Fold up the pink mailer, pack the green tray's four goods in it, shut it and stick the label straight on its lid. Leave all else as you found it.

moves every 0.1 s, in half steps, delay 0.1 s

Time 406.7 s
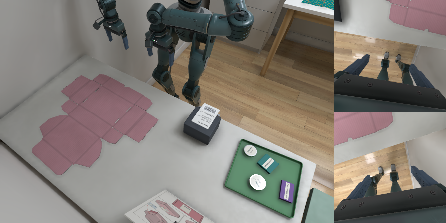C555 R425670483500600501421500561110e399561527 L483659438500600500421500561110e555606416

hold
R500494500 L500494500
R500482500e500482500 L500480500e500482500
R500468500e500466497 L500468500e500466500
R500466500e500464497 L500466500e500462500
R500478500e499476498 L500478500e500476500
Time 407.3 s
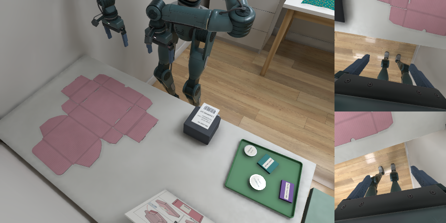C555 R425665483500600501421500561110e399557527 L483654438500600500421500561110e555602416

hold
L500500500
hold
hold
hold
B506504505
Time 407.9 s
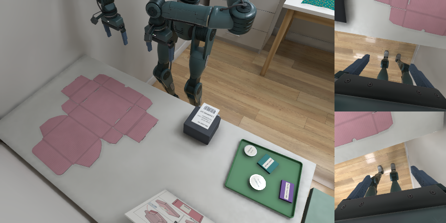C555 R425663483500600501421500561110e399554527 L483653438500600500421500561110e555599416

B518512515
B531520525
B539526532
B540527533
B534523528
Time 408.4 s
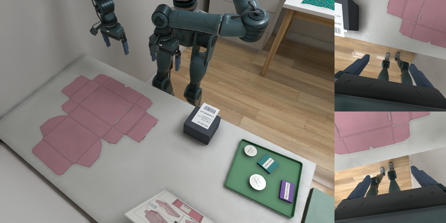C555 R430664456500600501416500554110e399554497 L491653415500600500415500553110e565599401

R500498504 B523515519
hold
hold
hold
hold
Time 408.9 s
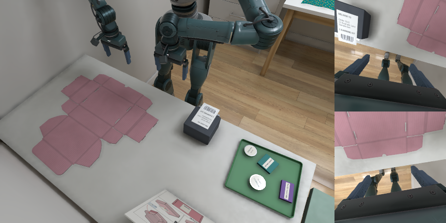C555 R432663447500600501414500551110e400554487 L495652409500600499414500550110e569599396

hold
hold
hold
hold
L498504504503498501500
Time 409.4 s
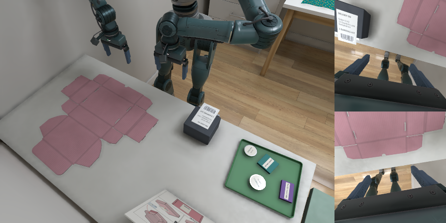C555 R432663447500600501414500551110e400554487 L495652408500600500414500550110e569599396

L493508511508496505500
L488514523515492510500
L484520535523486514500e515512505
L476524545529480517500e517514506
L470524551536474521500e520522509
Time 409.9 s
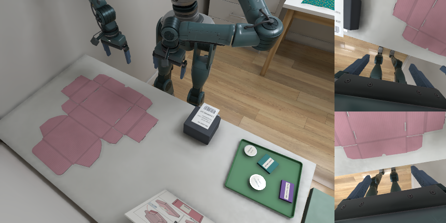C555 R432663446500600501414500551110e400554487 L492656414491599513410486542110e571601396

L464520557542468524500e526526512
L460514557548460525500e528528516
L456508552550454526500e532530518
L454502544555446525500e533530520
L452496529558440523500e534530522
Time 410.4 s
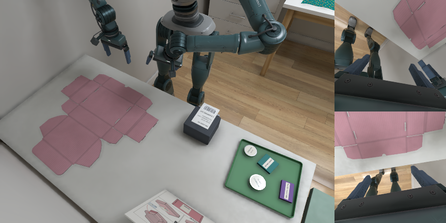C555 R432663446500600501414500551110e400554487 L480660430455577545411455488110e579610401

L455492511557436522500e536528525
L462492490557434517500e537526527
L468496470556430515500e537524527
L480504451552428513500e536518525
L493512441550430510500e536516525
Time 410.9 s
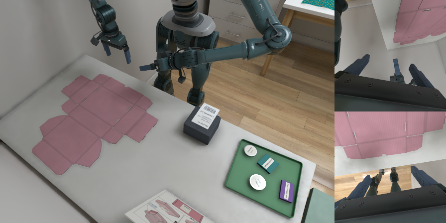C555 R432663446500600501414500551110e400554487 L470659426417543536449470419110e588617408

L505518434546432507500e532514525
L516526430540436504500
L524530432534442503500
L531532439529448501500
L532530448522456501500
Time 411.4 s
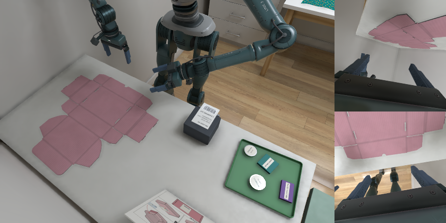C555 R432663446500600501414500551110e400554487 L475666408406533497504503400110e596620414

L529528459516464500500
L525522471511474498500
L516512484506486499500
L506504494
hold
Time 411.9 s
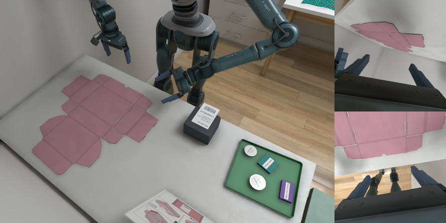C555 R432663446500600501414500551110e400554487 L480671401408535481524513404110e598620416

L498500501500500500500
hold
hold
L496496498501498502500
L489488493506492506500
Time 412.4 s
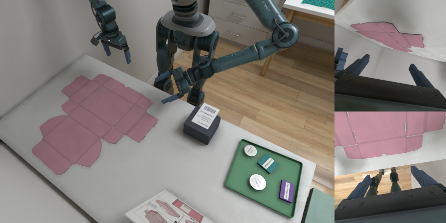C555 R432663446500600501414500551110e400554487 L480671401408535481525513404110e598620416

L476476484514484512500
L466462474522474522500
L458452465532464530500
L457442456543454537500
L461438447552446544500
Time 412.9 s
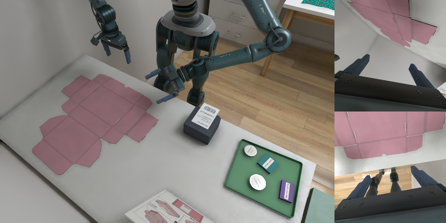C555 R432663446500600501414500551110e400554487 L471661394409523466541539417110e594625416

L469442441559442548500
L485452439569436552500
L503466442578432556500
L517488450584428559500
L529512464591424558500e440556543
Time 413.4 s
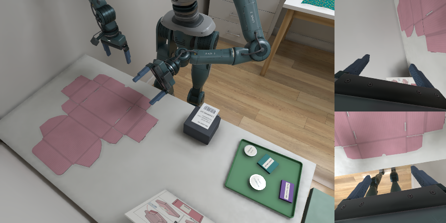C555 R432663446500600501414500551110e400554487 L468649377436521426531595500110e578642425

L539534484593424554500e439550546
L544552507593424549500e441546554
L545564532592426545500e440542559
L543568551591428539500e444536562
L538564568587434529500e447530560
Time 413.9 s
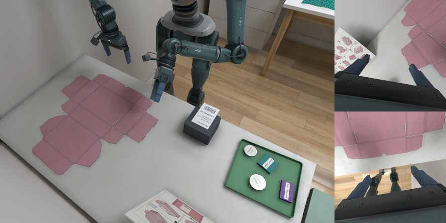C555 R432663446500600501414500551110e400554487 L479663381470568433462556573110e562654439

L533556578581442522500e451524555
L526546582572448515500e458518551
L521534581563456511500e462512546
L517522571552466506500e470508539
L513516557542474503500e475506529
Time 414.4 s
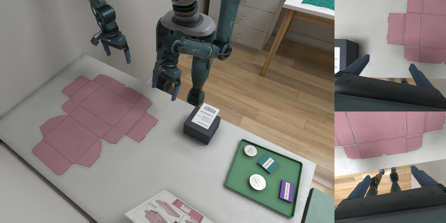C555 R432663446500600501414500551110e400554487 L486674402479595477424499565110e551659453

L508510540529482501500e484502519
L504504523516490500500
hold
L501500502
hold
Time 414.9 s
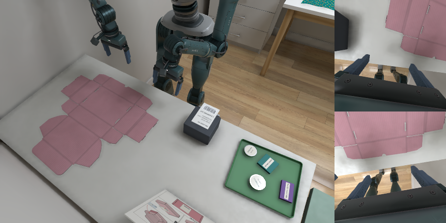C555 R432663446500600501414500551110e400554487 L488676408480597488418490557110e549659456

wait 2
R502500499500498500500
R507502496500492500500e498510497
R513504490500486500500e496522493
R519506484500480500500e491530493
R524506478500474500500e489536493
R528506474497468499500e489546490
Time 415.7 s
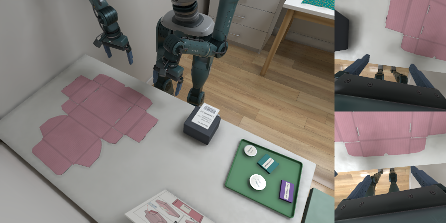C555 R435664444500600501408500539110e398560485 L488676408480597488419490557110e549659456

R531506470496464500500e488554491
R528504465496464500500e487562494
R524502462494464501500e490572495
R517500459495464503500e488576500
R506498459495466503500e490578503 L500500500
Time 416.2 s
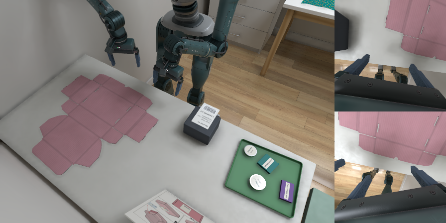C555 R443665435500600497400500506110e396578483 L488676408480597488419490557110e549659456

R495498461494470506500e493582509
R482498466495476508500e495584515
R468500475500480507500e496582521
R455504483502484508500e500580523
R445508493505490509500e503578528
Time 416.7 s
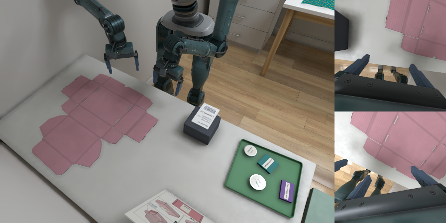C555 R440665426496600494402495483110e395596486 L488676408480597488419490557110e549659456

R438512505510494508500e503570533
R433516517511496507500e506566534
R434518526513498506500e506558534
R436520534515502505500e508550533
R445518537516502504500e508542528
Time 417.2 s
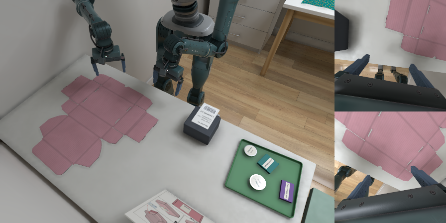C555 R421669430489599505403491476110e396617496 L488676408480597488419490557110e549659456

R453518538515502502500e507534524
R461516533513502502500e506526522
R472510526510502501500e505518516
R483506517507502500500e503512510
R492504507
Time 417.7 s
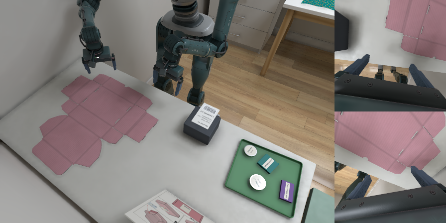C555 R411673438488598516403492477110e397623501 L488676408480597488419490557110e549659456

hold
hold
hold
hold
R501498495498500501500
R503494482494500501500e508508493
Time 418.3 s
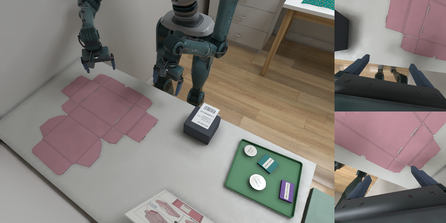C555 R410673438488598517403492477110e398624501 L488676408480597488419490557110e549659456

R505486466487502501500e514514489
R507480454482504501500e521520485
R507474442476508503500e530526480
R503470435473512502500e538532477
R500468434472516500500e544534476
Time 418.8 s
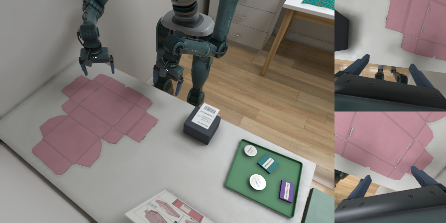C555 R411667425487599500402487485110e404630497 L488676408480597488419490557110e549659456

R493468439471522499500e551536476
R487470447471526499500e558538479
R478478460476530498500e563540481
R473492474481534495500e566538481
R469506491486538492500e568536485
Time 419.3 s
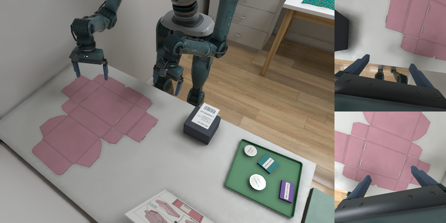C555 R407661412487597480402489514110e420640491 L488676408480597488419490557110e549659456

R467518508490538492500e568532489
R471532522497538490500e566528493
R476542531502536492500e561522493
R482548536507532491500e556518497
R489546539508528490500e547514497
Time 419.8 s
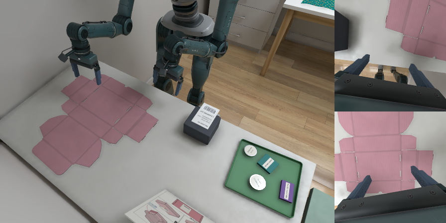C555 R400670418489598482411498546110e438647488 L488676408480597488419490557110e549659456

R495540538508522490500e539512500
R499532529506516494500e531508500
R500520516505508497500e519504500
R500510507
R499502503
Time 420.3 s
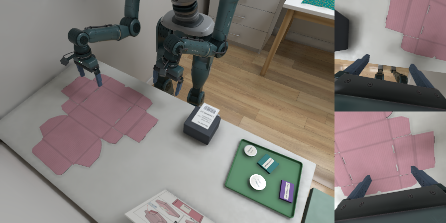C555 R399677425492599489418500557110e444648488 L488676408480597488419490557110e549659456

R500500500500502500500
hold
R500500500500500500460 L500500500500500500460
R502526487 L495514499500500500460
R504564472 L485532498500500500460
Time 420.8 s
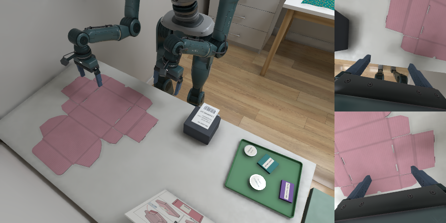C555 R399677424492599489418500558106e444648488 L487676408480597488419490557099e549659456

R505584462 L479544496500500500460
R506586459 L480544493500500500460
R506560471498500501500 L480544493500500500463
R503524489 L479544496
R501504497 L479542496
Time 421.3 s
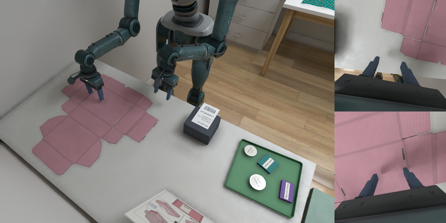C555 R400696416492599489418500558070e444647486 L482689406481597489419491557050e548659457

R500500500 L481542495
L486530497
L495512499
hold
hold
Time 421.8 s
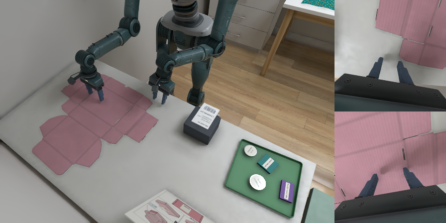C555 R400696416492599488418500558070e444647486 L478695406480597488419490557040e547659457

hold
Re485502509
R499500498e468504517
Re463502520
Re465500519
R501508495
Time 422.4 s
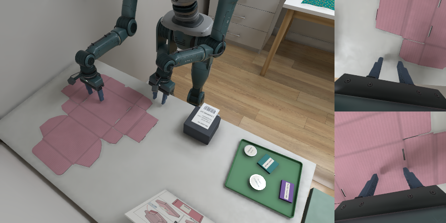C555 R400696416492599489418500558070e437647490 L479695406480597488419490557040e547659457

R501522490
R504528491
R502528496
R502518499
R503520501
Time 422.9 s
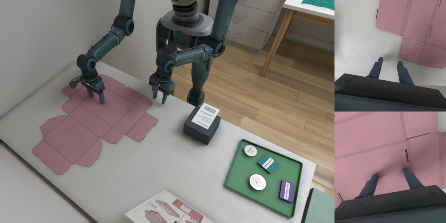C555 R401700415491599488418500558070e437647489 L479695406480597488419490557040e547659457

R519520505
R542520512
R562520518
R564520522 L500500500
R564520522
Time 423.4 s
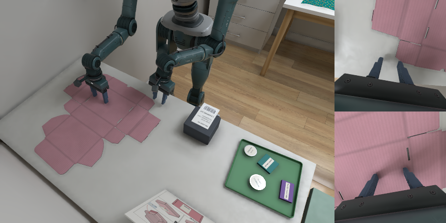C555 R407700416490599487418500558070e441650492 L479695406480597488419490557040e547659457

R564520522
R549520520
hold
hold
hold
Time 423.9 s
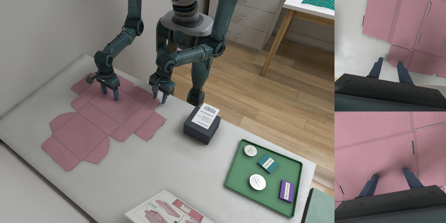C555 R418700419490599487418500558070e447653496 L479695406480597488419490557040e547659457

R509524507 L478510483500504500500
R509526507 L461520470502506499500
L465528472502506499500
L481530484
L493520492
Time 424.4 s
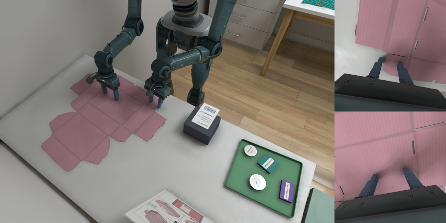C555 R418700419491599487418500558070e447653496 L473699402481598490420491560040e542657453

L494516494499502503500
hold
hold
L491510505
L488506514
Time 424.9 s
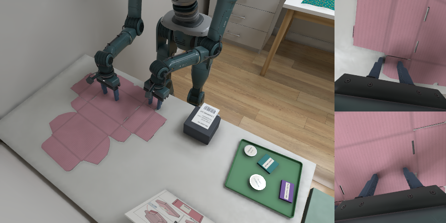C555 R418700419490599487418500558070e447653496 L473699401482598489420492560040e541657452

L489504516
L493502511
L495486508
L491468508505500504500
L486454511506500506500
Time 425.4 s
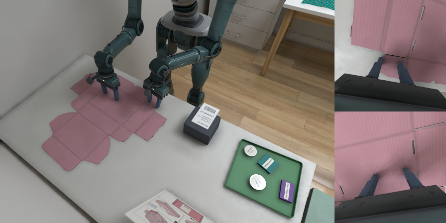C555 R418700419491599487418500557070e447653496 L472697403481597489421491561041e541658453

L477448516507500508500
L466450525509500511500e483494499
L455458534512500516500e489494493
L439476546515500517500e487496494
L428502555514502515500e485496498
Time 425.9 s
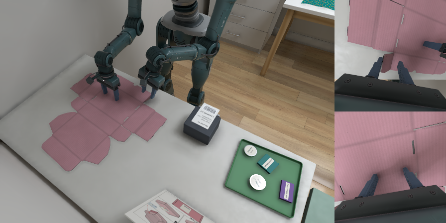C555 R418700419491599487418500557070e447653496 L465684408473596495422481559042e538656452

L423534558511502510500e488496500
L433570552e490500503
L459596532e500504504
L462568518e499496491
L465534477e484484470
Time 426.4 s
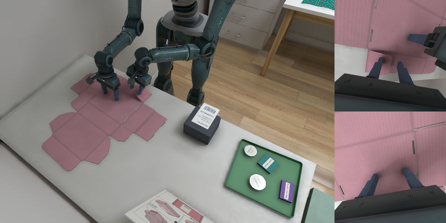C555 R418700419491599487418500557070e447653496 L448695421468595500423474559040e533654450

L465506435499500503500e469472456
L472502407493498504500
L488498402486498504500
L497498402483498503500
L500500402483498503500
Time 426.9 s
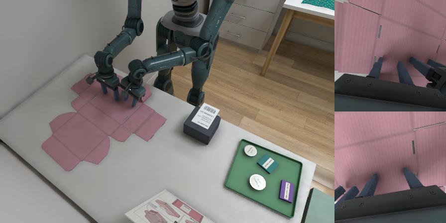C555 R418700419491599487418500558070e447653496 L443696399466594492423478560040e527647438

L499502405483496503500
L500502402483496503500
L500500402483498503500
L501500404482498501500
L499502405482496501500
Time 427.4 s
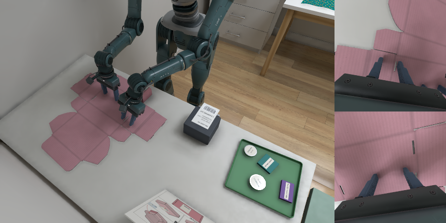C555 R418700419491599487418500558070e447653496 L443695373465590476422485561040e523639428

L498504410485496502500
L498518443489498502500
L500530481
L500524500
hold
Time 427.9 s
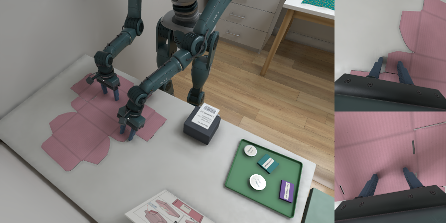C555 R418700419491599487418500558070e447653496 L443699360464588468421489560040e518631424

hold
hold
Re497508507
R506524506e497514507 L497510499e503514498
Re500522504 Le508526498
Re502530503 Le511534498
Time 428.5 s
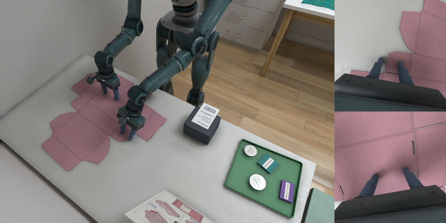C555 R418700419491599487418500558070e446656496 L443699360465588468421490560040e519634424

Re503534501 Le512542497
Re503538501 Le512544497
Re502538499 Le510542497
Re502538499 Le508540498
Re503534501 Le507536496
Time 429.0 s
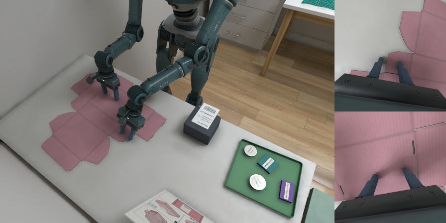C555 R418700419491599487418500558070e446664495 L443699360465588468421490560040e522645423

R506526506e503530501 Le505530497
Re502524503 Le503524498
L497512499
hold
hold
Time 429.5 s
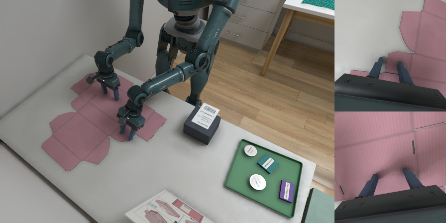C555 R418700419490599487418500558070e445669494 L443699360465588468421490560040e522650422

L491510505
L485510509
L479508515
L477508516
L484508512
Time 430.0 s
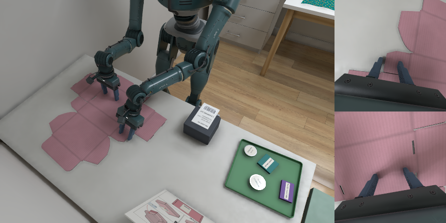C555 R418700419490599487418500558070e445669494 L441699362465588468421490560041e521649423

L491504508
L489488509504502502500
L487470510
L480454514506500506500
R506526506 L475450520508500509500
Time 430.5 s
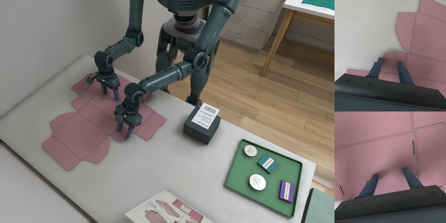C555 R418700419491599487418500558070e445669494 L440694362465588468421490560042e520648422

L462452530512502512500
L453460538514502515500
L438480549516502516500
L434496549515500514500
L434518549508500509500
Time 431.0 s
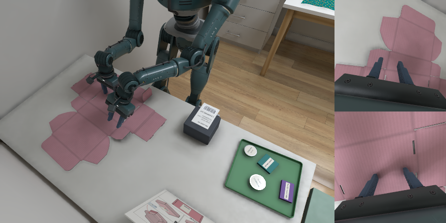C555 R418700419491599487418500558070e445669494 L428684371455586478423475559040e514646425

L437538547
L452558536
L470564527
L505542532
L535512542
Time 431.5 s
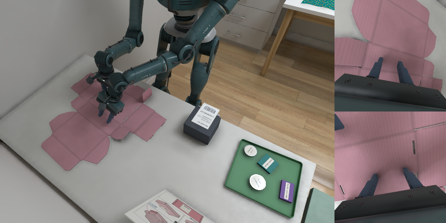C555 R418700419491599487418500558070e445669494 L416696382452585480424471558040e508646431

L549500543503500493530
L542500535506502483500
R490512503 L533500524506504475500
R465486500 L525502515506504471500
R433470493496500500470 L518502510505504469500
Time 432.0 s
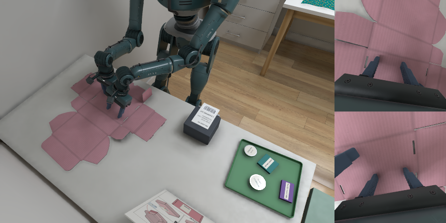C555 R417700419492599489418500558070e443668492 L427696391463591483422479559067e513652434

R419472490486502504500 L515500510506504471500
R415486490481504507500 L518500510506502471500
R413494487477504509500 L518500510506502471500
R410498486477502509500 L514500508505502478500
R409498489476502507500 L508500505503502489500
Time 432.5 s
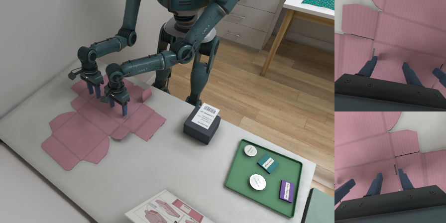C555 R397695416487596476420504559040e435666493 L431696394487598488420497560070e506644432

R411498488476504507500 L503502501
R413498487476504510500
R431500490482504509500
R467500496490502503500
hold
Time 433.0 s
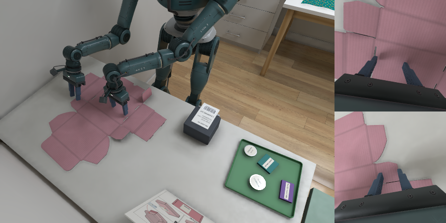C555 R374695413480588458421511560040e427664496 L432696394492599490421500561070e505642432

hold
hold
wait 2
R503502501
hold
R500502500
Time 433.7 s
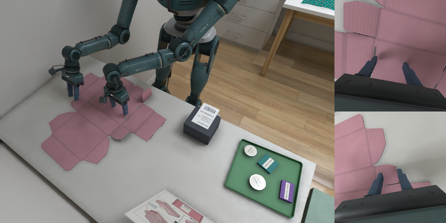C555 R373695413479588457421511560040e427664496 L432696394492599490421500561070e505642432

hold
hold
R538502505510500497530 L504474484496500505470
R575502509519500493500 L510452462493500509500
R591502508524498493500 L517462439490498515500
R588504510523498491500 L521484422486498520500
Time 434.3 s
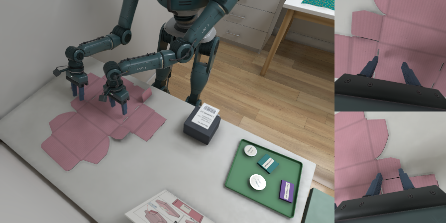C555 R383695414482592465421508561055e432665495 L433690389487598486421498561056e509644429

R588506510523498491500 L523496414484498524500
R588504510523498491500 L523494414484500524500
R588504510523500491500 L525492413483500522500e545514470
R581504510521500492500 L522494419485498521500e540510474
R552502506513498495500 L514498450491498512500
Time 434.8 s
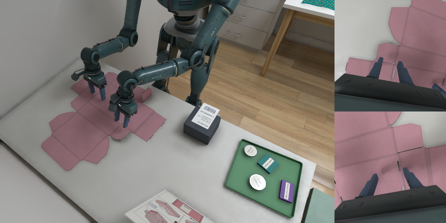C555 R407696417490598485421501561070e441667491 L440687365468590472421491560040e521648421

hold
R498500501502500499500 L499500498498500501500
R497500499
hold
R500506500
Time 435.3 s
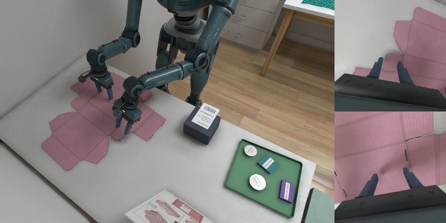C555 R412696418492599489420500560070e442666490 L441687361464588469421489560040e522648421

R499528503
R499546503
R499534503
hold
L497504499
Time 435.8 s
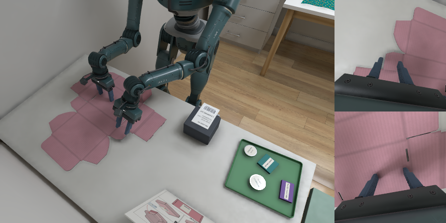C555 R412700418491599488420500560070e442667491 L441687361464588469421489560040e522648421

hold
L499504498
L498518497
L498534497
L497542499
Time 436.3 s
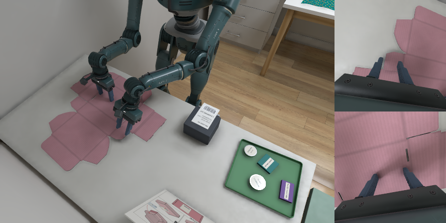C555 R412700418491599489420500560070e442667491 L441690361464588469421489560040e522649421

L496538500
L489516504
L480492510501500502500
L478470513505500504500
L475456517507500508500
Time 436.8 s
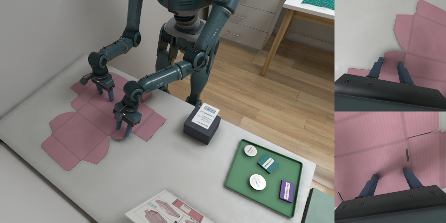C555 R412700418491599489420500560069e442667491 L439692363463588469421488560041e520649422

L463454524512500512500
L454462532513500513500
L443480541513500513500
L434498546513500513500
L433520547
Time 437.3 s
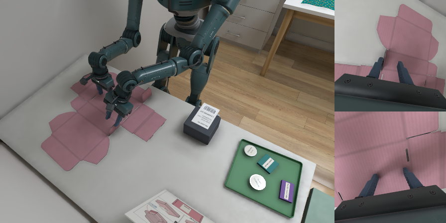C555 R412700418491599489420500560069e442667491 L426684373453586479423473558040e514646425

L440540543
L452558533
L471564525
L500542528
L528514535
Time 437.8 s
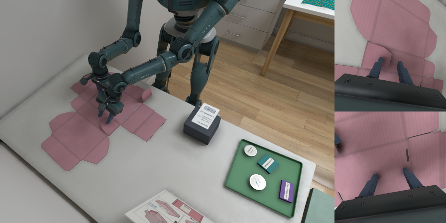C555 R412700418491599489420500560069e442667491 L416695382452585479424472558040e507645431

L542506543
L542504538
L525502522
hold
hold
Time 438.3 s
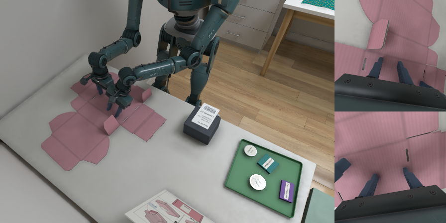C555 R412700418491599489420500560069e442667491 L424695390452585479424471558040e517657436

hold
L499500498
hold
hold
hold
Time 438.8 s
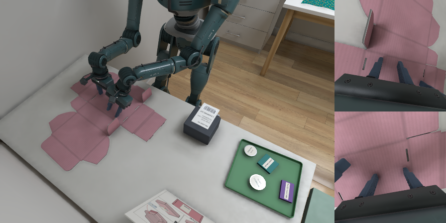C555 R412700418491599489420500560069e442667491 L424695390452585479424471558040e517656435

hold
R477498500496500500471 L503484501502502492530
R451476497488502503500 L509468504504502484500
R424472490479502508500 L512478509504504476500
R409482489476500510500 L518502510506504471500
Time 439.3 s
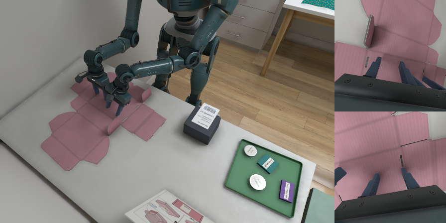C555 R402697417488597481421502561051e438667493 L426691391461591482422478559058e514653433

R399494488475500508500 L521516511507504468500
R399496488475502508500 L519518512507504468500
R401494490474502511500 L519518512507502468500
R408494490476502510500 L518516510506502471500
R442496493484502505500 L511510507503502482500
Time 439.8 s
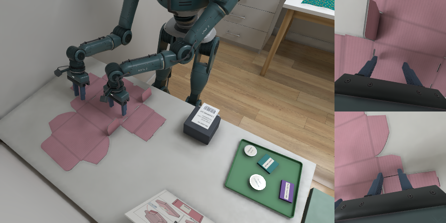C555 R375695414480589459421510560040e428665496 L431695394489599489420498560070e505643432

hold
R500500500
hold
hold
hold
hold
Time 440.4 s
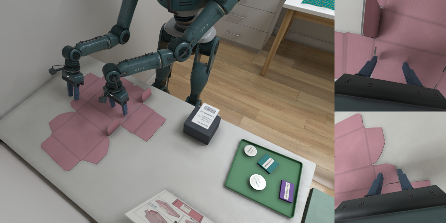C555 R373695414479588457421511561040e427664497 L432696394492599489420500560070e504642432

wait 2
R496524500501498502500 L501526502
R491542501 L501546502
R494532501 L500534500
L502522499
hold
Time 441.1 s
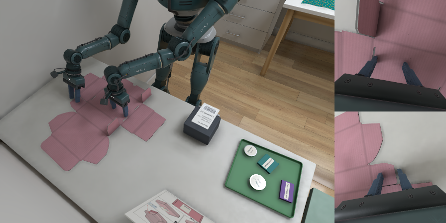C555 R372700414479588457420510560040e427664497 L432699394491599489420500561069e504642433

hold
R508508493
R516506488
R519506489
R509504492
R508488493498500497500
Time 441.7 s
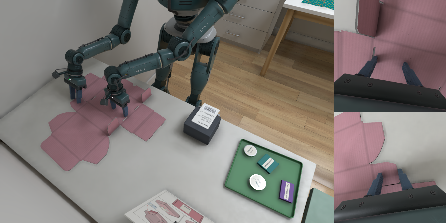C555 R374700413478588457421509560042e428665497 L432699394491599489420500561069e504642433

R509468492
R516454488496500493500
R524450481494498490500
R535454472493498485500
R546460463491498482500
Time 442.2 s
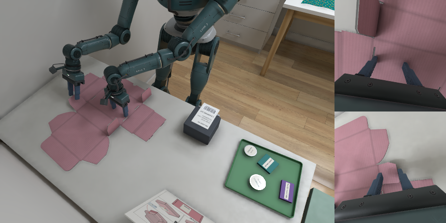C555 R376689411481587455421514560042e428663494 L432699394491599489420500561069e504642433

R560480452488498479500
R572504445489498481500
R579538441495498484500
R572572445
R547600462
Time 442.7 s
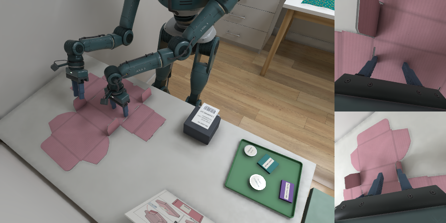C555 R393684399491585448423527558040e435663488 L432699394490599488420499561069e504642433

R534568475
R537538522
R540512562
R532508588508498498500
R512502593511498498500
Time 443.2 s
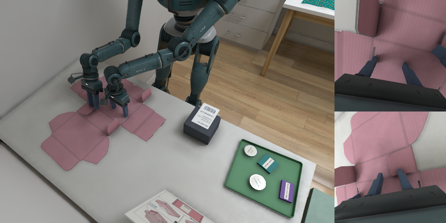C555 R403697404493586449423528558040e443670497 L432699394491599489420500561069e504642433

R502502597515498498500e510524552
R498502597518498499500
R495502596521498499500
R494502595521496499500
R492502596519496500500
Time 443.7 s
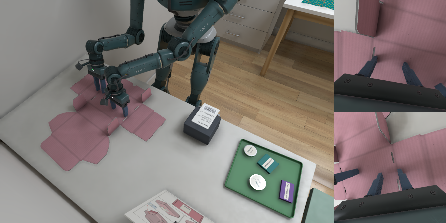C555 R404697430494592462422520560040e444675511 L432699394491599489420500561069e504642433

R495502596519498500500
R497502595521498499500
R495504589518498499500
R495518557512498500500
R496530521
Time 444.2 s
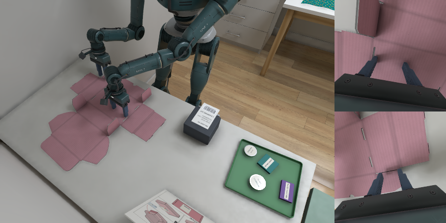C555 R403697453494597475421511560040e443677523 L432699394491599489420500561069e504642433

R498524501
hold
hold
hold
Re505496501 L502524499e500494500
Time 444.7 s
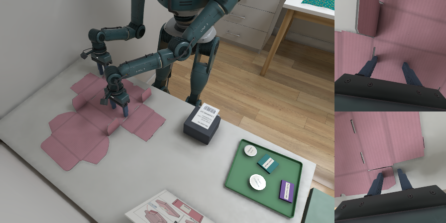C555 R403700456493597478420508560040e444677526 L432699394491599489420499561069e504642433

R499514498e509486504 Le498482501
Re510478508 Le496474505
Re510474508 Le492470507
R498512497e509476507 L502522499e492468507
Re506480506 Le492474507
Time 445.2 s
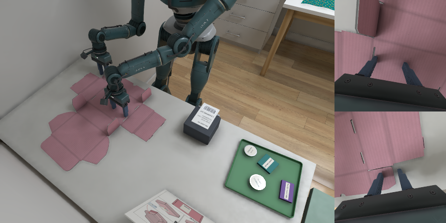C555 R403700456493597478421508560040e446671527 L431700394491599489421499561069e502634433

hold
hold
hold
R500512496 L503522498 B500500499
R500512493498498497500 L508522498499498498500 B500501496
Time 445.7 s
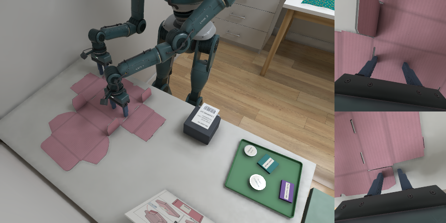C555 R403700456493597478421508560040e446670527 L431700394491599489421499561069e502633433

R503512489498496497500 L513522494499496498500 B502503491
R503512486501494497500 L517522494502494499500 B503505487
R504512483501492497500 L522522494502492499500 B503506484
R505512482499492498500 L523522492499492498500 B504507481
R507512481499492498500 L526522493499492498500 B504507480
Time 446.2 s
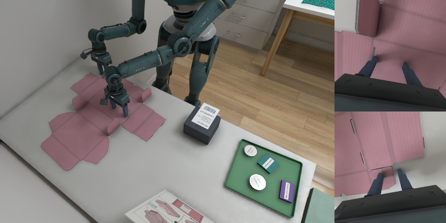C555 R403700456494597478420509560040e447670527 L431699394491599489420499561069e504638430

R507512481501492497500 L526522492500492500500 B504507479
R506512481500492497500 L526522492502492499500 B504507480
R506512484500492497500 L523522494500492497500 B504507482
R505512486500494497500 L519522496500494497500 B503506484
R503512488500496497500 L516522495500494500500 B503504487
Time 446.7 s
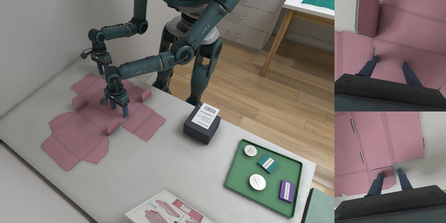C555 R403700456494597478420508560040e449670525 L431699394491599489421500561069e506643426

R504512492500496497500 L512522499 B502503491
L506522501 B501502496
R499512498
hold
hold
R500508497 L499506498
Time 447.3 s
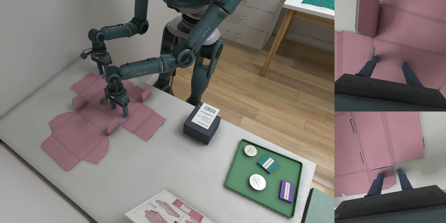C555 R403700456494597478421508560040e450669525 L431699394491599489420499561069e507645425

R502512496499500496500 L499508498
R502514496
hold
hold
L499516498
R503512495 L499524498
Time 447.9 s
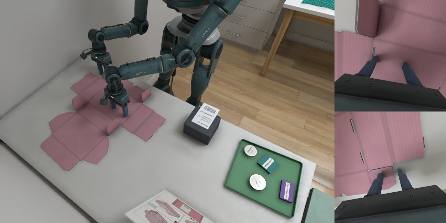C555 R403700456494597478421508560040e450669524 L431699394491599489421499561070e507645425

R511510488
R522508482499500496500
R522508482
R511504488
R507488492
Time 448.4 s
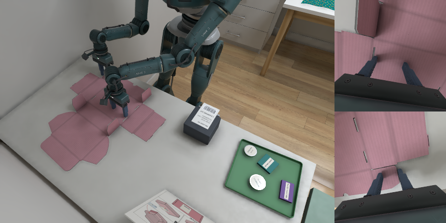C555 R406700454494598479421508561041e451670523 L431699394491599489421499561070e506644425

R508470491
R513454487495500494500
R520450481492500491500
R531452472491500486500
R542458463490498485500
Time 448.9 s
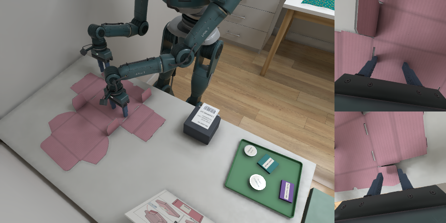C555 R408690453497597476422513561042e450669519 L431699394491599489421499561070e506644425

R558476451489498483500
R570500440489498483500
R576534435491498486500 L500524500
R569570442e542508502
R547600459e525510524
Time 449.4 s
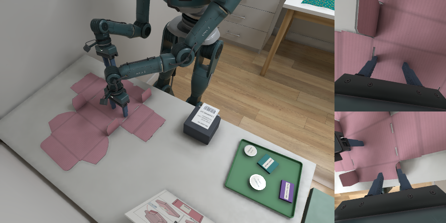C555 R422682442506595468423524558037e455668512 L431699394490599489421499561069e506644425

R533574474496498498500e516506526
R527526511499486511500
R522486544501472527500
R515478557504458540500
R517488556505450547460
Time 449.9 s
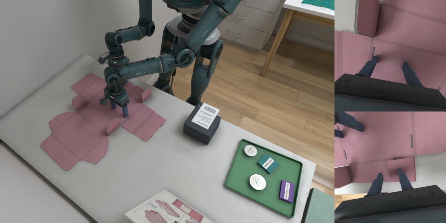C555 R433694443498595470413513547040e458671525 L431699394491599489421499561069e506644425

R512496550508444548500
R503498542510438544500
R488504533513432538500
R477510526515426534500
R471514521515424529500
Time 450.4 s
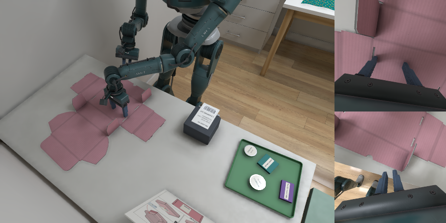C555 R433693455476592470405472490006e443666544 L431699394491599489421499561069e506644425

R467514519519424526500
R467514519520424525500
R467514516517428525500
R479510509511456514500
hold
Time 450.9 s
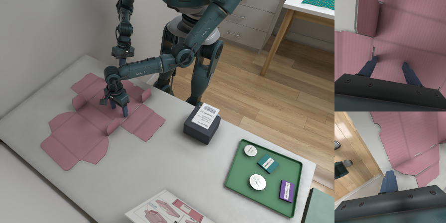C555 R425696461475591468442459429000e425656552 L431699394491599489421499561069e506644425

R497502500500498500500
R497502500500500500500
R497500497
R492486491 L500530500
R486470483502502499500 L500532500
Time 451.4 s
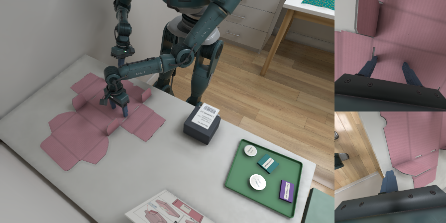C555 R425696461475591468445460427000e425655552 L431699394491599489421499561069e506644425

R481460477508502494500 L502534499
R479458474514502489500
R475460469517500486500
R471466464517500486500
R466474458517500486500
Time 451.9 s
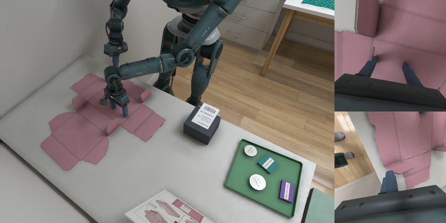C555 R421686456481595476442470425000e420655539 L431700394491599489421499561069e506644425

R465480454516500487500
R463490451516500487500e473476429 L503534500
R461498449516500487500e463462435
R461510452516500487500e466460440
R462520456514502489500e483470444
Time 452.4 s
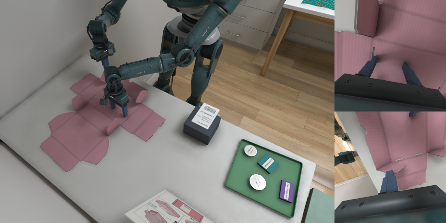C555 R411680443495600493439491421000e411648516 L431699394491599489420499561070e506644425

R466530461514502489500
R472538466512500490500 L503526500
R482536481509500495500 L501494507
L499454518502500499504
L500418531502500499500
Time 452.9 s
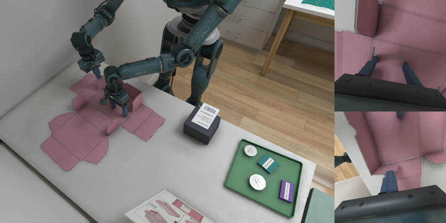C555 R404683434502600502438503421000e410644506 L431698395492599490420500560070e507645426

L507412541505502496500
L516428554509502492500
L524444568511500488500e503502497
L535470578511500488500e519508485
R503522507 L541494573511500491500e529514485
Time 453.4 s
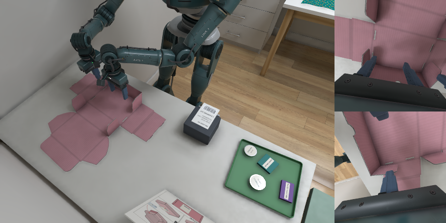C555 R404683435502600502438502421000e410644506 L435678410497600496421500561074e508646425

L528506547508500494500e521512491
L509504518
hold
L499502498
hold
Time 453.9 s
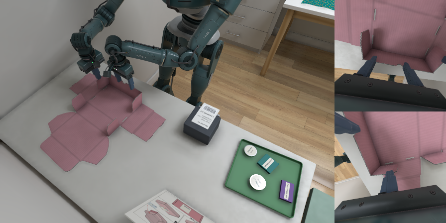C555 R404683435502600502438502421000e410644506 L440678418500600500421500561074e511648424

hold
L499502498
L497502497
hold
hold
hold
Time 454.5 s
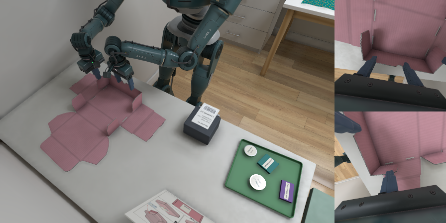C555 R404683435502600502438502421000e410644506 L440679418500600500421500561074e511648424

L502514509
L504526515
L503530510500498500500
R502520506500500500500 L500526503
R497508500492498506500 L500518500500500500500
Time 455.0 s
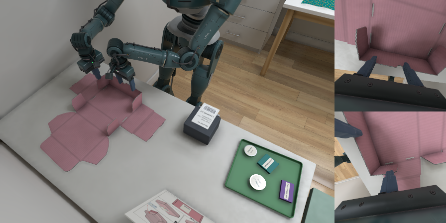C555 R404683435502600502438502421000e410644506 L441683420500600500420500560074e512650426

R489492493481498515500
R481478482475500520500
R476474473474500521500
R465478454475498520500 L500500500
R452488438477500519500
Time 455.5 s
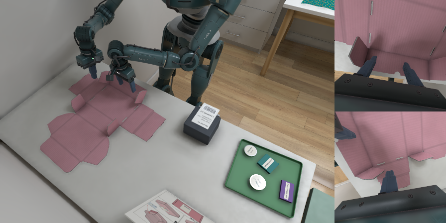C555 R399677428485597481442476423000e409644511 L441685420500600500420500561074e513650426

R445492429477500519500
R442494426475500517500
R444500424480500514500
R445512426486500511500
R445522426
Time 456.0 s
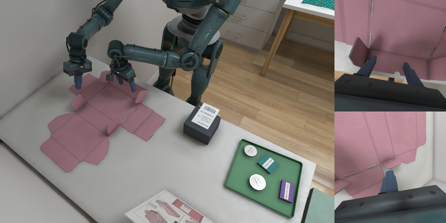C555 R384677408473589464446454429000e410641501 L441685420500600500420500561074e513650426

R450528432
R470518460
R490506488
hold
hold
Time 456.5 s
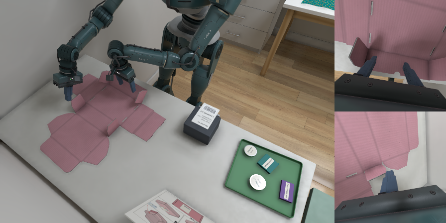C555 R377680399472588463447453430000e412636492 L441685420500600500420500561074e513650426

hold
hold
R500502500
R499502498 L501500502
hold
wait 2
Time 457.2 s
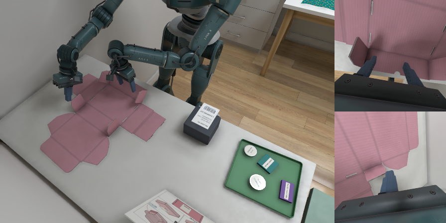C555 R376681399472588463447453430000e412636491 L441685420500600500420500561074e513650426

R514462520503500497500 L488514466495500504496
R531428542506500495500 L474526433492498506500
R546432563508500494500 L470532419491498508500
R556456578509498492500 L469532420489498509500
R562478586509498492500 L470532419489498509500
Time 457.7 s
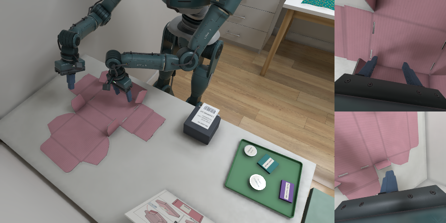C555 R386668411476591467445459427000e408638501 L435691404495600493420500560070e511646422

R565494589509500492500 L474528426491498508500
R567502590511500494500 L483518454494500505500
R569502591512500493500 L492506483497500503500
R567502592511500491500
R567506592511500491500
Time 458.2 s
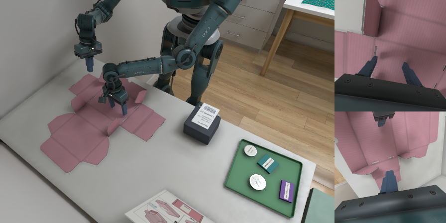C555 R404667435481595475443469424000e407643518 L431695394492599489419500559070e508642420

R565522586509500492500e502510563
R557544577509498492500e499502565
R540570555509498492500
R522582531506500495500
R510556512
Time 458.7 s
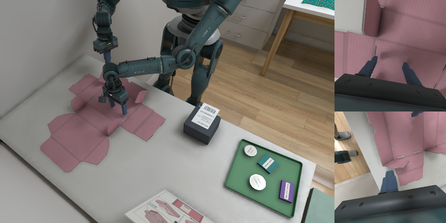C555 R416680452487597482442478421000e408646533 L431695394492599489419500559070e508642420

R503520503503500500500
hold
hold
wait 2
R500498500
hold
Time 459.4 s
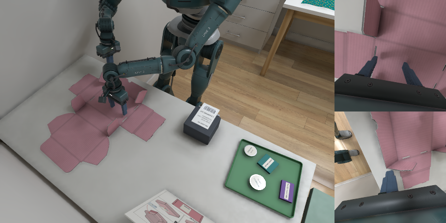C555 R417683453487598483442478421000e409647533 L431695394492599489419500559070e508642420

hold
hold
L500514500
L497528500
R500500500 L497534500
L496530498
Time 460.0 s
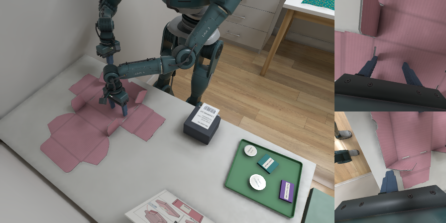C555 R417683453487598483442478421000e409647533 L431699394492599489419500559069e507642421

L500526497
hold
L502526499
hold
R496502495
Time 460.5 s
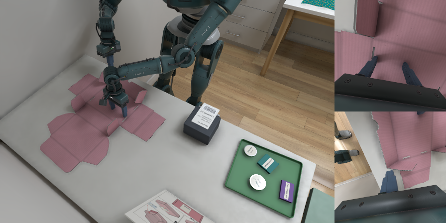C555 R417682453487598483443478421000e409647533 L430699394491599489419499559069e507642421

R490502488500500497500 L502528499
R484502477 L500532497
R476498468506500495500
R470492460511500491500
R466492455514500489500
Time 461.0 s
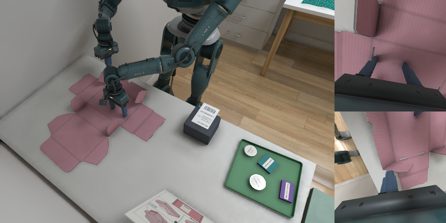C555 R413682448490598485442482421000e408646526 L430699394491599489419499559069e506641421

R466498455514500489500
R468508457515500490500
R469518458515500490500
R473526463512500490500
R478530469511500491500 L500526500
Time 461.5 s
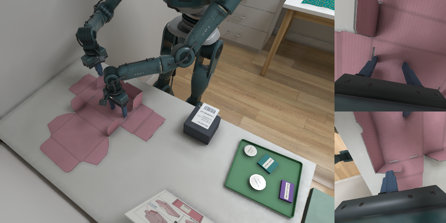C555 R405682437500600499441499419000e408642509 L430700394491599489419499559069e506641421

R486526483 L499492508
R495518494 L498452520499500498505
L501418533502500499500
R502510506 L508412545503500497500
L518426557508498494500e503500500
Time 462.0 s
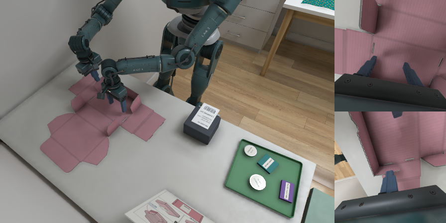C555 R403684433503600502441503419000e408641505 L431688399492599490419500559074e508643421

R501512504502500499500 L525444569512500490500
L536470579512500490500
L539494579511500491500e518524509
L525504550508500494500e516512497
L510504515
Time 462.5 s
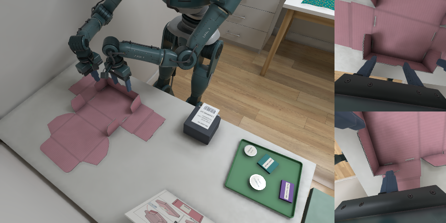C555 R403684433503600502441504419000e408641505 L438678417498600498419500559074e510646423

hold
hold
L498526501
L498546501
L500536500
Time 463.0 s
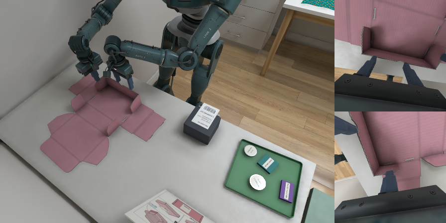C555 R403684433503600502441504419000e408641505 L439682419500600500419500559074e511647423

hold
L500522497
hold
hold
R499496498491500508500
R492480491480500516500
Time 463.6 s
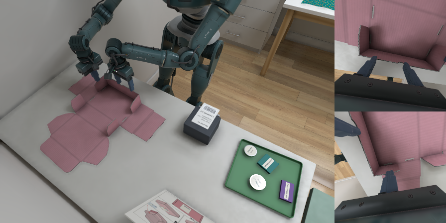C555 R403684433500600499441500419000e408641507 L439682419499600500419500559073e512647423

R483468483475500520500
R479468474474500519500
R465478454474500519500
R451488437475500517500
R445494426477500516500
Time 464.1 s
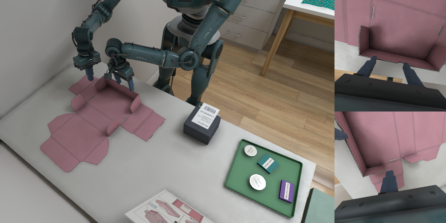C555 R397677425484596478443473422000e407641511 L439682419499600500419500559073e512647423

R444496422477500516500
R444502422480500514500
R444512424488500510500
R444524424494500505500
R451528429
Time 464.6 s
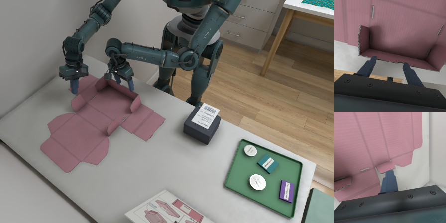C555 R380679403473589462448454428000e410637496 L439682419499600500419500559073e512647423

R469520456
R487508484
R496504498
hold
hold
hold
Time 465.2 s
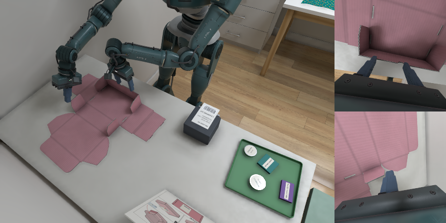C555 R376681397473588462448453429000e412634490 L439682419499600500419500559073e512647423

hold
hold
R499504498
R497506497
R496508495
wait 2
R492522491
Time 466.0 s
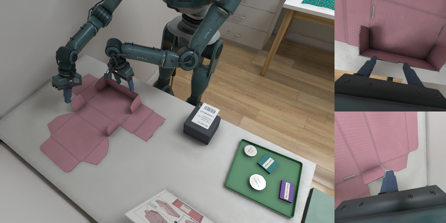C555 R376682397473588462448453429000e412634489 L439682419499600500419500559073e512647423

R486540480
R485548476
R488544479
R499520498503502500500
R512492518504502499500
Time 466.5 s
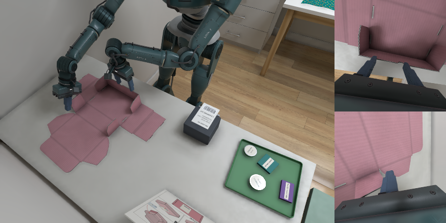C555 R374691392473589462448454428000e416632482 L439682419499600500419500559073e512647423

R518476532506500495500
R523468535509500492500
R527470537509500492500
R530476540508500494500
R531484544
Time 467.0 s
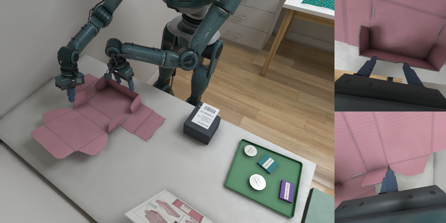C555 R380683401476592468446460426000e412635490 L439682419499600500419500559073e512647423

R533492548
R533504548503500497500
R532514546
R528526541
R523536535503500497522
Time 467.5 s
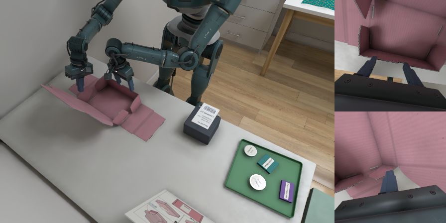C555 R389681414477592469445461426000e409641505 L439682419499600500419500559073e512647423

R517534527509500492500
R514530520517500489500
R510524515520500486500
R515526521521500485535
R514520520520500484500
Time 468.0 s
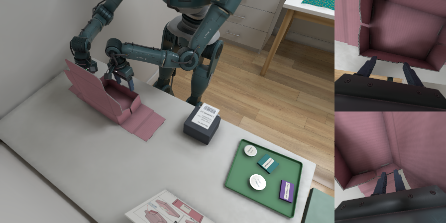C555 R394685420485597480443475422029e409642505 L439682419499600500419500559073e512647423

R510510512519500485500
R509508511518500488500
R507508512520500486520
R511506514522500482500
R514508517522500482500
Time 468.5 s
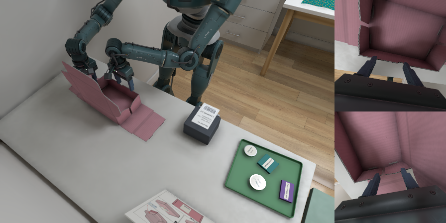C555 R396684423497600495441494420066e409638499 L439682419499600500420499560073e512647423

R511516514
R505522506
R501526502502500499500
R501530502500500500500
hold
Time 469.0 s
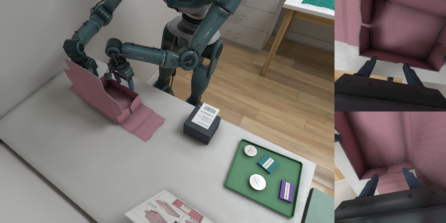C555 R397684425499600498440498420068e410639499 L439682419499600499420500560073e512647423

hold
L511484478499498498460
R501530502 L524452457496498501460
L538454433489498509460
L553482419483500514460
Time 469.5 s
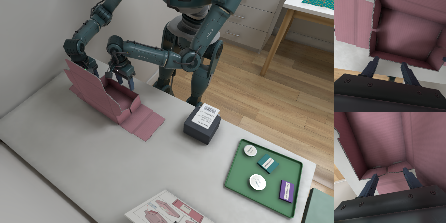C555 R397684425499600498440498420068e410639499 L444675411496600495419500559052e516647418

L561498410479500515460
L558502409477500516460
L555508409479500515466
L553516410483500514500
L549530408484500513500e584502476
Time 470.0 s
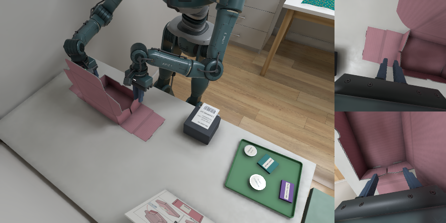C555 R397684425499600498440498420068e410639499 L461675387482595476419499559007e540652409

L543544411489500512500
L538554413493500508500
L533560417495500507500
L531562418495500507500
L531558424497498505500
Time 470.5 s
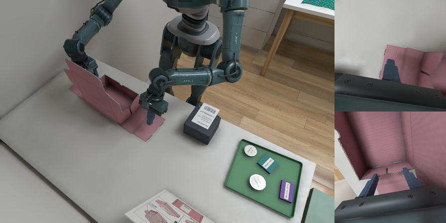C555 R397684425499600498440498420068e410639499 L471688366474592469419497559000e553652406

L518536449498498504500
L505514483
hold
hold
hold
hold
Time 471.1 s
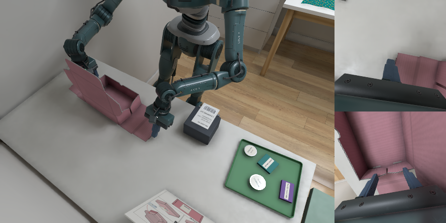C555 R397684425499600498440498420068e410639499 L474694357472590468419496559000e557651406

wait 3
L495504497
hold
L496504498
hold
hold
R502534506 L496516498500502500500
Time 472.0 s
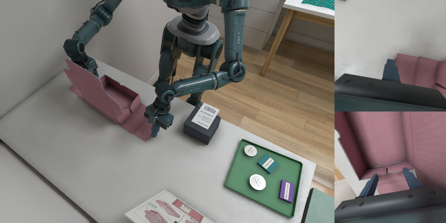C555 R397684425499600498440498420068e410639499 L474694357472590468419496559000e557651406

R502536509 L496528498
R502538509 L496532498502502499500
L496528498
L497518497
hold
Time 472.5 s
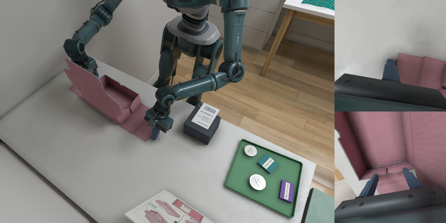C555 R397685425499600498440498420068e410639499 L473699357472590468420496560000e556652407

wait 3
L487508503
L478508508
L478508508
L488506504
L490500503
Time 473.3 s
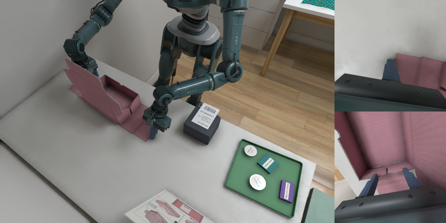C555 R397685425499600498440498420068e410639499 L471699358473591468420497560000e554653407

L490492503
L490484503
L490478503503502503500
L488470504509502511500
L487464506515500519500
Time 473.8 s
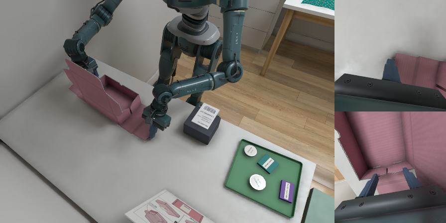C555 R397685425499600498440498420068e410639499 L471695358470591470420493560000e554652406

L482464509519500523500
L477464513521500526500
L468466521525502528500
L457470527525502528500
L448484534520502522500
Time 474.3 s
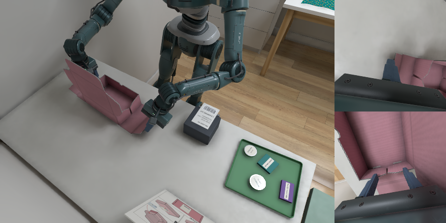C555 R397685425499600498440498420068e410639499 L465685362450586488425464556000e556652407

L448502537517502517500
L459526528517502515500
L476540515514500511500
L489558506505500503500
L497568503496500495500
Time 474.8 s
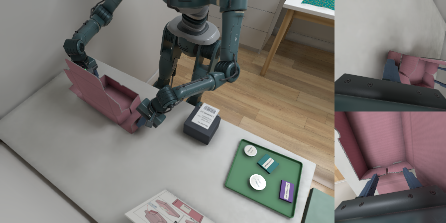C555 R397685425499600498440498420068e410639499 L458691368440580498431449552000e552655411

L498552501492500493500
L497526500
L497506497500500500500
L496492498505500503510
L493472501505500503507
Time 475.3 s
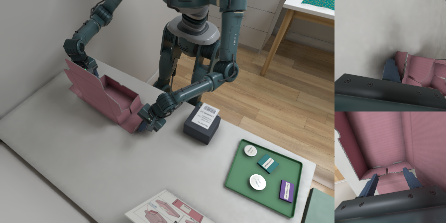C555 R397684425499600498440498420068e410639499 L458697368441581497430451552000e552656412

L488454504504500502521
L482452509504502502500
L476458515505502503531
L463466525506502501500
L454472532503502497532
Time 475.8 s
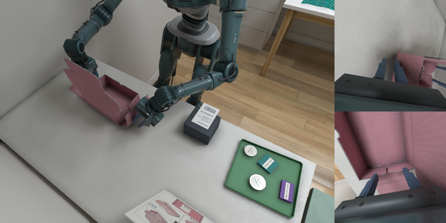C555 R397684425499600498440498420068e409639499 L455686370440580501432448551026e551655410

L446478538502502496500
L438484545503502497500
L431492551504502499500
L428498554503502500500
L449502539
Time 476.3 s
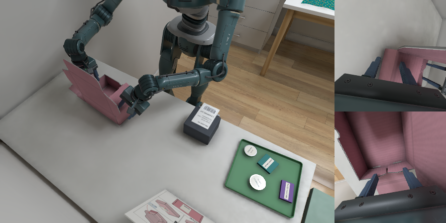C555 R397684425499600498440497420068e409639499 L438681383441580504432447551053e537653412

L479506515
hold
L496506498500500500500
hold
L496506498499500498500
L495512497491498492497
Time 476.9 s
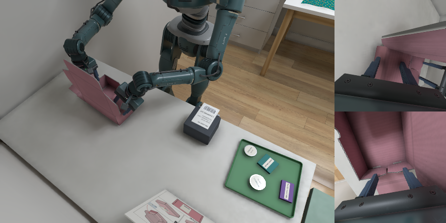C555 R397684425499600498440498420068e409639499 L436681385440580504432447551054e535653413

L492518496480496485490
L493522495473494483500
L494526492473494483500
L495532491473496483500e487496500
L497536490472496481489
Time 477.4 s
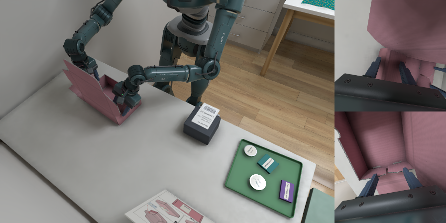C555 R397684425499600498440498420069e409639499 L434685385452586484425469558044e532653413

L498540488474496480500
L497540490475498479500
L498542488474498477500
L500538490476500480500
L499524493487500487500
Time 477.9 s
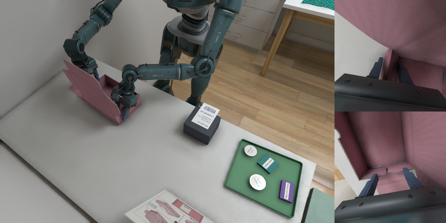C555 R397684425499600498440498420069e409639499 L434694383467587464420494560039e527652415

L499510496495500494468
L504502492497500497500
L510500490497500497500
L513500487497500497500
L514500486498498494500
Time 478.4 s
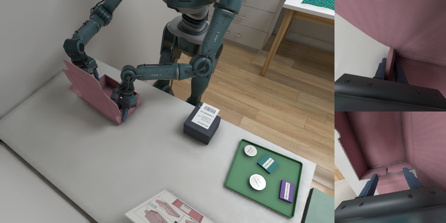C555 R397684425499600498440498420069e409639499 L435695382470587460420501561017e526651415

L511500486
L508502488
L508516488497500497500
L508532488497500497495
L508542488
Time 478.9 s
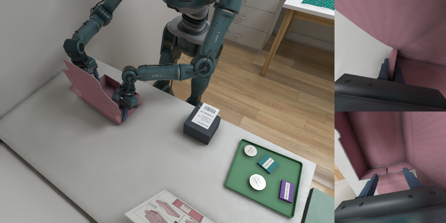C555 R397684425499600498441498420069e410639499 L436696381470586460421500561010e527652415

L508554488498498494504
L510556490
hold
hold
hold
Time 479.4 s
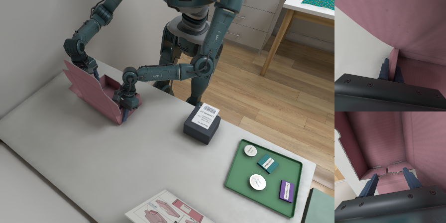C555 R397684425499600498441498420068e410639499 L436697381470587460420501560009e526652416

hold
R502538506
hold
hold
hold
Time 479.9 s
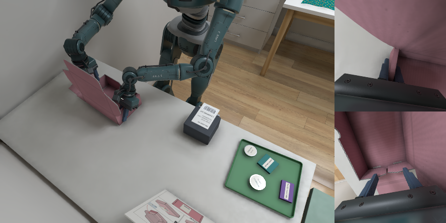C555 R397684425499600498441498420068e410639499 L437697381471587460420501560009e526652416

hold
hold
L505536491497500497510
L504522492497500497508
L501508492
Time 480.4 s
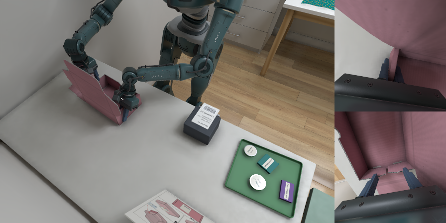C555 R397684425499600498441498420069e410639499 L437697381472587460420502560017e526652416

L498498494494500499490
L497494493496500501500
L499496493
L501498492
L501498492
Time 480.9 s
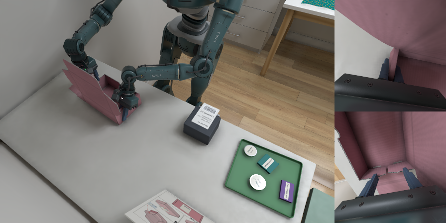C555 R397684425499600498440498420069e409639499 L437696381472587460420502560009e526652415

L501496492497500500497
hold
L502512490
L502528490
L502542490e503502503
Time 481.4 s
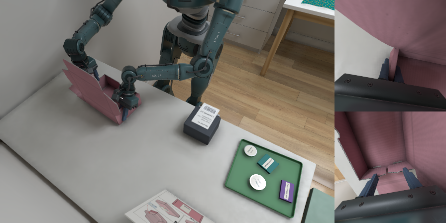C555 R397684425499600498440498420069e410639499 L437696381471587461421501561009e526652416

L504548492495498497505e498502504
L504552492496498495500
hold
hold
hold
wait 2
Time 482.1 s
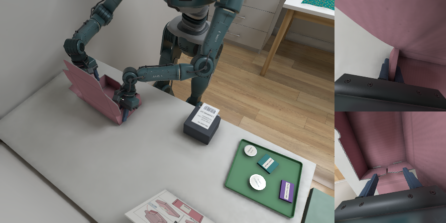C555 R397684425499600498440498420068e410639499 L436697381470587460420501561009e526651415

L502534493496498495510
L502522493496498495508
L499508493
L498496494494498499489
L498494494496500501500
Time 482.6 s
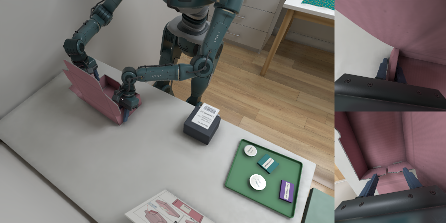C555 R397684425499600498440498420068e410639499 L437697381473587460420502560013e526651415

L499496493
hold
L501498492
L501496492497498500497
hold
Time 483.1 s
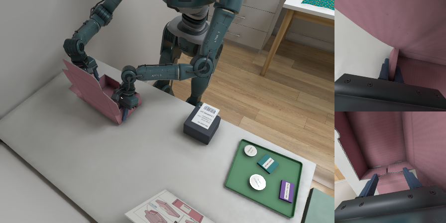C555 R397684425499600498440498420068e409639499 L436695381472587460420502560009e526651415

L502508490
L502520490
L502528490
L502532490496498498504
L504544492
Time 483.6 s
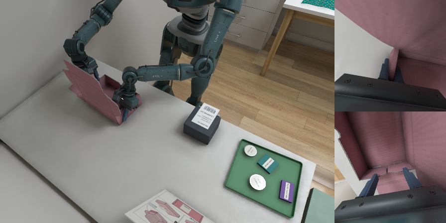C555 R397684425499600498440498420068e410639499 L436696381470587460420500561009e526651415

L505552491
L507554492
hold
hold
hold
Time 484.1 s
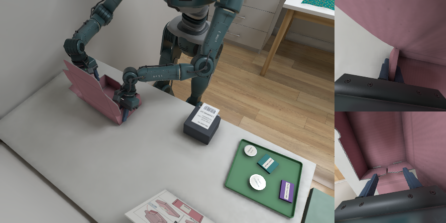C555 R397684425499600498440498420068e410638499 L436697381470587460420500560009e526652416

hold
L504538492496500495510
L502524493496498495508
L501508494496498495500
L498496494496500498489
L496494495496500501500
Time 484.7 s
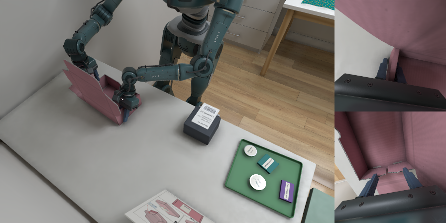C555 R397684425499600498440498420068e410639499 L437697381472588460420502560017e526652416

L499496493
L501498492
L501498492497498500497
L501496492
hold
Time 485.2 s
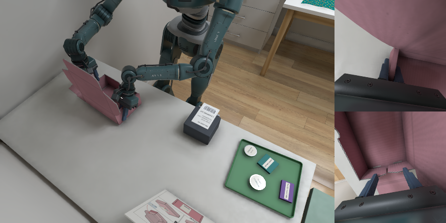C555 R397684425499600498440498420068e409639499 L437695381472587460420502560009e526651415

L502508490
L502520490
L502530490
L502534490
L505546491
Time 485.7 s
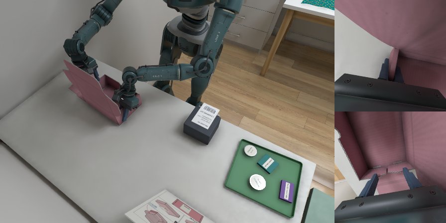C555 R397684425499600498440498420068e410639499 L437697381470587460420501561009e526652416

L505554491
L508556491
hold
hold
hold
L501538494496498495521
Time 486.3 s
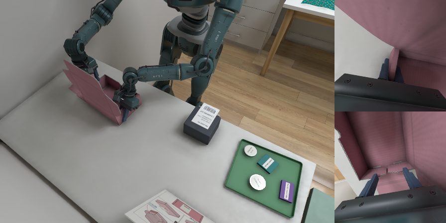C555 R397684425499600498440498420068e410639499 L436697381470587460420500560009e526652416

L496522498e494498499
L490506500
L485494504
L485494504
L493498501497500500500
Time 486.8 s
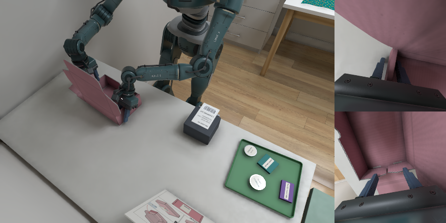C555 R397684425499600498440498420068e410639499 L436696382472587460420502560030e525651415

L496500498
hold
L497502497500500500477
L502502496
L503502495
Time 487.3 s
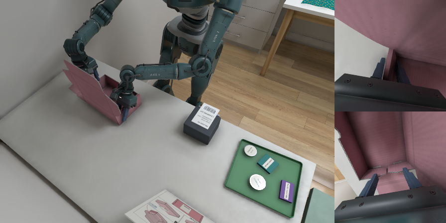C555 R397684425499600498440498420068e410639499 L435695382472587459420502560025e524651416

L503502495
L500502497
L502502496
L503504495
L503514495497498497497
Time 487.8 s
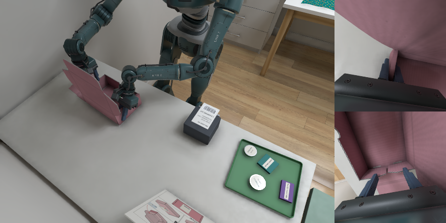C555 R397684425499600498440498420068e409639499 L436695381471587460420501561009e526651415

L503526495
L503534495497500497504
L503546495
L506556495499498493500
L506562495
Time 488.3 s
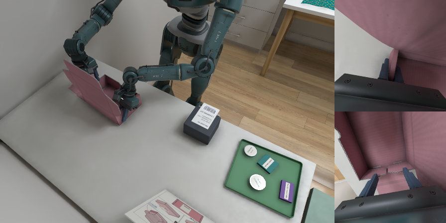C555 R397684425499600498440498420068e410638499 L436697381469586460420500560009e526652416

L506562495
hold
hold
L503542495496500495510
L502526496496498495506
L500510497
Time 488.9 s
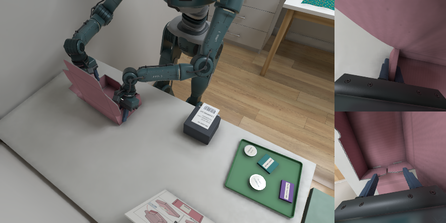C555 R397684425499600498440498420068e410639499 L436697381470587461420500561009e526652416

L496496498
L496492498493498498495
L495494497493500498495
hold
hold
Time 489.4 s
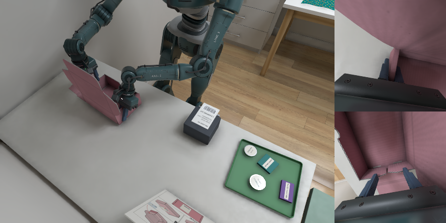C555 R397684425499600498440498420068e409639499 L436696381472588461420502560009e525651415

hold
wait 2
R497504497500500500500 L499504498500500500500
hold
hold
R500506500 L500500500
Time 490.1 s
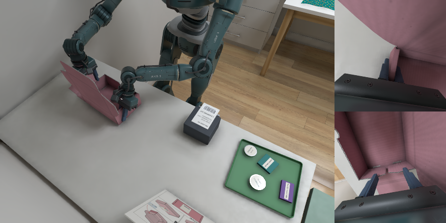C555 R396684425499600498440498420068e409639499 L436696381472588461420501560009e526651415

hold
R501512502502500499500
R504528505503500497500 L502502499496498498500
R506540508505498496500 L500502497494498499500
R506542508
L497502497
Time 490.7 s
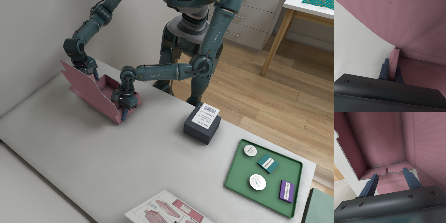C555 R397684425499600498441498419067e409638499 L436696381473588461420502560009e525651416

hold
L497506497
L499516496
L501526494
L501532494
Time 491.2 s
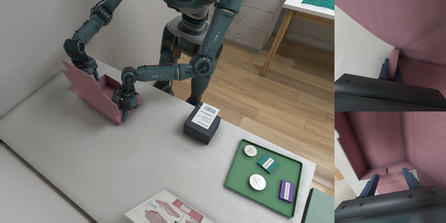C555 R397684425499600498441498419066e410639499 L437697381471588462420500560009e526651416

L502534493
L502536493
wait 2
L501526494492498496510
L499516496492498499504
R502540509505500496500 L496504498
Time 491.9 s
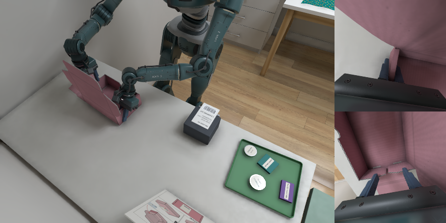C555 R397684425499600498441498419066e410639499 L437698381472588461420502560017e525652416

L496494501
L496496501
hold
L496508498500500500500
L496514498
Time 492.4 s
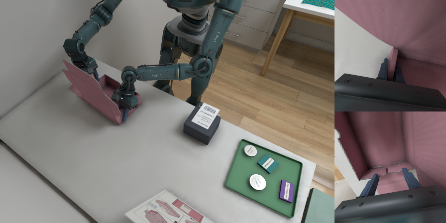C555 R397684425499600498441498419066e409639499 L436696381472587459420503560013e526652416

L497516500
L499520498
L500520497499500498500
L500520497497500497500
L502520496496498495500
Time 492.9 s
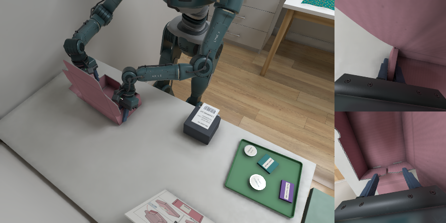C555 R397684425499600498441498419066e410639499 L436697381471587459420502560013e525652416

L502520496496498495500
L502520496496500495500
L502520496496500495500
L503520495496500495500
L502520493496498495500
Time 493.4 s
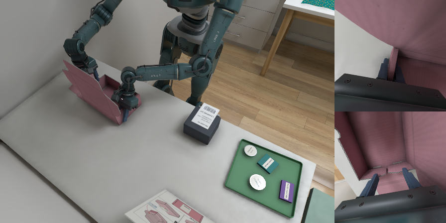C555 R397684425499600498441498419066e410639499 L437697381474587458420506560013e524651416

L504520492495498497500
L504522492495498497500
L505528493
L505536493496498495500
hold
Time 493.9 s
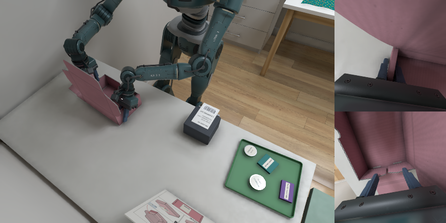C555 R397684425499600497441497419066e410639499 L437697381475587457421507560014e524651417

L507536492
hold
hold
hold
L501526494500498503493
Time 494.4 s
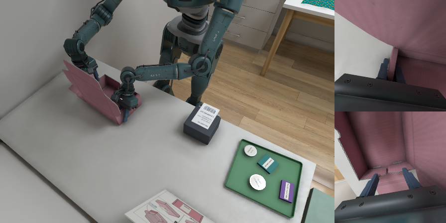C555 R397684425499600497441497419066e410639499 L437698381475587457421507560014e524651416

R502534509 L497516497502498506500
R502508509 L497506497499498506500
R502480509503508497460 L499500496
R501474504490530500460 L515498483
R497482500477554503460 L536498471
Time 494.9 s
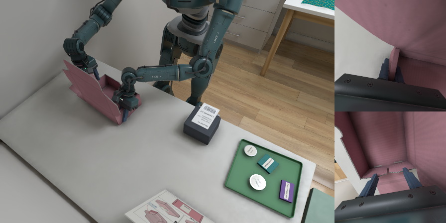C555 R397683426500600499439500421064e409639500 L436698381472588461420502560010e526652416

R494496499471566503460 L545502466
R494498499471566503460 L543504468496500498500e538500480
R494498499471566503463 L540502467
R493500501471568503500 L542502466
R484506503472568500500 L543504468
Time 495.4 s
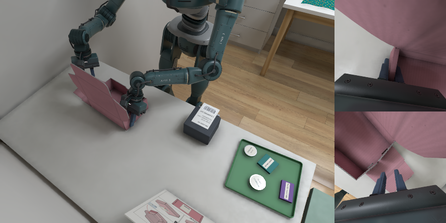C555 R396680426488596475405482475015e413648512 L448697372472587459420502560009e537653411

R474518506473566496500 L539502471
R452540511477566488500 L523502481
R432558514481566480500
R423566516480566475500
R427562515481562477500
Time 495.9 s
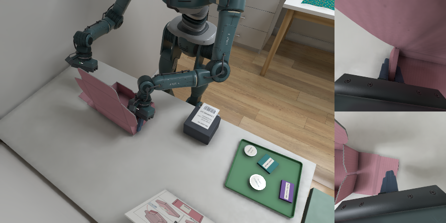C555 R384689429479592466409493540000e420655517 L454697368472587459420502560009e542653410

R456538510489538486500 L502502499
R485514504
hold
hold
R500502500
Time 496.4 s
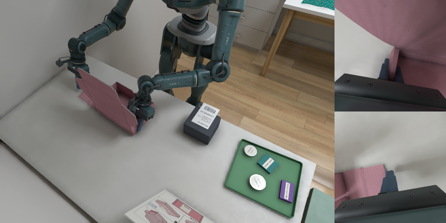C555 R376696430478591464420504560000e421656517 L454697368472587459420502560009e542653410

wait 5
R500498500
hold
R500498500
hold
hold
R497522500498500501500 L500512497
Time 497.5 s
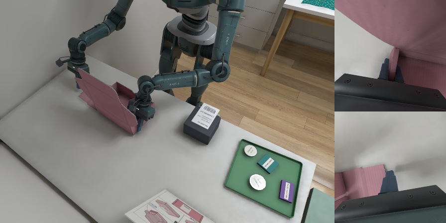C555 R376695431478591464420504560000e421656517 L454697368472587460420502560009e542653410

R493538498 L500518497
R496530498 L502518499
hold
R500502497501500502500
R499502498
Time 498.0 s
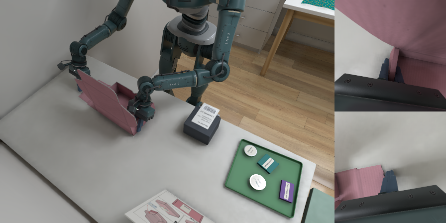C555 R375700430477590464420504560000e422657516 L454697367472587460420502560009e542653410

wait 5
R499504498
hold
hold
R508504491
R516506485
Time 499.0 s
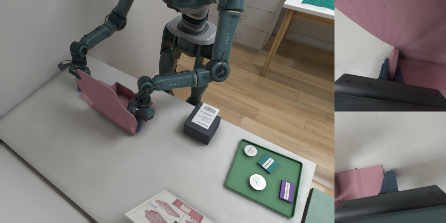C555 R375700430477590464420503560000e422657516 L454697367472587460420502560009e542653410

R516506485
R510504490
R505498493
R505490493
R505482493
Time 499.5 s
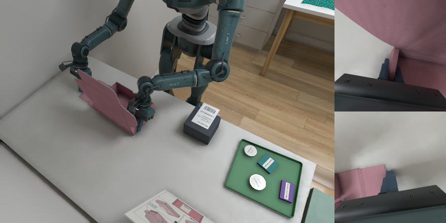C555 R377700429476591465420503560000e423657515 L454697367472587460420502560009e542653410

R505478493497498497500
R507470492491498489500
R508464491485498481500
R513462487483498475500
R519464482482500471500
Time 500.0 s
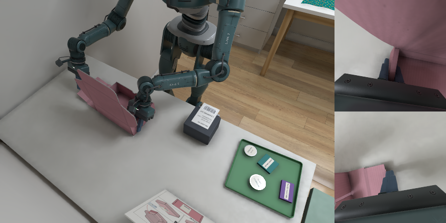C555 R378692428485590458420514559000e421656516 L454697367472587460420502560009e542653410

R530466476482498468500
R540472467482498468500
R549486463483498473500
R549500463487498477500
R536520471489498480500
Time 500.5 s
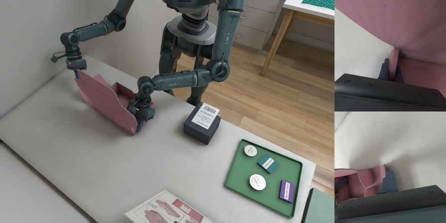C555 R387685422508583445427542554000e423656512 L454697367472587460420502560009e542653410

R520538481492498483500
R511558491498498494500
R503566497504500505500
R500552500505500509500
R499528498
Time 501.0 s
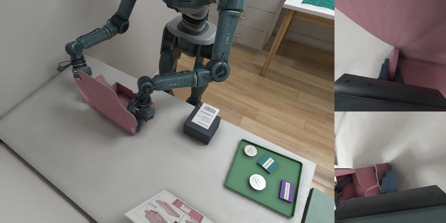C555 R390697419513581443430548553000e426658511 L454697367472587460420502560009e542653410

R499506498500500500500
R500492497498500494510
R502470496498500494507
R506454495499500496521
R512452490499498496500
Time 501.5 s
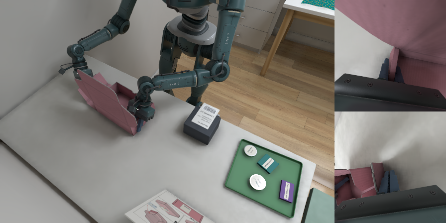C555 R391696419514581442430549552004e426658511 L454697367472587460420502560009e542653410

R519458485501498494530
R530466476501498494500
R540472470502498496540
R552478463503498497540
R562484455503498497540
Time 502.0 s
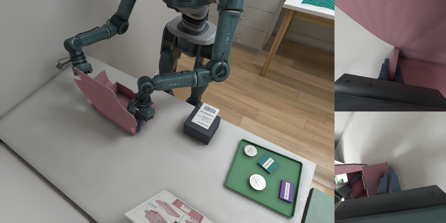C555 R398684413518580443431552551016e426657506 L454697367472587460420502560009e542653410

R571496448503498497534
R571504448500498497500
R546504468
R521504485
hold
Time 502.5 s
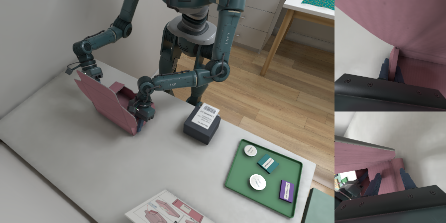C555 R412682403520580444432552551054e431657500 L454697367472587460420502560010e542653410

hold
hold
hold
R500510497504502512497
R501518494509504524490
R498522494508506529500
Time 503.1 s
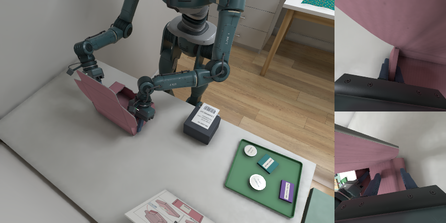C555 R413683402515582445429548552048e432657499 L454697367472587460420502560010e542653410

R495526494508506529500
R492530493510504531500
R491530492508504532494
R491534495510504531500
R493538495513502528500
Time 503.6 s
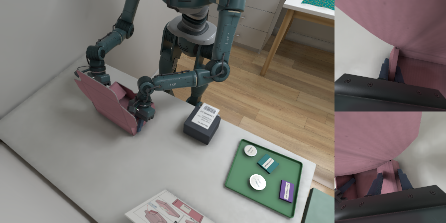C555 R412689401488586451422522558039e434658499 L454697367472587460420502560010e542653410

R492542496514502530500
R492536496513500528500
R496524498508500517500
R496508501504500505474
R493502503
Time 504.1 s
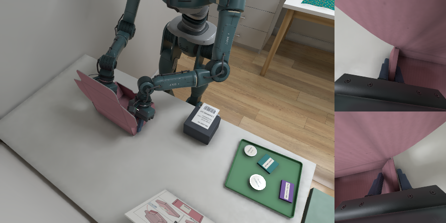C555 R411697400470586459420500560039e436658496 L454697367472587460420502560010e542653410

R488500504501500502500
R487498506503500503500
R487498506
R491502505503502503500
R493504503
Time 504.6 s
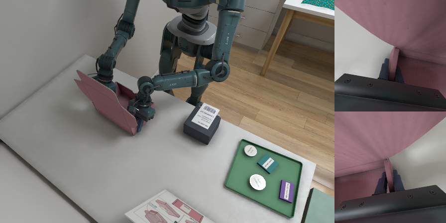C555 R409696402470587460419500559016e435658497 L454697367472587460420502560009e542653410

R494512502
R493518501503502503497
R494526502
R493528503
R492526506
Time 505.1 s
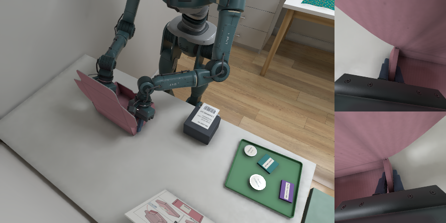C555 R409698401469586459420499559015e436658497 L454697367472587460420502560009e542653410

R492526506505502503500
R489526506507500505500
R488526507
R488526507505502506500
R486526509506502508500
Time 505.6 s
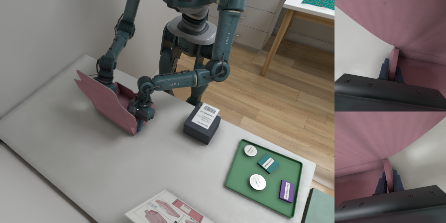C555 R409698401469586460419498559016e436658497 L454697367472587460420502560009e541653410

R485526510
R485526510508504509500
R483526511
R483528511508504509505
R482536512
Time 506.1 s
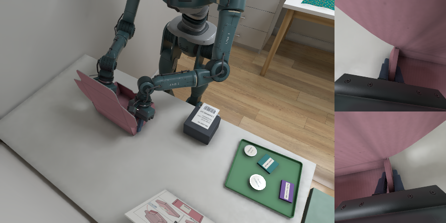C555 R409698402467586461419495558017e435658497 L454697367472587460420502560009e541653410

R482542512
R482544512
hold
hold
R486532511505506503510
R489520509504506502506
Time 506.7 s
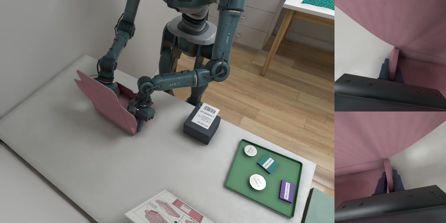C555 R409698402467586461419495558018e435658497 L454697367472587460420502560009e541653410

R494508502500504500500
R499496498496500498482
R499494498494500499500
R493494501
hold
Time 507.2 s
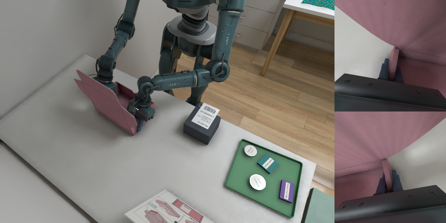C555 R409697402469587461420498560009e435658497 L454697367472587460420502560009e542653410

R496494498
R494492499500500503497
R494492499
hold
hold
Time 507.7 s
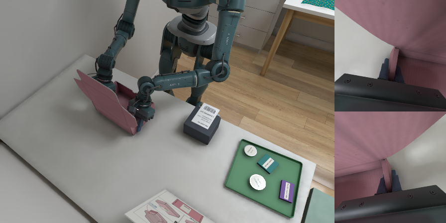C555 R408696402469587461419498559009e435658497 L454697368471587460420501560010e542653410

R497500500500502503504
R499502498498502501500
R502506496
R503510497
R503512497
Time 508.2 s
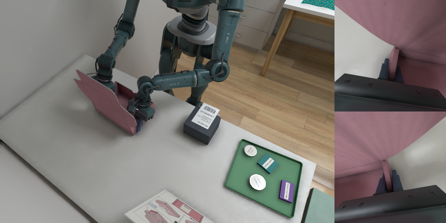C555 R408697402468586461420498560013e436658497 L454697368472587460420502560009e542653410

R502516499
R502518499
R500522500
hold
R497520503504500502500
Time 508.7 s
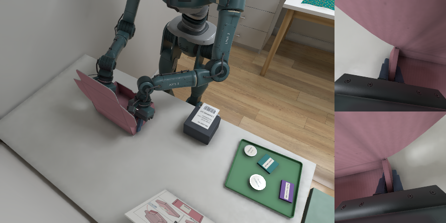C555 R408698402468586461420498560014e436658497 L454697368472587460420502560009e541653410

hold
R496518501501500504500
R494518502501500504500
R494520502502500506500
R493520503
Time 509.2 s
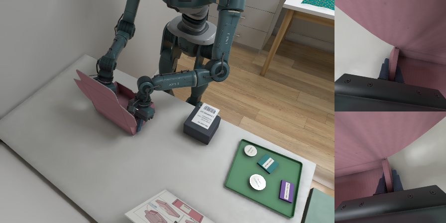C555 R408698402467587463420495560013e436658497 L454697368472587460420502560009e541653410

R493520503503500503500
R493520503504500505500
R493522503
R491528505501500504500
R491534505
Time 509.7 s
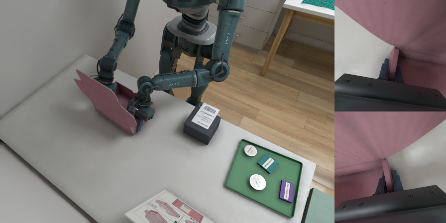C555 R408698403465587464420492559014e436658496 L454697368472587460420502560009e541653410

R491536505
hold
hold
hold
hold
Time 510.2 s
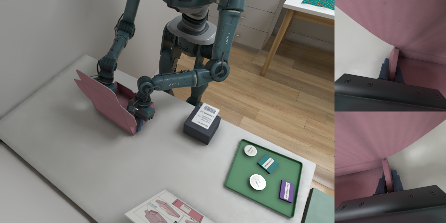C555 R408699403465587464420492559014e436657496 L454697368472587460420502560009e541653410

R497522500496502498510
R503504497492502493500
R508464507493500495500
R514422517
R515396521
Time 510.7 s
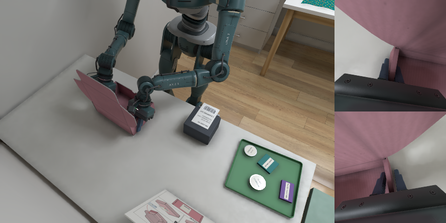C555 R410690404468587462420497560024e435658498 L454697368472587460420502560009e542653410

R513402523497498500500
R497432528491490492500
R482464532485480484500
R474484534481474480500
R472490533481474480500
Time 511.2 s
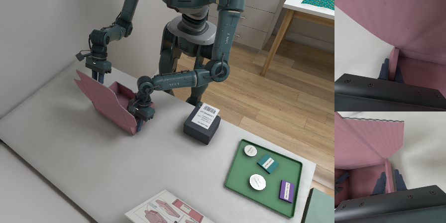C555 R408674413483585450413511548024e430659507 L454697368472587460420502560009e542653410

R471492531481474480500
R471492528481476480476
R461494519482478481500
R448494503486480483500
R436496469491486489500
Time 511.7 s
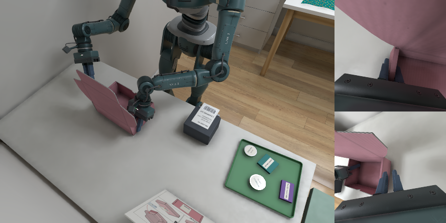C555 R400672419508576436409532527009e425659517 L454697368472587460420502560009e542653410

R434498435
R453500420
R480500424
R519502451
R552502481
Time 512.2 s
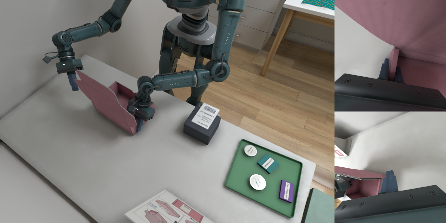C555 R390671402513574434409536522000e419649501 L454697368472587460420502560009e542653410

R566502511
R573504526
R579506521
R578506511
R575504494
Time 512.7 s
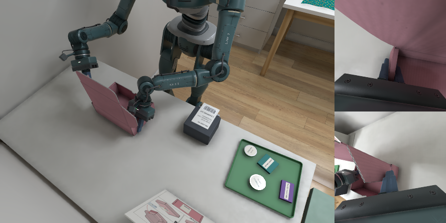C555 R406671407512574434409535523000e424656507 L454697367473587459419502559010e542653410

R568502473
R552500453
R533500440
R512500436
R494500438
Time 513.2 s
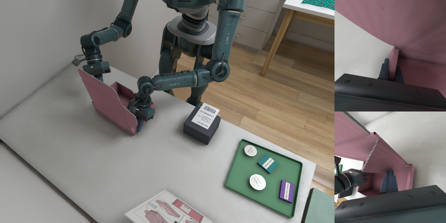C555 R419671397513574434409535522000e431657502 L454697367472587460420502560009e542653410

R478500448
R474500459
R483500475
R496500495
R524500532
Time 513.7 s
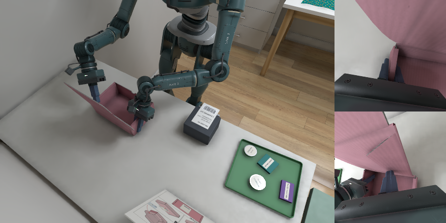C555 R416671387513575435409535522000e430651491 L454697367473587459419502559010e541653410

R549500566500502500536
R546502589503506500500
R526502595505510503500
R488500597511518507500
R457496596515524509500
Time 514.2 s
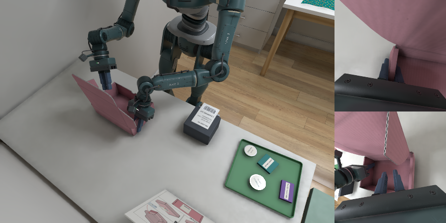C555 R424671406508576436410533528022e433660506 L454697367473587459419502559010e541653410

R443494595518528509500
R440494595518528509500
R439494596518528509500
R444496589516526510500
R466498556511518507500
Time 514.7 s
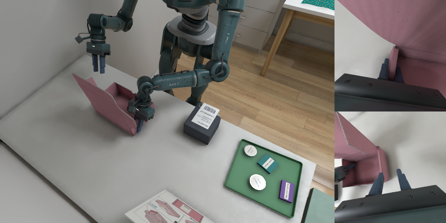C555 R408668434484585449419518556036e428661524 L454697367473587459419502559010e541653410

R486500521
hold
hold
R500502500 L499502498500500500500
hold
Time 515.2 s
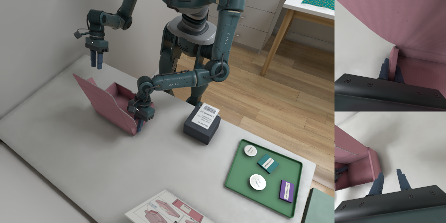C555 R406668437481585452421516559036e428661525 L454697367473588460419502559010e541653410

hold
hold
L500500500500500500500
hold
hold
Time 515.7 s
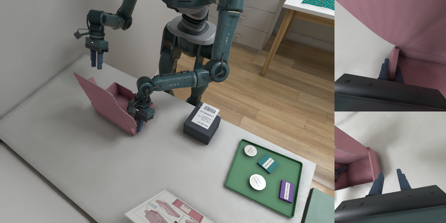C555 R406668437481586452421516559036e428661525 L454697367473588461419501558009e541653410

hold
L500500500497500500515
hold
hold
hold
hold
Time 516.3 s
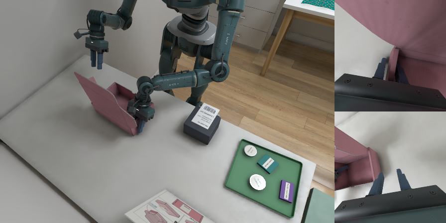C555 R406668437481585452421516559036e428661525 L454697367473588460419501558024e541653409

L502484506494504499500
L507454515
L509428521
L511414520
L516414520
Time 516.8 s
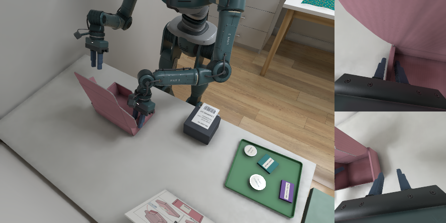C555 R406668437481586452421516559036e428661525 L456686371473587459420503560024e544652408

L526422525503498497500
L542436533509494495500
L556446540515492496500
L548466531513494497500
L524486514
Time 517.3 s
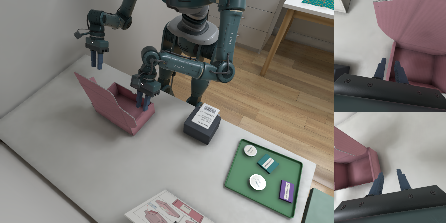C555 R406668437481585452421516559036e428661525 L466667379476590464418501557024e548651406

hold
hold
hold
hold
L501498502
hold
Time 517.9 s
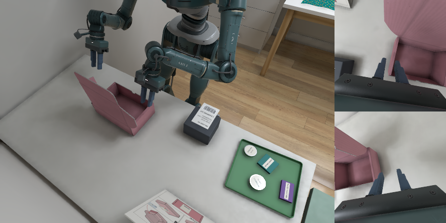C555 R406668437481586452421516559036e428661525 L468667380476591465417500556024e548651406

hold
hold
B500503498
B500509495
B501517490
B502524486
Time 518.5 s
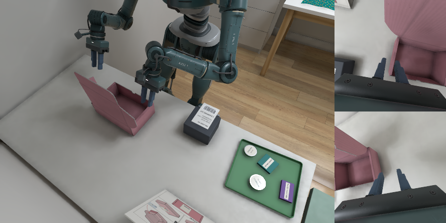C555 R408668436481585452422516560036e431661524 L469666379476591465418501558024e549651403

B502528483
B502529483
B501526484
B501521488
B501512493
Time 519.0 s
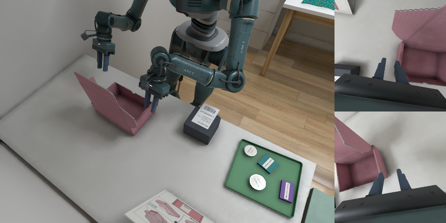C555 R415668433478586453425516565036e443661520 L473666372474591467422500562024e554651392

hold
hold
hold
hold
hold
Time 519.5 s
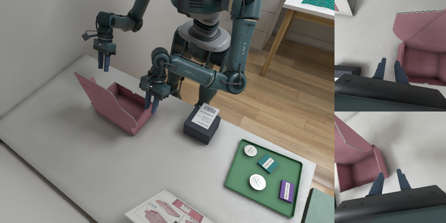C555 R415668433478586453426516565036e443661519 L472666371474591467422500563024e554651391

hold
R457498507500488500500 L540506484503486500540
R422498513501476499500 L580512468506472500540
R439496511500482500500 L596516461506468500540
L594516463506468500537
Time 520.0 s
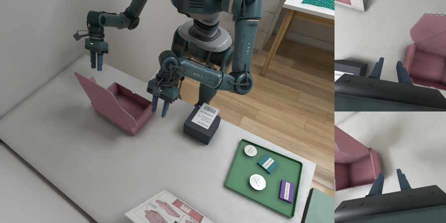C555 R405668434483586452419516557036e439658521 L483668367478592466414499552040e560652391

L596514464506466500500
R500500500500500500500 L597514463506466500500
R500502500 L594514463504468499500
L594516463506468497500
L594514463507468499500
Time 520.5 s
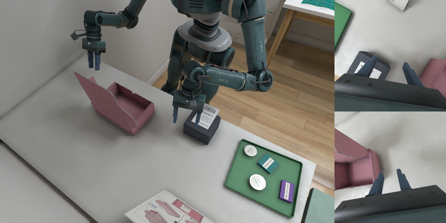C555 R404668435484586451419516556036e437658522 L510672357488593466403496523073e580652394

L594514463506468500500
L594514463504466499500
L592514463504466499500
L594516463506468500500
L594516463506468500500
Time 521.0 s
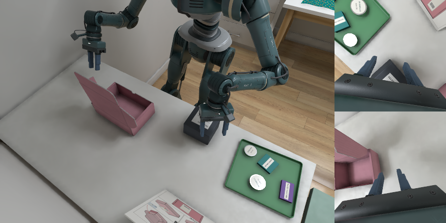C555 R404668435483586451419516556036e438658522 L538677345499595470401496489073e599649400

L594514463506468500500e539484512
L594514463507468499500
L594514463506468497500
L593514464504466499500
L593514464504466499500
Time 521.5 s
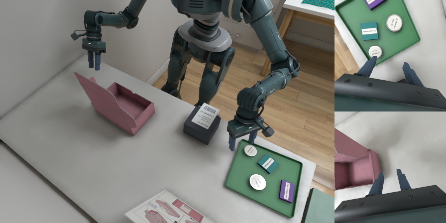C555 R404668435483586451419516556036e437658522 L564680335508597476409497459073e607646403

L594514463506468500500
L594514463506468500500
L587514467504470499500
L554508479503482497500
L517502492501494499500
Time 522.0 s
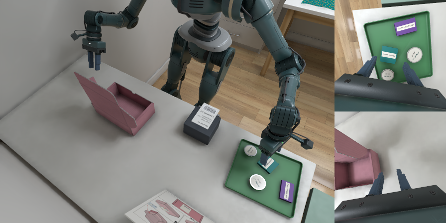C555 R404668434483586451419516556036e437658522 L586684326513598484423500437073e609644403

hold
hold
hold
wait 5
R501498501
hold
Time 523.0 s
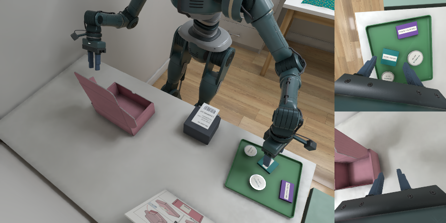C555 R404668435483586451419516556036e437658522 L586684326513598484423500436073e609644402

R500500500
hold
L500506500
L500536500
L500568500500498500500
L500568500
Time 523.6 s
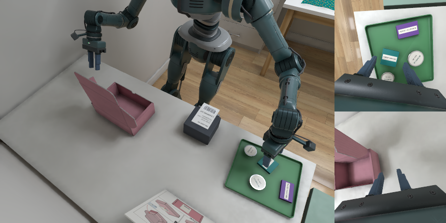C555 R404668435483586451419516556036e437658522 L586687326513598484423500436073e609645403

L500550500500500500495
L500526500
L500512500
L500502500499500501495
L500500500
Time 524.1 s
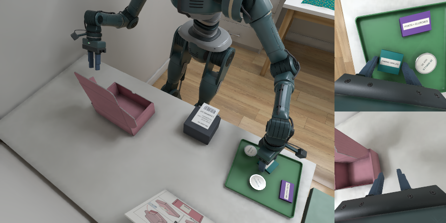C555 R404668435483586451419516556036e437658522 L586699326513598484423500436064e607648405

L500500500500500500495
hold
L500500500500500500495
hold
L500500500500500500495
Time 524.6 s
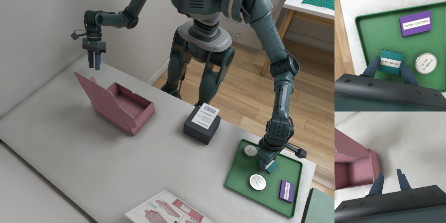C555 R404668435483586451419516556036e437658522 L586699326513598484423500436057e607648405

hold
L500494500
L498466507500502500500
L495436515500504500500
L486422535500510500500e529482511
L476422553500518500500
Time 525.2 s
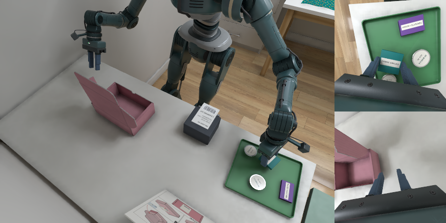C555 R404668435483586451419516556036e437658522 L585687330512598483421499439057e610646406

L463426563501522499500
L449438562501522499500e532472505
L429458556500522500500e537448484
L414476551501524501500e528442465
L405492546501522501500e507448452
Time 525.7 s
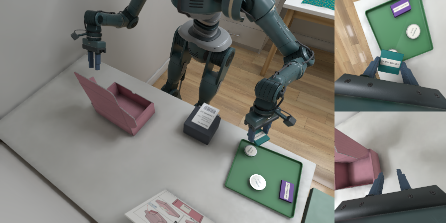C555 R404668435483586451419516556036e437658522 L569673346509598480410500457057e619636405

L403500540501520501500e487462446
L400502540501520501500
L399500538501522501500
L399500538501522501500e440514455
L399500538501520501500e435510454
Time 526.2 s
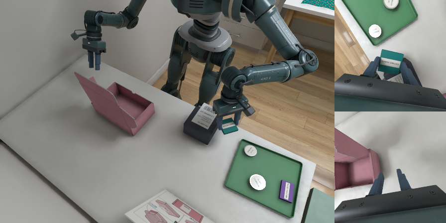C555 R404668435483586451419516556036e437658522 L542673357505598480403500476057e609634392

L401500538501520501500e429514460
L401500538500522500500e423514463
L403502537500522500500e420508463
L401500538501520501500e416504467
L401500538500520503500e415496468
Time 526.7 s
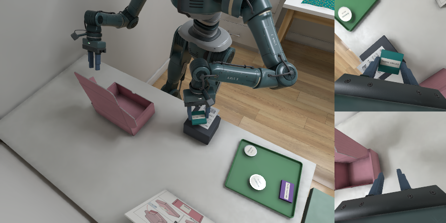C555 R404668435483586451419516556036e437658522 L515673368502598479400501495057e587637381

L401500538499520501500e410496475
L401500538500520500500e409496482
L401500538501522501500e407496489
L401500538501522501500e408500499
L401500538501520501500e406504509
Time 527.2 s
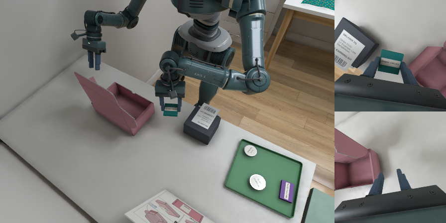C555 R404668435483586451419516556036e438658522 L488673378497598480401500515057e561636377

L403500540500520500500
L401500538499522501500
L401500538499522501500
L401500538501520501500
L401500536501520501500
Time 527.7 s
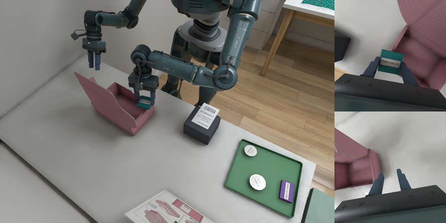C555 R404668435483586451419516556036e438658522 L461673389493598481406500534057e536635384

L402502530499522501500
L398502517499522501500
L397504502501520501500
L400506487501520501500
L407508478500520503500
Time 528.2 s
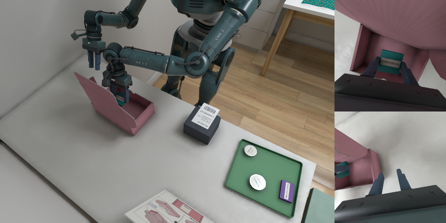C555 R404668435483586451419516556036e437658522 L436674393491598482413501550057e517629393

L438506481500512503500
hold
hold
hold
L501500499500500500500
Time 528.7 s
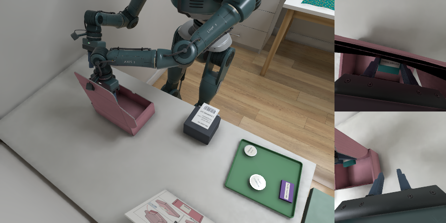C555 R404668435483586451419516556036e437658522 L425675390488598483417500556057e507622400

L500500500
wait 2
L500542500
L501582501500502500500
L503596503
L500586503
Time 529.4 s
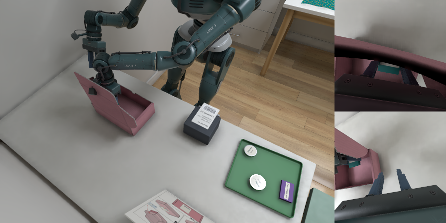C555 R404668435483586451419516556036e437658522 L425684390488598483418500557057e507626403

L500566503
L500542500
L501520499
L500506500500500500513
hold
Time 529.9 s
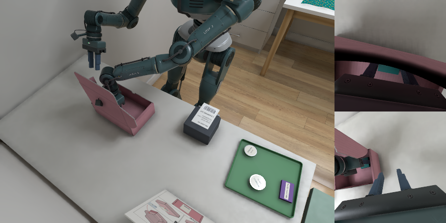C555 R404668435483586451419516556036e437658522 L425699390488598483418500557057e505629409

hold
hold
L500500500
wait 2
L500454500e509488472
L500408500500500500517e517478451
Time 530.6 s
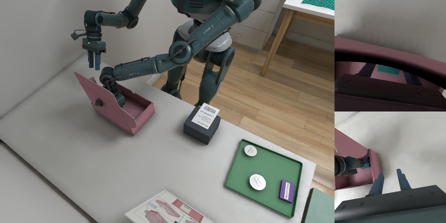C555 R404668435483586451419516556036e438657522 L425698390488598483418500557070e506628407

L511394495500498500500
L527406485501492499500
L556434469501482499500
L582458455500474500500
L596480450500472500500
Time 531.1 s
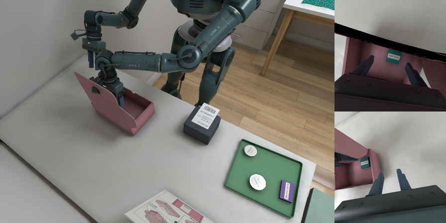C555 R404668435484586451419516556036e437658522 L434675386490598482413500550087e517627391

L598492449500472500500e582520447
L598498449500472497500e583514454
L599500447500470497500e582512461
L598502449501470499500
L598502449500472500500
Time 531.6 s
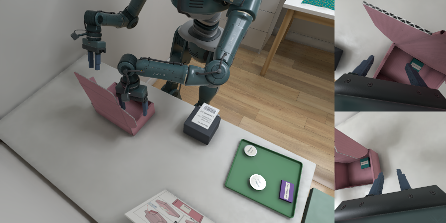C555 R404668435483586451419516556036e438658522 L461673372495598480403500524087e540631379

L598502449500472500500
L598500449501472499500
L598500449501472499500
L598500449499472499500e584490487
L596500450499472499500
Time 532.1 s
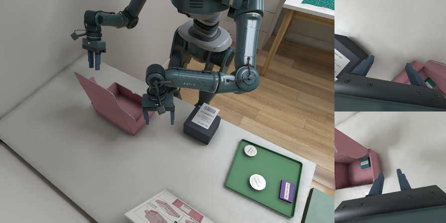C555 R404668435484586451419516556036e438658522 L487673358500598480400500498087e563632375

L598500449500472500500
L595500449500472500500
L596500447500470500500
L598500449501470499500
L598500449500472497500
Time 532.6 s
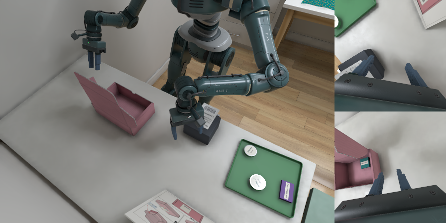C555 R404668435483586451419516556036e438658522 L514673343506598480404500471087e585627375

L598500449499472499500e566466506
L598500449500472500500
L598500449500472500500
L598500449500472500500
L598500449500472500500
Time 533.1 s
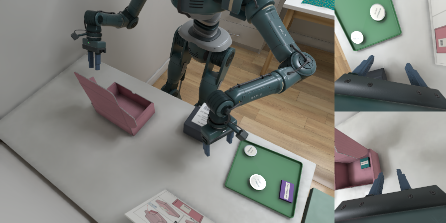C555 R404668435483586451419516556036e437658522 L541673329511598483415500447087e601619378

L598500449500472500500
L598500449499472499500
L596498450499472499500
L596500450500472500500
L596504450500472500500
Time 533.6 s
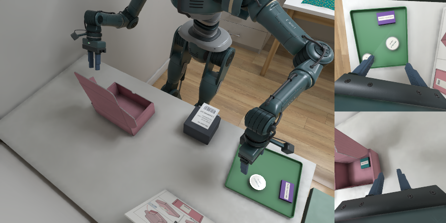C555 R404668435483586451419516556036e437658522 L567673315515598486433500426087e608612380

L595516452499472499500
L590530453499472499500
L583548454500472500500
L575554460500474500500
L543536476499484499500
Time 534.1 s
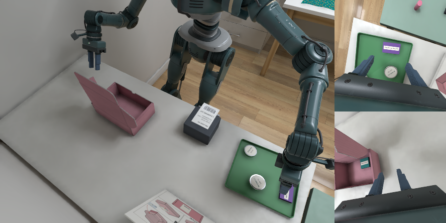C555 R404668435483586451419516556036e437658522 L592681302518598491455500411087e603617378

L514514492
hold
hold
hold
hold
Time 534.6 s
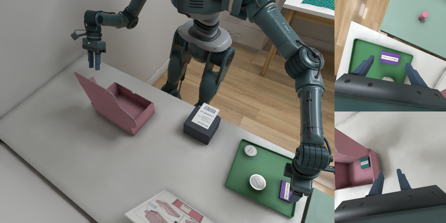C555 R404668435483586451419516556036e437658522 L596684300519598492459500409087e601618377

hold
L500536497
L499570496500502500500
L499570496
L500550497500502500495
L500526500
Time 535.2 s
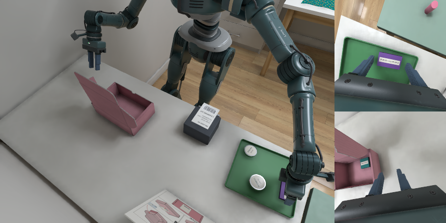C555 R404668435483586451419516556036e437658522 L596696300519598492458500409087e594624376

L500510500500500500495
hold
L500500500500500500495
hold
L500500500499500499495
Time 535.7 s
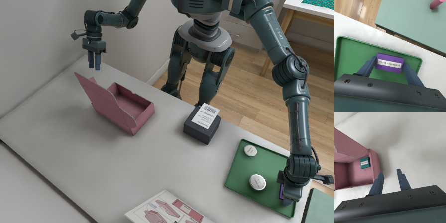C555 R404668435483586451419516556036e437658522 L596699300519598492458501409073e593624376

hold
L500500500500500500495
hold
L500500500500500500495
L499494501
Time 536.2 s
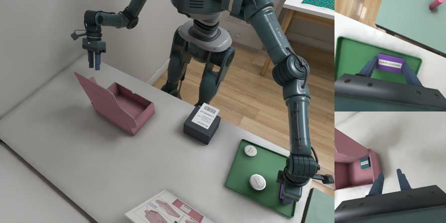C555 R404668435483586451419516556036e437658522 L596699300519598491458500409069e593624376

L494466503500502500500
L487438507501506501500e544466508
L471420519501514501500
L451420533500522500500
L437428541500528500500
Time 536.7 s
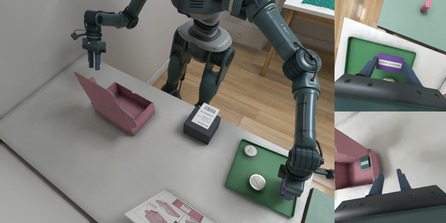C555 R404668435483586451419516556036e437658522 L592687302519598490453500412068e602618378

L429440545501528501500
L421460550501528501500
L415478553501528501500
L411490554501528501500
L409498556501526501500
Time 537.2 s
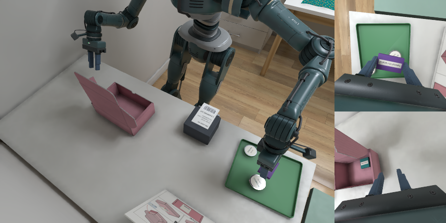C555 R404668435483586451419516556036e437658522 L570673316515598485430500429068e610611381

L408502557500526500500
L411500554500526500500
L409500556501526501500
L412502556501526501500
L412502556500526500500e461528488
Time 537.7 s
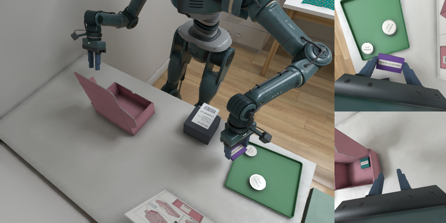C555 R404668435483586451419516556036e437658522 L546673332511598482414500449068e604618379

L409500556500528500500
L409498556500528500500
L409500558500526500500
L411502557500526500500
L409502556501526501500
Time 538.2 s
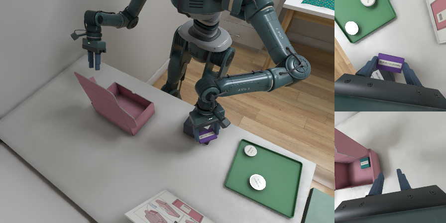C555 R404668435483586451419516556036e437658522 L524673346507598480405500469068e592625376

L411500554501526501500
L412500556500526500500
L411500557500526500500e422516497
L412500556500526500500
L412500556501526501500
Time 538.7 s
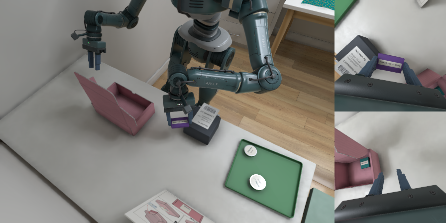C555 R404668435483586451419516556036e437658522 L499673361501598479400500494068e572633375

L411500557501526501500
L409500556500528500500
L412500556500526500500
L412500556500526500500
L411500557501526501500
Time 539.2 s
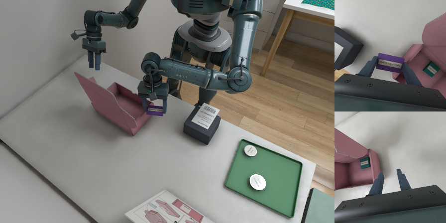C555 R404668435483586451419516556036e437658522 L472673378496598480402501521068e545635380

L411500557500526503500e422488525
L409500556499526501500
L411502554500526500500
L412504556501526501500
L412508556500528503500
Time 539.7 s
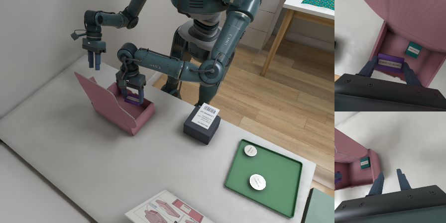C555 R404668435483586451419516556036e437658522 L448673394491598482411501545068e523632389

L418510553500526503500
L450506534500516500500
L483502511
hold
hold
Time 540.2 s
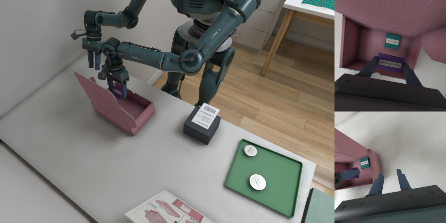C555 R404668435483586451419516556036e437658522 L434675403488598483418500558068e513629397

hold
hold
L500542500
L500582500e505524514
L500594500e507526519
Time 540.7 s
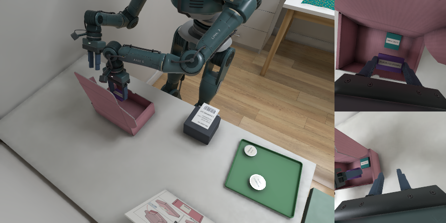C555 R404668435483586451419516556036e437658522 L434684403489598483418500558068e514632398

L500584500e505526520
L501566501e502522517
L500544500e501514513
L500522500e501506507
L500506500500500500513
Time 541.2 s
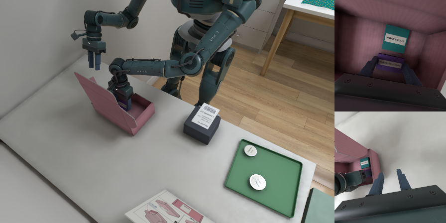C555 R404668435483586451419516556036e437658522 L434699403488598483418500558069e514637402

hold
hold
hold
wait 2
L500454500
L501408499500500500495
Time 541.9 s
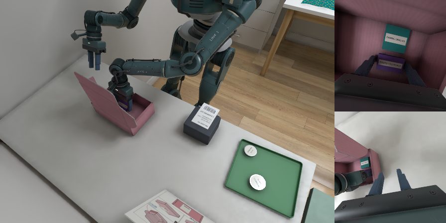C555 R404668435483586451419516556036e437658522 L434698403489598483418500558081e515636401

L509392492500498500500
L523406484500498500496
L550432466500496500500e541484447
L575458448500494500500
L588480439501492499500
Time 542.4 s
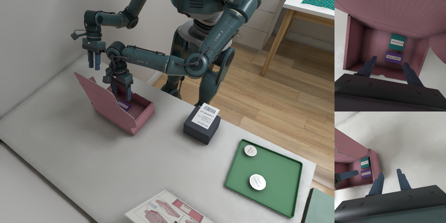C555 R404668435484586451419516556036e438657522 L442675397488598483417500556073e524631389

L591494439500492497500
L591500439500492497500
L591502439500492500500
L589500437500492500500e593496464
L589500437501494499500
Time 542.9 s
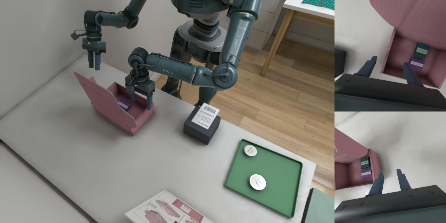C555 R404668435484586451419516556036e438657522 L464673382489598482413500550073e543633380

L589500440501494499500
L591502439500492500500
L591500439500492500500
L589500440500492500500
L588500439499492499500
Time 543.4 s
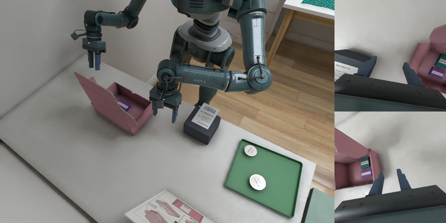C555 R404668435483586451419516556036e438658522 L491673363490598482410499544073e574629374

L588502439500492497500
L589500437501492499500e582462502
L591500439500494500500
L591500439500494500500
L591500439500492500500
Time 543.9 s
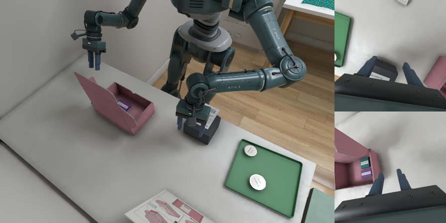C555 R404668435483586451419516556036e437658522 L516673347492598481407500538073e595620375

L589500437500492500500
L591500439500492500500
L591500439500492500500
L591500439500492500500
L588500439499492499500
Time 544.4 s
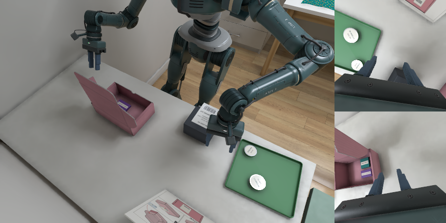C555 R404668435483586451419516556036e437658522 L541673329493598481405500531073e609610380

L588502439499492499500
L588514441500494500500
L586528443500494500500
L578546445500492500500
L566556454500492500500
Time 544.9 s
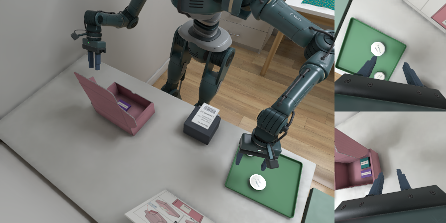C555 R404668435483586451419516556036e437658522 L564677313495598480403500524073e612607381

L539540474
L513514493
hold
L499500501499500499500
hold
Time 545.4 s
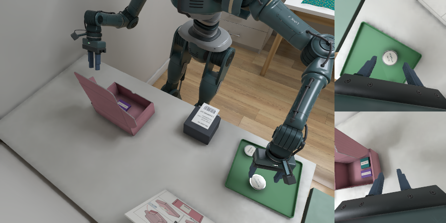C555 R404668435483586451419516556036e437658522 L572684308495598480402500522073e611609381

L500500500
hold
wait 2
L499536499
L496570498
L496572498
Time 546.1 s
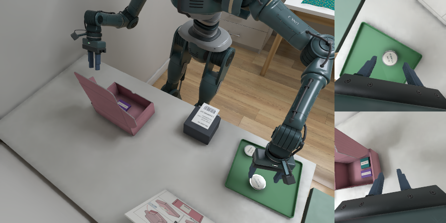C555 R404668435483586451419516556036e437658522 L571689308496598480402500522073e609613381

L500550500500500500495e483518494
L501526501e492506497
L500510500500500500495
hold
L500500500500500500495
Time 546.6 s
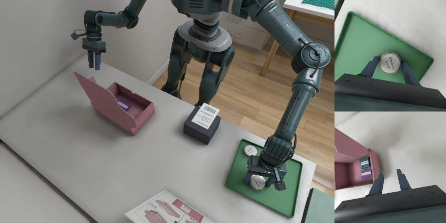C555 R404668435483586451419516556036e437658522 L571699308496598480402500522063e606616380

hold
L500500500500500500495
hold
hold
L500468506
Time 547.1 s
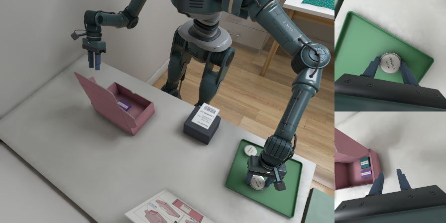C555 R404668435483586451419516556036e437658522 L571699308496598480402500522057e606616380

L498434516500502500495
L493418537497504500500
L484422556500506500500
L473428567501506501500
L460438568501508501500
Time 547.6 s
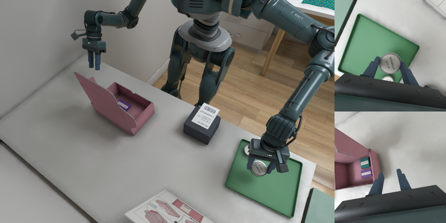C555 R404668435483586451419516556036e438658522 L569681317495598479403500525056e615604383

L440456565501508499500
L421476559501508499500
L409492556501508501500
L408498551501508501500
L407500550500508500500
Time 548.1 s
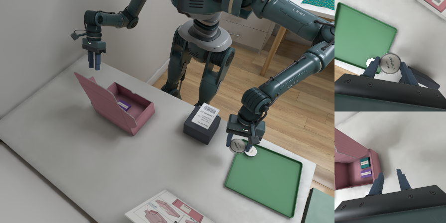C555 R404668435483586451419516556036e437658522 L547673336493598481406500533056e614604383

L408500549500506500500
L407500550500506500500
L407500550500508500500e440550477
L407502550500508500500
L408502549500508500500
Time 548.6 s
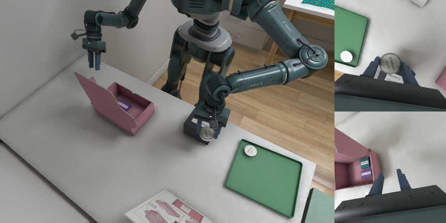C555 R404668435483586451419516556036e438657522 L524673348492598481408501538056e603616378

L408502551501508501500
L408500551501508501500
L408500551500508500500
L407500550500506500500
L408500549500506500500
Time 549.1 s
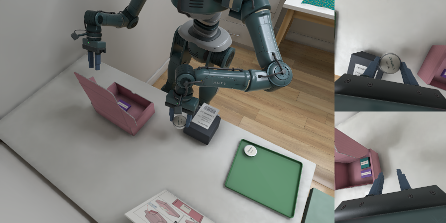C555 R404668435483586451419516556036e438657522 L496673363491598482411500545056e576630374

L408500551499508501500
L410500550499508501500e409512506
L410500550500508500500e408506510
L407500550500508500500e405504519
L405500546500508500500e407500524
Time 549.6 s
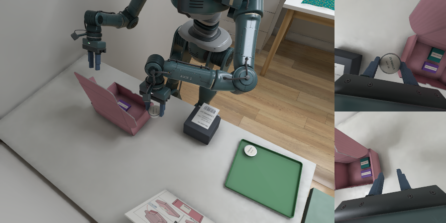C555 R404668435483586451419516556036e437658522 L471673377490598482414501551056e550633377

L403502531500506503500e407494527
L401506514500506503500
L397508496500508500500
L406508482500508500500
L442504486
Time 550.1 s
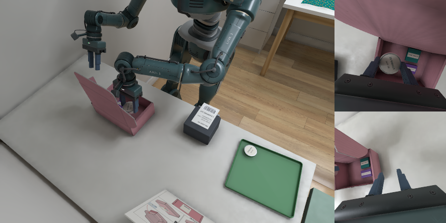C555 R404668435483586451419516556036e438657522 L444675380489598483418501557056e525629386

L482502492
hold
hold
L500542500
L500582500
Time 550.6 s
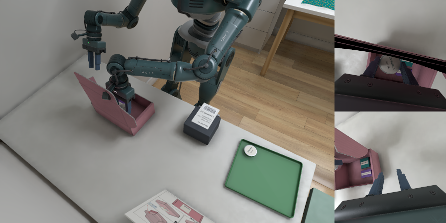C555 R404668435483586451419516556036e438657522 L442678379488598483418500557056e523629388

L500596500
L500586500
L501566501
L500542500
L500520500
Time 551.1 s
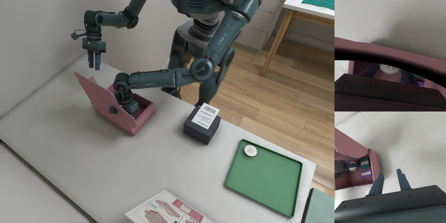C555 R404668435483586451419516556036e438657522 L442698379488598483418500557056e523636393

L501506499500500500513
hold
L500502500
hold
hold
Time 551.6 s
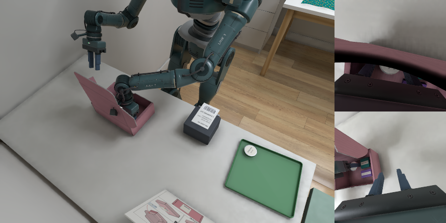C555 R404668435483586451419516556036e438657522 L442699379488598483418500557069e523636394

hold
L500456500e505484482
L500412500500500500495e509470469
L507394496e511466465
L521404493500498500500
L551430484500496500500
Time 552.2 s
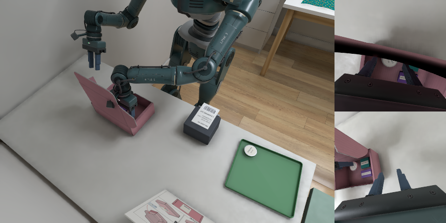C555 R404668435483586451419516556036e437658522 L443682378488598483418500557069e526630386

L581456475500492500500
L598480470501490499500
L600494469501492499500
L601500470501492499500
L601502470501492499500e597498477
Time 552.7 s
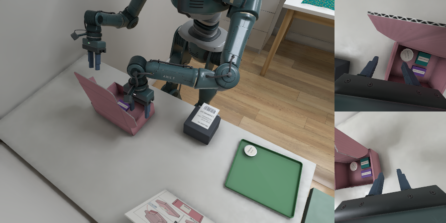C555 R404668435483586451419516556036e437658522 L466673371489598482414500552064e549633377

L601502470500492500500
L601502470500490500500
L601502470500490497500
L600500469500492497500
L601500470500492500500
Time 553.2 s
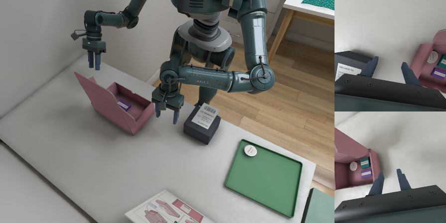C555 R404668435484586451419516556036e438657522 L494673363491598481410500544064e576629374

L601500470500492500500
L603500469500492500500
L600500469501492499500
L600500469501492499500
L598500470500490500500
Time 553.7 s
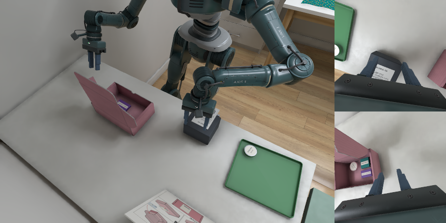C555 R404668435483586451419516556036e438657522 L522673355492598481407500538064e602618378

L601500470500490500500
L601500470500492500500
L601500470500492500500
L600502469500492500500
L598512470500492500500
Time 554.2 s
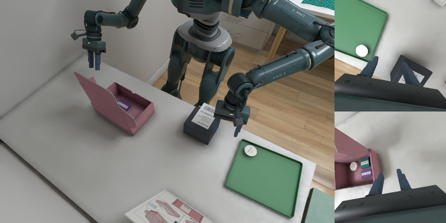C555 R404668435483586451419516556036e438657522 L549673346493598480405500530064e620594386

L596524473500490500500
L587546475501490499500
L573558478500492497500
L541542488499496499500
L514516498
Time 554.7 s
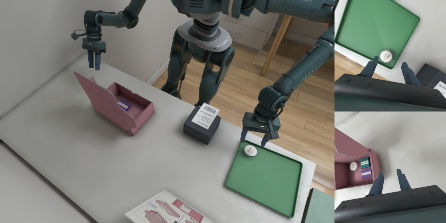C555 R404668435483586451419516556036e438657522 L572683339496598480402500522064e622586389

hold
hold
hold
hold
hold
L497516500500486500500
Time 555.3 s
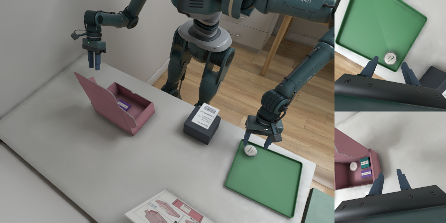C555 R404668435483586451419516556036e438657522 L572684339496598480402500522064e622586389

L496534501500470500500
L497544503500466500500
L499544501500468500500
L499544501500480500500
L500544500500492500495
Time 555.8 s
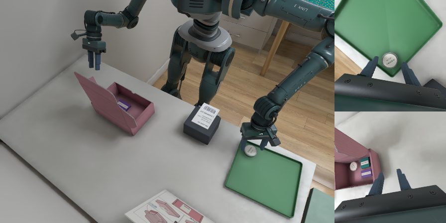C555 R404668435483586451419516556036e438657522 L571694340501598480400500497064e620594387

L500528500
L500510500500500500495
L500502500500502500495
L500500500500502500495
L500500500500500500495
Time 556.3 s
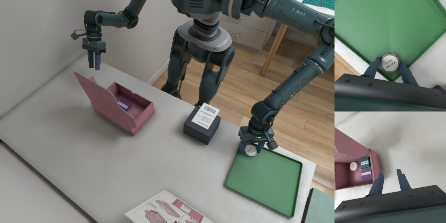C555 R404668435483586451419516556036e438657522 L572699340501598480400500496052e619599386

L500500500500500500495
L500500500500500500495
hold
L500500500500500500495
hold
L500494500
L496466501
L489434505500502500500
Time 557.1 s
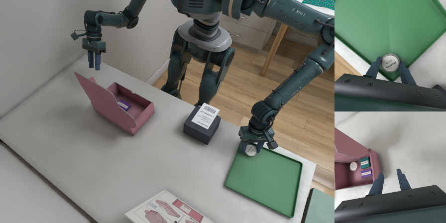C555 R404668435483586451419516556036e438657522 L571696340501598480400500496049e620597387

L473416512500508500500
L456414517500512500500
L440422524500514500500
L427440531500516500500
L414464535500516500500
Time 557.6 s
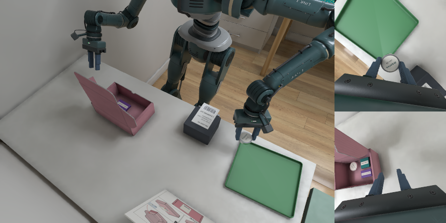C555 R404668435483586451419516556036e438657522 L560676345499598479400500506049e621590388

L406486537500514500500
L403498540501514501500e458580471
L401500541501514501500
L401500541500514500500
L404502541500514500500
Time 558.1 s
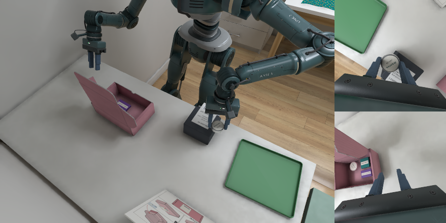C555 R404668435483586451419516556036e437658522 L535673355496598480402500519049e612608381

L404500541500514500500
L404500541500514500500
L401500541500514500500
L401502541500514500500
L401502541500514500500
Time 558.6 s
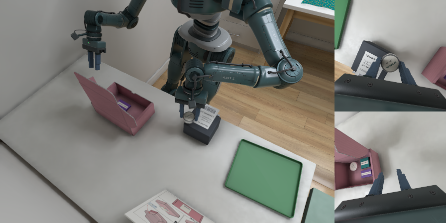C555 R404668435483586451419516556036e437658522 L505673368494598480406500533049e583629375

L404500541499514501500e404524497
L404500541500514503500e404516500
L404500541501514501500
L404500541500514500500
L401500541500514500500
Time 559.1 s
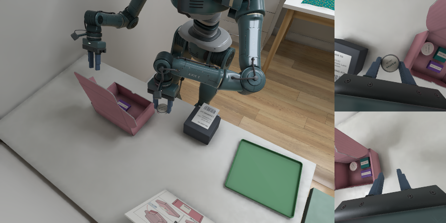C555 R404668435483586451419516556036e437658522 L479673379491598481411500545049e556634376

L404500541501514501500
L404502541500514503500
L403508540499514501500
L410512539499514501500
L446508524
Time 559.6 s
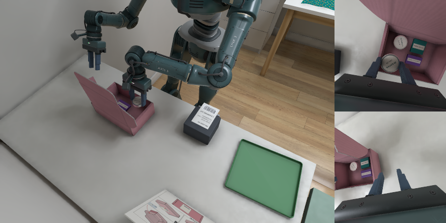C555 R404668435483586451419516556036e437658522 L455674389489598483417500556049e536634383

L484502507
hold
L501500499
L500508500
L500542500e504508504
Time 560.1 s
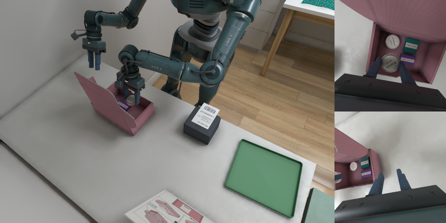C555 R404668435483586451419516556036e437658522 L451675391488598483418500557049e530634386

L500578500
L501594499
L501588501
L501564501
L500542500500500500500
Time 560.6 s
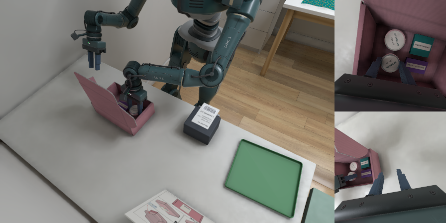C555 R404668435483586451419516556036e437658522 L451697391488598483418500557049e532641390

L500520500
L500506500500500500513
hold
hold
hold
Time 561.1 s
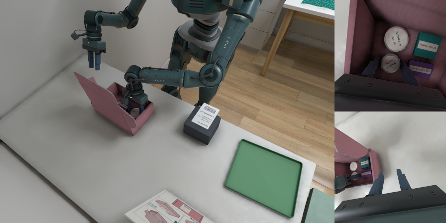C555 R404668435483586451419516556036e438658522 L451699391488598483418500557062e532641391

hold
L500500500
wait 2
L500454500
L501408499500502500495e499468473
L507394490500504506500e512464464
L519410479500506511500
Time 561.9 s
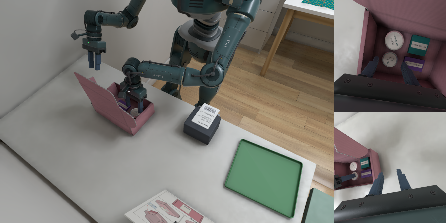C555 R404668435483586451419516556036e437657522 L451686391487598483419499558057e532638388

L533442466499510520495
R506502497500500503500 L545472454499516528500
R526518484497502511500 L552486448499518534495
R549532470491502520500 L552484448498518535500
R559538466489502524500 L552484448499518534495
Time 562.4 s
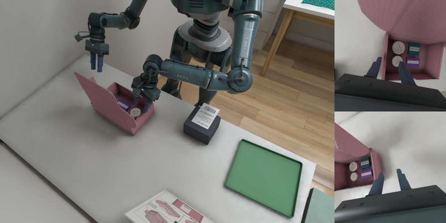C555 R409671431476583449418512556036e442660523 L463674378459590485431479569047e560636377

R560538465488504525500 L551484449499518534500
R558540465488504525500 L549486448498518532495
R555536467489502524500 L547486450498518532500
R533520480494500514500 L529490470498510521495e561474500
R512506492
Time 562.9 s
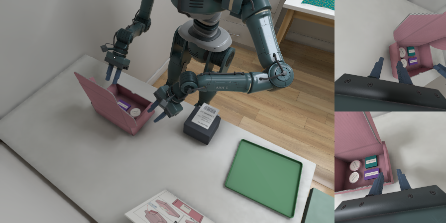C555 R423680423460571442418500557036e455666525 L475670366434575492449465579033e584631377

R500502500500500500500 L497500500500500500495
hold
L501500499500500500495
hold
L500500500500500500495
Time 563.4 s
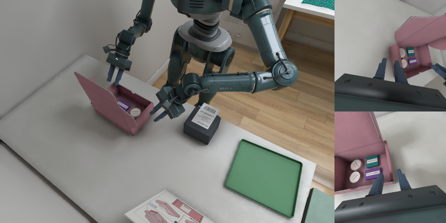C555 R424680423460571442418500557036e456667524 L476670366433574492450464579022e587629377

hold
L500500500500500500495
hold
R497502497
R490516490
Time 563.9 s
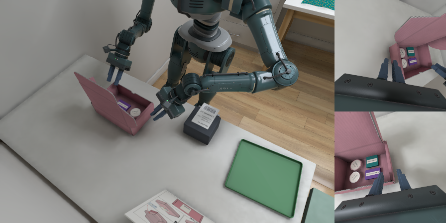C555 R423681423460571442418500557036e456667524 L476670366433574492450464579012e587629377

R484528480 L494500494500500500488
R480534473 L478502463
R479532475500502500473 L459502428
R486520485 L446500414
L441498423
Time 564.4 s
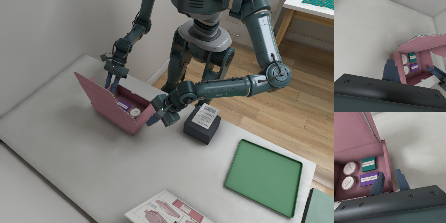C555 R419688417459571443419500558024e455667520 L468670353434574492450464579000e578630375

L440498460
L445500503
R500500500500500500497 L466500537
L491500558
L505500569
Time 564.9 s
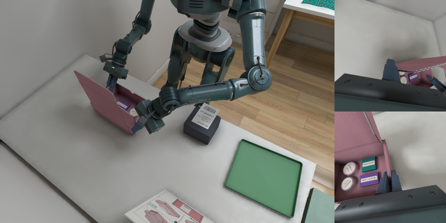C555 R418688418458571443419499559009e455667520 L457670354434574492450464579000e567632375

L505502575
L497502575
L483502572
L466500563
L451500550e450510509
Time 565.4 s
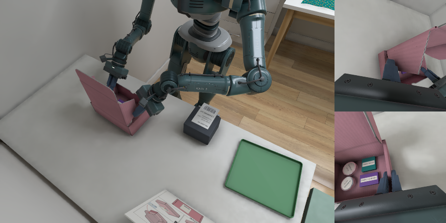C555 R419688417459571443419500558009e455667520 L454670372434574491450464579000e566637377

L441500528
L436500508
L442500489
L451498475
L463498466
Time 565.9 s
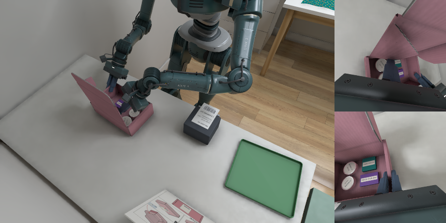C555 R419688417459571443419500559009e456667520 L439670373434574492450464579000e551637379

L471498464
L484500477
L499498496
L525498532
L546498566497500500540
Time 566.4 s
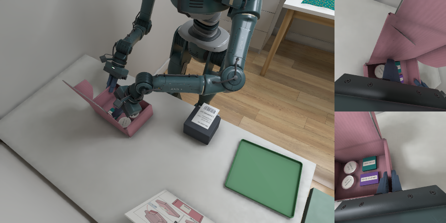C555 R419688417458571443419500559010e456667520 L437670372434574492450464579000e549636379

L554492583493506498540
L552482583486512494540e534500492
L539466570473524489540
L525448553461536485540
L510434534455542482540
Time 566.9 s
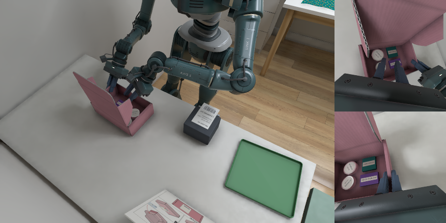C555 R419688417459571443419500558009e456667520 L448664390436576489460480589029e555636378

L495428515455542482533
L484422501454542480500
L478422494455540482500
L473424487454540483500
L469428479454540483500
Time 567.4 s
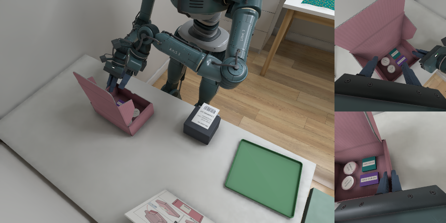C555 R419688417459571443419500558009e456667520 L445642391443579476502530595066e541617372

L465434469454540483500
L461442462455540482500
L456450454455542482500
L457456452458538485500
L473474468473524492500
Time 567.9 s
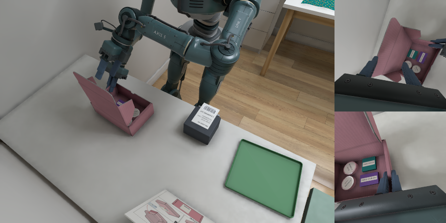C555 R419688417459571443419500558009e455667520 L434627381445575464541562567066e532601372

L490492490490508498500
L500500500
L501500501500500500500
hold
L500500500
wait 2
L490522487e500500500
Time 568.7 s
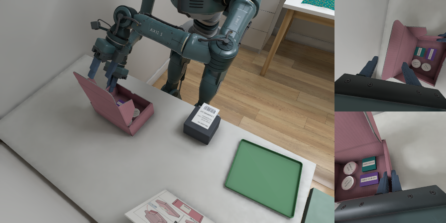C555 R419688417459571443419500558009e456667520 L433626379444574463544564563066e531600373

L480542473500502500500e497512503
L474550467
L477548473500502500460
L490534487497502503460
L501522501496500504460
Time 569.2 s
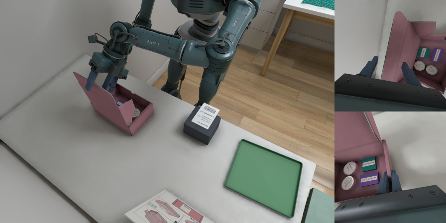C555 R419688417459571443419500558009e456667520 L427635373444575464545564562062e530604374

L507516507496500504460
L507516510496500504466
L508522509494500503500
L506526506494500503500
L503520503493500504500
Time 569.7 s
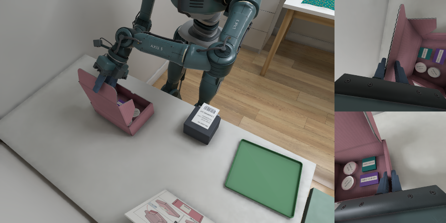C555 R419688417459571443419500558009e456667520 L429640376441570461543569559015e533608373

L501516499490500507500
L496512493481500512500
L493510487473500518500
L492510486468500522500
L491508484467500523500
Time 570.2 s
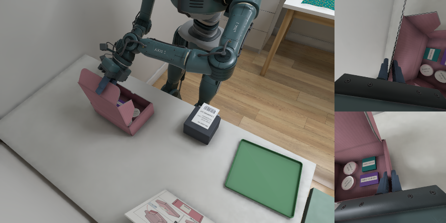C555 R419688417459571443419500558009e456667520 L428642375433556450534582546012e535613373

L489508483467500523500
L488508481468500525500
L481516471468498525500e495530513
L474526461467498523500
L473530460470500520500
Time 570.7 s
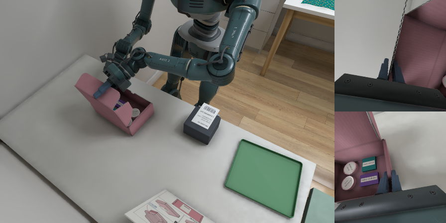C555 R419688417459571443419500558009e455667520 L424644369425523438514597520011e534621377

L484524477483500511500
L495516491494500503500
hold
hold
R500500500500500500500 L499500499500500500500
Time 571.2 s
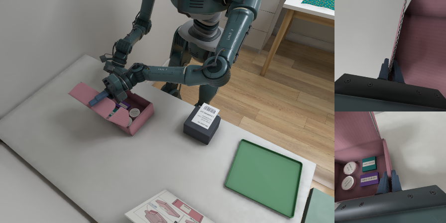C555 R419688417459571443419500558009e455667520 L421647365424510436506599508010e533624378

hold
hold
hold
hold
L511504512520498486525
L521506525538498473500
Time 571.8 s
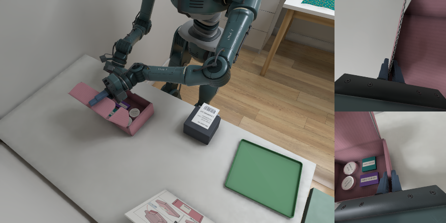C555 R419688417459571443419500558009e455667520 L422647366424516437510599514011e534623378

L523502527539500471500
L521498525535500475540e502462484
L515492522532500478539
L514490517529500478500
L512492516530500477500
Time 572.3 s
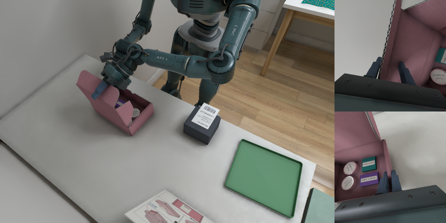C555 R419688417459571443419500558009e456667520 L427646372432552448531584543056e534614374

L511492514532500478500
L509492516530500480500
L511492514529500478524
L508496512530500477500
L505502509530500480500
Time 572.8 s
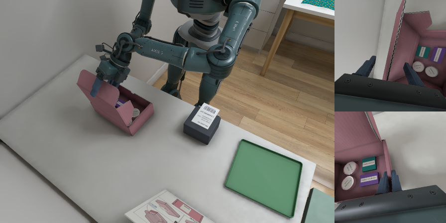C555 R419688417459571443419500558009e456667520 L430644376446577467547561564086e532608374

L504506507530500480500
L503506506529500478503
L504506507529500478500
L505508509529500478500
L508508512530500480500
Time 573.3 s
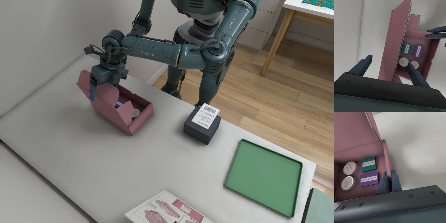C555 R419688417459571443419500558009e456667520 L431646378463593491556530577095e525606377

L512508516530498480497
L519508523529498478500
L525504535529500478500
L537502550529500478500e497500503
L548500568530500477493
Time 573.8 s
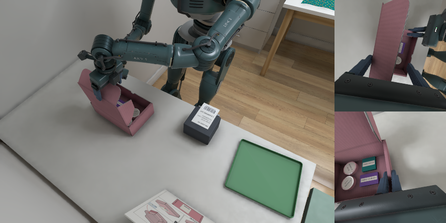C555 R419688417459571443419500558009e456667520 L437647386483597518559496581092e521606380

L553506574530500477500
L549514569529500481500
R499500499 L531512542519500488500
hold
hold
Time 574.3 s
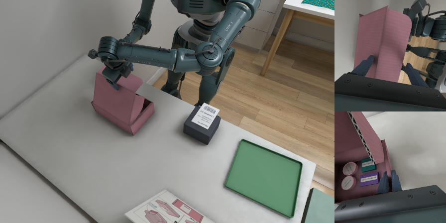C555 R419688417459571442418500558009e455667520 L447649399496593536556473578088e523610379

hold
L500496500513498490500
L500490500525496482481
L497492497523496484500
L496498496514498489472
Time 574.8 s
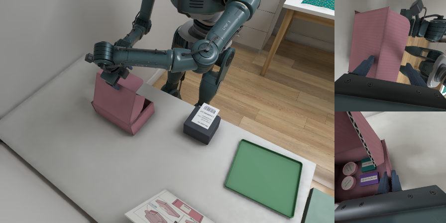C555 R419688417459571442418500558009e455667520 L447648399503588547551458575077e519610382

L494506494500500500500
L495512491487500510500
L496516493477500516500
L497518494471500519500
L496520496468500522500e536506477
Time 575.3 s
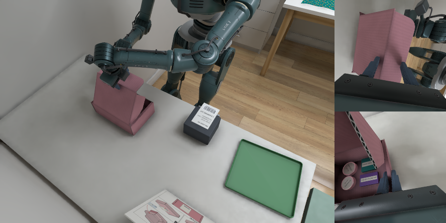C555 R419688417460571443418500558009e455667520 L445650397497592538554469578058e520610381

L497520494468500522488e535504478
L496520493470500520500e530504482
L495520491470500520473
L493520490468500522500
L493522487468500522500
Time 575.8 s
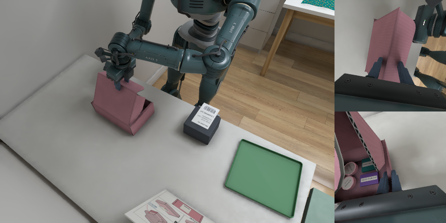C555 R419688417459571443418500558009e455667520 L444655396477597510557505582038e529612376

L492520486468500522500
L493518484467500520490
L493514484467500520487
L495512486468498519500
L496512487468498522500
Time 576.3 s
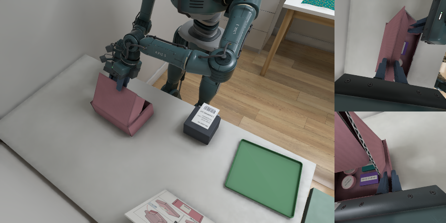C555 R419688417459571443419500559009e456667519 L442657394456588480551543574020e535614374

R501500501500498500513 L495510489471500519516
L499510493491498503500
R503496506 L501508499514498489500
R514474520 L503506503525500482500
R527450540 L506504506527500479497
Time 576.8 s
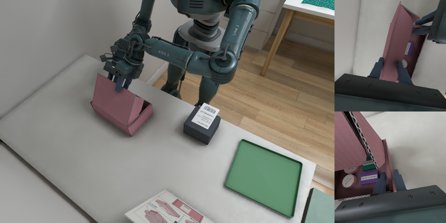C555 R419687418459571443419500558022e455667520 L442658393453585476550548573037e536615374

R530442552 L506504506527498479500
R517444556501498499500 L507504507525498482500
R491456561506498497500 L511516514506500494503e504500499
R467468567509500495500 L514530520484500509500
R456472570510500493500 L515536522475500518500
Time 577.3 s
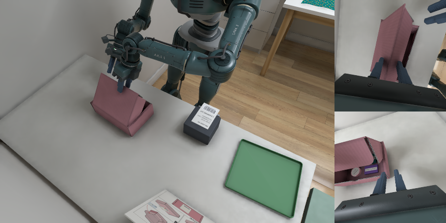C555 R421672435461574445418500557022e452665532 L445661397462591486553534577039e535615374

R456476564509500495500 L512538519474500519500
R472486537 L509536516473500518500
R490496512501500499500 L510536513474500516500
L508536512477500516500
L508536512478500515500
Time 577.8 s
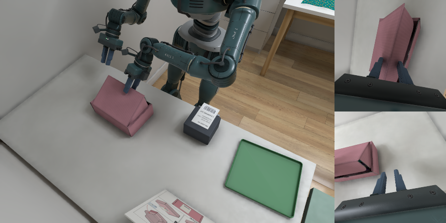C555 R415669444464577447418500557022e448661538 L448671401447578465545560566039e538623376

L504522507487502510500
hold
L500500500500500500500
hold
hold
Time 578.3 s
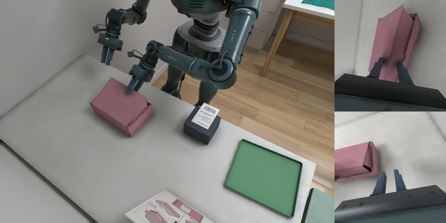C555 R415669444463577447418500557022e448661538 L449674402444573461543566562039e538625377

L508506512516502488531
L516512523532504478500
L514510520533504477500
L508502512532502478500
L506498506529500478500
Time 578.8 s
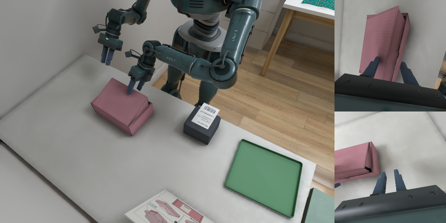C555 R415669444463577447418500557022e448661538 L451675406456588481553542573066e538623376

L504498504526500481500e493484496
L506512506520500486500
L504526507512500492500
L504534504
L503534503501500499500
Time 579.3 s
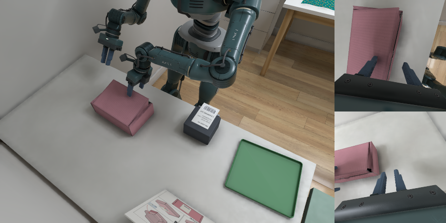C555 R415669444463577447418500557022e448661538 L453679407466594495557525578070e538623376

L501530501
L501522501
L500512500
hold
L500502500
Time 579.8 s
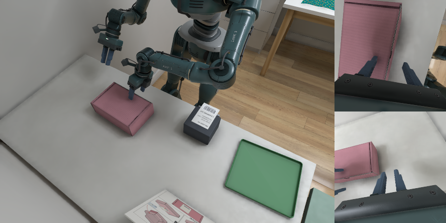C555 R415669444463577447418500557022e448661538 L453684408466594495557525578070e538625377

hold
L501494501500500500460
L503460503500500500460
L504426504499500499460
L509426492489496500463
L513444479476492498500
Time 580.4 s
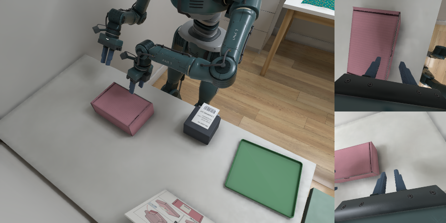C555 R415669444463577447418500557022e448661538 L454672408467594491556527578042e537620375

L514460471469492499500
L514472471468492498500
L515476469468492498500
L514476471470494498500
L508486482482496498500
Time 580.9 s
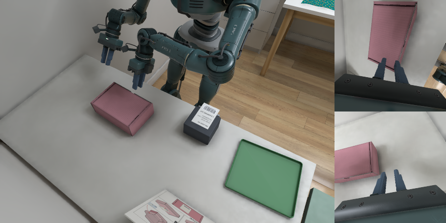C555 R415669444463577447418500557022e448661538 L458663400470588462551548571023e534614374

L502496493
hold
hold
B500500501
B497497509
B491492524
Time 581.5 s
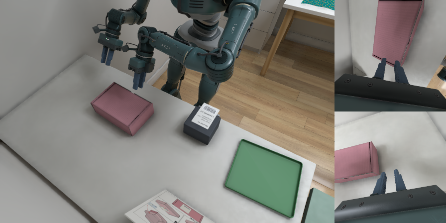C555 R415669443464577447417500556022e447661538 L459663398471587460550550571023e534613375

B485486541
B480480555
B478477563
B477477566
B478478564
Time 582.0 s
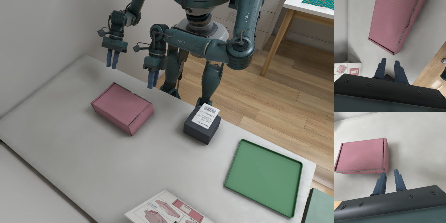C555 R424669436474577442409500541022e440661535 L476663400479587455537550579023e551613388

B480480557
B484484545
B489490530
B495496514
hold
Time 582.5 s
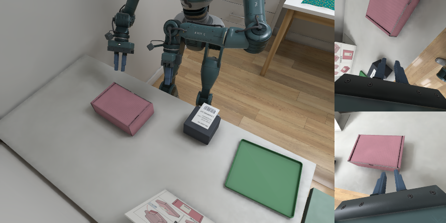C555 R435669431484577438403500524022e432661530 L491663404487587452523550584023e570613408

hold
hold
hold
L539506490489506505500
L580514479476514510500
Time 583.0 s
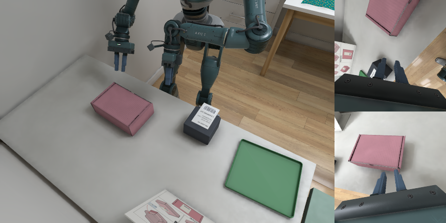C555 R435669431484577438403500524022e432661530 L492663404486586451523551583023e570613407

L597518477473516513500
L595516478473516513500
L591516479472516512500
L591516479474516511500
L593516478474516511500e622486557
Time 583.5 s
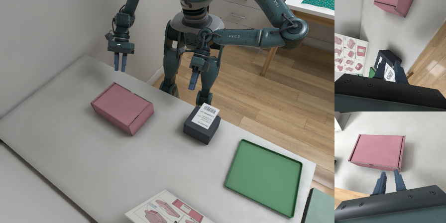C555 R435669431484577438403500524022e432661530 L520668397467567434527574561023e609614415

L592514477472516512500e616482569
L592514477473516513500e609480580
L587514479474514511500e588480576
L554510490483510505500e550484546
L516502497
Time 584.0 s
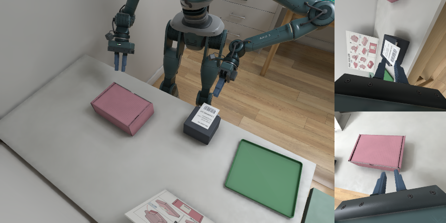C555 R435669431484577438403500524022e432661530 L542671392452547426526588540023e634609433

hold
hold
hold
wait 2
L494520492485500511500
L490540487469500519500
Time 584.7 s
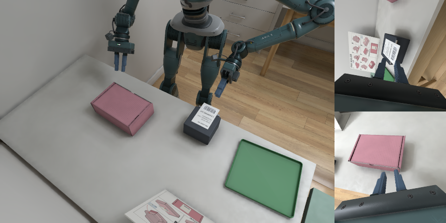C555 R435669431484577438403500524022e432661530 L541671391452545425525589538023e633611432

L485546485464502524500
L481538482468502522500
L477522475481500512500
L476506469493500505476
L484500477
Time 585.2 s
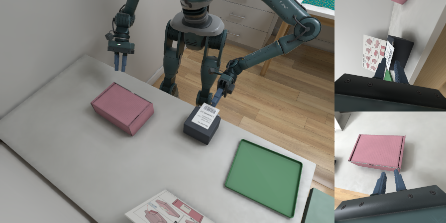C555 R435669431484577438403500524022e432661530 L537681386446517418509599515023e624624429

hold
hold
hold
hold
hold
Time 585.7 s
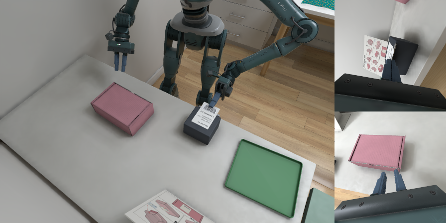C555 R435669431484577438403500524022e432661530 L535681384446516418509599514000e623624429

hold
R488502481512480508492 L503476503e509480496
R476502464523460514500 L508446508
R470502459529452516500 L511424515
R470502460529452516500 L507412517
R470502459527452517500 L489412520
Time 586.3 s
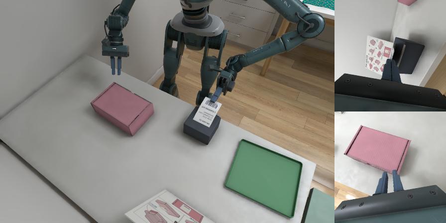C555 R430670424492585448401488495014e421653517 L537668386446517418509599515000e630616431

R470502459527450517500 L464418522
R470502460529452516500 L431452522e459512463
R472502460529452518500 L405484521e422536444
R471504458527452517500 L392500517500502500500e403548445
R471504458527452517500 L392502517e398548454
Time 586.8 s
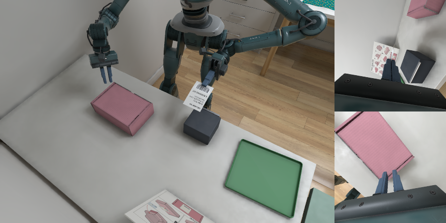C555 R422670413497595469414481452014e416644501 L523654391446517418509599514000e622617424

R472504460527452517500 L394502521e396544464
R474502463526456515500 L394502521500502500500e393538473
R482500477515472511500 L395504518e393534482
L395502518e394532490
L394500521500502500500e394526497
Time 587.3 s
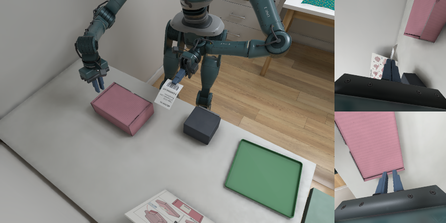C555 R415671404492599489443486419014e417632483 L491655396445517419510598514000e587631415

L394502521e396520505
L393502519e397516513
L394504521500502500500e399512518
L396504520e402508524
L395502518500502500500e404504529
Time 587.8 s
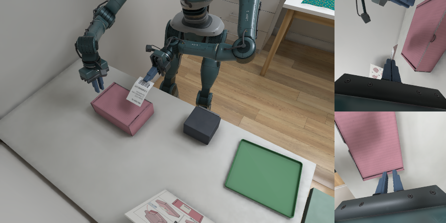C555 R415671404492599489442486419014e417632483 L462656402444517419510598514000e558635419

L393500519e404500536
L401502518500502500500e415498540
L440502512e448496526
L482502503
hold
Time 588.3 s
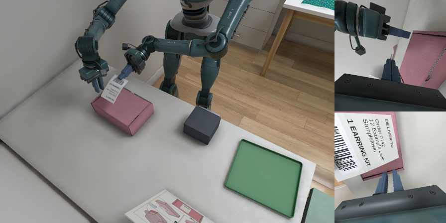C555 R415671404492599488442486419014e417633483 L439656406443517419510598514000e541634426

hold
L500500500
hold
hold
hold
hold
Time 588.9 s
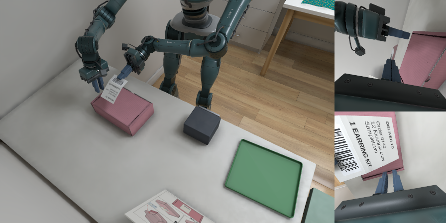C555 R415671404492599489442486419014e417633483 L439656406443517420510598514000e541634426

L501526502
L502550504
L502560506
R505502496502500499500 L502556504
R523510477507500495500 L501550502
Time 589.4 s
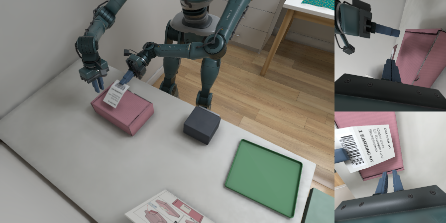C555 R415671403492599489442486419014e417632483 L439668407443517420510599514000e541639430

R542516456510500494500 L502542499
R554520447513498490500 L500538500
R553520450513498490500 L501536502
R537526465508500494500 L501522502
R521532478504500498500
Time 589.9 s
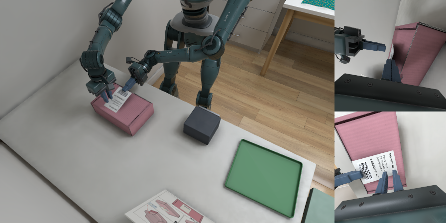C555 R426676392499600499442499418014e428628469 L440677407443517420510599514000e540642434

R507522491502500499500
hold
hold
hold
R500510500
R500518500
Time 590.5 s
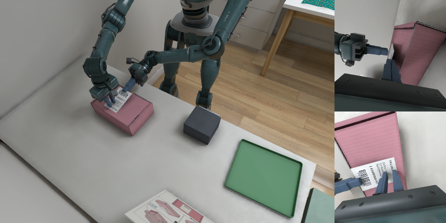C555 R428679390500600500442500418014e433626465 L440677407443517420510598514000e540643434

R500522500
R500520500 L500500500500500500514
R501512502 L500496500
L501492502
L501492502
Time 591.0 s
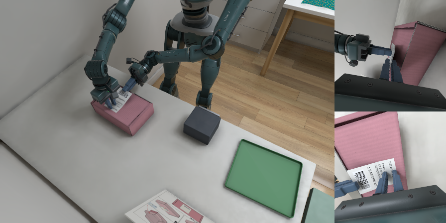C555 R428683390500600500442500418014e434627465 L440677407443517420510598514014e540643434

L503492503e501492493
L514492518
L523492534
L529492542
R504506505502500499514 L533490536502500499540
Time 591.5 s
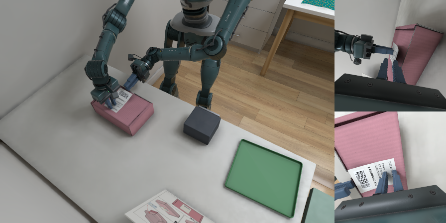C555 R428683390499600500442499418014e434627465 L443674411443517420510598514014e542643433

R516492522 L550478511510500494540
R529478542 L569464479518500486540e564476445
R535482553 L579454467522500484537e574464439
R537502552 L579454467522500484500e575462447
R522522532 L579456467522500484500e574460454
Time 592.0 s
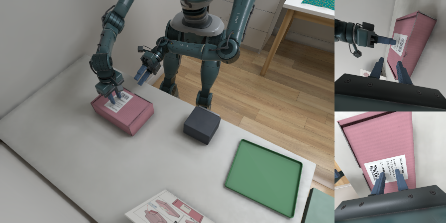C555 R434680399499600500442500418028e428636475 L460666411445533423519594527045e560638420

R506530510 L573458467520498485500
R501522502 L547472478513500490500
hold
R500512500501500497500
hold
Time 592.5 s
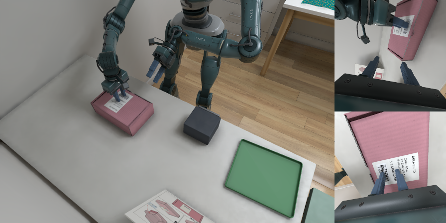C555 R436683402499600500442499418028e428637476 L473659406448547428527588538060e570632415

hold
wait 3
L498502496
hold
hold
hold
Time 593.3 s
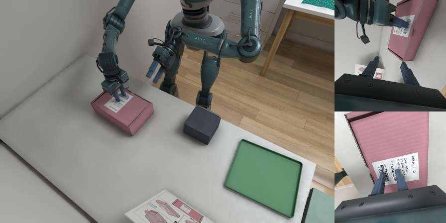C555 R436683402500600500442499418028e428637476 L473659406448547428527588538060e570632415

R501470502
R495432509500500500532
R479420526492500506500
R461434551486500508500e442492553
R449452565485500511500e428488576
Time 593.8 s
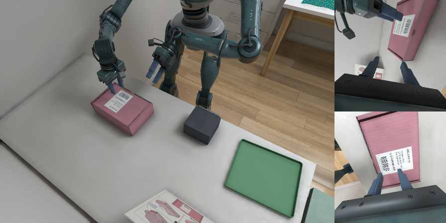C555 R432669408496600494442493419049e421635482 L473659406448547428527588538060e570632415

R445462571483500511500e420476588
R445468575483500511500e429476595
R449470569485500511500
R468480542490500508500
hold
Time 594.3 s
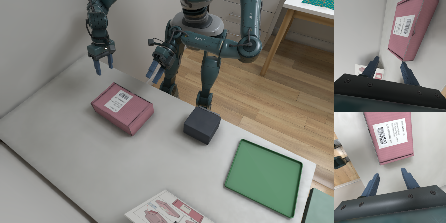C555 R419660425486597481444476421060e406631501 L473659406448547428527588538060e570632415

R500500500
hold
hold
L500500500
hold
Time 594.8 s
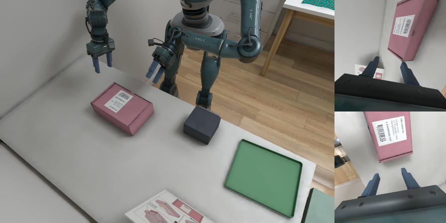C555 R419660425486597480444476421060e405630504 L473659406448547428527588538060e570632415

hold
hold
hold
hold
hold
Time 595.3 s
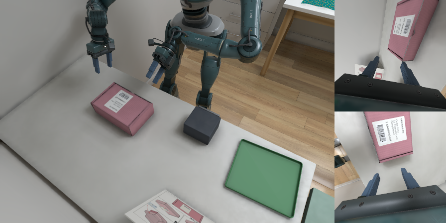C555 R419660425486597481444476421060e405630504 L473659406448547428527588538060e570632415

done
